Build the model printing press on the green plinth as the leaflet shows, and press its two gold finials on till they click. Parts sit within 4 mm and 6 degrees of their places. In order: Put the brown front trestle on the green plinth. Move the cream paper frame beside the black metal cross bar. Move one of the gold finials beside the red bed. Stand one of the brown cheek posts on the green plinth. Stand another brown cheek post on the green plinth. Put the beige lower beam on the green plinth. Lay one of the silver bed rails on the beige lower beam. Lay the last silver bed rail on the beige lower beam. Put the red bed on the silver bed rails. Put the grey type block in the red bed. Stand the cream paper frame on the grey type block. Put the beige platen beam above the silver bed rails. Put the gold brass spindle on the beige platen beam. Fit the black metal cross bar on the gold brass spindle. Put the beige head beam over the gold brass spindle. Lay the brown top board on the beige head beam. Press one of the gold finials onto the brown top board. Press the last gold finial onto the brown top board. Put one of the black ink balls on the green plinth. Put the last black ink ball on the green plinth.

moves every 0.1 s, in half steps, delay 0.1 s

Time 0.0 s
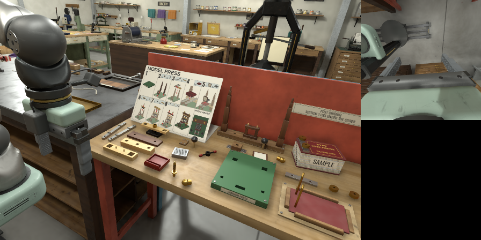C526 R448573340500600500588500453110e372503388

hold
R500496500
R500482500e500482500
R500466500e500464500
R500456500e500456500
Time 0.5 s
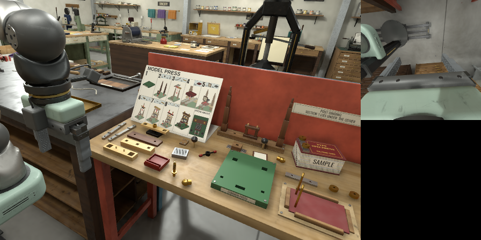C526 R448567340500600500588500453110e372499388

R500448500e500458500
R500450500e500460500
R500460500e500460500
R500464500e500460500
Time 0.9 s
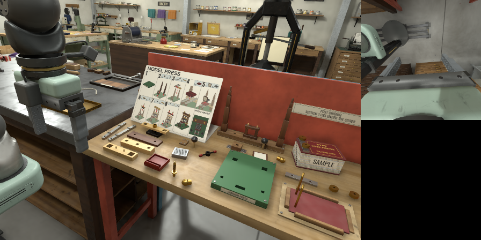C526 R448558340500600500588500453110e372490388

R500462500e500460500
R500464500e500460500
R500474500e502462501
Re502478501
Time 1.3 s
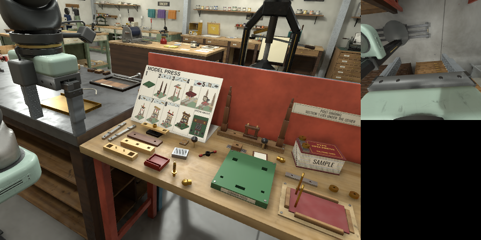C526 R448550340500600500588500453110e372481388

hold
hold
R500498500
hold
B500499500
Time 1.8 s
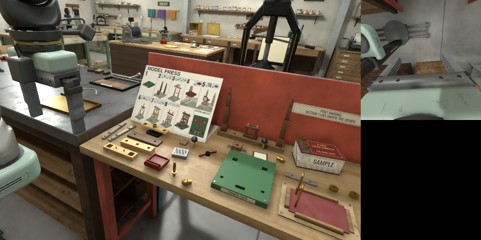C526 R448550340500600500588500453110e372481388

B500494500
B500486500
B500476500
B500466501
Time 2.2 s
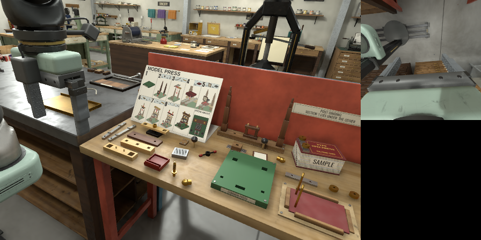C526 R453550337500600500588500453110e377481385

B500458501
B500451501
B500445501
B500440501
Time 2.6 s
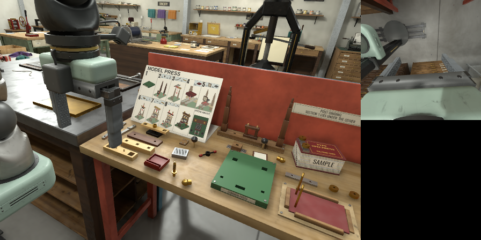C526 R472550328500600500589500454110e396481376

B500437501
B500434501
B500433501
B500434501
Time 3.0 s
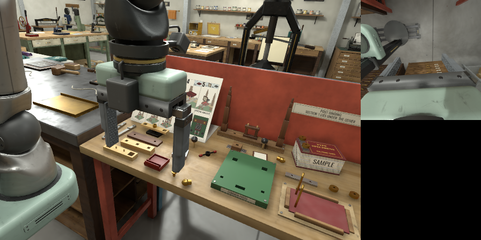C526 R502550313500600500589500454110e422481362

B500436501
B500439501
B500445501
B500451501
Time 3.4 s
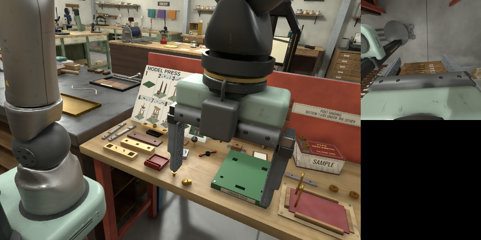C526 R523550302500600500589500454110e446481350

B499457501
B499465501
B500474500
B500483500
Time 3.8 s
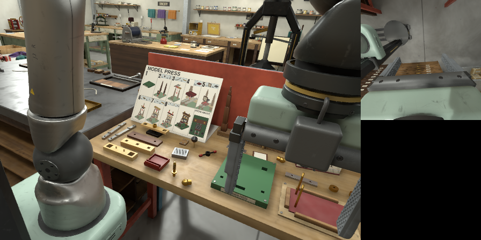C526 R537550295500600500589500454110e460481342

hold
hold
hold
hold
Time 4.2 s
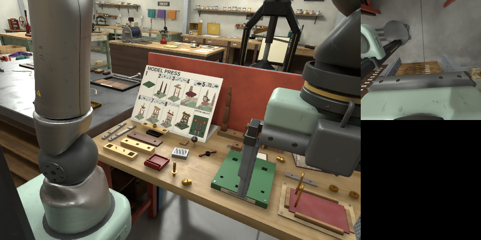C526 R538550294500600500589500454110e462481341

hold
hold
hold
R507508525500500500470
R516516554
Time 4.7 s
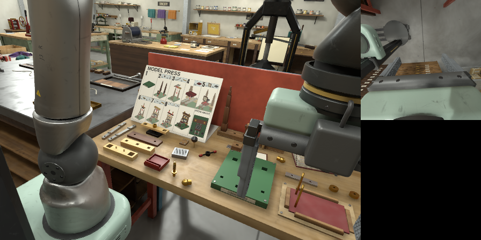C526 R538550295500600500589500454110e462481342

R524524582502500499500
R531530596
R534534607504500499500
R534534614505500497500
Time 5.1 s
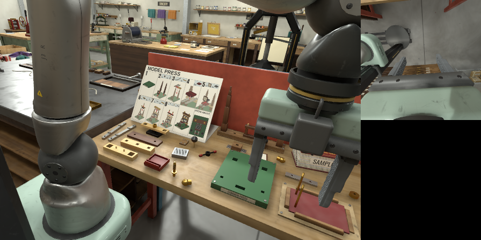C526 R545557317501600502589500454080e461480344

R534534612505500497500
R534536612505500497500
R534536612505500497500
R533536611505500497500
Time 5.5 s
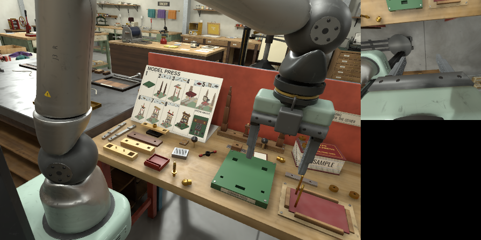C526 R552564339502600505589500454080e465481348

R534536612506500495500
R536536612507500496500
R534536612507500498500
R533536611505500497500
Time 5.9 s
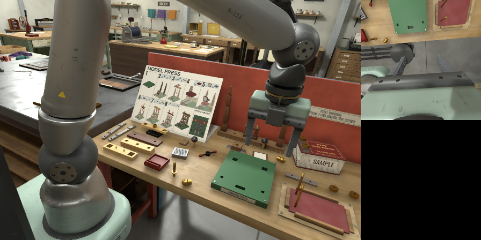C526 R559572364505599509589500454080e473483353

R534536612505500497500
R534536612505500497500
R534536612506500495500
R534536612506500495500
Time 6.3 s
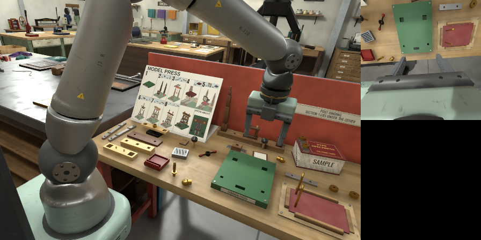C526 R567581389506599512589500454080e484488361

R534536612507500498500
R535538610507500498500
R533538609506500495500
R533538611506500495500
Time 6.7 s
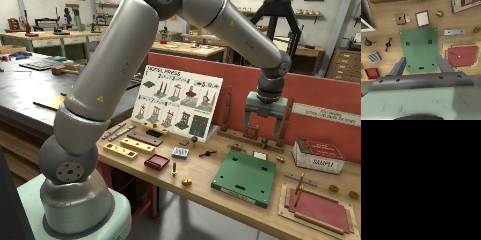C526 R574589414508598516589500454080e495496372

R534538612505500497500
R535538610505500497500
R535538610506500495500
R533538609506500495500
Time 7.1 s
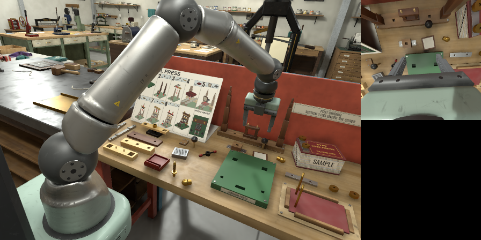C526 R582597439510598520589500454080e505510386

R532540605505500497500
R531540596505500497500
R525534574
R517526549
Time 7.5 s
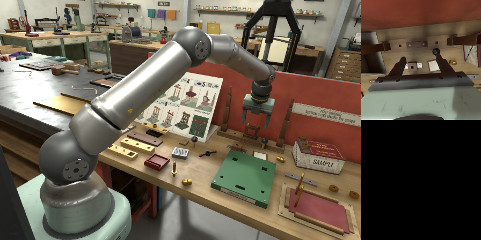C526 R588606461512597523589500454080e512527398

R508514523
hold
hold
hold
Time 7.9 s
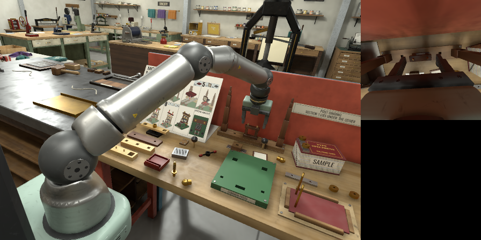C526 R590609466512597523589500454080e513530400

R502512501
R502522501
R502526499
R501520498
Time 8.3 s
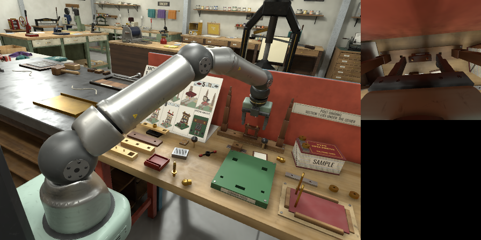C526 R590613466512597523589500454080e513532400

R500512500
hold
hold
R500498500500500500460
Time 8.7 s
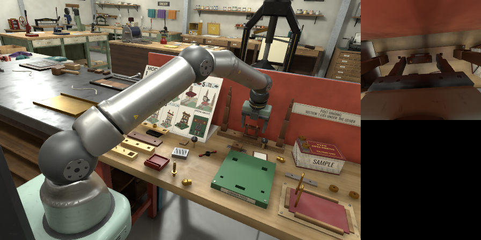C526 R590614466512597523589500454080e514532400

R500500500500500500460
R500500500500500500460
R501502498500500500490
R501502498500500500490
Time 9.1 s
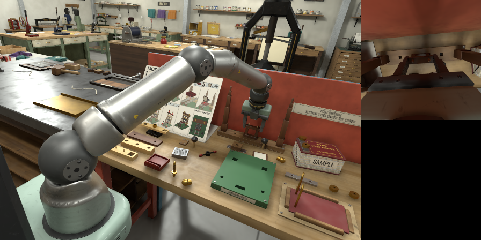C526 R590614466512597523589500454063e514532400

R501502498500500500490
hold
R502502499498500499500
hold
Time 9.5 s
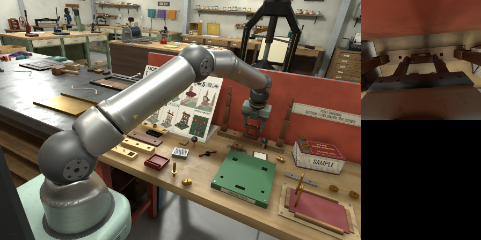C526 R590614466512596524589500454063e514532400

hold
hold
R501490498
R501478498
R502470499
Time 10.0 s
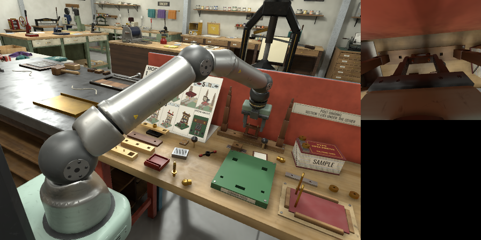C526 R590612466512597523589500454063e513531400

R499472496
R490480476
R480486453
R472488425
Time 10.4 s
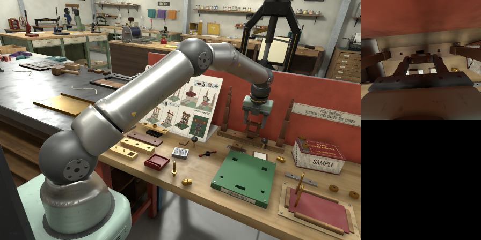C526 R588607460512597523589500454063e511524396

R464490408
R461490395
R459492390
R457494390
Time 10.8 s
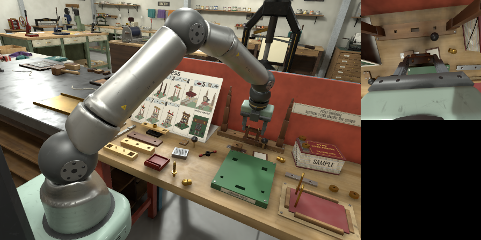C526 R579605435513596523589499454063e504507382

R456496392
R456496392
R457496390
R457496390
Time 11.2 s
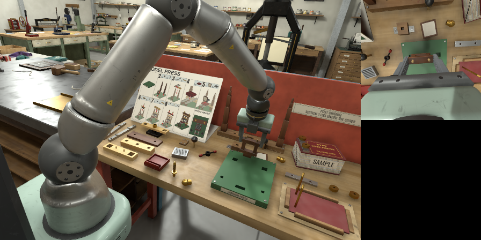C526 R570604413513596523589499454063e496496368

R458500394
R458508399
R461514405
R470518429
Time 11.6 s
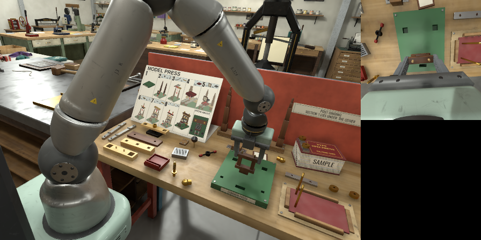C526 R561606391512596523589500454063e489490357

R482518453
R492512477
hold
hold
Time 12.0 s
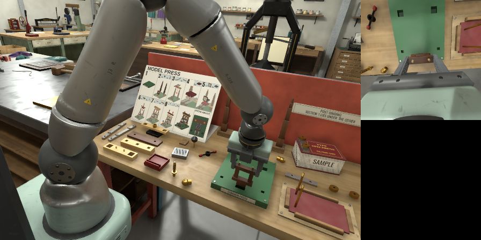C526 R558608384512597523589500454063e488489354

hold
hold
R499504504
R500506506
R501508504
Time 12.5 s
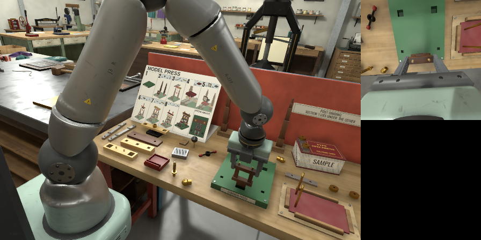C526 R558609385512597523589500454063e488489355

R500510500
R500512500
R500510500
R499512502
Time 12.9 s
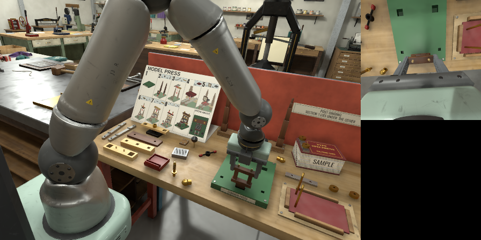C526 R558611385512597523589500454063e490490355

R499514502
R501512502
R501510502
R501512502
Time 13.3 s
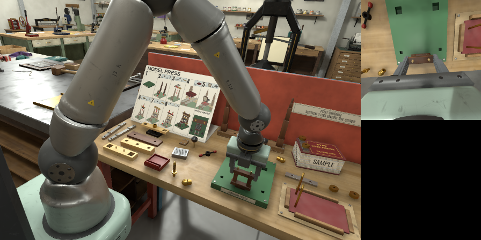C526 R558614385512597522589500454063e492491355

R499512502
R500500500500500500500
hold
hold
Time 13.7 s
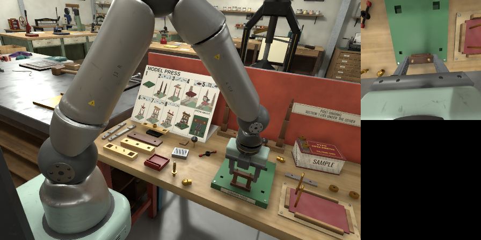C526 R558614385512597522589499454063e492491355

hold
hold
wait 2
R499500502502502501500
hold
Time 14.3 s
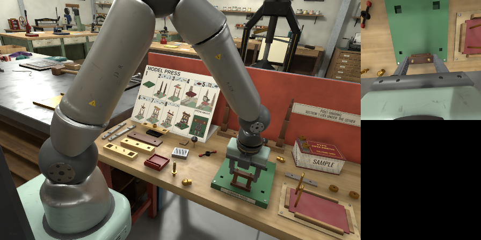C526 R558614385512597523589500453063e492491355

hold
hold
R499492502
R500484500
R500480500
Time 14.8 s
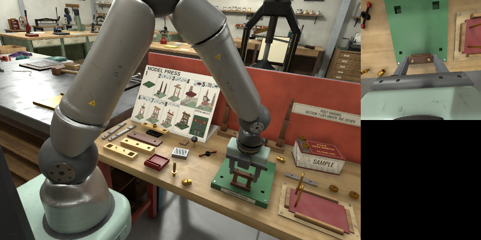C526 R558612385512597523588500453063e491491355

R500482500500500500500
R500490500
hold
hold
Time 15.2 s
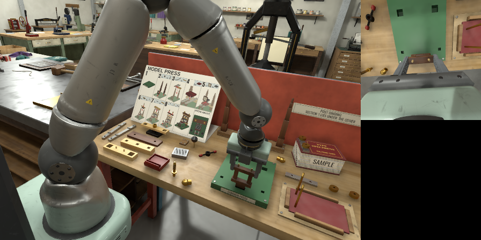C526 R558610385512597523588500453063e489490355

hold
R500502500
R499504502
R499508502
R500510500
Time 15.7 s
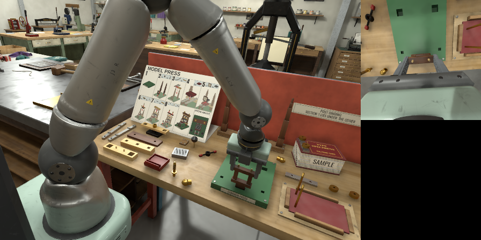C526 R558611385512597523588500453063e490490355

R500512500
R500512500
R500510500
R500510500
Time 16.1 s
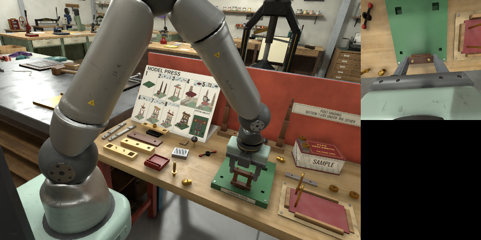C526 R558614385512597523588500453063e491491355

R499512502
R499512502
hold
hold
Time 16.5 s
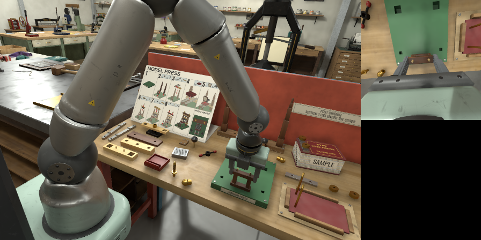C526 R558614385513597522588499453063e492491355

R502500501
hold
hold
hold
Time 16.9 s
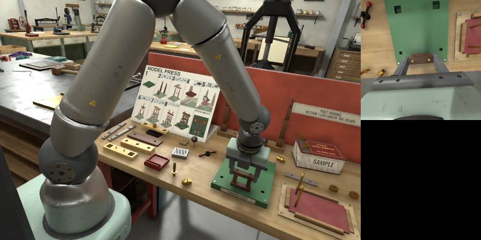C526 R558614385512597522588500453063e492491355

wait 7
R500502500500500500511
hold
hold
hold
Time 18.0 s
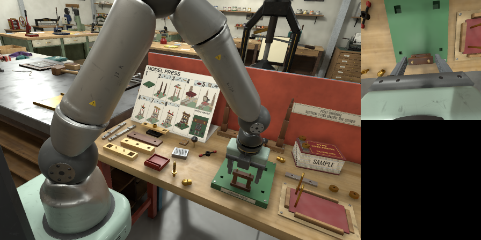C526 R558615385512597522588500453074e492491355

hold
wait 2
R500488500
R500476500
R500472500
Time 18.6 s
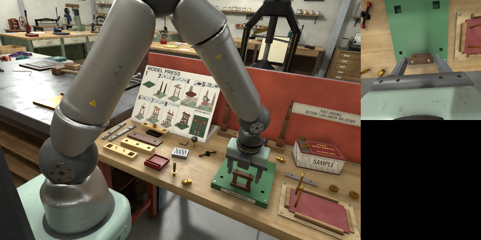C526 R558613385512597523588500453074e490490355

R501476502
R510486517
R521498535498498501503
R537518559493496502500
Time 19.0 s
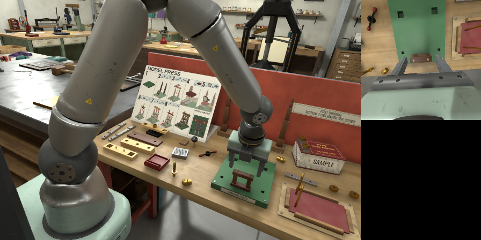C526 R560609388512597522589500454075e490491357

R551532577489494503500
R561538586486492506500
R566536588486490506500
R570530589486490506500
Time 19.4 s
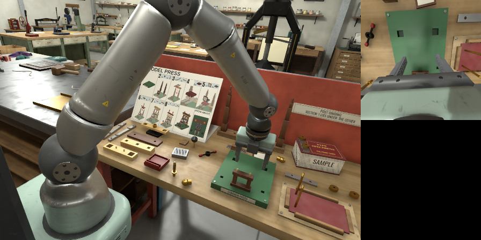C526 R572615405507599514591500459077e504503372

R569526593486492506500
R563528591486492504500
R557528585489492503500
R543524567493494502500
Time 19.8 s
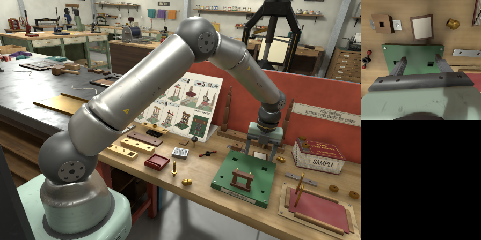C526 R586622425501600503594500465077e516523388

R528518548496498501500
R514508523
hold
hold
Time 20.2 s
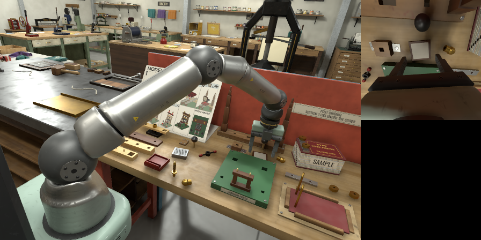C526 R591625433500600500594500466077e518531392

R500500500
R501498504502500501493
R502488515
R502478528
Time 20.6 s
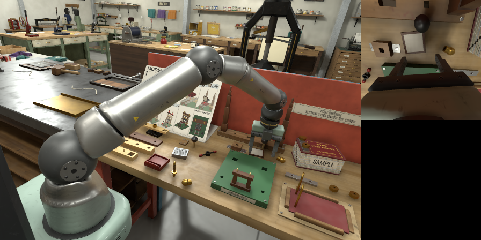C526 R591624434500600501594500466070e519531392

R502472542
R502472551
R504482545
R503492534
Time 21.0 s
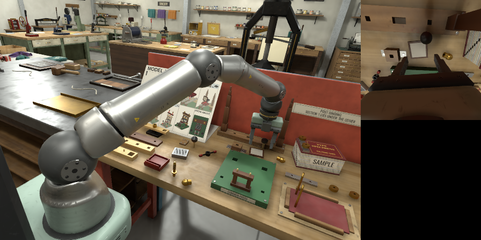C526 R592618445500600501594500467070e518536397

R501498517
hold
hold
R500518500
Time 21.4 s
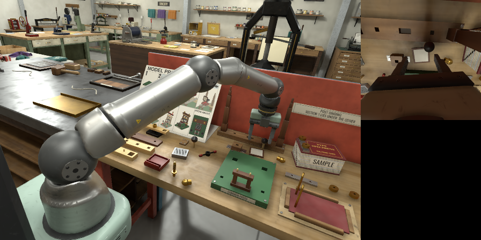C526 R592618447500600501594500466070e519538398

R500534500
R500544500
R500546500
R501540498
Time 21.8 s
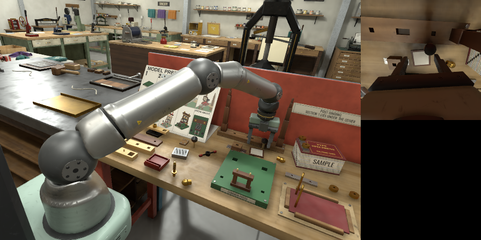C526 R592626447500600501594500466070e520542399

R501530498
R500514500
hold
hold
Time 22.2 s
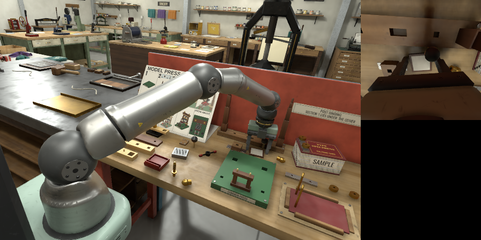C526 R592631447500600501594500466070e520544399

R500500500500500500460
R500500500500500500460
R500500500500500500460
R500500500500500500490
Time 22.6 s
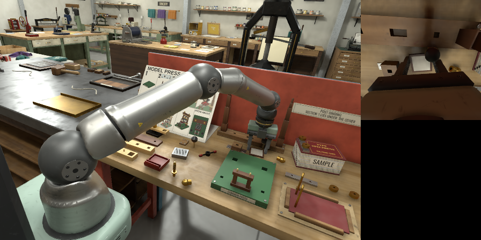C526 R592631447500600501594500466059e520544399

R500500500500500500490
R500500500500500500490
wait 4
R500480500
R500460500
R500448500
R500450500
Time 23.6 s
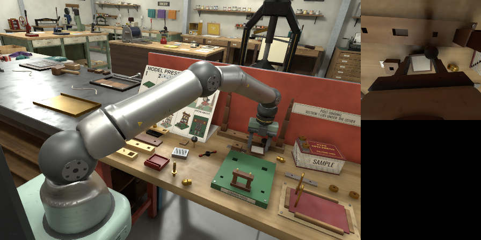C526 R592625447500600501594500466059e519540398

R500452500
R497456497
R480472490
R457490482498502499500
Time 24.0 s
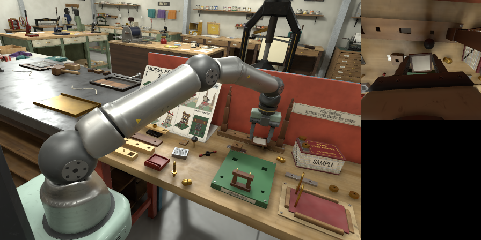C526 R591615446500600501594500466059e517534397

R432502470498504499500
R412508460500506500500
R401510455500506500500
R399514454499508502500
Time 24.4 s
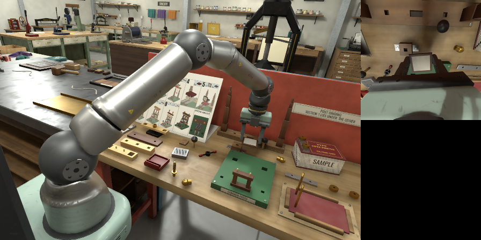C526 R575616439501600501593499463059e506515392

R397516452499508502500
R398516450499506502500
R398516450499506502500
R400520450499508502500
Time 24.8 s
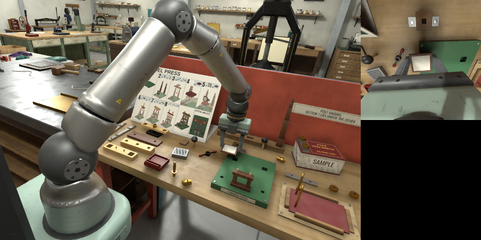C526 R552619428501600501591500458059e494502387

R406524450499508502500
R415528455499506502500
R437530467
R460528480
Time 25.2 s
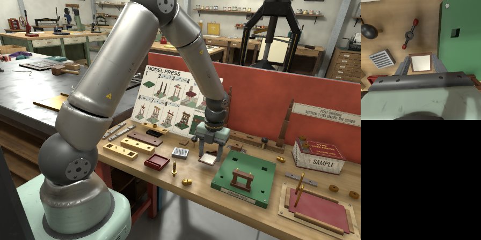C526 R533625418500600501589500454059e487496383

R482528491
R494528498
R500518500
R500506500
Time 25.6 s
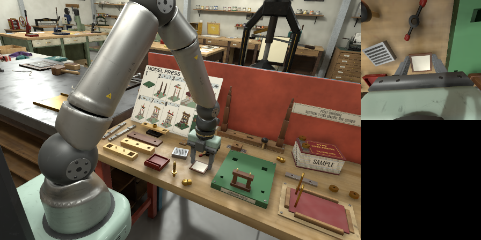C526 R529631416500600501589500454059e488498385

hold
hold
R500502500501500498511
hold
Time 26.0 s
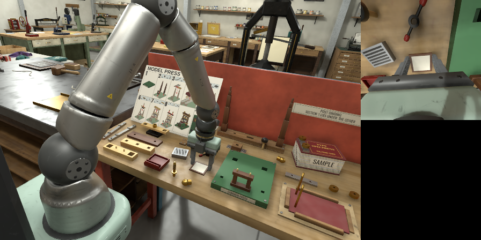C526 R529631416500600501589500454070e488498385

hold
hold
hold
hold
R500490500
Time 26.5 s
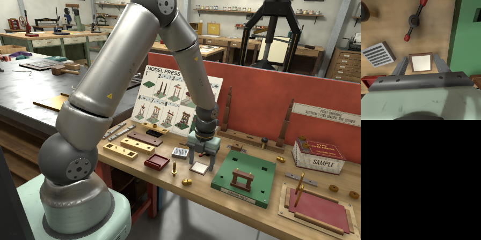C526 R529631416500600501589500454070e488498385

R504476501
R518462503498496499500
R536454504498488499468
R566454509496472499500
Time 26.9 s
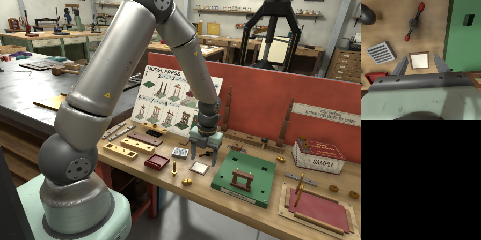C526 R535622417501600500592499460046e486495382

R592458512495456496500
R608472516493450496500
R612482516493448496500
R616492517492448498500
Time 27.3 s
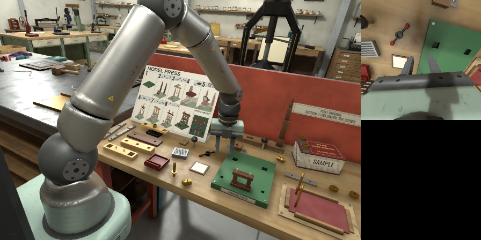C526 R556616420504600496600496493038e495501382

R616500517492448498500
R614506516492448498500
R616508517492448498500
R616510517492450498500
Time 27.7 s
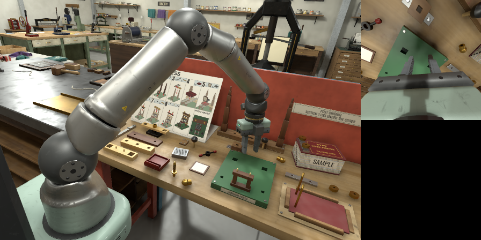C526 R581617424507599492594496533038e511515385

R614514516490450497500
R610516517490450499500
R599518516492456500500
R576518511496472499500
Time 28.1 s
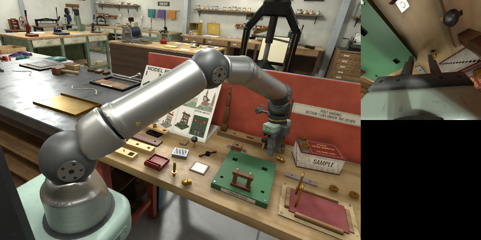C526 R607621427511599488574500567038e525539388

R550516508499488498500
R526510505
hold
hold
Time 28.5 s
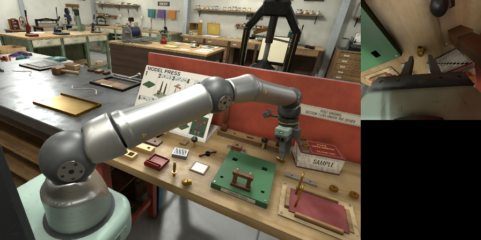C526 R612623428512599488572500569038e528550390

hold
R499518502500502500500
R497532503
R498536501500502500500
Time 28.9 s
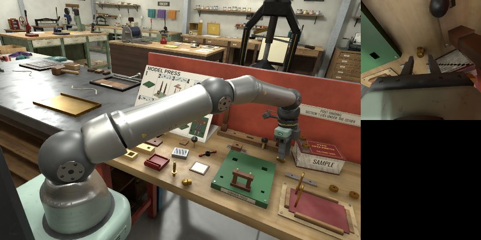C526 R612626428512599488573500568038e528552391

R500526500
R500516500
hold
hold
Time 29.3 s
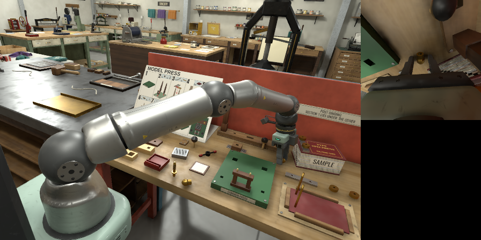C526 R612630428512599487573500568038e529553391

R500498500500500500462
R500500500
hold
hold
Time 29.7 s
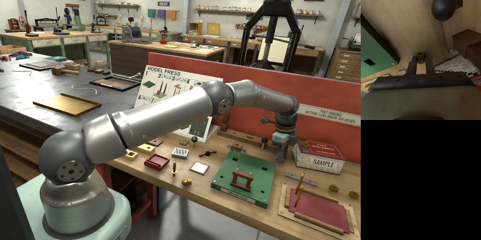C526 R612630428512599487573500568021e529553391

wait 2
R500492500
R496484499
R477474493500502500500
R451468488500504500500
R423460480500512500500
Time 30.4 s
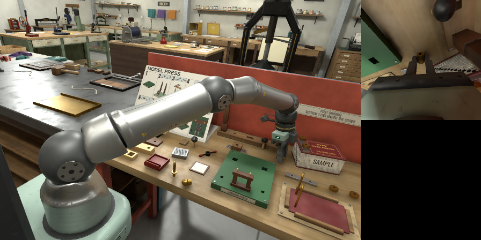C526 R606625427512598487574500567021e525541389

R399458475499520502500
R385458473498524501500
R381462472498526501500
R379466473498526501500
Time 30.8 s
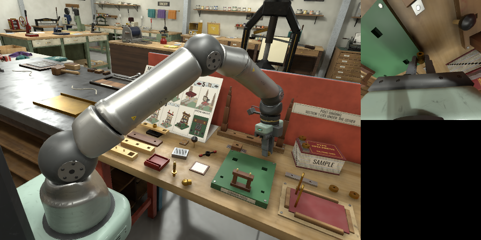C526 R582616421510598485585499553021e511515385

R376472475498526501500
R376480477498526501500
R374490481498526501500
R373504484498526501500
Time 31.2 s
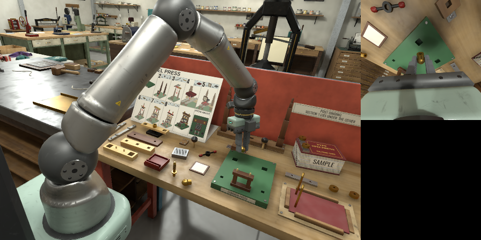C526 R558611416508598483593500538021e493499382

R374520489498526501500
R379536494498526501500
R383544495496526501500
R387546495496526501500
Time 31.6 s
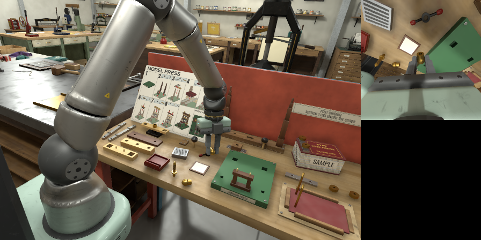C526 R531617414504598480598500518021e482494383

R393542494498522499500
R414534494498514499500
R439526495
R470528497
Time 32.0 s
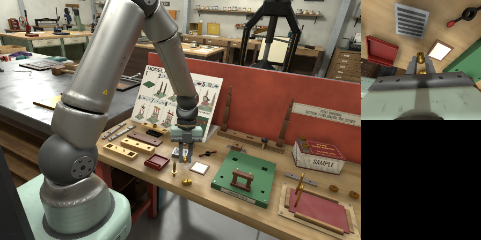C526 R510625412502597477600499505021e476493387

R492530498
R500518500
R500504500
hold
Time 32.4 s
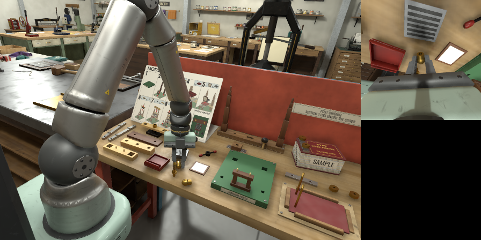C526 R507630412501597478600500505021e478495389

hold
R500502500500500500511
hold
hold
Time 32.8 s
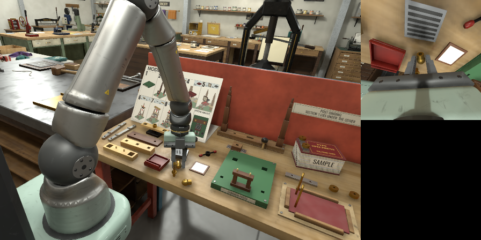C526 R507630412501597477600500505032e478495390

hold
hold
hold
hold
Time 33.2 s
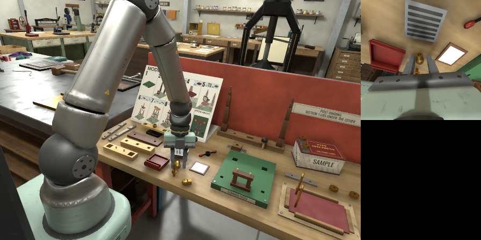C526 R507630412501597477600500505032e478495390

hold
hold
hold
hold
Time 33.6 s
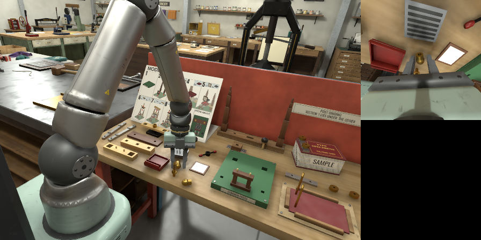C526 R507630412501597477600500505032e478495390

hold
hold
hold
hold
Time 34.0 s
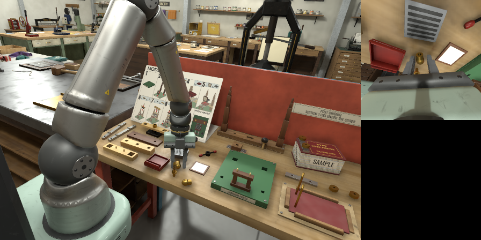C526 R507630412501597477600500505032e478495390

hold
hold
hold
hold
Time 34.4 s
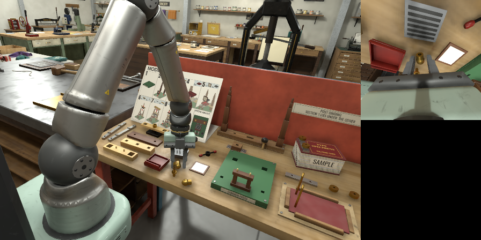C526 R507630412501597477600500505032e478495390

hold
hold
hold
hold
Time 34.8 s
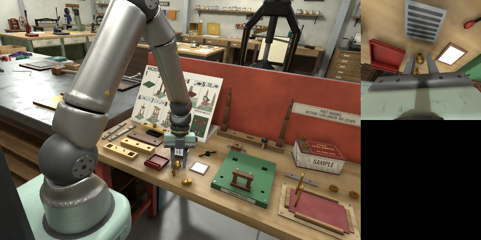C526 R507630412501597477600500505032e478495390

hold
hold
hold
hold
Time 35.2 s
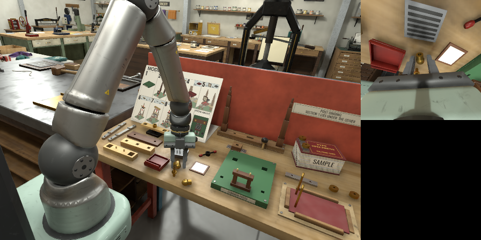C526 R507630412501597477600500505032e478495390

hold
R501484504
R503466511502502501500
R511450528507508496500
R522438548514514494500
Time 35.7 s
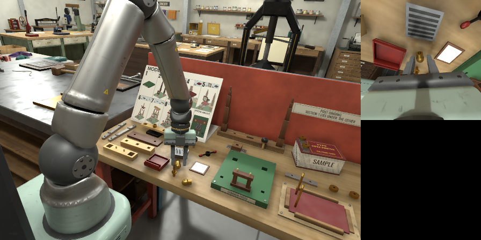C526 R508625414501598479600499503032e475492386

R540434572519516493500
R556436587521520492500
R568440590523522492500
R573440587523520492500
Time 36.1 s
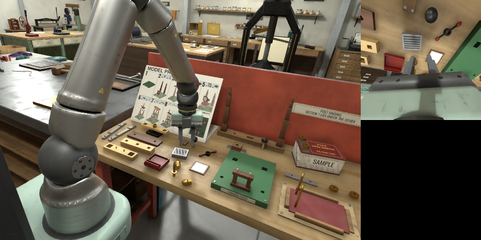C526 R518611431505600493599494489032e474491383

R578442583523520492500
R583442580524520495500
R587440575526520495500
R587440575526522495500
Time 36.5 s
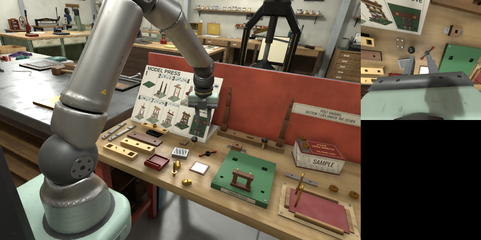C526 R536597449510599510596493472032e479493385

R581442581526522497500
R577446587523518498500
R570452589521514498500
R561458586517512499500
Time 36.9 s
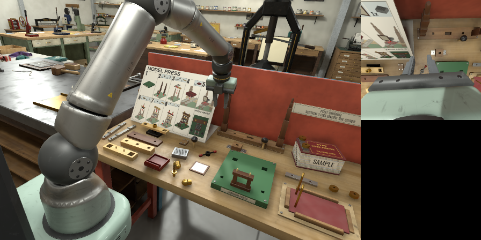C526 R554585467514596526590498457032e487500391

R544472571
R529486552
R513494527
R504498507
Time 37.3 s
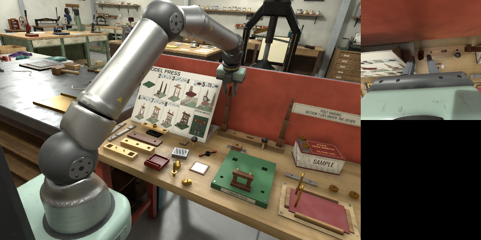C526 R562579481515594530589500454032e493508398

hold
hold
R500522500
R500544500
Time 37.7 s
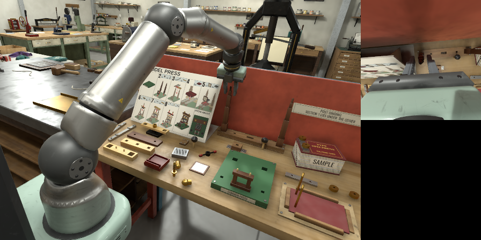C526 R562581481516594530589500454032e493509398

R500550500
R500540500
R500522500
hold
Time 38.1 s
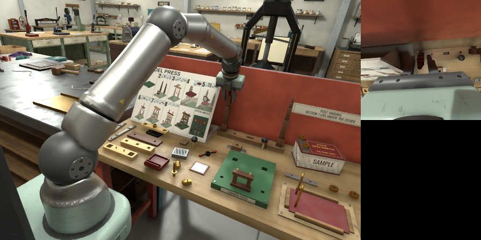C526 R562589482516594530589500454032e494510399

hold
R500500500500500500469
hold
hold
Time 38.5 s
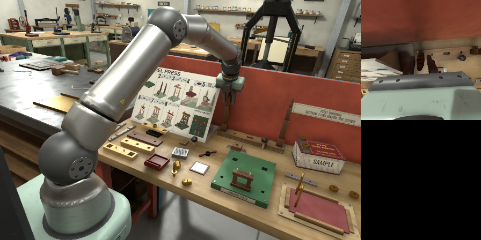C526 R562590482516594530589500454015e494511399

hold
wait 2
R500488500
R500478500
R500472500
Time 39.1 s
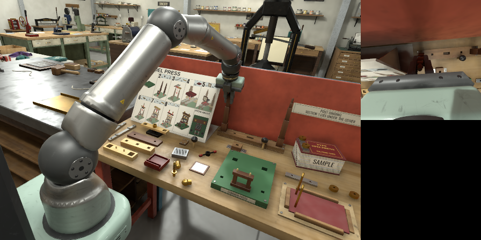C526 R562587482516594530589500454015e494510399

R501472498
R501472482
R501474461
R501480432
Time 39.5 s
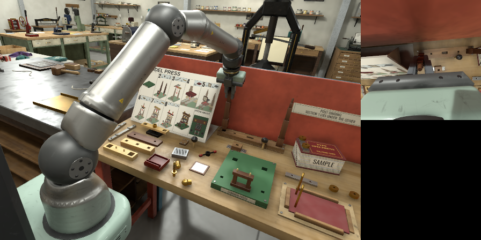C526 R562582479516594530589500454015e492506395

R499488408
R500492392
R500496385
R500502384
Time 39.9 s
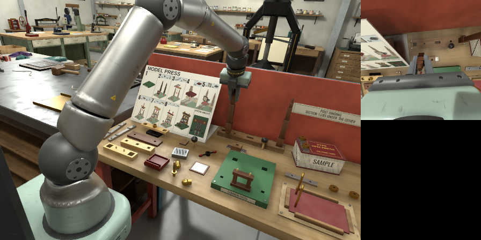C526 R563580458516594531589500454015e488496381

R502504386
R502508390
R500512400
R499516425
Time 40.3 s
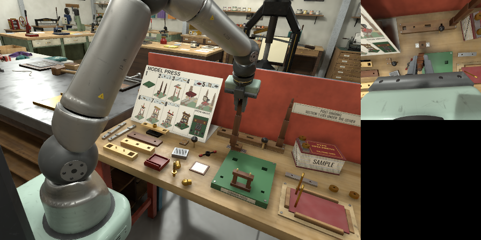C526 R563581430516594531589500454015e483489369

R501518452
R500512477
R500502492
hold
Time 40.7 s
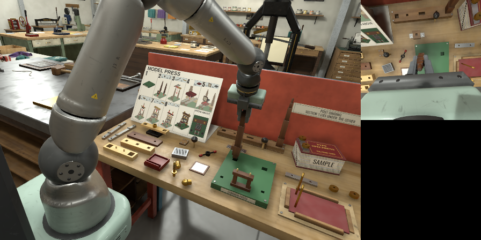C526 R563584424516594530589500454015e483489366

hold
hold
R500504500
R502506501
R500508500
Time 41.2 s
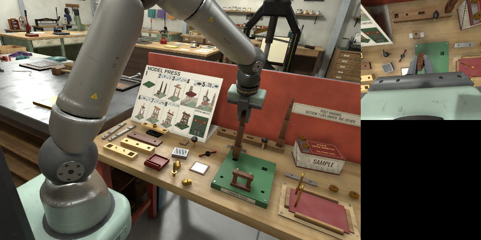C526 R563584423516594530589500454015e483489366

R500510500
R500512500
R500512500
R500510500
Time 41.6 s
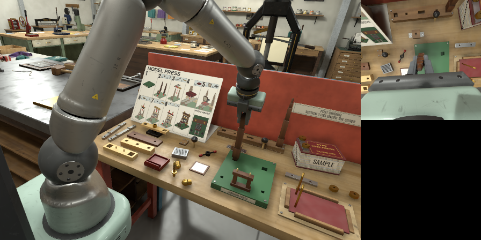C526 R563587423516594530589500454015e484489367

R500510500
R500510500
R500510500
R500510500
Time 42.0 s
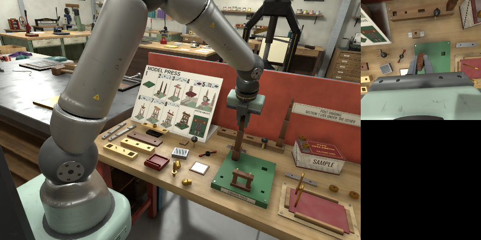C526 R563589424516594530589500454015e485490367

hold
hold
R500500500
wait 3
R500500500500500500511
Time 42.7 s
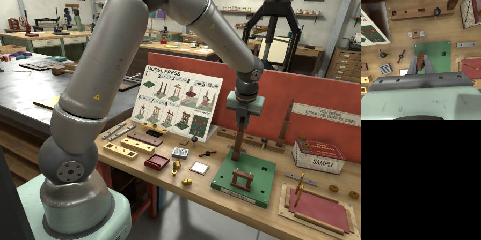C526 R563590424516594530589500454015e485490367

hold
hold
hold
hold
hold
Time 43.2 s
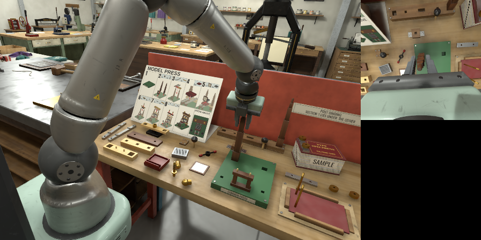C526 R563590424516594530589500454026e485490367

hold
hold
hold
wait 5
R500484500
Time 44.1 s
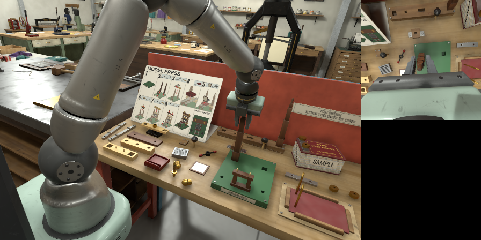C526 R563590424516594530589500454026e485490367

R500466500
R500450500
R501440502
R507438512502500499500
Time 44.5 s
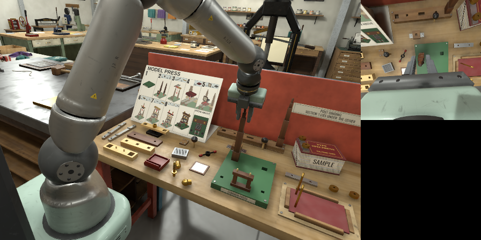C526 R563579424516594530589500454026e481488365

R516442525505500497500
R538448542510500495500
R560454553514500494506
R582462547517500492500
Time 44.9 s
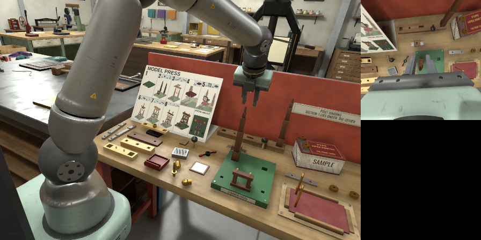C526 R571567432519591537589500454032e484489367

R601468533519500491500
R613476520520500489500
R616486515520500489500
R612496522520500489500
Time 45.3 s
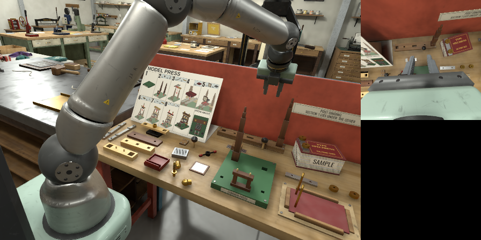C526 R594562438525583549589500454032e500499369

R605504532520502489500
R588518548517502490500
R569532555513500491500
R548548551
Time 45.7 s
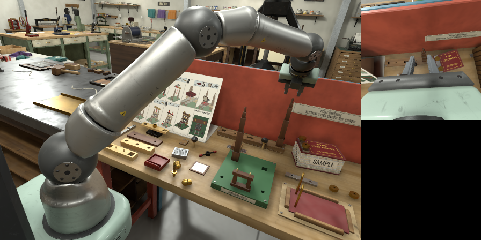C526 R614565448530575559589500454032e515514374

R530560540
R514558525
R505548512
R501526502
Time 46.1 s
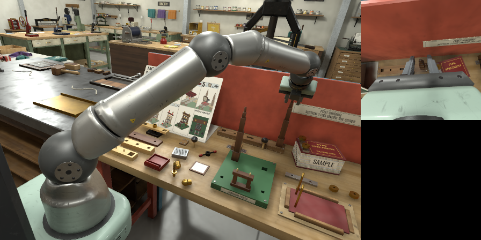C526 R618577454531574559589500454032e520522378

hold
hold
hold
R500524500
R500546500
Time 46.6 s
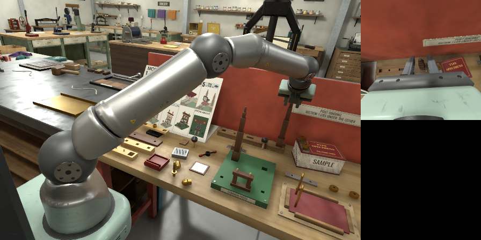C526 R618579454531574559589500454032e521523378

R500550500
R500540500
R500522500
hold
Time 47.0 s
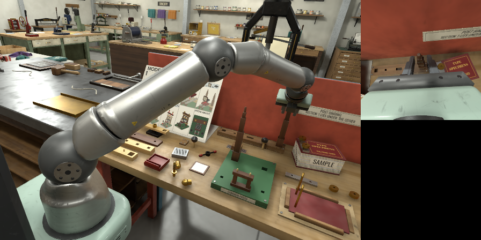C526 R618589454531574559589500454032e522525378

hold
R500500500502500501468
R500500500
hold
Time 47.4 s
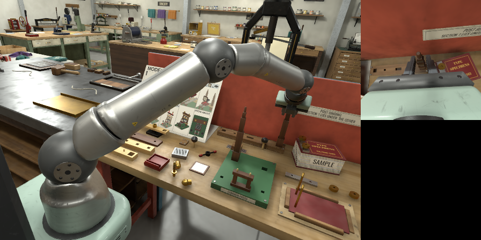C526 R618589454531574560589500454015e522525377

hold
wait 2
R500488500
R500476500
R500472500
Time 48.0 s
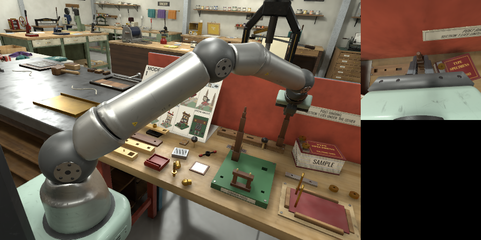C526 R618586454531574560589500454015e522524377

R499474498
R487476480
R475478455
R458482428
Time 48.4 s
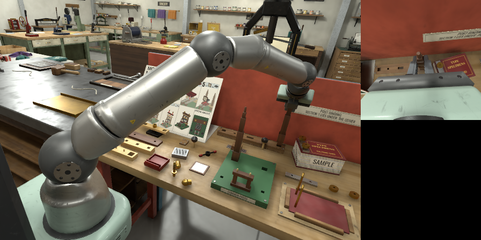C526 R615581449531574560589500454015e519518373

R443488409
R431490399
R427492400
R423502405
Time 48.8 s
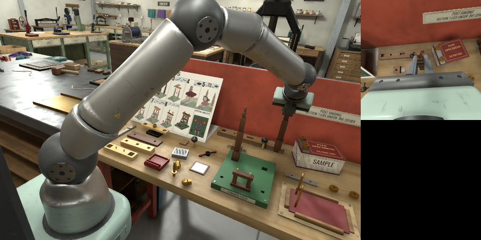C526 R601579428532574560588500453015e507502357

R423512413
R442520435
R464522458
R483516480
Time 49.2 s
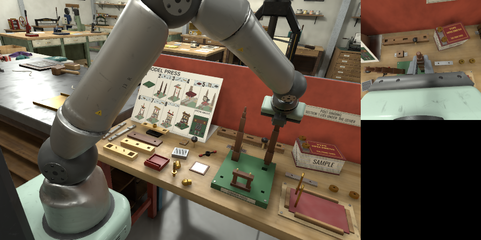C526 R588583413531574560589500454015e498494347

hold
R500500500
hold
hold
R502502501
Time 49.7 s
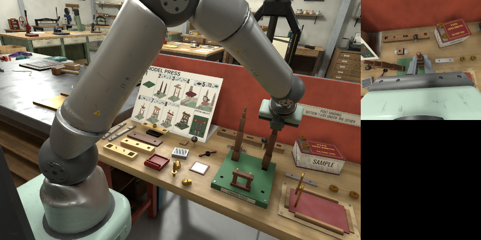C526 R588583412531574560589500454015e498494346

R502506501
R501508498
R500510500
R500512500
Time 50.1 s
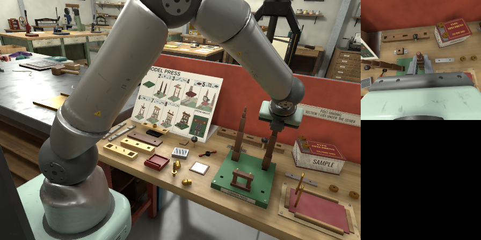C526 R588585412531574560589500454015e499495346

R500512500
R500510500
R500510500
R500510500
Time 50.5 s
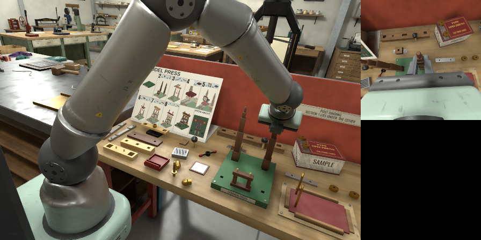C526 R588587412531574560589500454015e500496346

R500510500
R500510500
hold
hold
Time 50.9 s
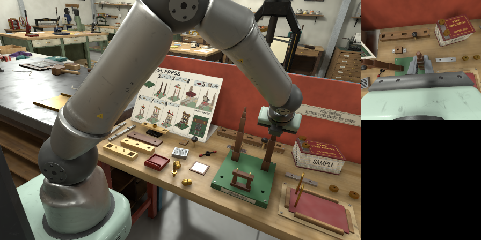C526 R588589412531574560589500454015e501496345

R500504500500500500511
hold
hold
hold
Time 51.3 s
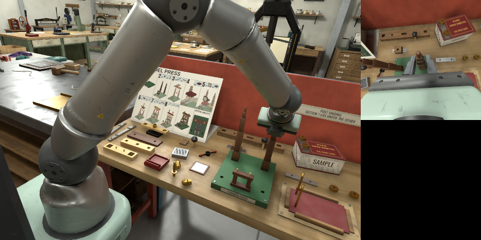C526 R588589412531574560589500454026e501496345

hold
hold
hold
hold
hold
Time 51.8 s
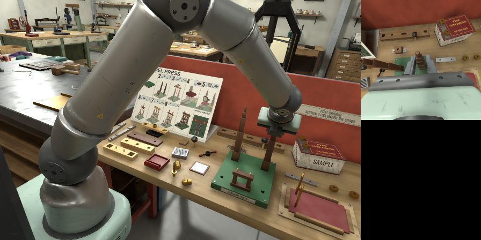C526 R588589412531574560589500454026e501496345

R500482500
R500462500
R500446500
R501438502499500498500
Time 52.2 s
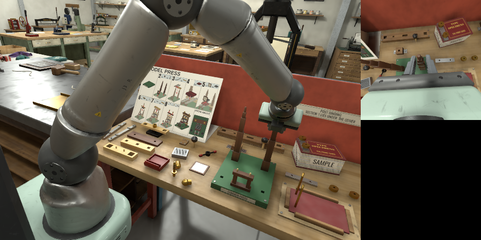C526 R588582412531574560589500454026e497494346

R504434516489494488500
R503436532478488481500
R493446552473484478500
R480458561472482475526
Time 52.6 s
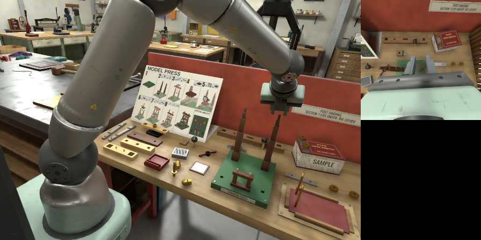C526 R588568419536577552591483462026e490490354

R457476563468482474500
R435496558466480474500
R413514550462476474500
R400530536457474475500
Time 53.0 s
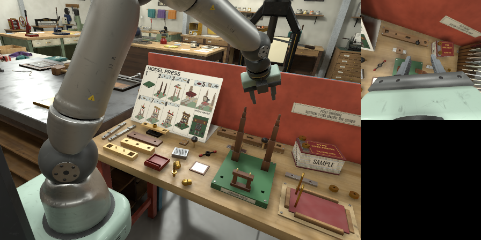C526 R574567431544581538590458485052e478486363

R393540525455474477500
R391544518454474478500
R390548512452472480500
R390550508451472482500
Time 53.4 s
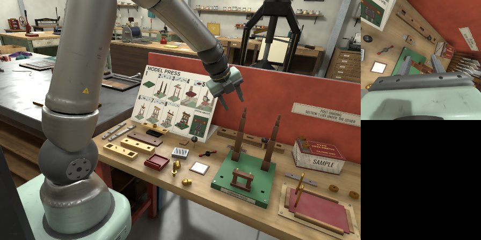C526 R550577436553583519580444521052e465483368

R391550504450474486500
R392550500449474489500
R392552500448474491500
R390552498450474494500
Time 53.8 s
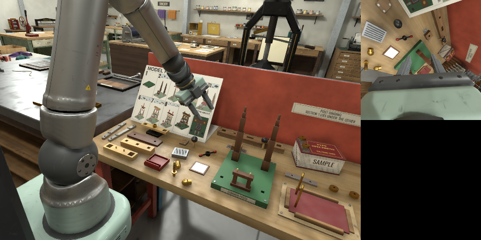C526 R525588436559581499567452557052e459484374

R390550498449476498500
R391550496448476500500
R388550497448476502500
R387548497449478504500
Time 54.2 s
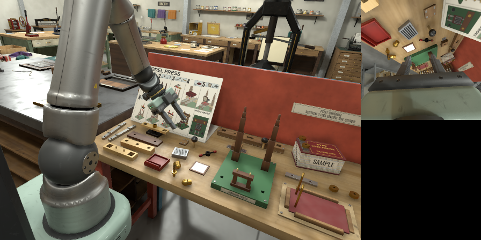C526 R501599435563575479553479582052e456488386

R388548499459484505500
R388548499474490505500
R385546500487496502500
R384542504
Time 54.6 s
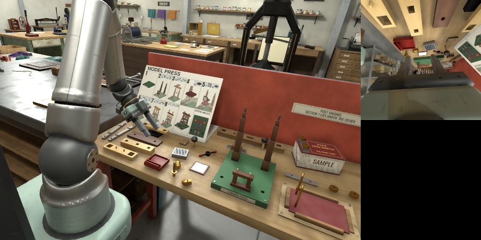C526 R475609435563571468545499589052e450495400

R384540506
R385536509
R387530511
R395524511
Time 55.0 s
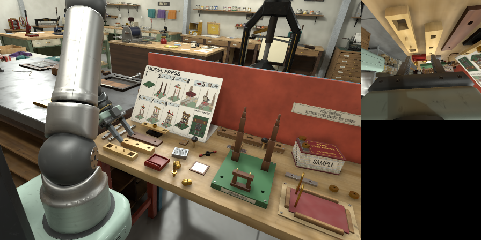C526 R449617436563570468546499589052e440503410

R416516509
R444510507
R472506504
R491502502
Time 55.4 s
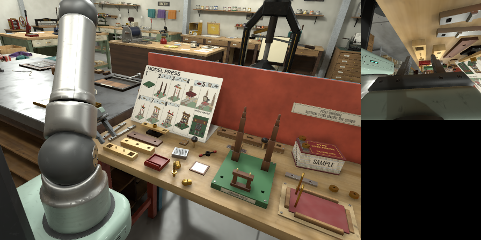C526 R436620438563571468546499589052e434507413

hold
hold
R500520500
R500540500500498500500
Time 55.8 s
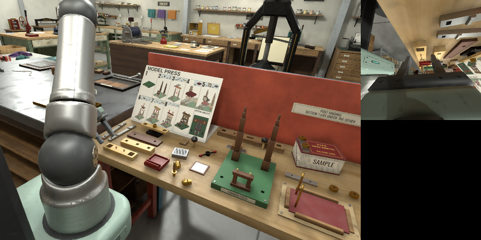C526 R436621438563571468546499589052e433508414

R500542500
R500534500
R500520500
hold
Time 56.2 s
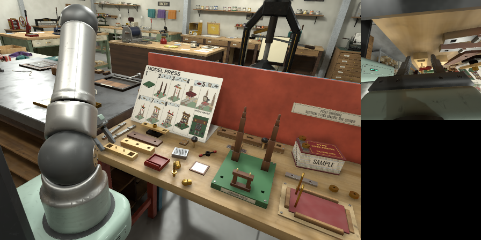C526 R436629438563571468545500589052e432512418

hold
R500500500500500500460
R500500500500500500460
R500500500500500500460
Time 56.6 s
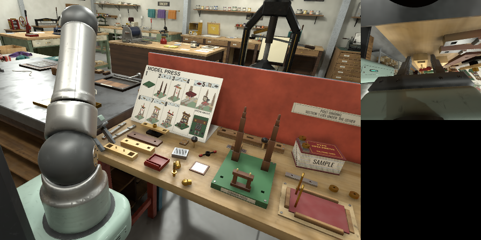C526 R436629438563571469545500589035e432512418

R500500500500500500490
R500500500500500500490
R500500500500500500490
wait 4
R500492500
R504482499
R520472495
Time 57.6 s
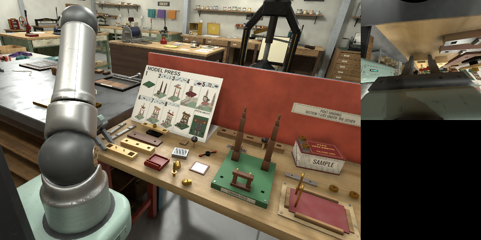C526 R436628438563571469545500589035e432511417

R541462489
R568452482
R590446478
R600442479
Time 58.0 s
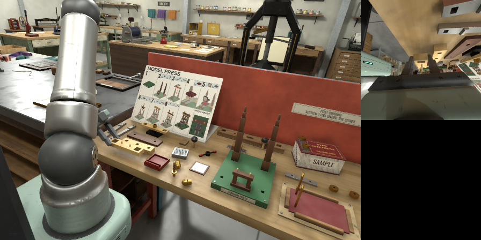C526 R447619435563571469545500589035e440501408

R601440481
R601438481
R602436484
R602434486498502499500
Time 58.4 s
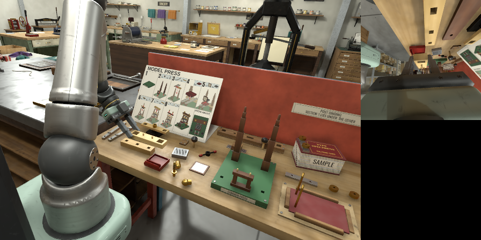C526 R470605431563571469545500589035e449491393

R599432487
R599432489
R598432491501500498500
R600432491
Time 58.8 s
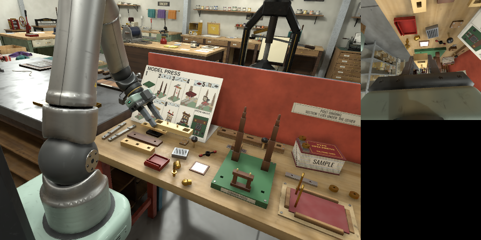C526 R493590428562571468546500589035e453485380

R600432491
R602432492
R602436494
R604440494
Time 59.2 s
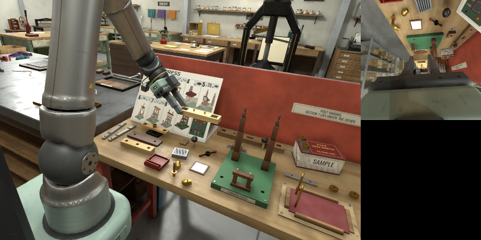C526 R515575426563571468546500589035e456483373

R608446494501500498500
R612454493
R613464491
R611484490
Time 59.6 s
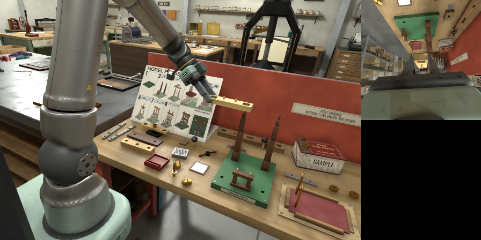C526 R540564425563571468546500589035e462484374

R605502491
R579518494
R549524497
R521516498
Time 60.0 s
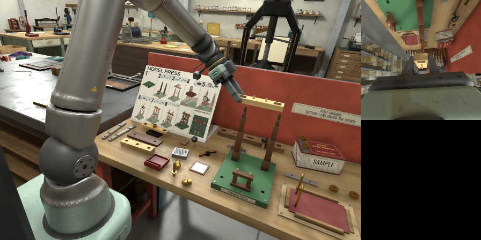C526 R561565423563571468546500589035e470488379

R504506499500502500500
R498502501
hold
hold
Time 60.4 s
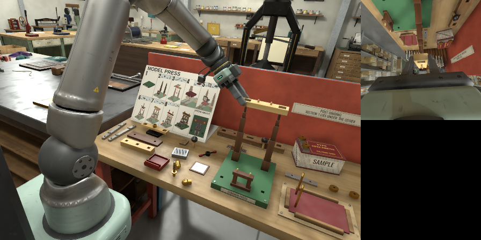C526 R561566423563571467547500588035e470488379

hold
R500510500
R500524500
R499538502
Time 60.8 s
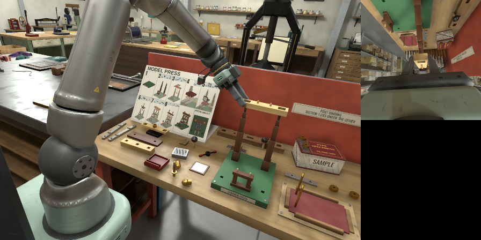C526 R561569423562571467547500588035e471489380

R498548501
R500562500
R500574500
R500574500
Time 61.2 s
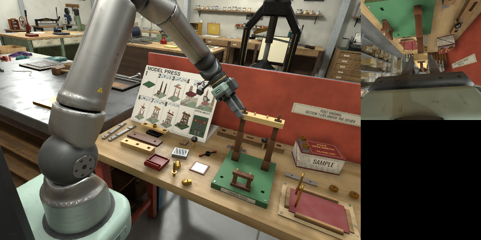C526 R561582423563571467547500588035e474492385

R498566499
R500546500
R500528500
R500510500
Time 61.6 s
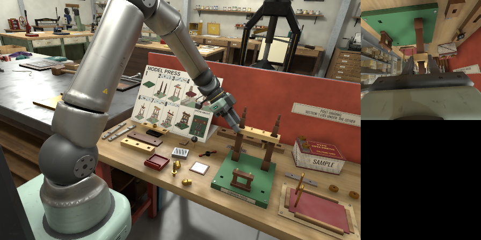C526 R561593423563571467547500588035e477495390

hold
R500500500
hold
R500504500
R500520500
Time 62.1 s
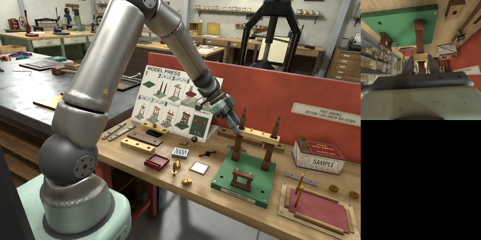C526 R561594423563571467547500588035e477495390

R500540500
R500554500
R500558500
R500556500e521524523
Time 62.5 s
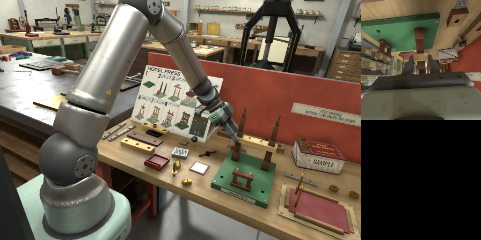C526 R561605423562571467547500588035e480500396

R500552500
R501538498
R498522501
hold
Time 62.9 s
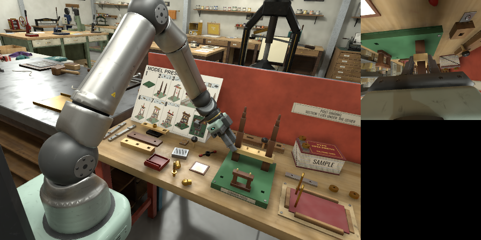C526 R561613423563571467547500588035e483504400

hold
hold
R500500500500500500500
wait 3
R500500500500500500511
hold
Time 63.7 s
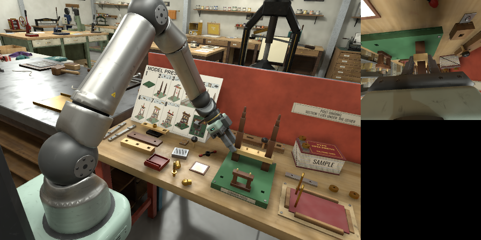C526 R561613423563570467547500588046e483504400

hold
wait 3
R500490500
R500480500
R500474500
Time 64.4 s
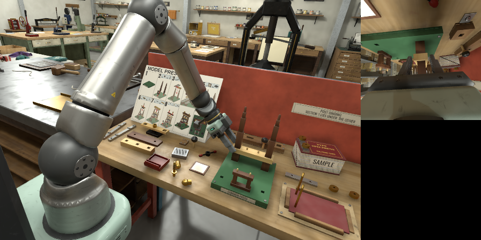C526 R561612423563570467547500588046e482503399

R497476503
R473484513504502501500
R447492526508506502500
R418502539520518504500
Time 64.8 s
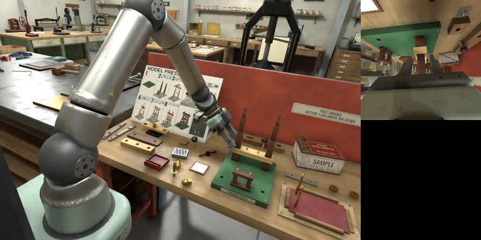C526 R557607425562571468548498588046e479500397

R398508550532530505484
R386510555538536507500
R384512556540540507500
R382512556537544509500
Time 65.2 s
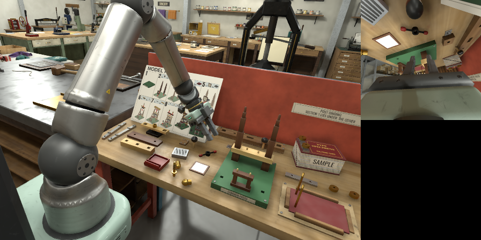C526 R531609437551582474570478568030e471497397

R380514555536546512500
R380514555534546512500
R379514553532546513500
R377516550529548515500
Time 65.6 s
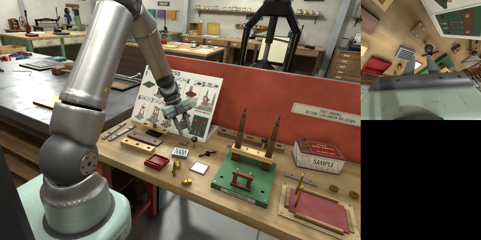C526 R507612448537591481588471537030e464496398

R378518546527550514500
R377520537525550515500
R375522531524550517500
R374524532522552519500
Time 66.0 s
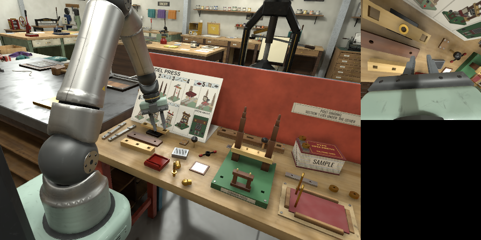C526 R476617458519598490598480490030e457496400

R377524537519552520500
R383522543517548520500
R392520544513542518500
R415518536507526512500
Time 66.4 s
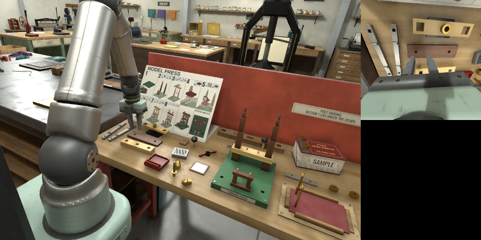C526 R453621466504600498590495457030e451498404

R445516526503510505500
R474510511
R493502504
hold
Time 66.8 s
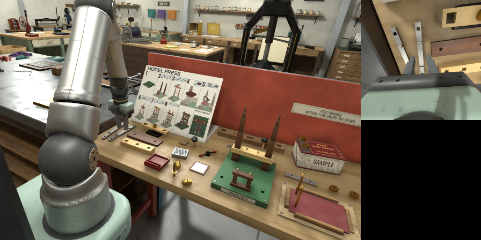C526 R442624470501600500586499450030e448501407

hold
R502516499
R502530499
R502532501
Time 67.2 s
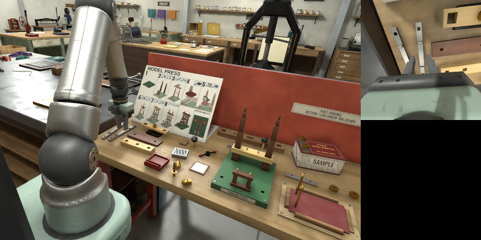C526 R442626470500600500587500450030e448502409

R500524500
R500514500
hold
hold
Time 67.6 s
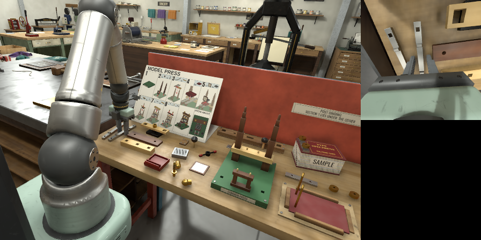C526 R443631470501600500587499450030e448504411

R500500500500502500470
hold
hold
hold
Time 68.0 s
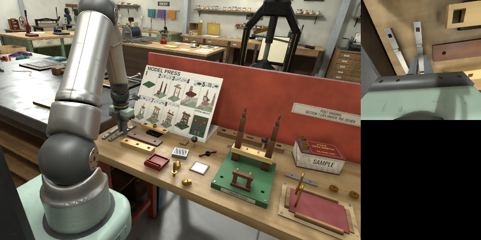C526 R443631470501600500586500449013e448504411

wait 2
R500492500
R499482496
R501472482
R506466464
R526464439
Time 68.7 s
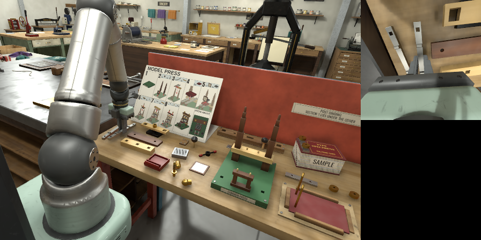C526 R443626467501600500586500449013e449499406

R550466421500498500500
R567468413
R577474414
R583478414
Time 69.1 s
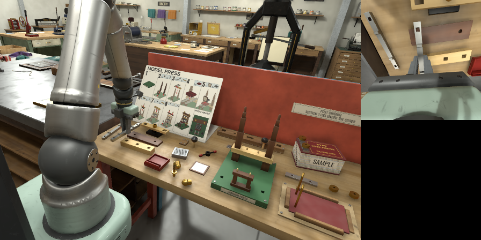C526 R455619450500600501587500450013e454490390

R586480417
R587480421498498499500
R589482422
R593484423500498500500
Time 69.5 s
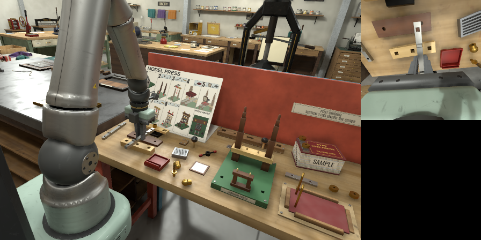C526 R476614430500600500587500451013e458485376

R594484425
R595484430
R597484430
R598486433498498499500
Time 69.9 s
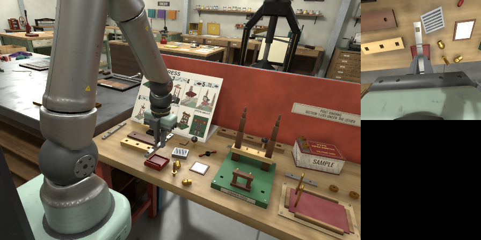C526 R495611415500600501587500451013e462483367

R602486436
R604488441
R605488445
R609488452500498500500
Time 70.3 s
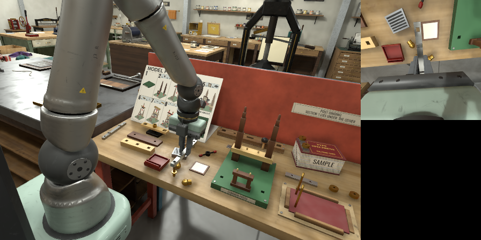C526 R518608401500600500588500452013e469484365

R614488460
R616488473
R615490489
R604496513
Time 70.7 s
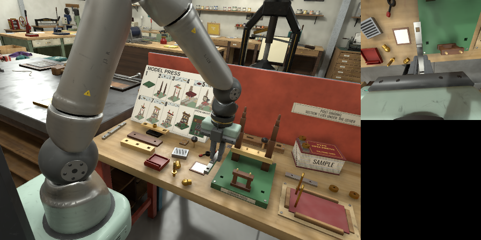C526 R543605394499600500588501453013e482489368

R589500532501498498500
R561504540
R535510537
R516506523
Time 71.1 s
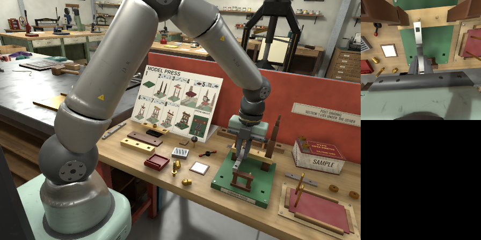C526 R560606401500600500589501454013e493495373

hold
hold
hold
R500502500
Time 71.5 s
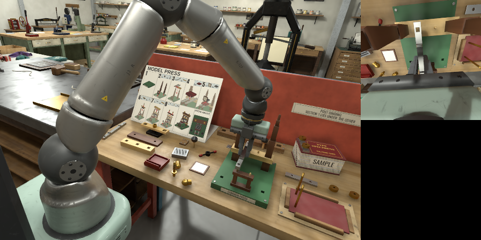C526 R562606402500600500589500454013e493496374

R500504500
R500506500
R500508500
R498510499
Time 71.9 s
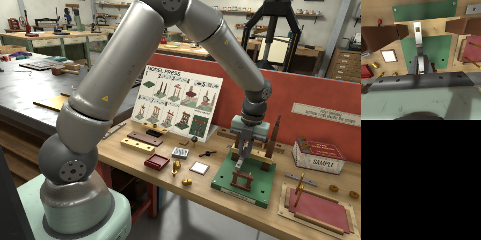C526 R562608402500600500589500454013e494496374

R498510499
R500510500
R500510500
R500510500
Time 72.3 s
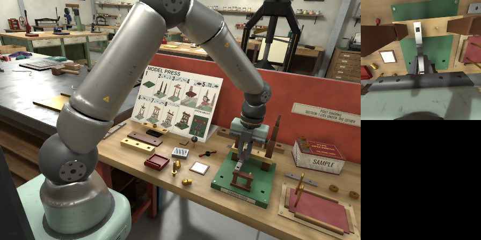C526 R562610402500600500589500454013e495497375

R500508500
hold
hold
R500500500
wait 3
R500500500500500500511
hold
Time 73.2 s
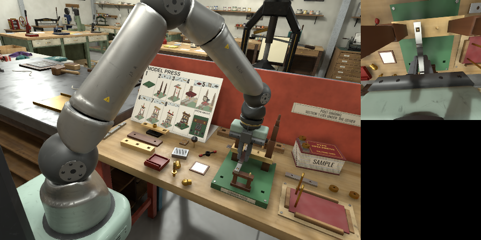C526 R562611402500600500589500454021e495497375

hold
hold
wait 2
R500482500
R496466501
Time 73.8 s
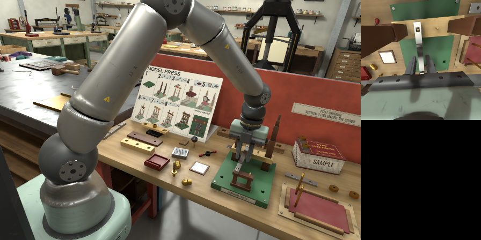C526 R562609402500600500589500454024e494497375

R476472512
R451486527
R423494542
R404498551500498500506
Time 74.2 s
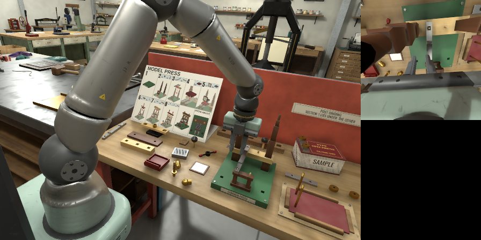C526 R551605408500600500589500454024e486492374

R394500559
R391502560500496500500
R392504558
R392508558499498502500
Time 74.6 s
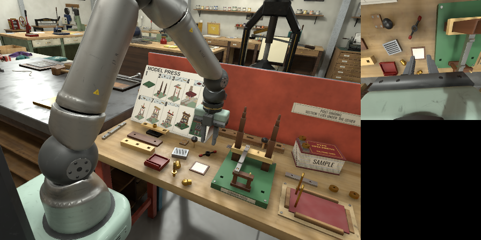C526 R527605421501600500590500456030e475488376

R391510560499496502500
R391510562
R391512562500498500500
R391516560500496500500
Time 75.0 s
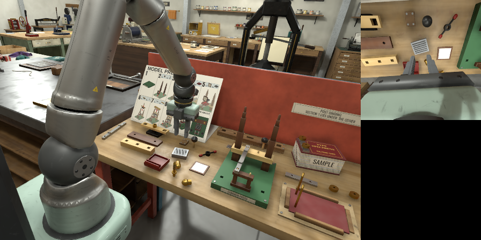C526 R503608434500600500591500458030e466487379

R393520561
R396522559502498501500
R395526561499496502500
R395528561499496502500
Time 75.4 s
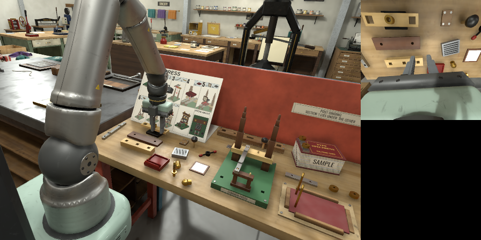C526 R479613448500600500592500460030e460489388

R395530561502496501500
R396530559
R396528559500498500500
R397526562500496500500
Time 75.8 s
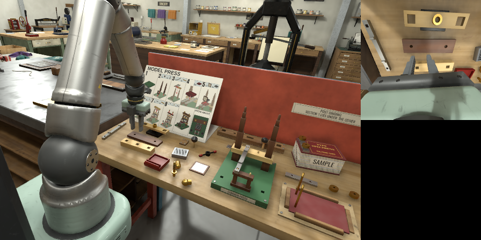C526 R455619461500600500593500462030e452495399

R397520560
R403514555
R425510543502498501500
R451508527
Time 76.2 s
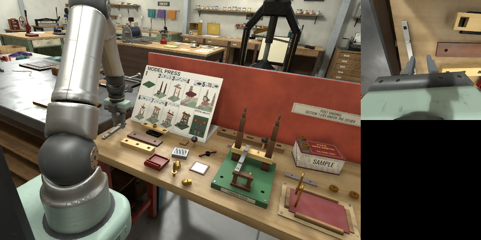C526 R435623473501600500593499464030e443501408

R475506514
R490502505
R500500500
hold
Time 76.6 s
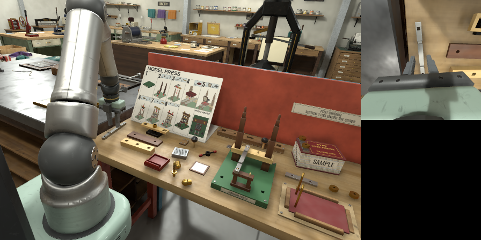C526 R432624475500600501593500464030e442503410

hold
hold
R500516500
R500530500
R500532500
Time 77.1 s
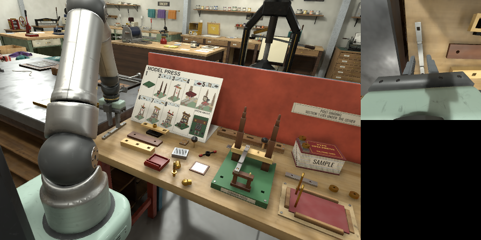C526 R432626475500600501593500464030e441504412

R500524500
R500514500
hold
hold
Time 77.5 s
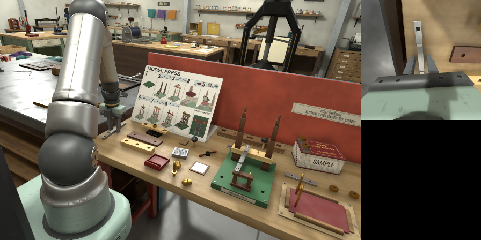C526 R432631475500600501593500464030e441506413

R502500501500500500470
hold
hold
hold
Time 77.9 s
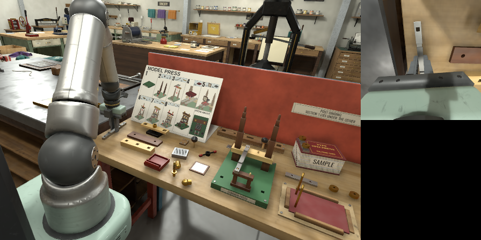C526 R432631475500600501593500464013e441506413

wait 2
R500492500
R502482499
R516474488
R536466475
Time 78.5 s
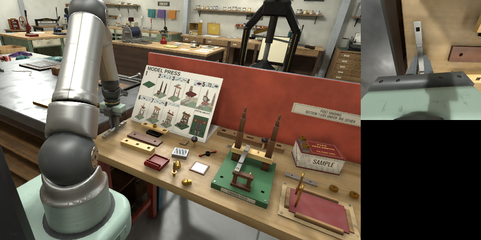C526 R433627474500600501593500464013e442504411

R560460457498502501500
R579458442
R590460432500502500500
R594460427
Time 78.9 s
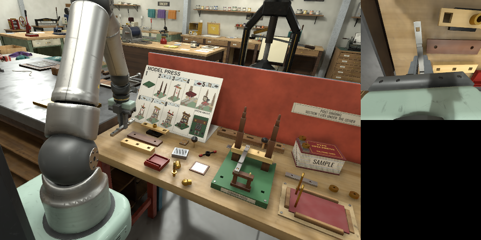C526 R450618462500600500593500463013e450494399

R594464425500504500500
R594468425
R593468423498502499500
R593470423498502499500
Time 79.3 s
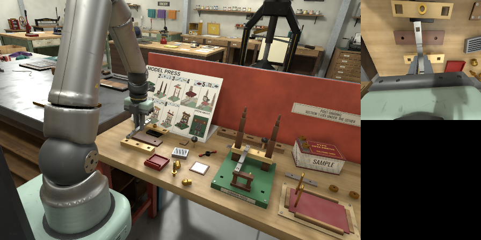C526 R473610443500600501592501461013e457487383

R595472423499504498500
R597472424
R596472426500502500500
R596476426500504500500
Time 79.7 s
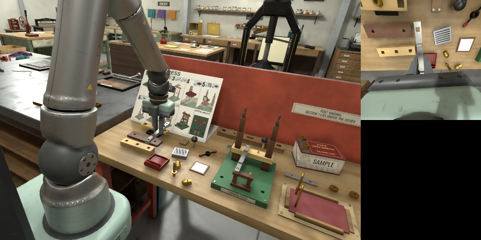C526 R492604428500600501591500459013e459483371

R598478426
R598478426498502499500
R601478429498502499500
R603480432500504500500
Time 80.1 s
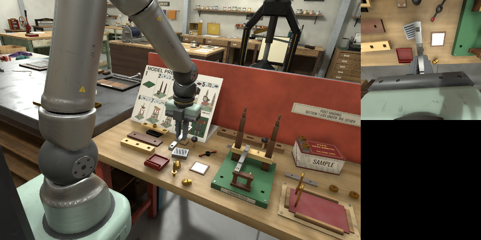C526 R514600412500600500591500458013e463483365

R606482435
R607484439499502498500
R611488447499504498500
R615492456
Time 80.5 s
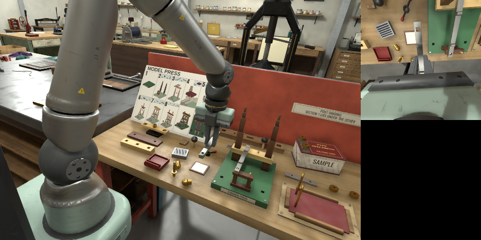C526 R538596398500600500589500455013e472485366

R619500470500502500500
R617510484500502500500
R601524502
R579536516501502498500
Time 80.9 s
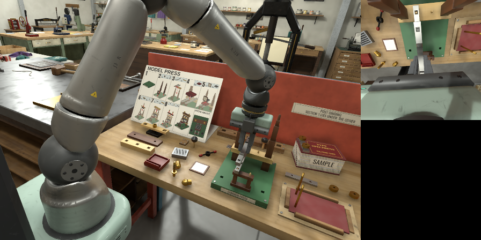C526 R563598394499600500589501454013e489493372

R548542522
R522542517
R508526509
hold
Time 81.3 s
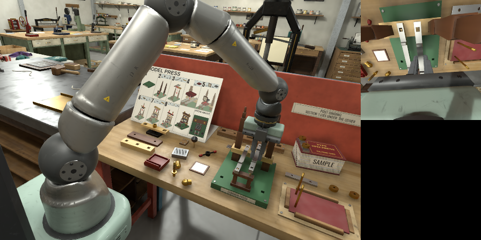C526 R571606398500600500589500454013e497499376

hold
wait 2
R498502499
R498506499
R500510500
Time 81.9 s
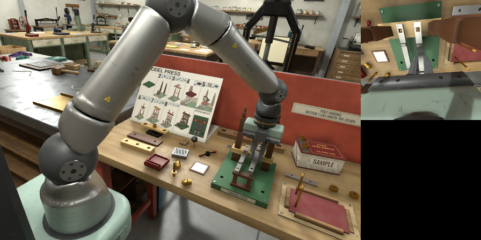C526 R570607398500600501589500454013e497499376

R500510500
R500510500
R500510500
R500512500
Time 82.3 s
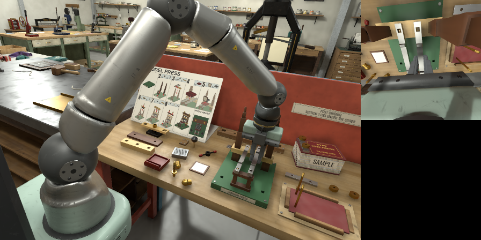C526 R570609398500600501589500454013e498500376

R500510500
R499506502
hold
hold
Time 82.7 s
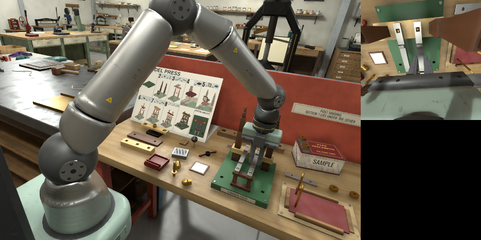C526 R570611398500600501589500454013e499501377

R500504500500500500511
hold
hold
hold
hold
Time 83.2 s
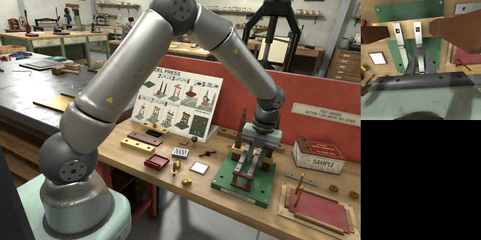C526 R570611398500600500589500454024e499501377

hold
R500480500
R498462501
R476464510
R453476520498500501500
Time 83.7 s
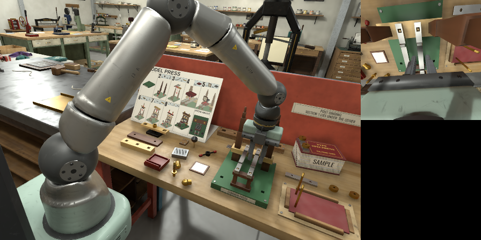C526 R570606398500600501588500453024e495498376

R425484528495500503500
R405486535493500504540
R392490536490500505540
R387498532488500507540
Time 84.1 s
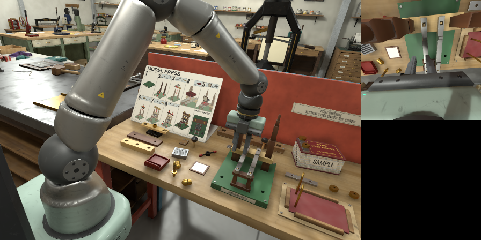C526 R552602405498600496589500454045e483492377

R385508525490502507526
R384518519490502505500
R389534510490500505500
R391546504490500507500
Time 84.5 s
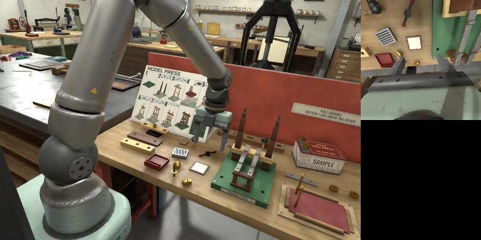C526 R523606410494599487588499453086e472488377

R393548504490500507500
R393546511490500505500
R395540518490500505500
R402532522492500506500
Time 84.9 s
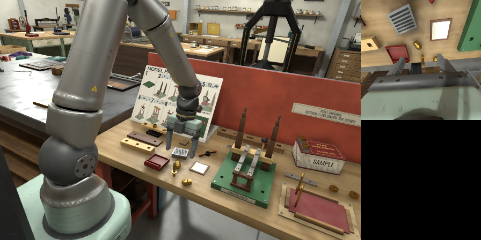C526 R502616411490598480588499453086e468489382

R426524520
R451518517498500501500
R474510509
hold
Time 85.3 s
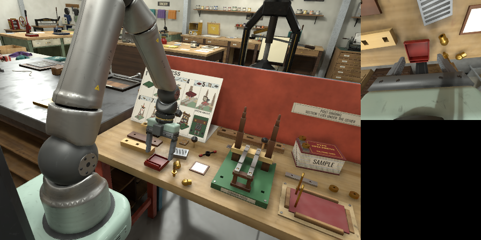C526 R487621415488597477588499453086e465490386

hold
hold
R502518501
R502536501
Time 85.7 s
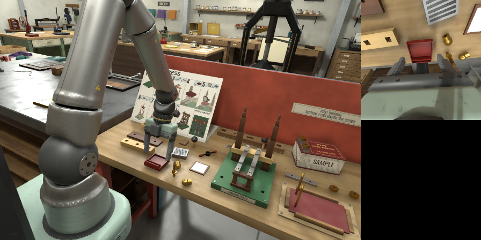C526 R487621415488597477588499453086e466490387

R502540501
R500532500502500501500
R500518500
hold
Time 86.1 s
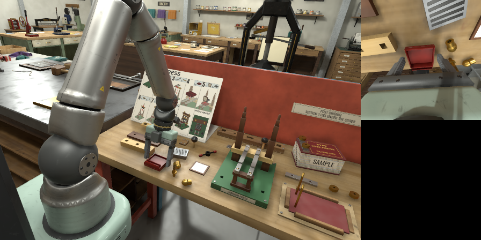C526 R487629415488597477588500453086e469494392

hold
R500500500500500500460
R500500500500500500460
R500500500500500500460
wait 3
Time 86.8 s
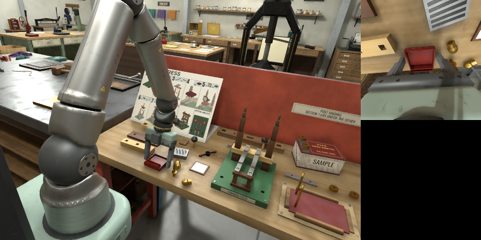C526 R487629416488597478588500453069e469494392

R500500500500500500460
R500500500500500500490
R500500500500500500490
R500500500500500500490
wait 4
R500492500
R502480499
R515454500
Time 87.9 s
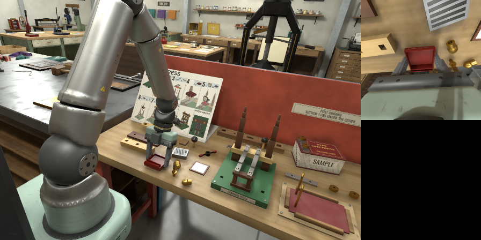C526 R487628416488597478588500453069e468492391

R529430502
R549418495
R568416488
R579422473
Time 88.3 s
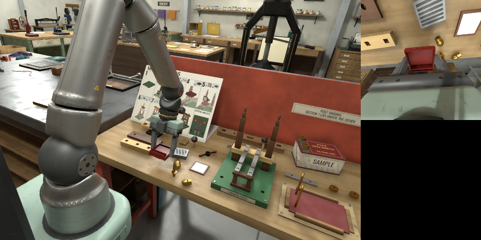C526 R498610415488597478588500453069e466487380

R581428459
R583436449
R586446441
R592458441
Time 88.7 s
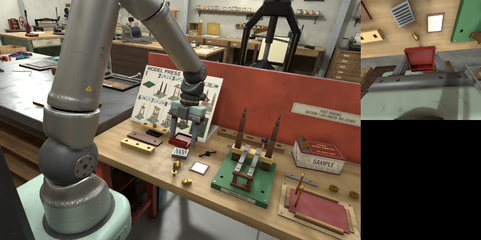C526 R514597405488597478588501453069e467485371

R597468447498498499500
R605480460
R612492474
R614508493
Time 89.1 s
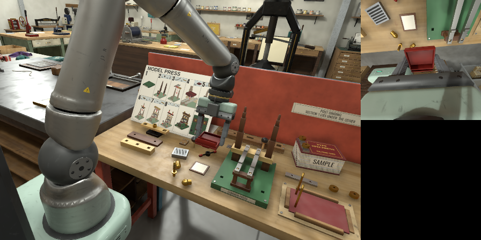C526 R536590395487597477588500453069e477488374

R612522509
R602536521
R586546525e568558545
R557548520
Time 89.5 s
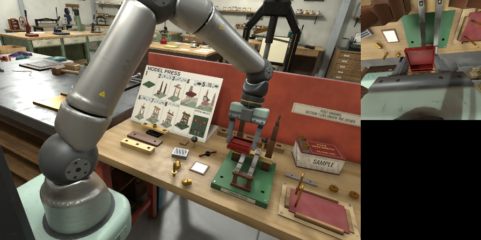C526 R560596397487596477588501453069e494500383

R529544515
R510526507
hold
hold
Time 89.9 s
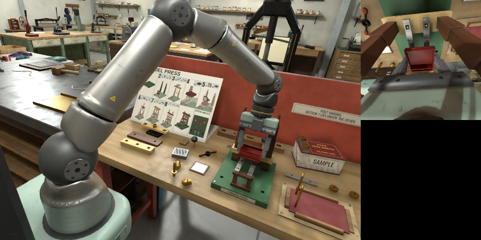C526 R566603400488597477588500453069e498504386

hold
R499500502
R499502502
R499506502
R500510500
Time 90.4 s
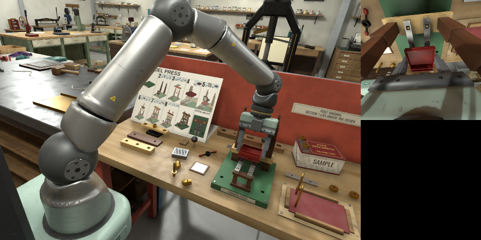C526 R566604400488597477588500453069e498505386

R500510500
R500510500
R500510500
R500510500
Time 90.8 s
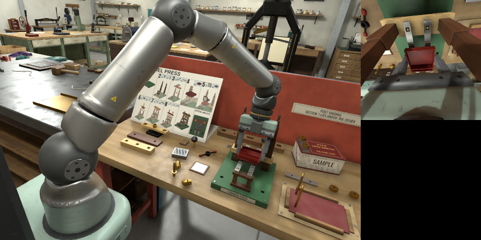C526 R566606400488597477588500453069e499505387

R500510500
R500508500
hold
hold
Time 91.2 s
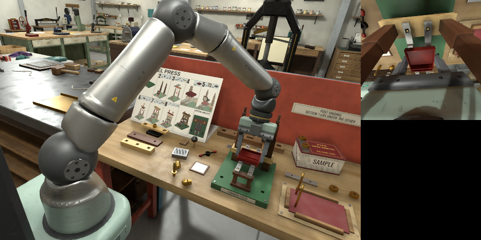C526 R566608400488597477588500453069e499506387

R500500500
hold
hold
hold
R500500500500500500511
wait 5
R500490500
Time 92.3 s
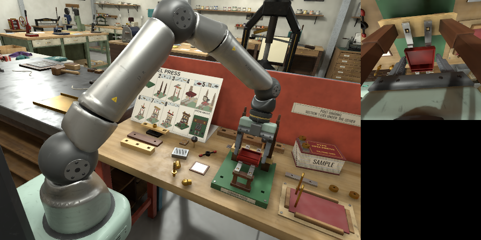C526 R566608400488597477588500453080e499506387

R500480500
R500474500
R498474499
R483474493
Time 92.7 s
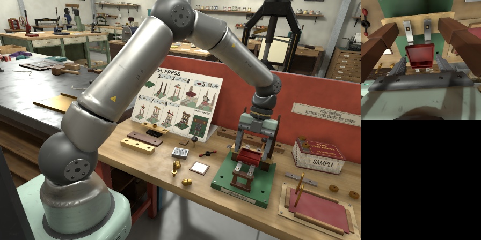C526 R566603400488597477588500453080e497504386

R464476488502498499500
R437476488505494497500
R415480492509492498496
R402486509511492499500
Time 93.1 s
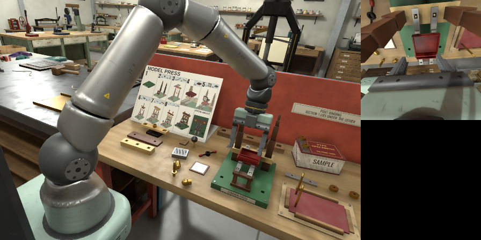C526 R555598398490597480590500456080e486494379

R399492527511490497500
R402502551509490496500
R410512568509490496500
R422526577511490497500
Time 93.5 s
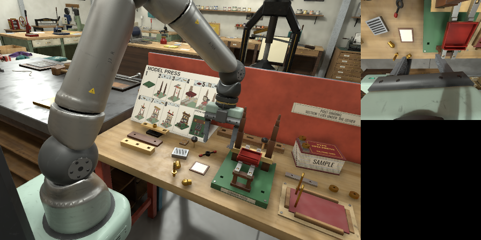C526 R533597406494599487593501463076e473487374

R425536580511490497500
R432546578509488496500
R439556576509488496500
R448566566511490497500
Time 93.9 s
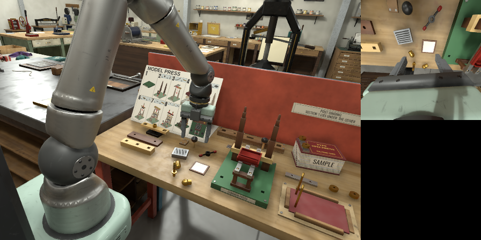C526 R517606423498600494596500471076e470488380

R458572552509492496500
R476564533507494498500
R487548515
R497524503
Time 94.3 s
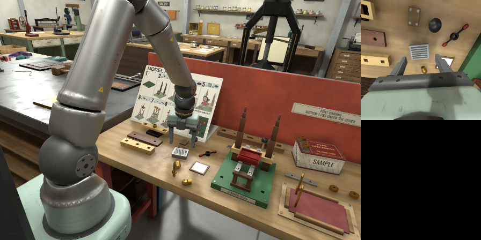C526 R509621433500600500597500476076e473493389

R500508500
hold
hold
R500512500
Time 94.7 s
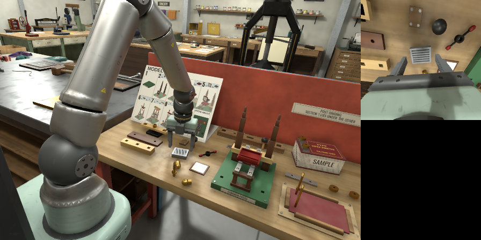C526 R509623433500600500597500476076e473493389

R500526500
R500528500
R500522500
R500512500
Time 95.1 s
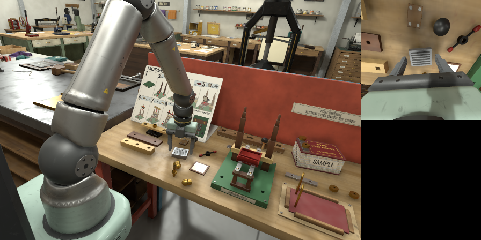C526 R509628433500600500597500476076e476496392

hold
hold
R500500500501500498460
R500500500501500498460
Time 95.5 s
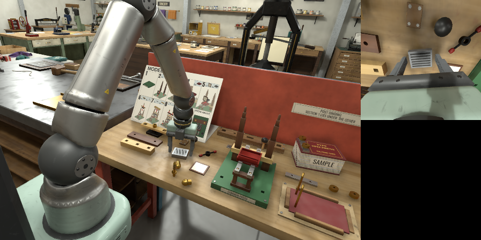C526 R509629433500600500597500476067e476496393

R500500500500500500460
R501500498500500500490
R500498500500500500490
R500500500500500500490
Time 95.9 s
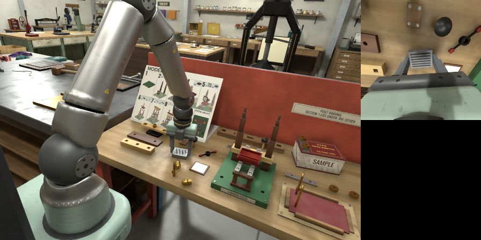C526 R509629433500600500597500476059e476496393

hold
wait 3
R500492500
R502480499
R513458491500502500500
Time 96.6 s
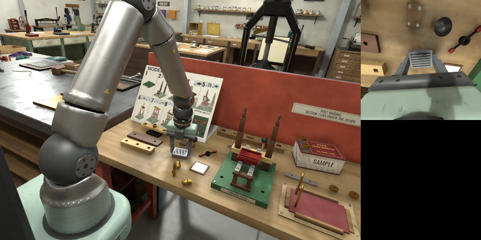C526 R509628433500600500597500476059e475495391

R528436483500504500500
R549422473500508500500
R569420464500510500500
R579422456499510502500
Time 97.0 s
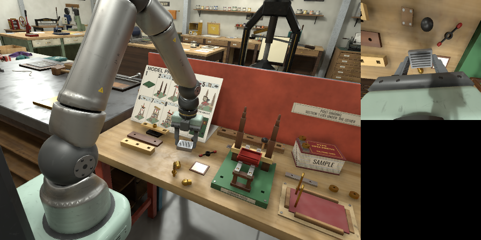C526 R518613428501600501596500472059e473490381

R584426453500512500500
R589434451500512500500
R592442449500512500500
R599458445498512499500
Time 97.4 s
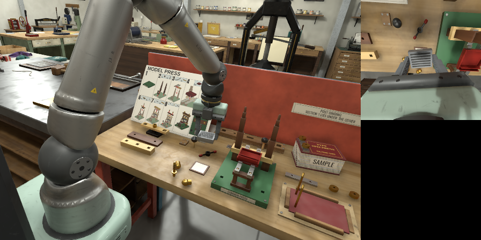C526 R537597418500600501593500464059e476488374

R601474446498512499500
R598496447500512500500
R589516451501510498500
R567528463501506498500
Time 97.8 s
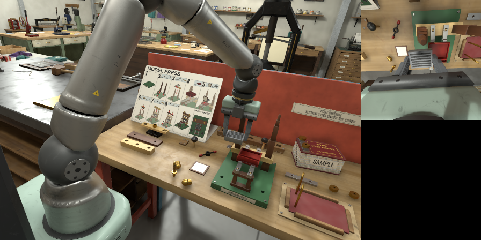C526 R559594406500600500590500455059e487493375

R542528477
R520516489
hold
R500500500
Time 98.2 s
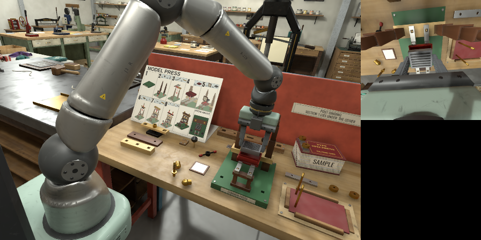C526 R567598401500600501589500454059e492496376

hold
hold
R498502501
R499506502
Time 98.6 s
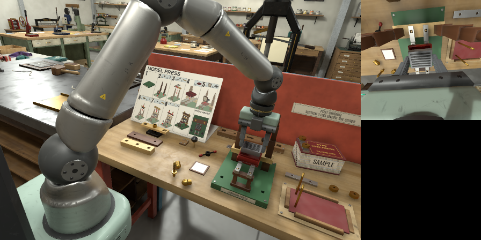C526 R567599401500600500589500454059e492496376

R500508500
R500508500
R498510499
R500510500
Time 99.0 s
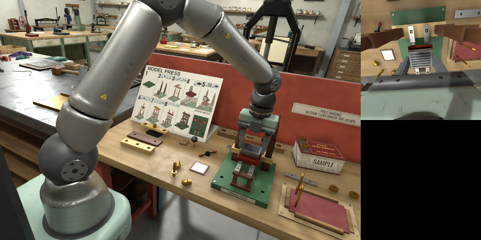C526 R567601401500600500589500454059e493496376

R500510500
R500510500
R500512500
R500510500
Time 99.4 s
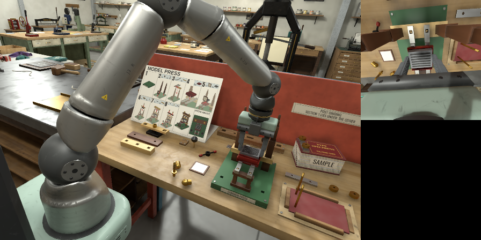C526 R567604401500600500589500454059e494497377

R500508500
hold
hold
R500502500500502500511
hold
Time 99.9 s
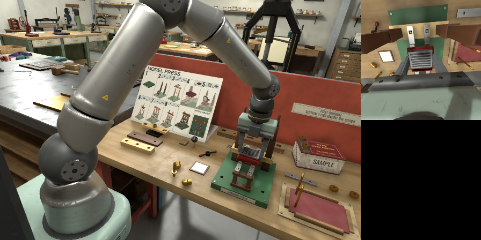C526 R567604401501600500589500454059e494497377

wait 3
R500500500
hold
hold
R500484500
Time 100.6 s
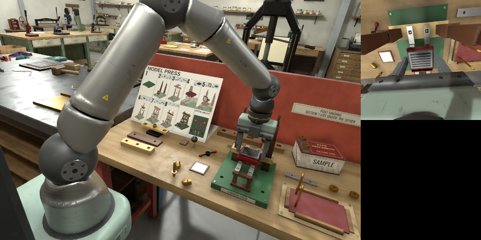C526 R567605401500600500588500453070e494497377

R496470499
R479470500
R456478502498500501506
R421484506487500509500
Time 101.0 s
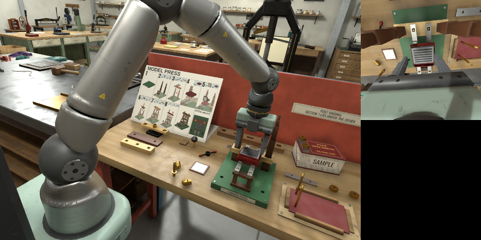C526 R562599401500600500588500453072e488494375

R399488512475500514500
R402498528468500516500
R416514540468500518500
R432540549468500518500
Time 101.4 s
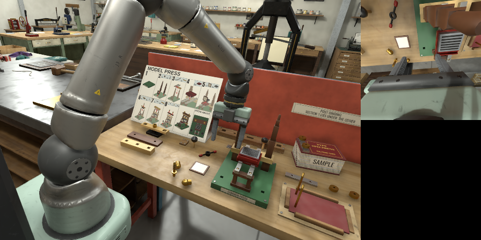C526 R539600408487596476588500453076e481493381

R441562552465500519500e520556591
R453582541465500519500
R464594523465500519500
R479580508475500514500
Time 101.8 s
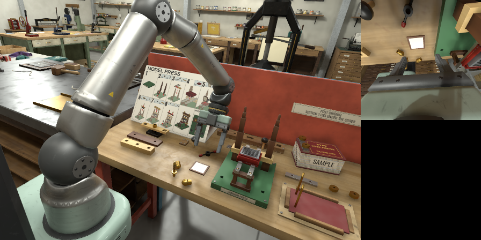C526 R530615415476586454588500453076e488508401

R489558503488500507500
R494530498
R500510500
hold
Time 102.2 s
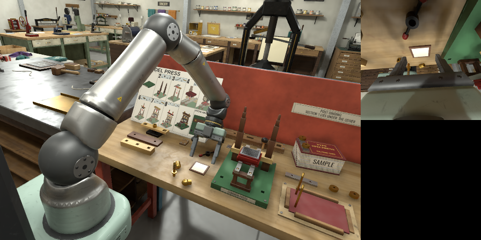C526 R529624416473582449588500453076e491514406

hold
R500512500
R500526500
R499528502
R500522500
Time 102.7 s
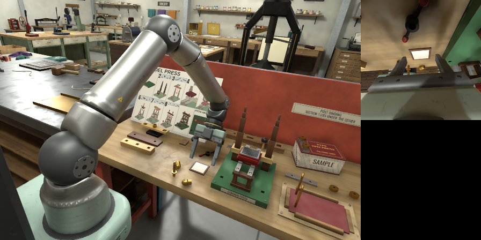C526 R529628416473582449588500453076e492517408

R500512500
hold
hold
R500500500500500500460
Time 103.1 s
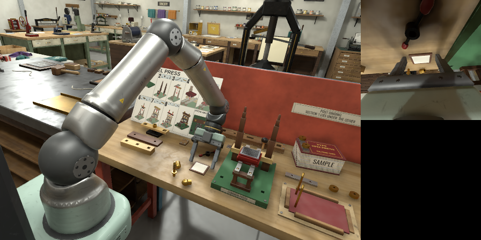C526 R529629416473582450588500453076e492517408

R500500500500500500460
R500500500500500500460
R500500500500500500490
R500500500500500500490
R500500500500500500490
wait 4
R500492500
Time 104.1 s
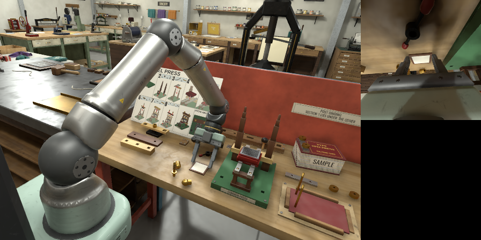C526 R529629416473582450588500453059e492517408

R502482499502500499500
R512460495517500492500
R521438493532500482500
R532422490545500475500
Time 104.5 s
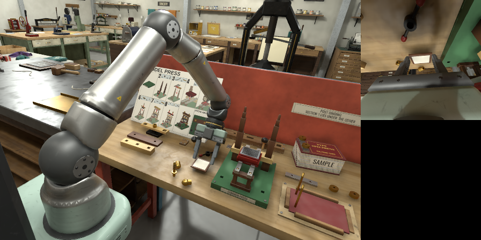C526 R531621415479590461588500453059e488507400

R542414491551500473500
R550408492554500472500
R553406490554500472500
R555408489554500472500
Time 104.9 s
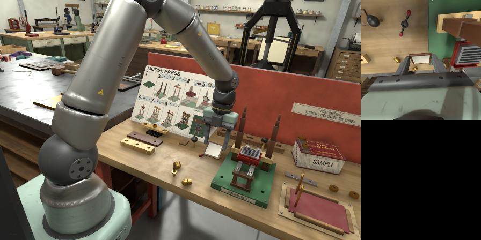C526 R542601413500600500588500453059e478490376

R558410486554500472500
R560420473553500474500
R557434460551500475500
R548460447546500476500
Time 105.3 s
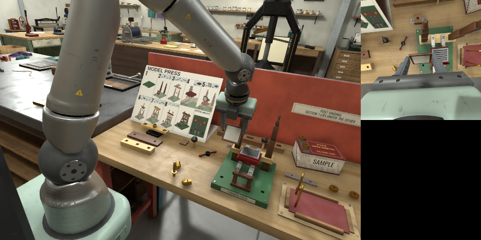C526 R555583407520590539588501453059e470483358

R538486440545500475500
R529514444542498477500
R520534452540498478500
R515540471535500481500
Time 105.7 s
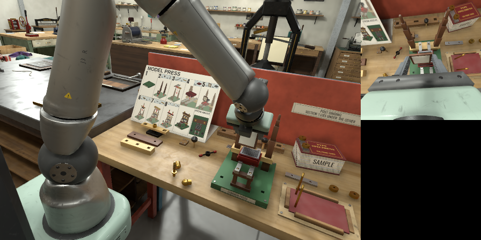C526 R561585395533568565589501454059e475484351

R508536486525502484500
R503520497513500491500
hold
R499500502
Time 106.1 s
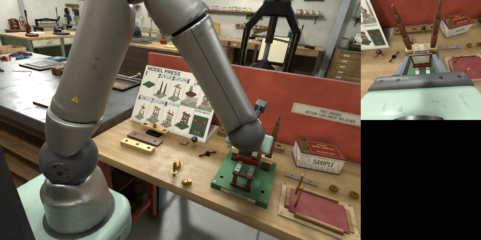C526 R562590393538557573589500454059e482487350

R500500500500500500500
hold
R500502500
R499506502
R499510502
R500512500
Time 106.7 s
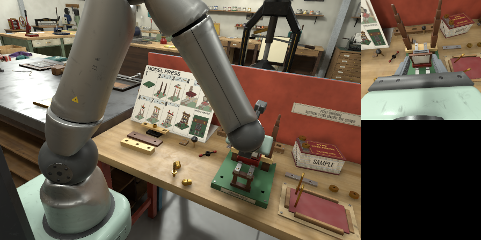C526 R562591393538557573589500454059e483487350

R500512500
R500510500
R500510500
R500510500
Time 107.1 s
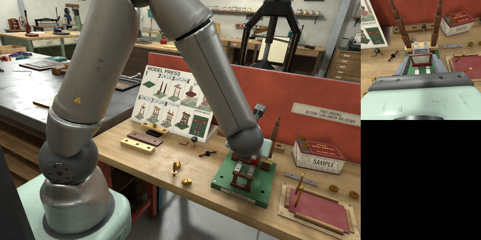C526 R562593393538557573589500454059e485488350

R500512500
R500512500
R500508500
R500504500
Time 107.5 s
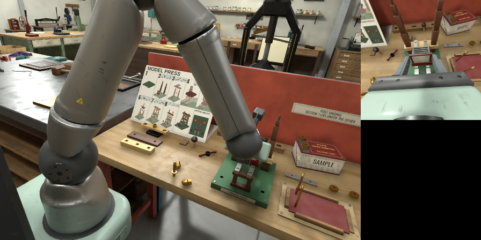C526 R562596393538557573589500454059e487489350

hold
hold
R500500500500500500500
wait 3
R500500500500500500511
hold
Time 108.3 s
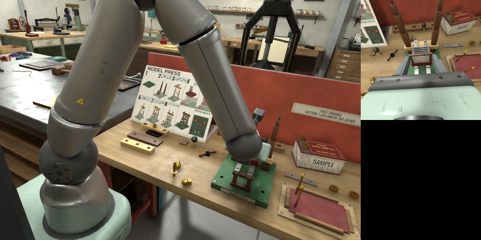C526 R562596393538557573589500454070e487489350

hold
hold
hold
hold
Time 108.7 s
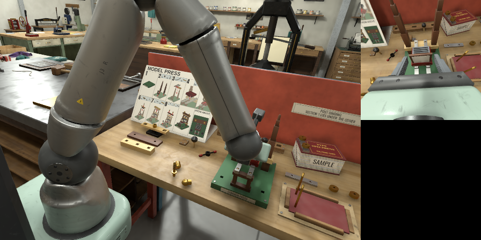C526 R562596393538557573589500454070e487489350

hold
hold
R494492486
R487482473498500499500
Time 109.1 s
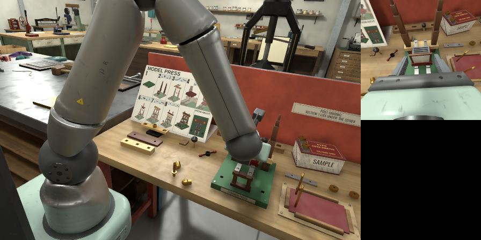C526 R562595392538557573589500454070e486488350

R486470477493496496500
R489466495485490494500
R488466528477486491500
R485470560472482488476
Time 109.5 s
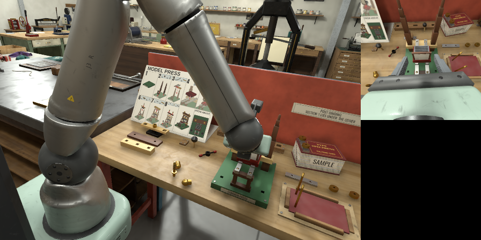C526 R558587393536564568592489462070e477484350

R468484589467474486500
R452502603460468486500
R439516603460466486500
R430526599462464487500
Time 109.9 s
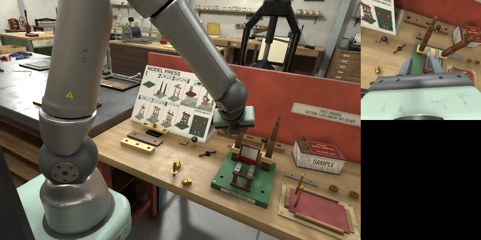C526 R549588413529577557596474487046e469482355

R423532592462462489500
R418534589461460491500
R416534584462460493500
R412534581466458496500
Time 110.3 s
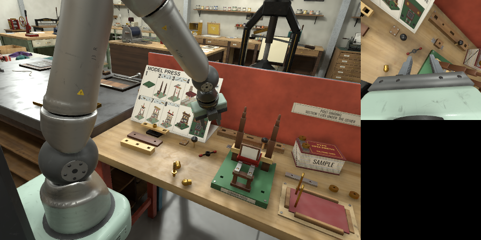C526 R531595433521589540592468525046e467483365

R411536578465458498500
R409536576467456499500
R406534575468454501500
R404532574470454504500
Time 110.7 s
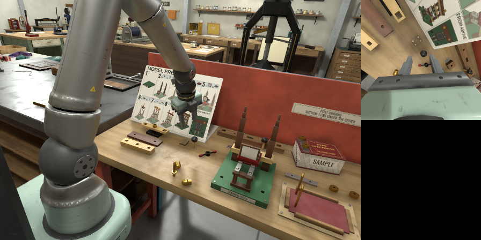C526 R511602450511597521577478561046e466487380

R404532572471454506500
R405534570473456509500
R407534569479466508500
R413534564488478507500
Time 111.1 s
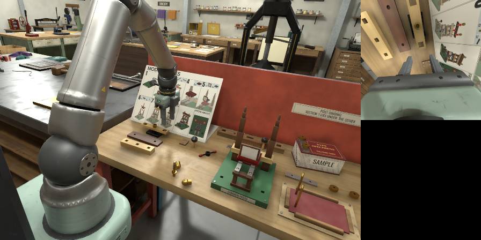C526 R487611468501600502552498585046e466495397

R434532548495488503500
R458528532
R479516517
hold
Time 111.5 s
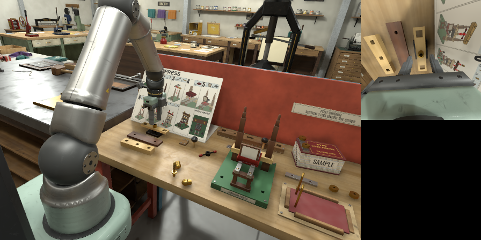C526 R479616474501600500549500587046e464500405

R501500498
hold
R500504500
R502522501
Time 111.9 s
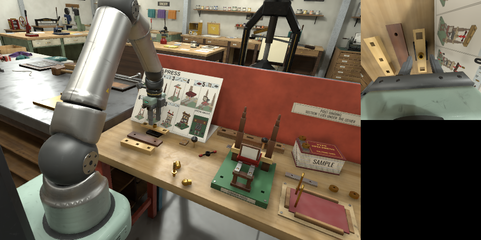C526 R479616474500600500549499587046e464500404

R502540501e500518521
R502544501e500518523
R501536498
R501520498
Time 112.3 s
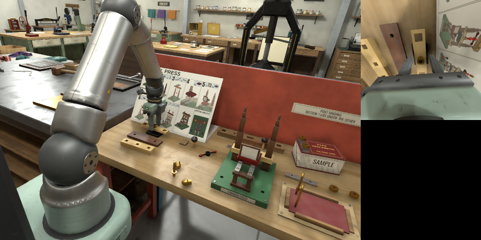C526 R479625474500600500549499587046e464504409

R500506500
hold
R500500500499500502460
R500500500499500502460
R500500500500500500460
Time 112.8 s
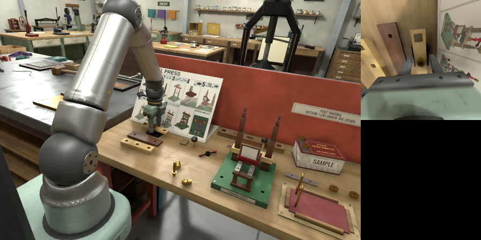C526 R479625474500600500549500587029e465504409

hold
hold
hold
R500492500
R502482499
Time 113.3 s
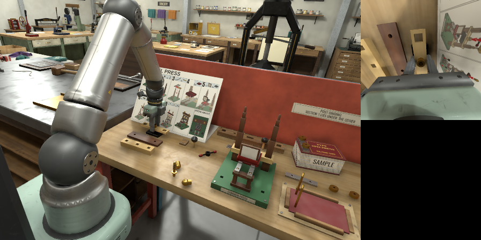C526 R479625474500600500549500587029e464504409

R512458493
R523434486
R538414476
R551406469
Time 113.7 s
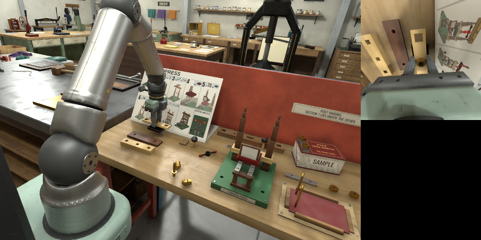C526 R483614471500600501549500587029e465498401

R561404463
R564408460498498499500
R568414459
R575418457
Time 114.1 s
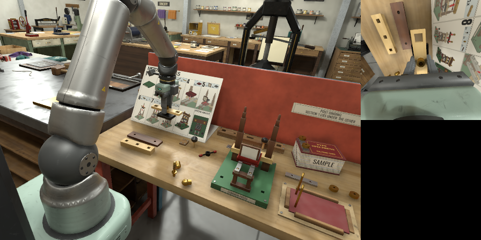C526 R496593463500600500549500587029e466491388

R580424452
R583430449
R586436448500498500500
R588442446
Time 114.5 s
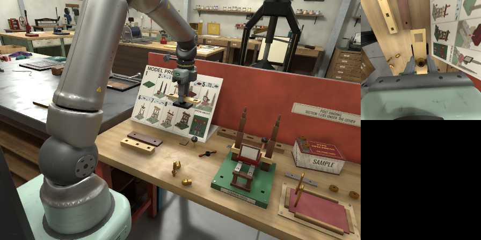C526 R514576452500600500548500588029e469488379

R591450445
R593454444
R596460442
R598466441500498500500
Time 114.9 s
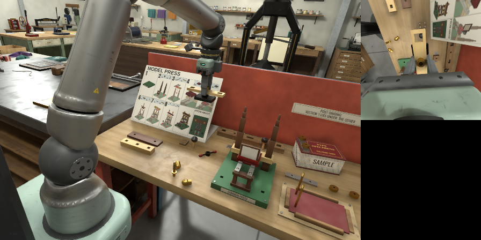C526 R535565440500600500548500588029e474488376

R598472441
R601478439
R601492439
R596504442
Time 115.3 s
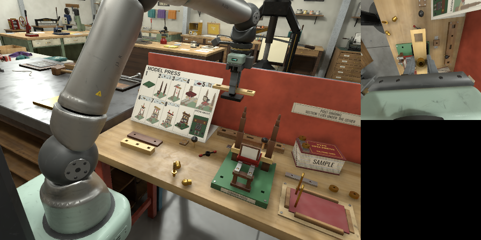C526 R557559426499600500547500588029e485492375

R580520452e546526507
R562536464
R537544479
R517542490
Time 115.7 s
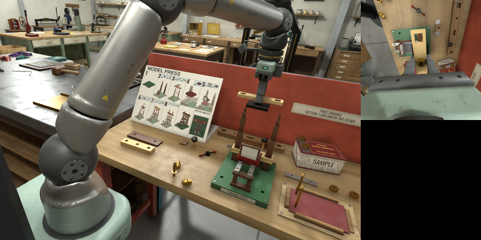C526 R573565417499600500547500588029e494497376

R505524497500498500500
R500508500
hold
hold
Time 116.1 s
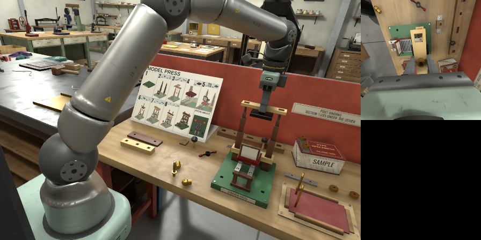C526 R575570416499600500546500589029e494498376

R499508502
R499518502
R499528502
R500534500
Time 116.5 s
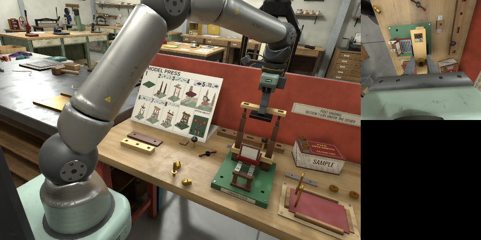C526 R574573416499600500546500589029e495498377

R500540500
R500540500
R498532499
R500520500
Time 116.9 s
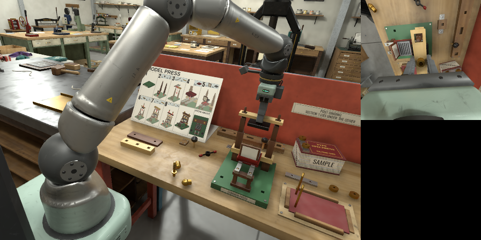C526 R574581416499600500546500589029e496499378

R500510500
hold
hold
hold
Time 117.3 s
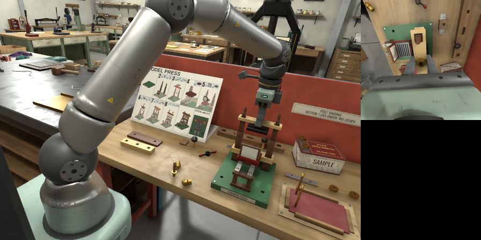C526 R574583416499600500546500589029e497500378

hold
hold
hold
R500520500
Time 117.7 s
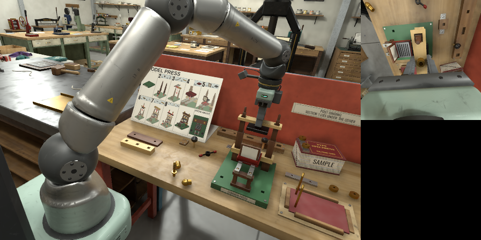C526 R574583416500600500546500589029e497500378

R500540500
R500550500
R498546499
R500534500501500498500
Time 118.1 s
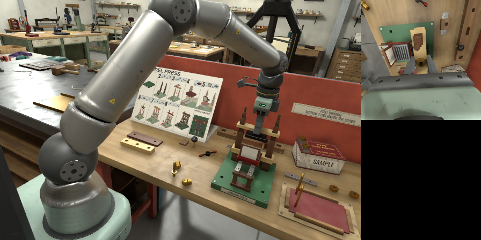C526 R574593416499600500546500589029e499502379

R500520500
R500508500
hold
hold
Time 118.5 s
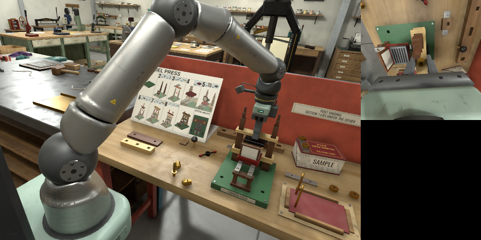C526 R574595416500600500546500589029e499502379

R500502500
R500502500500500500511
hold
hold
hold
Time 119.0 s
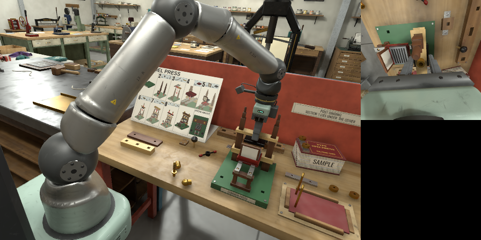C526 R574596416500600500546500589040e499502379

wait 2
R500476500
R499454498
R490448491
R480458484501502502500
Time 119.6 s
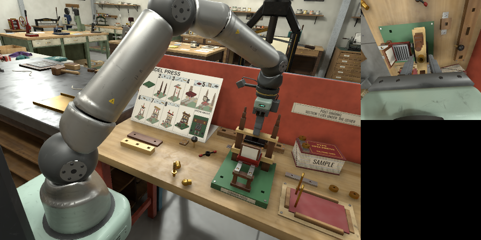C526 R573587415500600501546500589040e497499377

R457472469503502505500
R436488455502500507486
R417506449504500507500
R406522452505502510500
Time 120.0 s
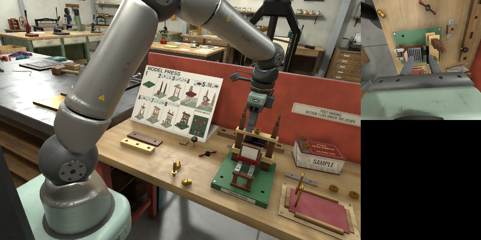C526 R560585406496600503547499588026e487491370

R396532462505502512500
R395538476505500512500
R393542494505502510500
R394546507505502510500
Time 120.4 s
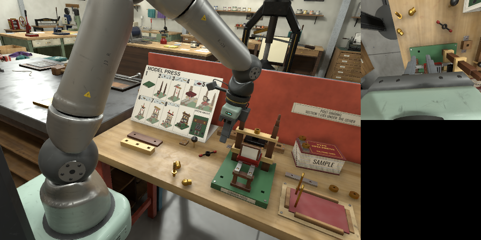C526 R537593401488599508548499588026e476485363

R394550513505500512500
R397552510505500512500
R402552501505502510500
R412550494504502507500
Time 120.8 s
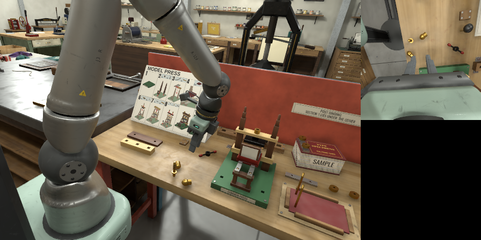C526 R511606402480597512549499587026e471484362

R434542491502500507500
R456530494
R480516496
R494504498
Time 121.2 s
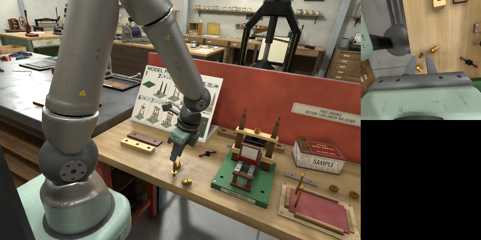C526 R503612401478597513549500587026e470484362

hold
hold
R500526500
R500550500
R500556500
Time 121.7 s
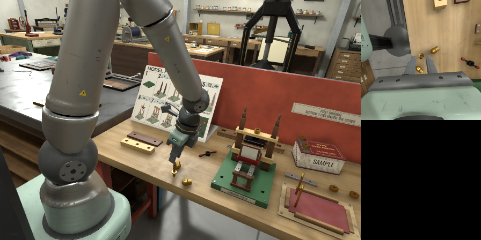C526 R503617401477597513549500587026e475485365

R500546500
R500526500
hold
hold
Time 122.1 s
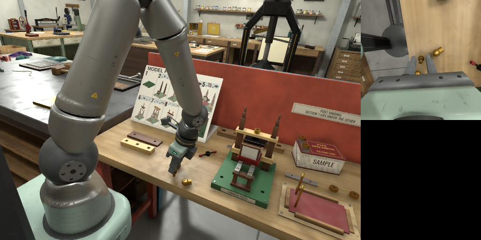C526 R503624401477597513549500587026e480488368

R500500500500500500474
hold
hold
hold
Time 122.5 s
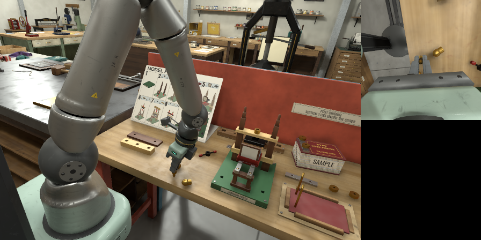C526 R503624401477597513549500587009e480488368

hold
hold
R500492500
R502480501
R514462502
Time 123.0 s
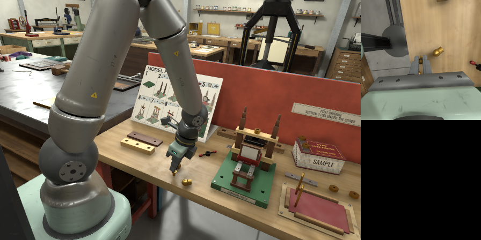C526 R503622401477597513549500587009e479487367

R532444505
R554432509
R572426510
R583428509500498500500
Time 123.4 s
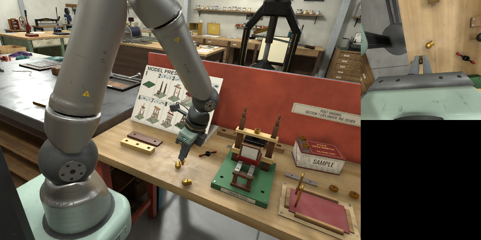C526 R514607403477597513549500587009e474485363

R590434507
R595440509
R596444513e534516518
R597448517500498500500
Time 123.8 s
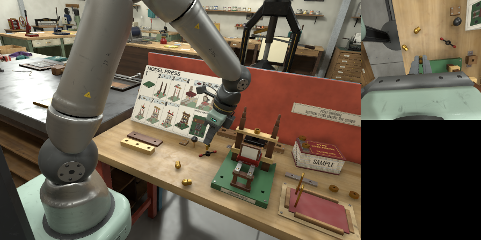C526 R535593405477597512548500588009e480487365

R600454522
R604460524
R600462529
R595466531501498498500
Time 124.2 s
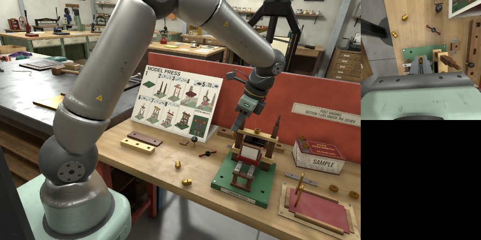C526 R557583410477597512547501588009e493495371

R589472530
R570482524
R547492518
R524496511
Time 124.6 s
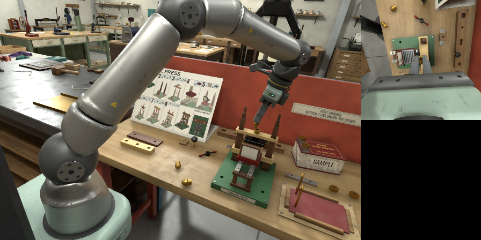C526 R573579416477597512546500589009e504504375

hold
R500500500
hold
hold
R500502500
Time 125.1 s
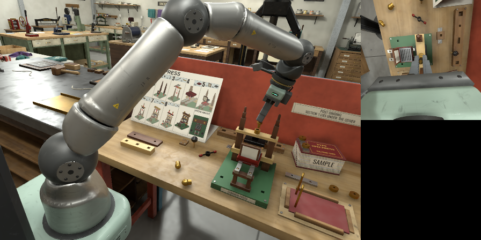C526 R574579416478597512547500589009e505505375

R500506500
R500510500
R500510500
R498510499
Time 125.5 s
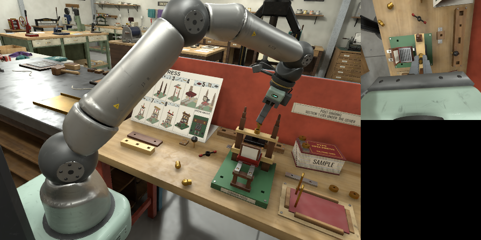C526 R574581416477597512547500589009e505505376

R498512499
R500510500
R502510501
R500510500
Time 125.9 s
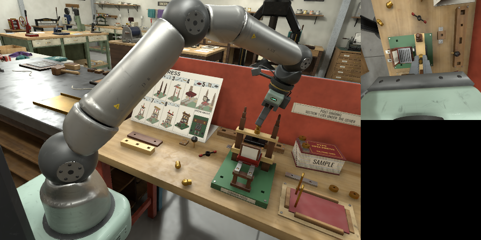C526 R574583416477597512547500589009e506506376

R500510500
hold
hold
R500502500500500500511
hold
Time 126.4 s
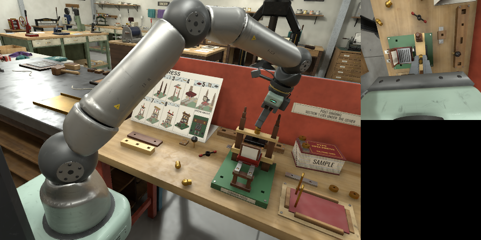C526 R574584416477597512547500589009e506506376

R500502500
hold
hold
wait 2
R505484497
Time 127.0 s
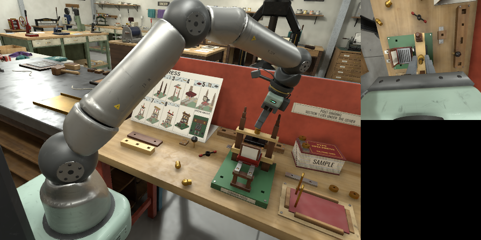C526 R574585416477597512547500589020e506506376

R507468496
R508460494
R507460496
R496456501501498498500
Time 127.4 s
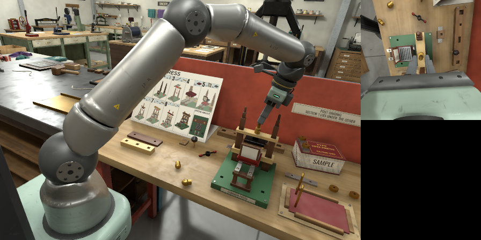C526 R575578415478597512547500589020e506506375

R477454508503492497500
R454452516505482489500
R439456524505472483517
R430474528504468480500
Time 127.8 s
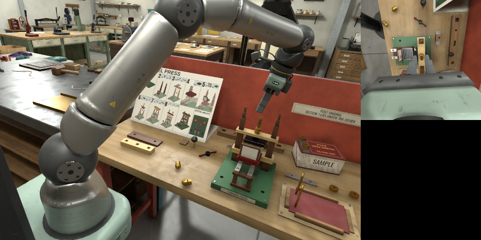C526 R569568418482598513537495593022e495497372

R431500530504468480500
R434530533504466480500
R438556534502464478500
R444578534501462475500
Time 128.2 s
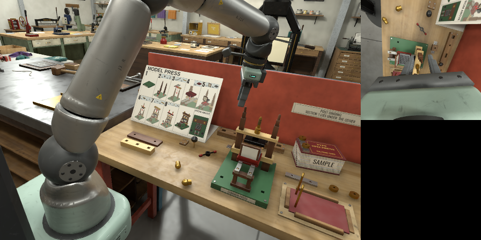C526 R553570425495599512511488599037e482489370

R452590530499460475500
R461598526497458474500
R468604524495458474500
R475606522495458474500
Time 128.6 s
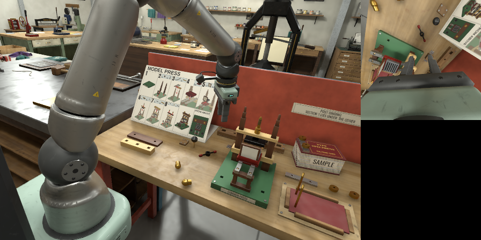C526 R543591431511599512477491597037e478489373

R479604521495462476500e507518548
R483602516496476484500
R485594515498490493500
R492574506
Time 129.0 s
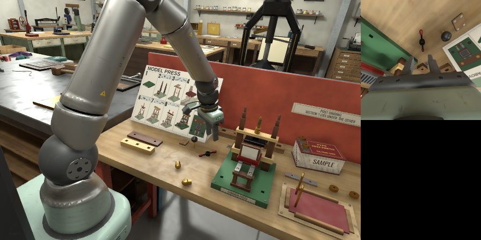C526 R539614435522597512455499589037e482494384

R495552503
R500526500
R500508500
hold
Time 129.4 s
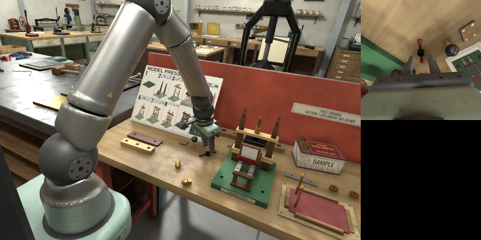C526 R538624436523597512454500589037e485497388

hold
R500514500
R498526499
R498528499
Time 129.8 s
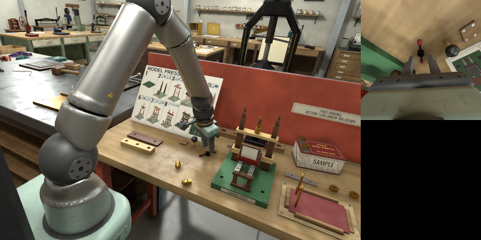C526 R538626436523597512455500589037e486499389

R500522500
R500512500
hold
R500500500
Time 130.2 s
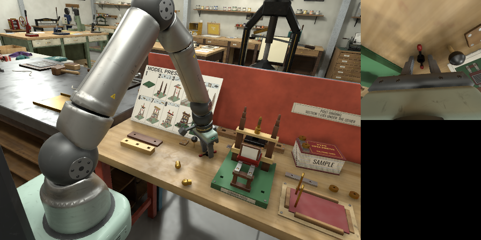C526 R538630436523597512454500589037e487500391

R500500500500500500463
hold
hold
hold
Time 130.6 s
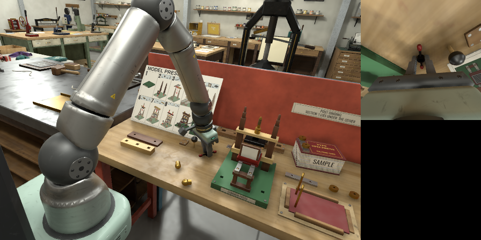C526 R538630436523597512454500589020e487500391

hold
hold
R500492500
R502480501500502500500
R509454498500512500500
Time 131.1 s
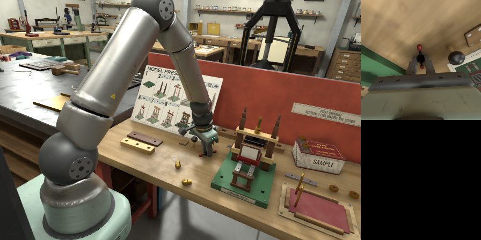C526 R538629436523597512455500589020e486499390

R518430495499524502500
R529408494499538504500
R541398495499548504500
R548396499499552502500
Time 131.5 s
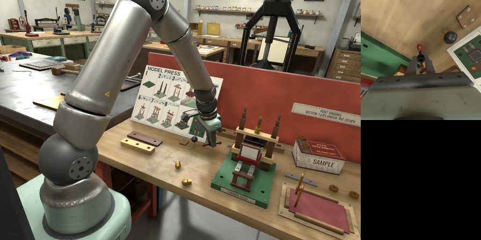C526 R543612435523597506476499597020e480493384

R553398503498552501500
R562402508498552499500e495506517
R569412512499552498500
R573426508499550498500
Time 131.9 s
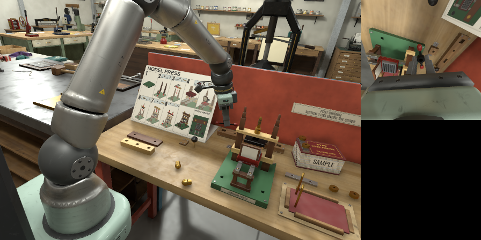C526 R556589436523597496516500599020e479494387

R573440498499544498500
R564454479499532498500
R550466458501520498500
R534474433501510498500
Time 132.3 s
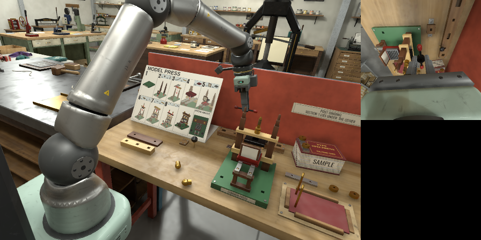C526 R571576432522597489546500589020e485498389

R523480419
R512488429
R504498449
R499502473
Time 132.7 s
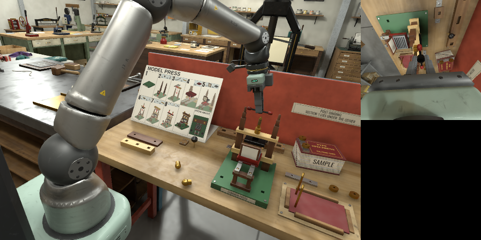C526 R575573417522597488547500588020e484494382

hold
hold
hold
R499508502
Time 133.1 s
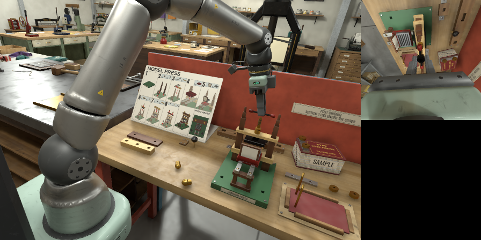C526 R575573416523597488547500588020e484494381

R499516502
R499520502
R500522500
R500524500
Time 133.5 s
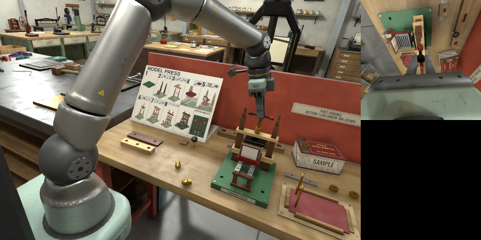C526 R574577416522597488547500588020e485495382

R500526500
R500528500
R500526500
R500522500
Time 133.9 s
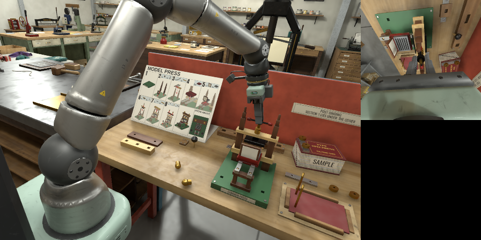C526 R574583416522597488547500588020e486496383

R500516500
R500510500
hold
hold
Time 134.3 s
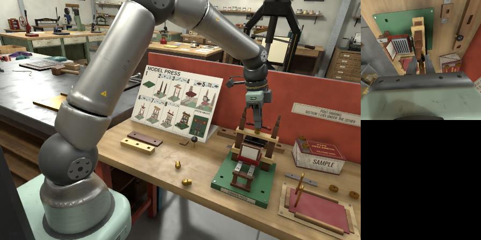C526 R574585416523597488547500588020e486496384

R500502500500500500511
hold
hold
hold
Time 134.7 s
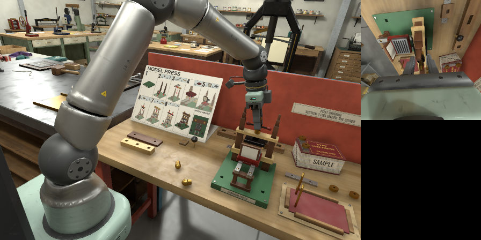C526 R574586416523597488547500588031e486496384

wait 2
R500484500
R498466499
R484440504
R465420513501500502521
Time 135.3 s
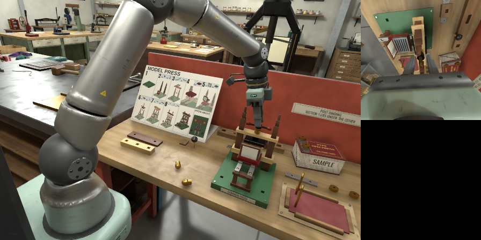C526 R573578416523597488547500588031e484494382

R437416524503498505500
R413426529502498507500
R394450534502500507500
R388476536502500507500
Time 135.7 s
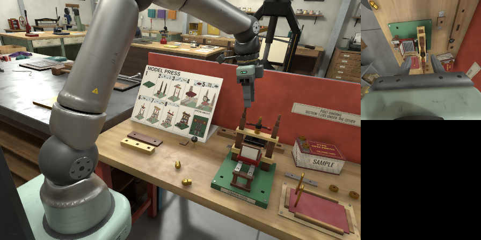C526 R558563421520598491546499589052e472487376

R384510533502498507500
R385536531504498507500
R392558527504500507500
R399574525502500507500
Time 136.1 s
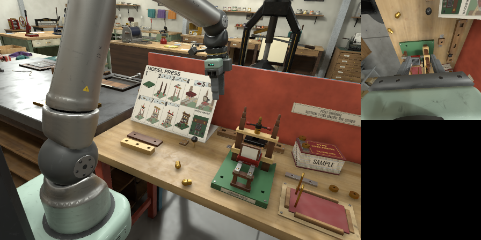C526 R533567429515599493545499589052e463484370

R406584523502498507500
R408586522504498507500
R410588518504498509500
R410590518504498507500
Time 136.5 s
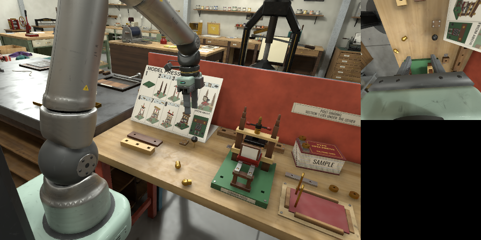C526 R509588434509599496544500590052e460484372

R410588518504500507500
R408584517502500507500e489510537
R403580518502498507500
R399576517504498507500
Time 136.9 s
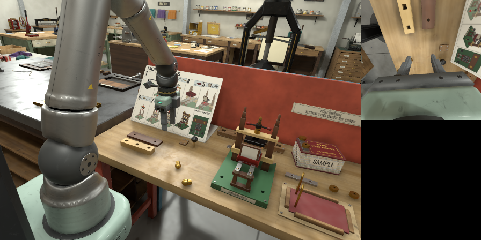C526 R491605437505600497544500590052e458486380

R402568515504498507500
R404558516503500505500
R421546513503500503500
R448532508
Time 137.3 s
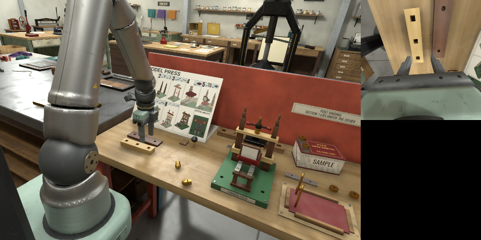C526 R469620441501600500543500590052e455489389

R474516503
R491506502
hold
hold
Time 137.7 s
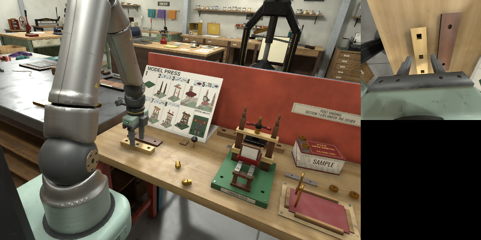C526 R464623441500600501543499590052e454490390

hold
R500514500
R500528500
R502532501
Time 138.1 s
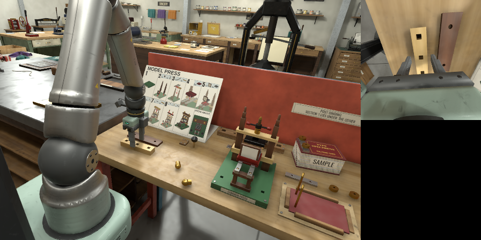C526 R464626441500600500543499590052e455491393

R500526500
R500514500
hold
hold
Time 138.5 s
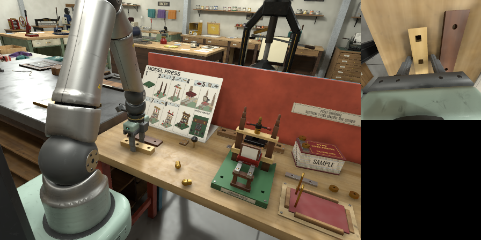C526 R464630441500600500543499590052e455493396

R500500500500500500460
R500500500500500500460
R500500500500500500460
R500500500500500500490
R500500500500500500490
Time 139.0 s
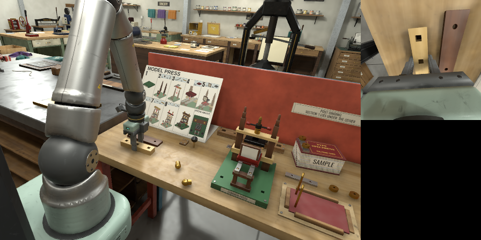C526 R464630441500600500543500590036e455493396

R500500500500500500490
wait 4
R500492500
R504484499
R525476493
R550472485
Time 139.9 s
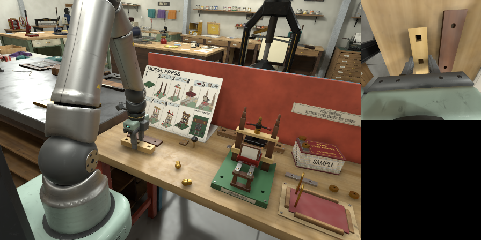C526 R468626440500600501543499590036e456492393

R576466476
R596460469
R606452464
R605448461498502499500
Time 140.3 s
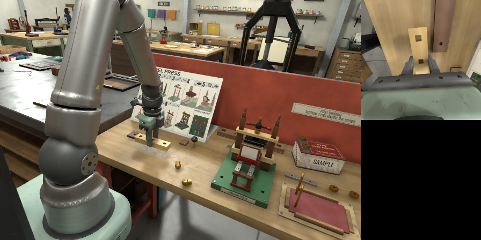C526 R487618434500600501543500590036e463488383

R601442460
R600438458
R594432456500502500500
R588428455
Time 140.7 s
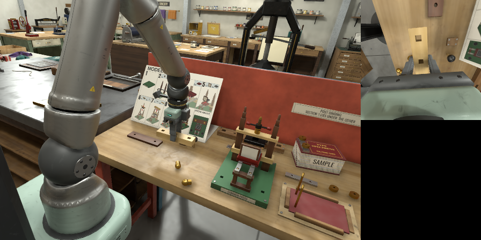C526 R511602424500600500544500590036e466485373

R584422455
R581418457
R584418460500502500500
R587420465
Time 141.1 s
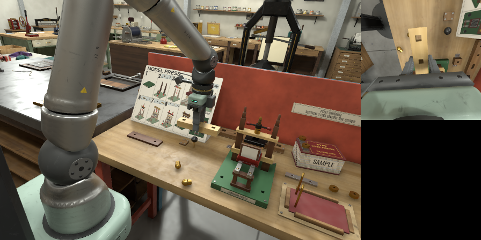C526 R527586415500600500545500589036e466483366

R593424475
R600432485498502499500e535512523
R607444496
R612456507
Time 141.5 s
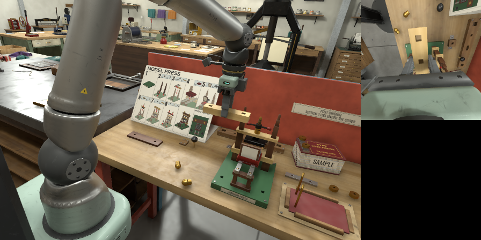C526 R553569412499600499546501589036e474486370

R613470514501502498500
R605484518
R579498516
R550508514
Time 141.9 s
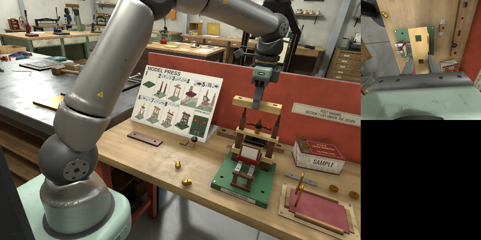C526 R572566415500600499546501589036e490495378

R523506509
hold
hold
hold
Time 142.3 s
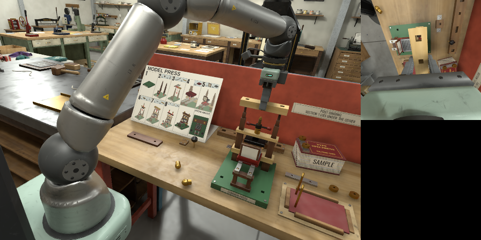C526 R574567416500600500546500589036e493497379

R500508500
R500516500
R500520500
R500522500
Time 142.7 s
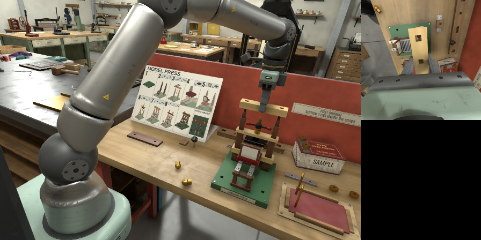C526 R574570416500600500546500589036e493498379

R500522500
R500524500
R500526500
R500526500
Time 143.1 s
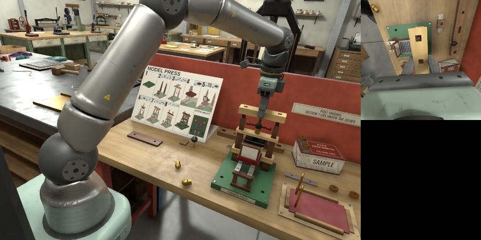C526 R574576416500600500546500589036e494498379

R500522500
R498518499
R500510500
hold
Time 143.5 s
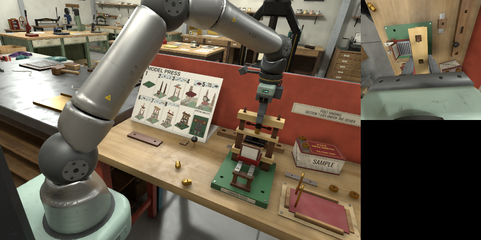C526 R574579416500600500546500589036e494499380

hold
R500502500500500500511
hold
hold
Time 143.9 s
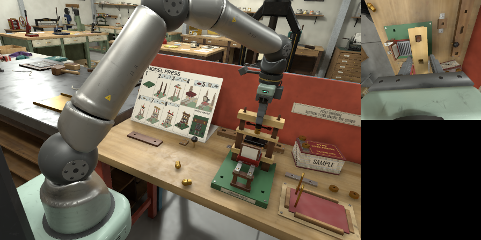C526 R574580416500600500546500589047e494499380

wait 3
R500476500
R498454501
R481450509
R460460518
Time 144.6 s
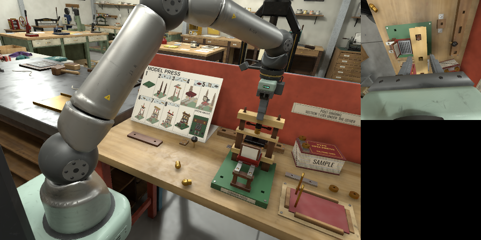C526 R574573416500600500547500589047e492497379

R432474528
R410490537499500502513
R398510544
R396528545500500500500
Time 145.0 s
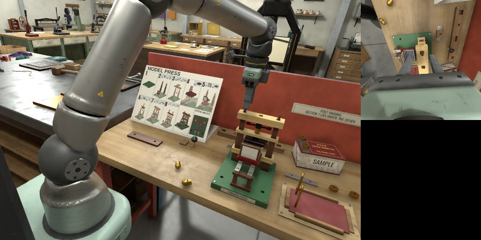C526 R557569423500600500546500589060e480491377

R396544543
R400552542
R405560541
R405564539
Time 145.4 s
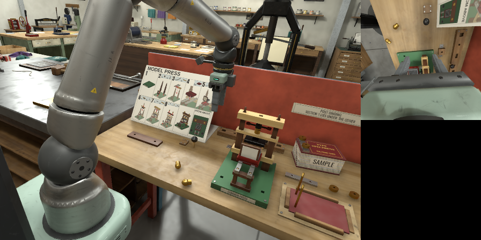C526 R535579433500600500546500589060e471487377

R408566538
R408566538e476504524
R408568538
R408570538
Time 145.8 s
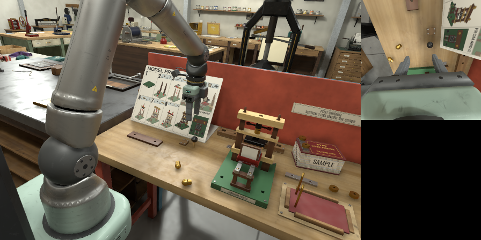C526 R514594441500600500546500589060e466488381

R410570539
R408568538
R405566539
R407564540
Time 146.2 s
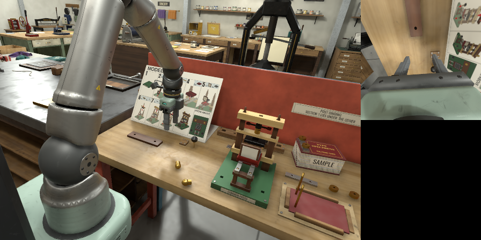C526 R490611451500600500546500589060e463491391

R410558539
R413550535
R432538528
R455526520
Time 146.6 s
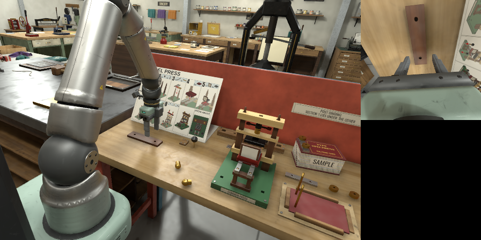C526 R473622458500600500546500589060e457496400

R476514510
hold
hold
hold
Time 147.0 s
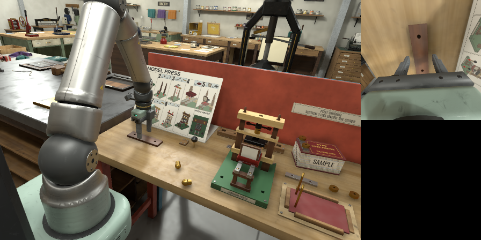C526 R469625460500600500546500589060e456497402

R501514498
R502526499
R502528501
R500522500
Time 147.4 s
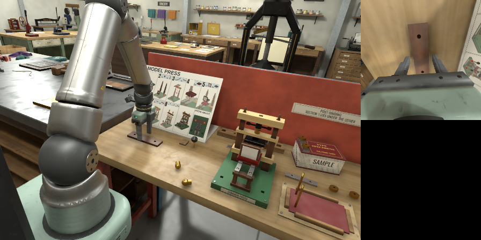C526 R469628460500600500546500589060e457499405

R500512500
R500504500
hold
R500500500500500500460
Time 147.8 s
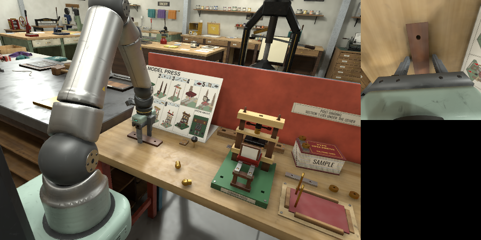C526 R469631460500600500546500589060e457500406

R500500500500500500460
R500500500500500500460
R500500500500500500490
R500500500500500500490
R500500500500500500490
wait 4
R500492500
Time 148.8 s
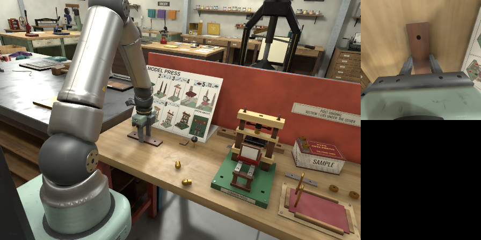C526 R469631460500600500546500589043e457500406

R502480499
R515460492e496480472
R534442485e502470457
R552422478e510464443
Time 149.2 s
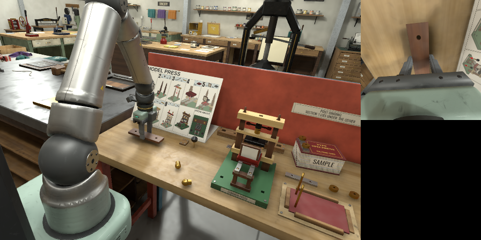C526 R473622458500600500546500589043e457496400

R568412472e512462435
R576408468
R581410465
R586416462
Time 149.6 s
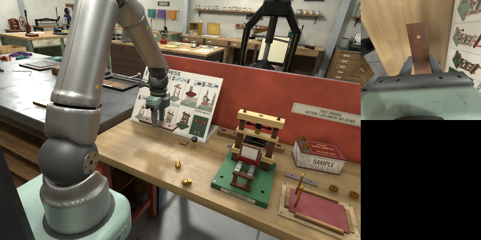C526 R489602451500600500546500589043e460488385

R588418463
R590422463
R592426462
R596430461
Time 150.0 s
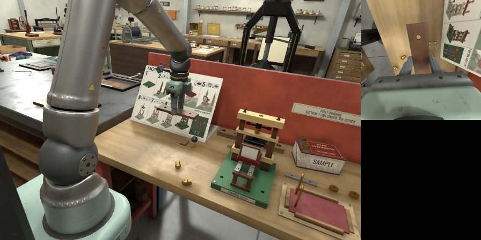C526 R509585442500600500546500589043e463485376

R599432460
R599436460
R601442458
R606450458
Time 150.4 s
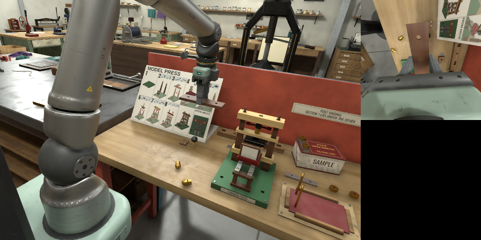C526 R535569432500600500546500589043e468486374

R608456456
R611466455
R613478453
R611498455
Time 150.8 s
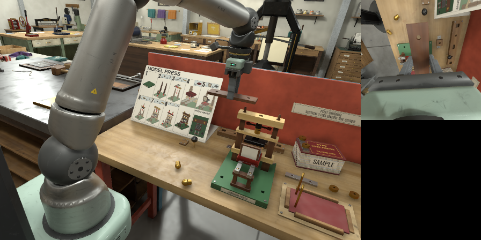C526 R556562423500600500546500589043e480491377

R601516458
R575528470e550532514
R547530480e532522511
R521518492e515510504
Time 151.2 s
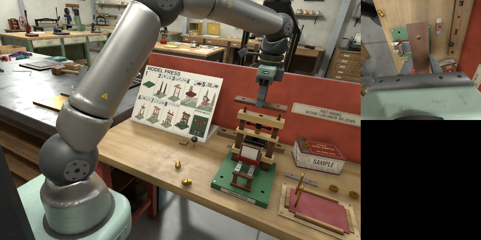C526 R574567416500600500546500589043e492497380

Re504502501
hold
R498500501
hold
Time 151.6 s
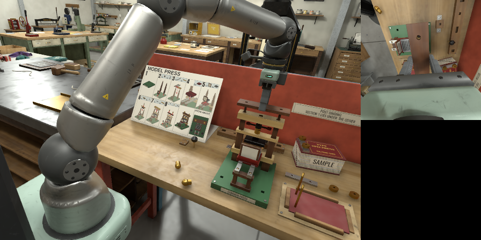C526 R574568416500600500546500589043e492498380

R500502500
R499506502
R500510500
R498510499
R498510499
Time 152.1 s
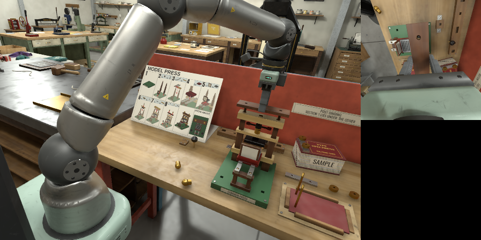C526 R574570416500600500546500589043e492498380

R500510500
R500512500
R500512500
R500510500
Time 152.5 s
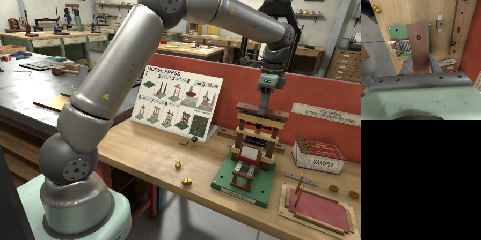C526 R574572416500600500546500589043e493498380

R500510500
R500510500
R500510500
hold
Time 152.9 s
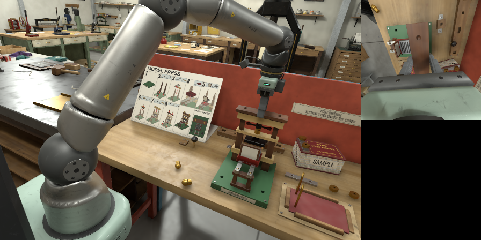C526 R574574416500600500546500589043e493498380

hold
R500502500500500500511
hold
hold
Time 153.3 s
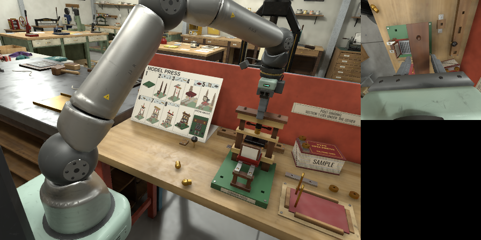C526 R574575416500600500546500589054e493498380

hold
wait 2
R499484502
R498468501
R479462500
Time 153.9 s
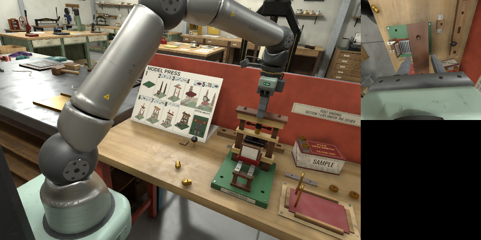C526 R574571416500600500546500589054e492498380

R456462500
R429462500
R409470499500502500484
R401492498500514500500
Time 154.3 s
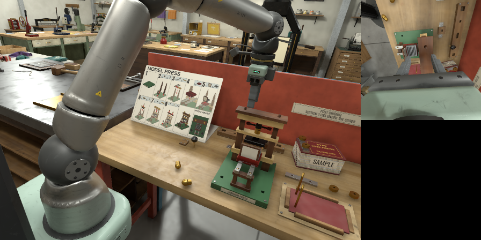C526 R559564416501600500547500588054e480490374

R401518498499526502500
R407548496499538502500
R412572494500546500500
R421586494500548500500
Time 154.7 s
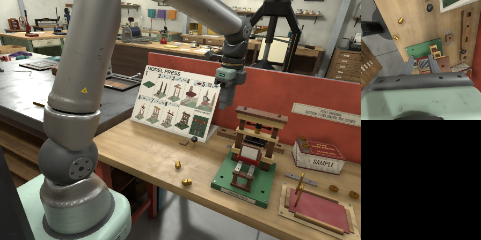C526 R538573415501600500569499572038e467484368

R429594494499548502500
R435598494499548502500
R437600494500548500500
R435600494500548500500
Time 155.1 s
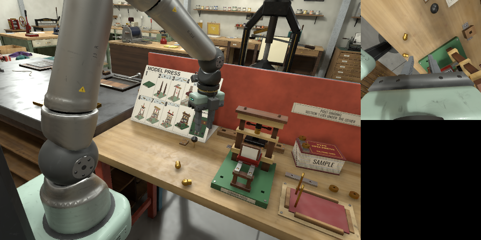C526 R523595414500600500591500542038e465484369

R435598494500548500500
R437592494500546500500
R441586494502542501500
R461570497502526501500
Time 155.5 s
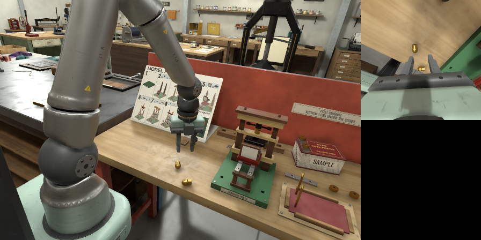C526 R509616412500600500600500508038e466486377

R482552499500510500500
R496528499
hold
R500498500
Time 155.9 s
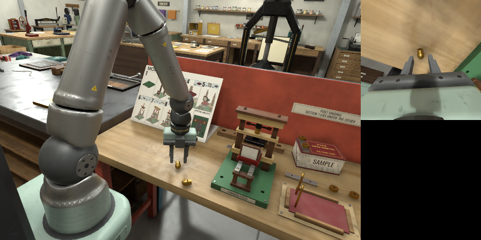C526 R507623412500600500600500503038e469489381

hold
hold
hold
R499516502500498500500e504508516
R499530502e513514527
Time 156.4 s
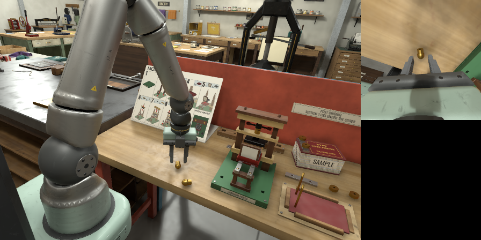C526 R507625412500600500600500504038e469489382

R500532500500498500500e518514524
R501524498
R500514500
hold
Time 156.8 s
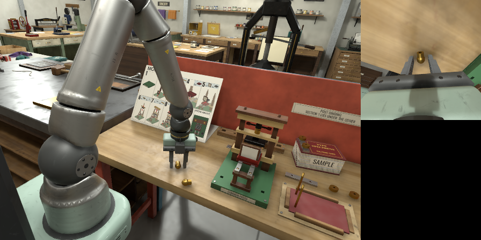C526 R507630412500600500600500505038e472492386

hold
R500500500500500500462
hold
hold
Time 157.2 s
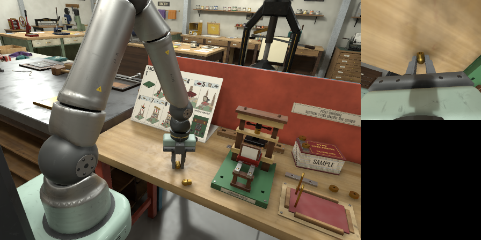C526 R507630412500600500600500505021e472492387

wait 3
R500492500
R502480501498498499500
R509456498489492488500
R518432497476484476500
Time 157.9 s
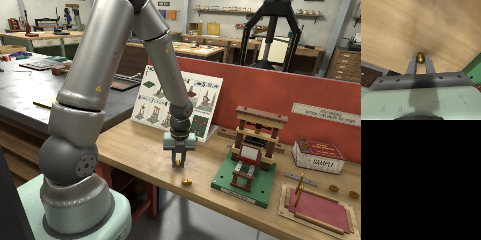C526 R507627412501600499600499507021e468490385

R533410495465478469500
R548396491458474465500
R558390486454472464500
R559390484452474465500
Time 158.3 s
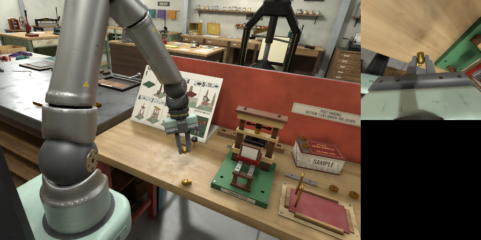C526 R515606411527593475594480527021e454486382

R561392482449476467500
R565392485447478468500
R573396494446480470500
R584406505444482471500
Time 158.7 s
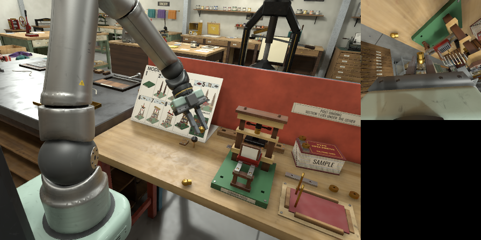C526 R529583407553569451581474552021e450487384

R592422520441484475500
R596436534441486475500
R596452544443490475500e514576612
R590468549446492478500e520588610
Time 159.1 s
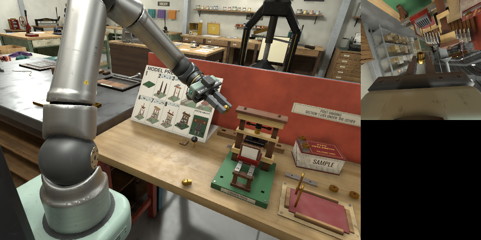C526 R549566413569533436571487569021e452499405

R573486542455494483500
R552498529466496488500
R527502516481498493500
hold
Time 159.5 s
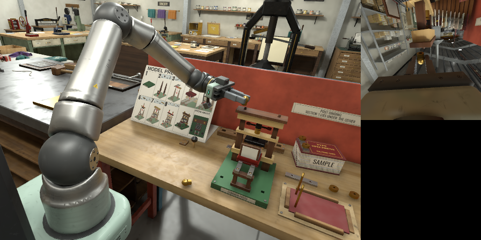C526 R563564421573505432568500573021e457512419

hold
hold
hold
R500510500
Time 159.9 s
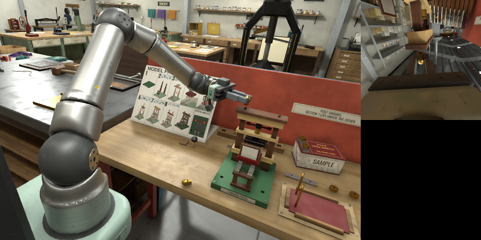C526 R563564421574504432568500574021e457513419

R500518500
R500520500
R500520500
R500520500
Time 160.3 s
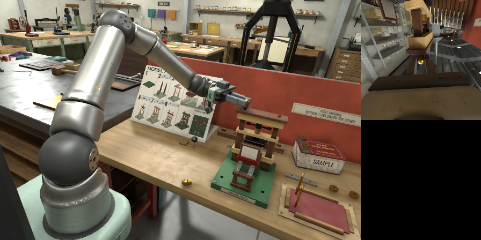C526 R563567421574504432568500574021e457515421

R499520502
R499528502
R499532502
R499532502
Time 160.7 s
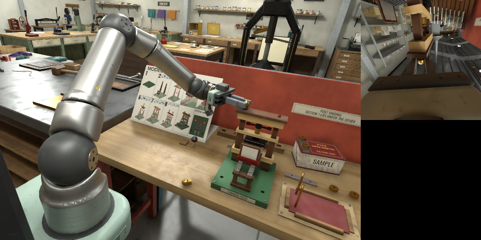C526 R563568421574501432568499574021e457517422

hold
hold
hold
R499512502
R499506502502500507511
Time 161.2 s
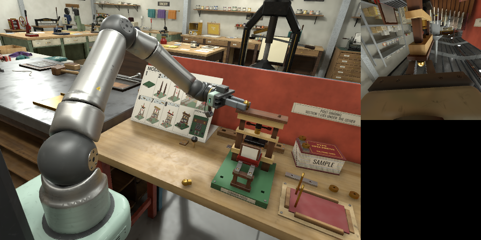C526 R563569421574501432568500574021e457517422

R500504500
hold
hold
R500498500502500501500
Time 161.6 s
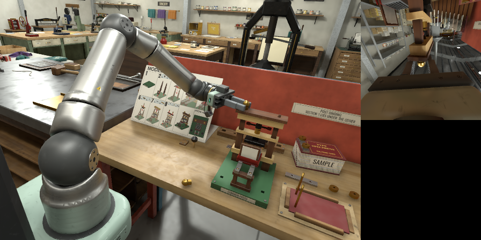C526 R563570421574503432568501574032e457516422

hold
R500500500
hold
hold
R488484511
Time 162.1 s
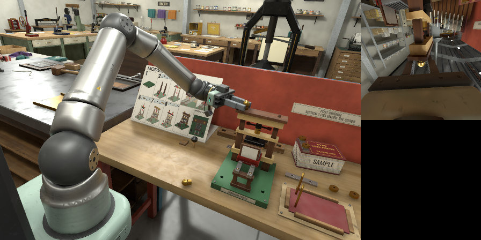C526 R564570421574504432568501574032e457516421

R476468520502500501500
R465470513517502499500
R463482498535506495506
R456496481549510495500
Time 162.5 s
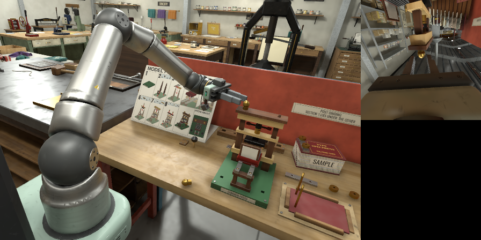C526 R558564424573509432568493573032e454509416

R447508468557514496500
R445520461557518496500
R448532462557522496500
R452542465557526496500
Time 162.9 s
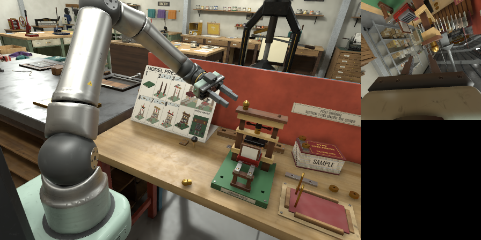C526 R545568416565539435576459551038e450497403

R455550468555530497500
R457558475552532498500
R462562481552534498500
R466564480550538500500
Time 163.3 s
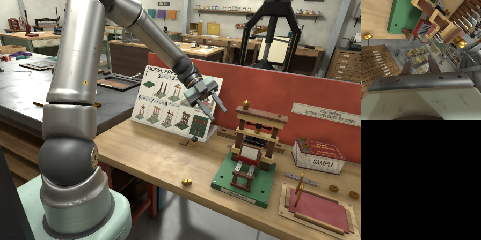C526 R535581410551564442582444511038e450492394

R468564480549540504500
R468564480546542505500
R469562479544544504500
R469560477540546507500
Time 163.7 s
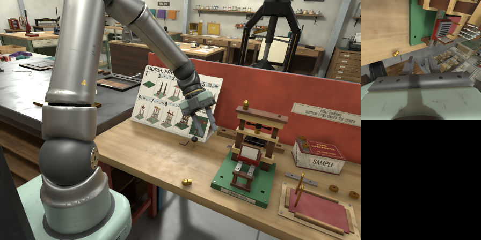C526 R529593406534582453580449470038e453489389

R468558472537548509500
R467556470537550511500
R468552468533552514500
R468550468531552515500
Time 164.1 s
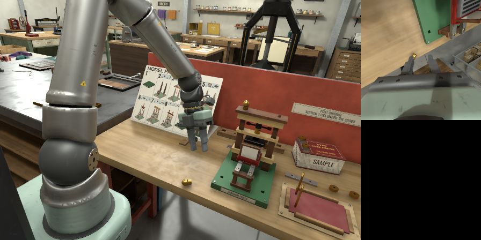C526 R522606399514594470563468430038e459488384

R468550468529552517500
R470548468526552520500
R472546473521548521500
R480540482514538517500e539512509
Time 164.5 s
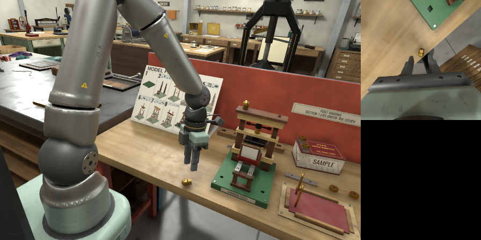C526 R515617392492599489532492406038e468489382

R488530490509526511500e532514513
R495516496507514506500
R500504500503504503500
hold
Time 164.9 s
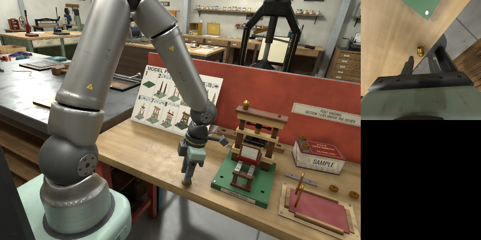C526 R513623390483599498516500401038e472490383

R500500500
R499502498
R500516500
R502532501
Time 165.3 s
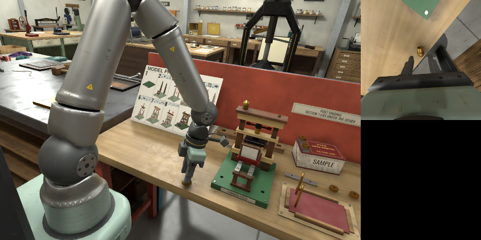C526 R513623390483599498516500401038e473491384

R502534501
R500528500
R498516499
hold
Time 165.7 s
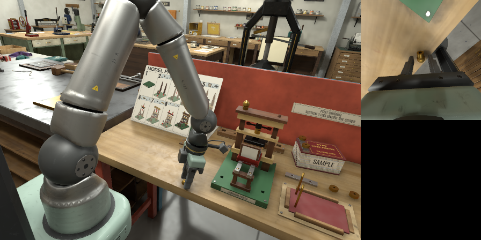C526 R513630390483598497516500401038e478494388

hold
R502500501500500500463
hold
hold
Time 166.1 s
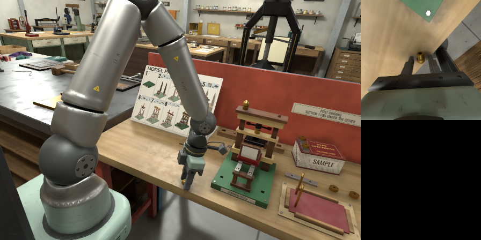C526 R513630390483598497516500401021e478494388

hold
hold
hold
R500492500
R501480502502502501500
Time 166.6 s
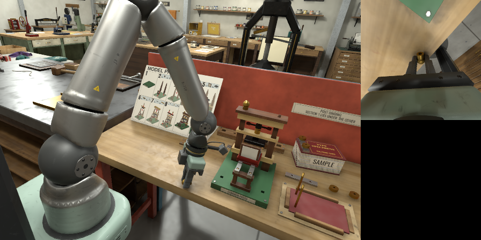C526 R513629390483599497516500401020e477494387

R509462507512514501500
R518446511524528503500
R532436518531540507500
R547432524537544511500
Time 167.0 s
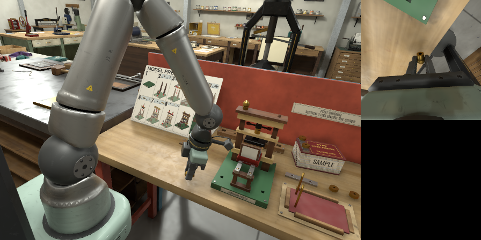C526 R517618393482597516496516401020e475489377

R555434524538544513500
R560434522539544517500
R562434522540544522500
R563434520539542524500
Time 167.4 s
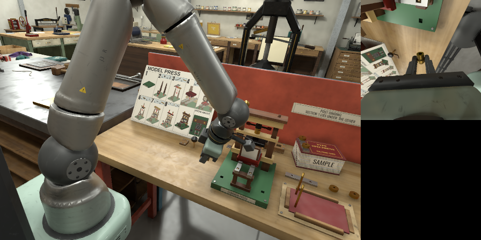C526 R530603398481585550461540417020e479488369

R560430515538538526500
R557426510540536528500
R555424505541536531500
R553422503540532534500
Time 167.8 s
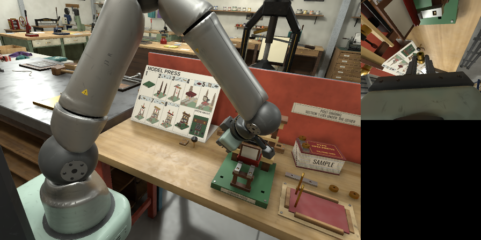C526 R544587401484561577431549447020e487490366

R556424501539528536500
R562430503541526539500
R568440511542524541500
R574452517542520541500e564544502
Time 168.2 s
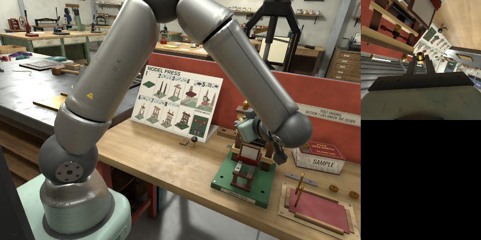C526 R557571402488530594410537476020e497495363

R579462523542516541500e570552503
R582472528542514543500e570554489
R581480530542510543500e569554464
R577486530539506538500e564554460
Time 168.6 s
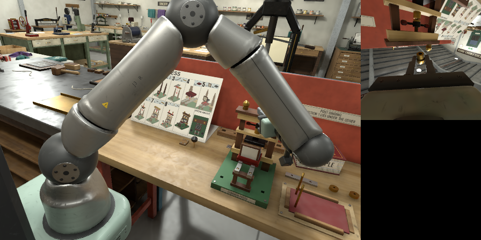C526 R575564407493496600401511493020e512507360

R565494527526504524500
R550504523511502512500
R527506514503502505500
hold
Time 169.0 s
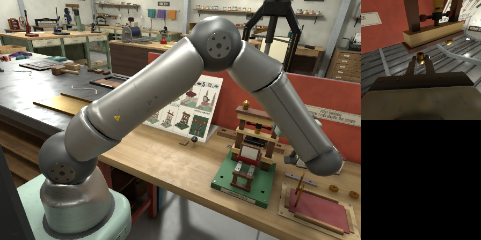C526 R587563411496483598400499496020e520515358

hold
hold
hold
hold
R499510502
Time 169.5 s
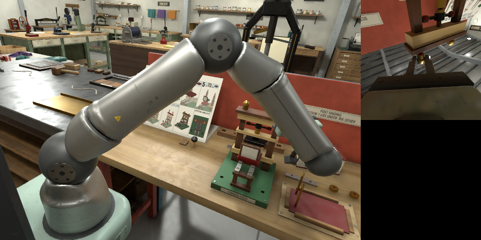C526 R586563411496483598400499496020e520515358

R500518500
R500520500
R500520500
R500520500
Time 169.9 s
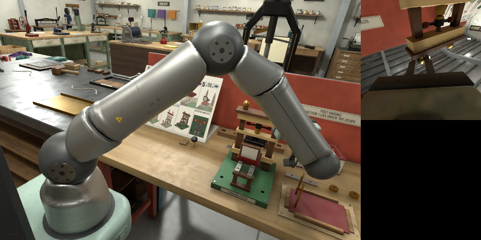C526 R586567411496483598400499496020e521517358

R500520500e509510490
R500528500e511512484
R502534501e510512486
hold
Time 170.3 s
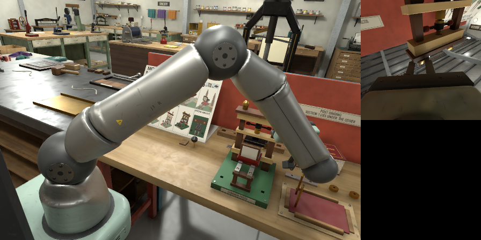C526 R586568411496480598400501496021e523518355

hold
hold
R500516500
R500506500493500502511
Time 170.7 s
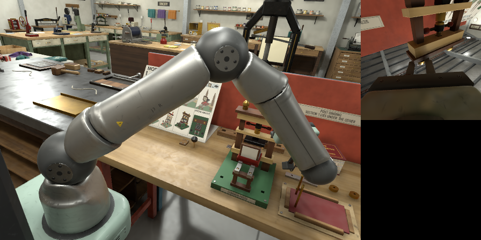C526 R586568411496480598400500496021e523518355

R500504500
R500502500
hold
hold
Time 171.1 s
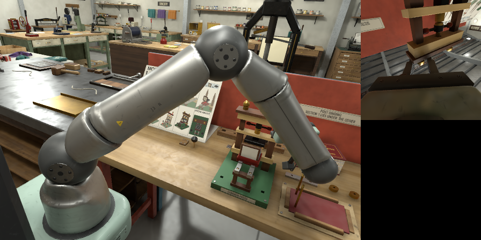C526 R586568411496482598400500496032e522517355

hold
hold
hold
R500478500
R498456501
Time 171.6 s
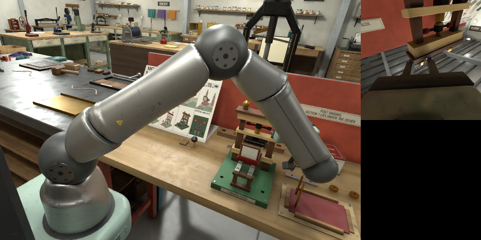C526 R586568411496483598400500496032e521516355

R485450510
R467458522498500501500
R438468541488500499500
R416476555474498495512
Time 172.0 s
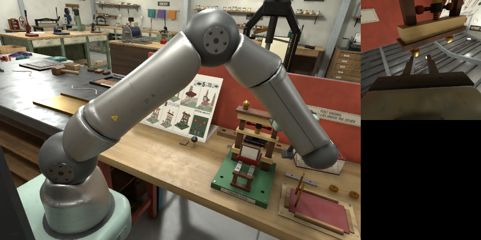C526 R581558415496485599400499496032e512506357

R403490562460496493500
R397508560448496491500
R397528556442496492500
R400546550442494492500
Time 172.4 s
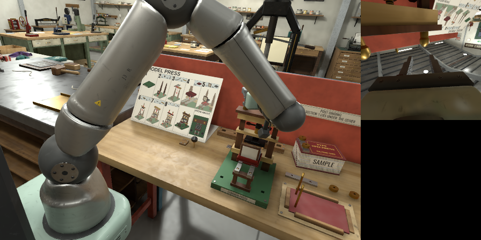C526 R559557428494517598400503493044e489490361

R411570543442494492500
R421588538442494492500
R430600534442492492500
R439606532442492492500
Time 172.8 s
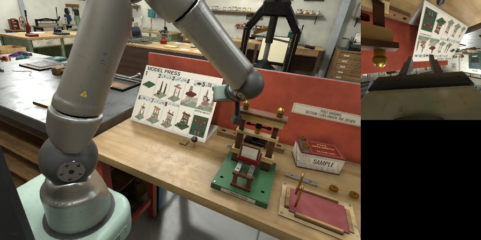C526 R539574438492558581401505486044e476486365

R447610533442492492500
R453608534442490492500
R460604532446490493500
R465598527450492494500
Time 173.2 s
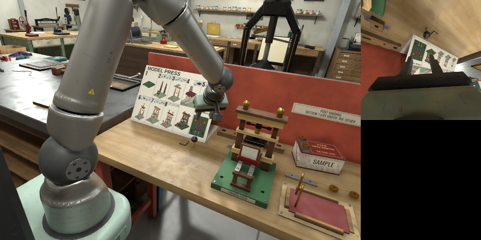C526 R528598445492587548403504477044e476490379

R476578518463496498500
R487556511478498498500
R495528503490498499500
hold
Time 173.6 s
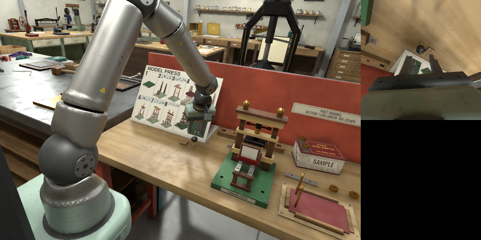C526 R523613449493596525404500473044e476496391

R501500498
hold
R500504500
R501520498
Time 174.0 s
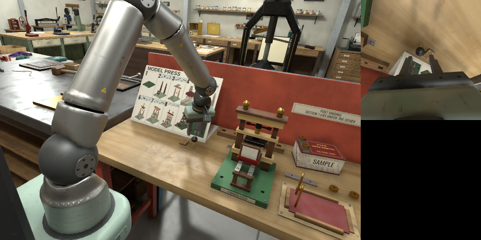C526 R523614449493597525404500473044e477496392

R501536496
R502540499
R501534498
R500520500
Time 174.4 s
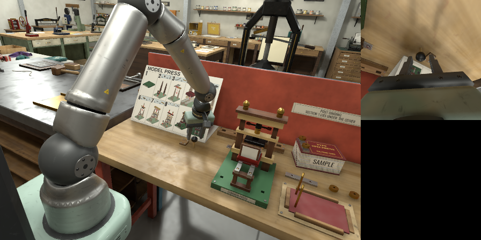C526 R524621448493597525404500473044e480499394

hold
R500500500
R500500500500500500460
R500500500500500500460
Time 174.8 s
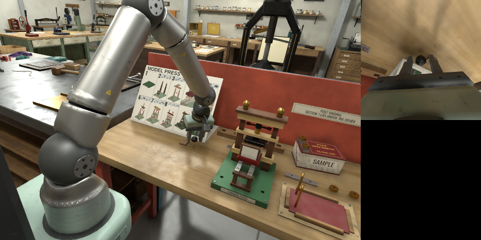C526 R523623448493597525404500473043e481499395

R500500500500500500471
hold
hold
hold
R500492500
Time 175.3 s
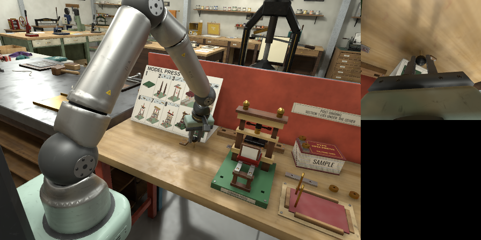C526 R523623448493597525404500473026e481499395

R499480498
R498460485
R499442466
R506432437
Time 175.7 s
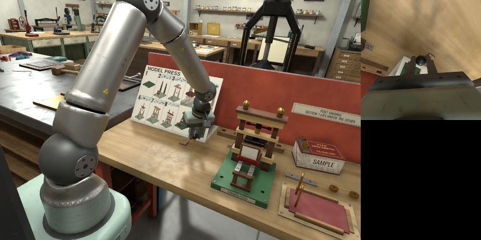C526 R523614445493596525404500473026e477495389

R515432413
R529434400
R539440399
R548446399
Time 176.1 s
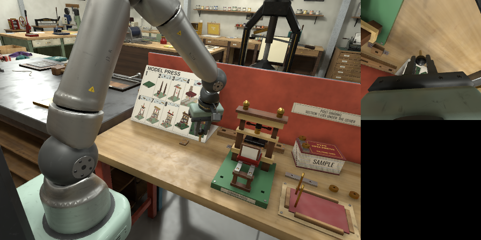C526 R529600424493596525404500473026e472487374

R554448399498498499500
R560454401
R565460404
R573470405500498500500
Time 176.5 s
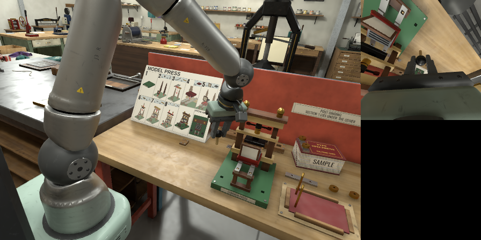C526 R542589402493597525404500472026e472485366

R577482408
R578502416
R578522431
R575548451500498500500
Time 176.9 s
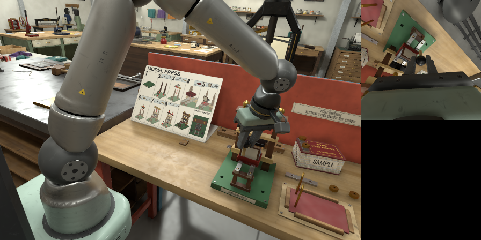C526 R559589383492596525404500471026e485489366

R567572469
R557590489
R546596505
R530582511
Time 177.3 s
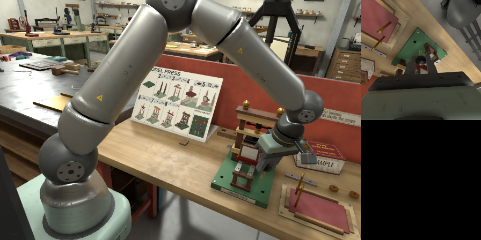C526 R573607380491596525405499470026e502501370

R516560511
R507528506
R501508502
hold
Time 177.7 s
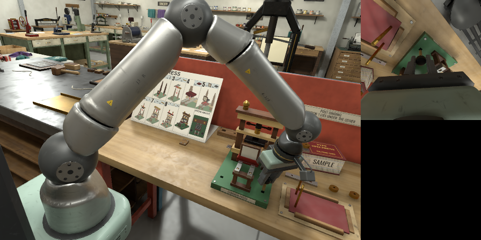C526 R575616381492597525405500470026e507505372

hold
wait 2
R500502500
R500504500
R500506500
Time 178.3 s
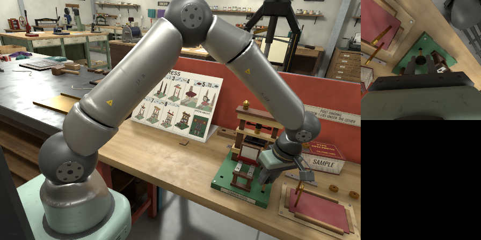C526 R575616381492597525405500470026e507505372

R500510500
R500512500
R500512500
R500510500
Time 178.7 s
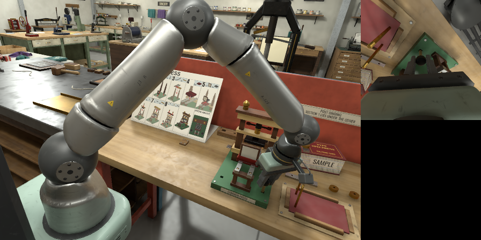C526 R575618381492597525405500470026e508506372

R500512500
R500512500
R500512500
R500510500
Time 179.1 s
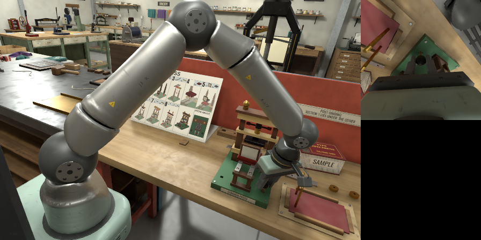C526 R575621381492597525405500470026e509507372

R500508500
hold
hold
R500502500499500502511
hold
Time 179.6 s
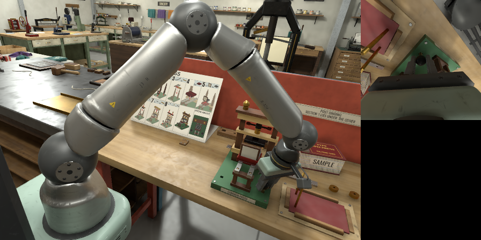C526 R575621381492596525405500470029e510508372

hold
hold
hold
hold
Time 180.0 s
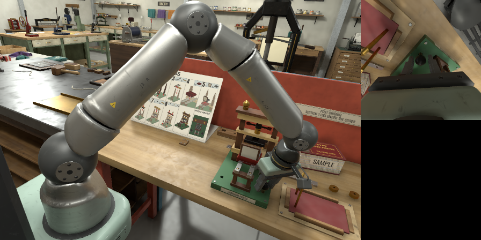C526 R575622381491596525405499470037e510508372

hold
hold
hold
hold
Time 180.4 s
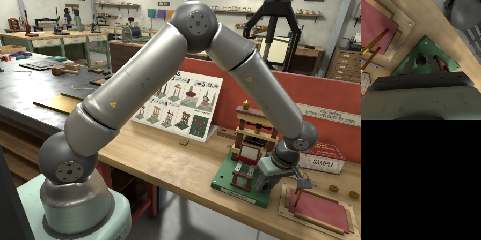C526 R575622381491596525405499470037e510508372

hold
hold
hold
hold
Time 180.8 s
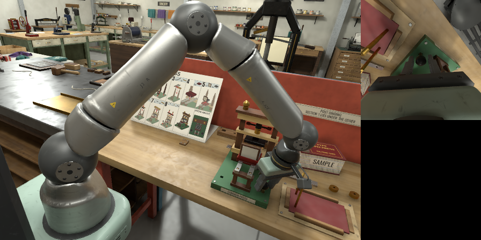C526 R575622381491596525405499470037e510508372

hold
hold
hold
hold
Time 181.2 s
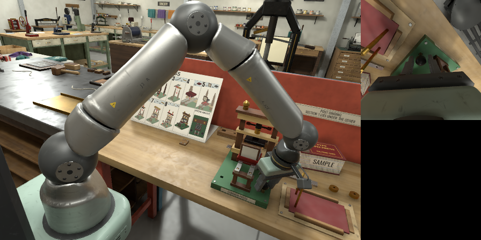C526 R575622381491596525405499470037e510508372

hold
hold
hold
hold
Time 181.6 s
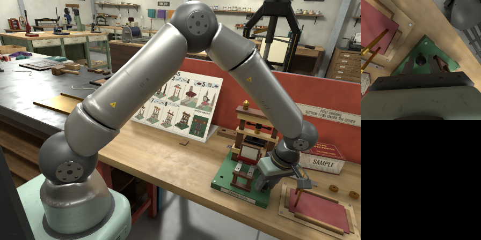C526 R575622381491596525405499470037e510508372

hold
hold
hold
hold
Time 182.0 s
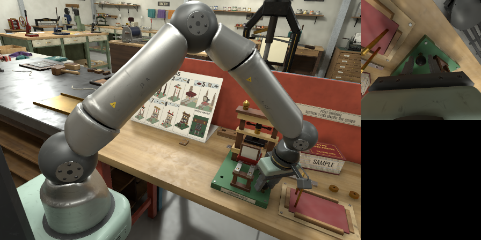C526 R575622381491596525405499470037e510508372

hold
hold
hold
hold
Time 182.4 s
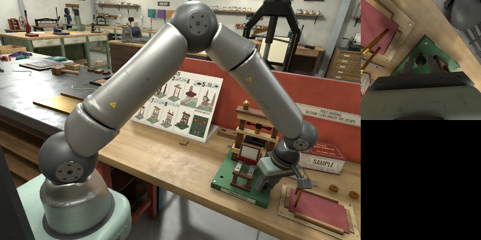C526 R575622381491596525405499470037e510508372

hold
hold
hold
hold
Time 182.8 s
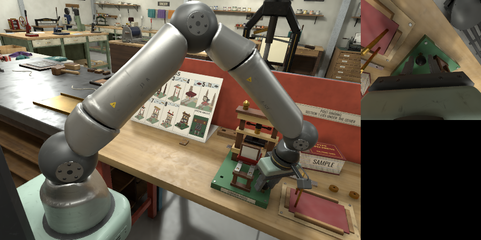C526 R575622381491596525405499470037e510508372

hold
hold
R502482494
R507462491499498498500
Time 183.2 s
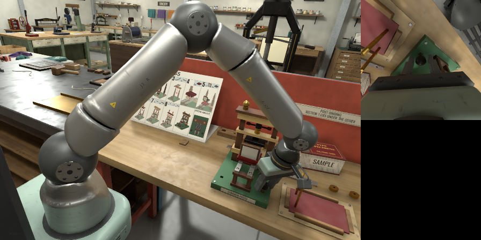C526 R575621381491596525405499470037e509507372

R520452497496488491500
R538450507494478484500
R560438517490468478500
R576426526487458473500
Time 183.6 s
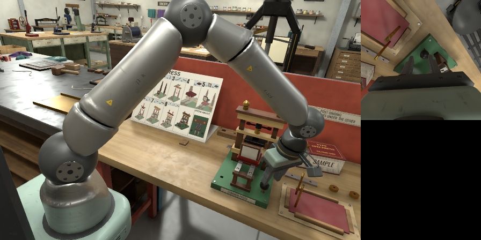C526 R581610381497598521409506459037e506504372

R579422537483454472500
R578424547481454472500
R574430561481454474500
R568438574478454475500
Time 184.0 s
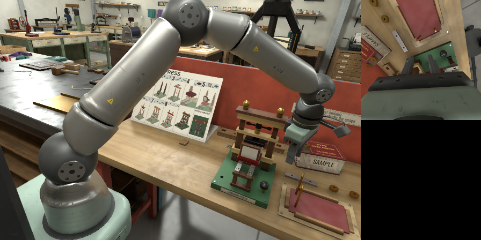C526 R598593390513599509432516429037e506506378

R556454587476456476500
R543470598475458478500
R526492603472456482500
R511514607470456481500
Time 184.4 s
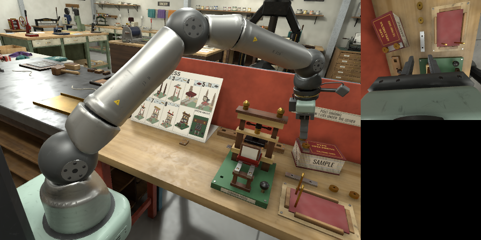C526 R610584410528596498462509408037e507514389

R498534608470456483500
R489548603469460485500
R481560594476470489500
R474568590485482494500
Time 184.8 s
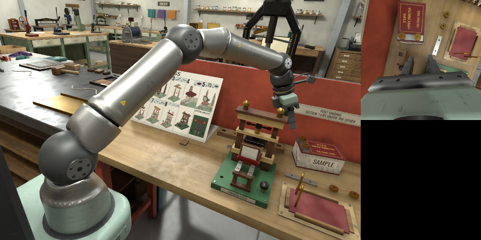C526 R608592434541590487493489401037e504524404

R473572580493492496500
R474574569
R480562548
R488546528
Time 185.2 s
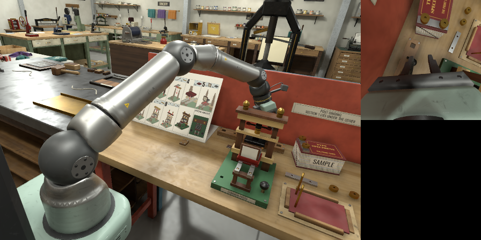C526 R602610451544588485499484401037e502534414

R495524511
R497508503
hold
hold
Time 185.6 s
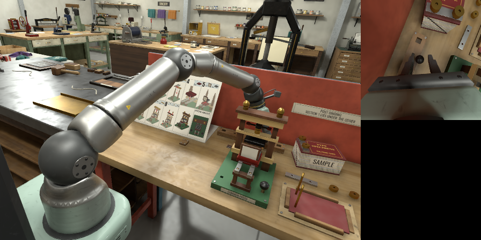C526 R601613453544588485499484401037e502536415

R501520498
R501542498
R500546500
R500538500
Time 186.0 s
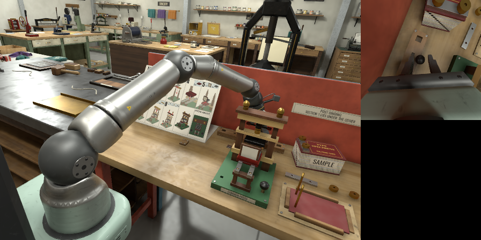C526 R601621453544588485499484401037e503539416

R500522500
hold
hold
R500500500499500502463
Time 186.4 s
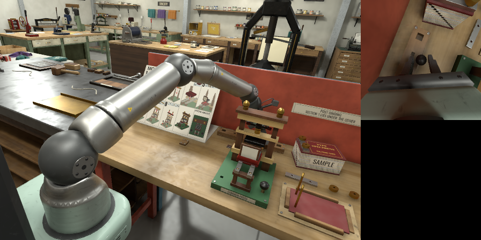C526 R601623453544588485499484401037e503541416

R500500500
hold
hold
hold
hold
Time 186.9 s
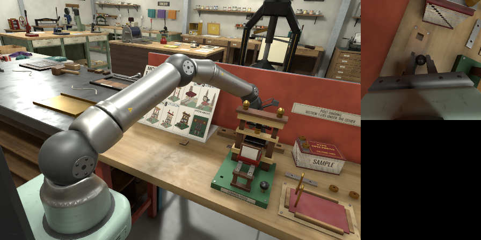C526 R601623453544589485499484401027e503541416

R500484500
R500468500
R500462500
R496466499
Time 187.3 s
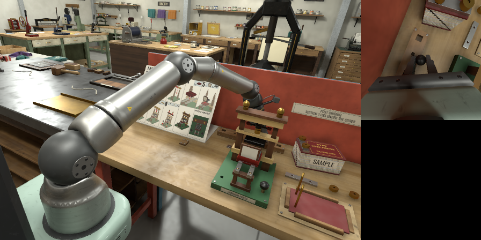C526 R601617453544589485499484401027e503538415

R476474495501502498500
R448480491501506498500
R419484485502512499500
R396488476505518497500
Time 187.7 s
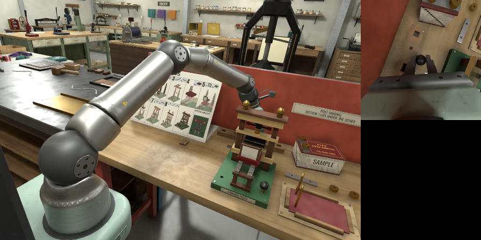C526 R591612451544588484494485401027e493527416

R382490468506522495500
R380492461505524497500
R385496452505526497500
R389498443504526495500
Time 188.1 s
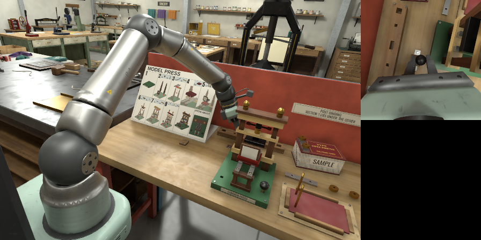C526 R565611442544588481476491403027e472512415

R400500430504524495500
R415504413506524495500
R441508396506524495500
R462510385504524495500
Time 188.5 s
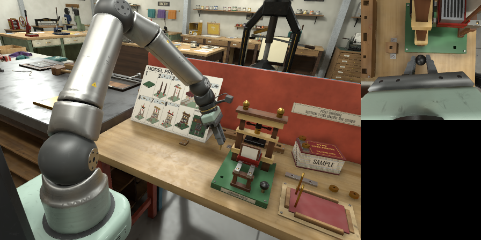C526 R546612423544587477459496409027e456503410

R484512381504522495500
R499512387504520495500
R506512412503514497500
R508512442
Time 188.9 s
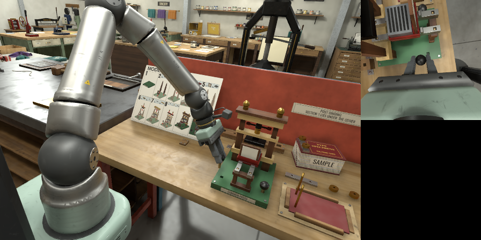C526 R545615398543586473446501416027e456500405

R506506471500502500500
R502502492
hold
R499500502
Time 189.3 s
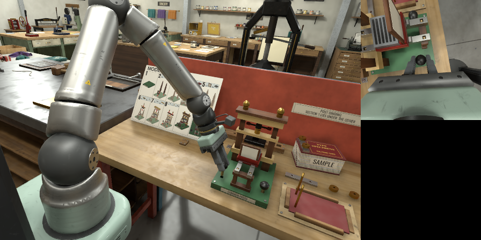C526 R545615396543586473445501416027e458500405

hold
R500502500
R500506500
R500510500
R500510500
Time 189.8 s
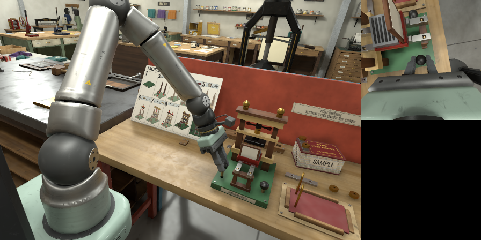C526 R546616396543586473445501416027e458500406

R500510500
R500512500
R500512500
R500512500
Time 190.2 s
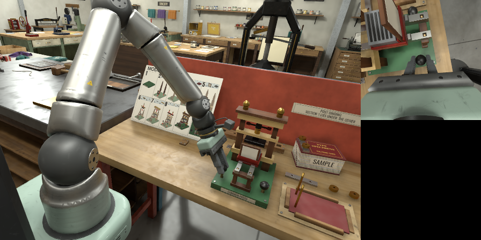C526 R546619396543586473445501416027e459502407

R498510499
R498510499
R500510500
hold
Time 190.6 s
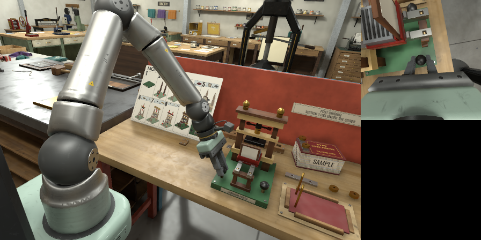C526 R546621396543586473445501416027e460503409

R500502500
hold
hold
R500500500
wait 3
R500500500500500500511
hold
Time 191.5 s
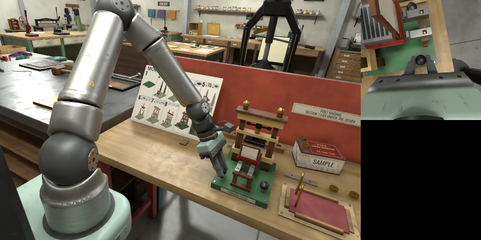C526 R546621396543586473445501416029e460503409

hold
hold
hold
hold
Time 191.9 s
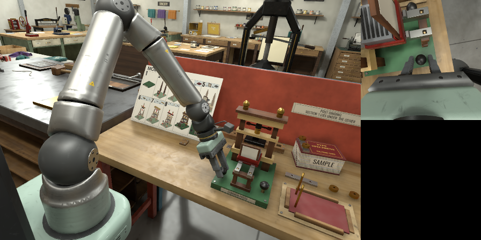C526 R546621396543586473445501416038e460503409

hold
hold
hold
hold
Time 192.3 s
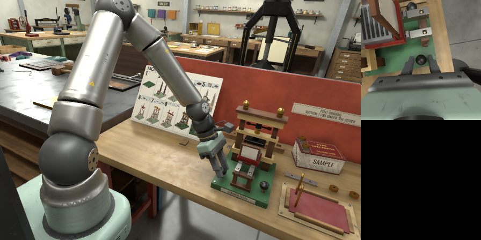C526 R546621396543586473445501416038e460503409

R492484506
R480468511500502500500
R465456515505516504500
R453450520509530507500
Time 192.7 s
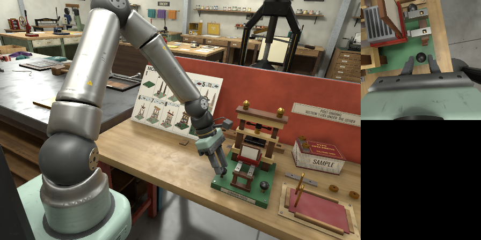C526 R542616397542586472444501417038e455499405

R442450521510538509500
R435456523510540509500
R433462522508538509500
R434466520505536510500
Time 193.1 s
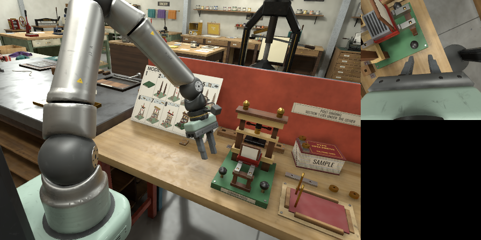C526 R527605403526591469420503440038e446494398

R445474517504532507500
R459482513503524505500
R477490506
R494498500499504502500
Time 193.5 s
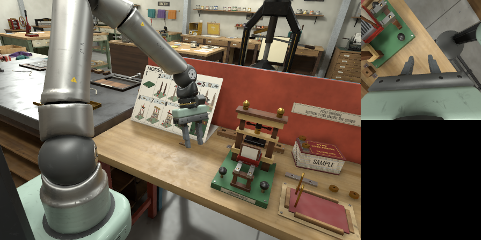C526 R518600406517593468411501454038e442492394

hold
hold
hold
hold
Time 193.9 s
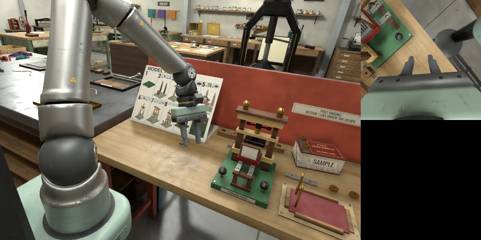C526 R518600405516593467411500455038e442492395

hold
hold
hold
hold
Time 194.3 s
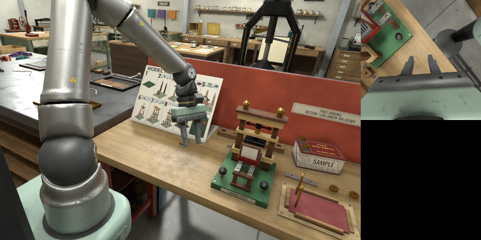C526 R518600405516593467411500455038e442492395

hold
hold
hold
hold
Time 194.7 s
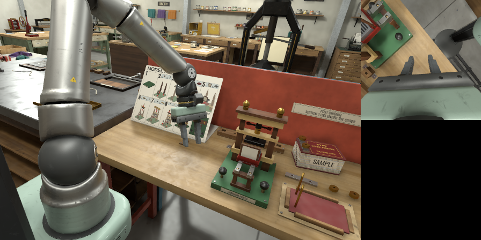C526 R518601405516593467411500455038e442492395

hold
hold
hold
hold
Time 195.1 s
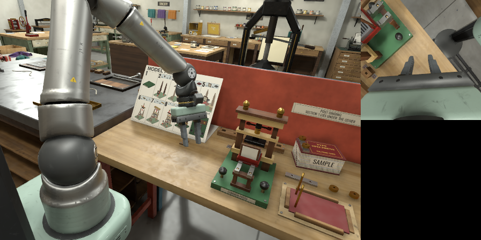C526 R518600405516593467411500455038e442492395

done
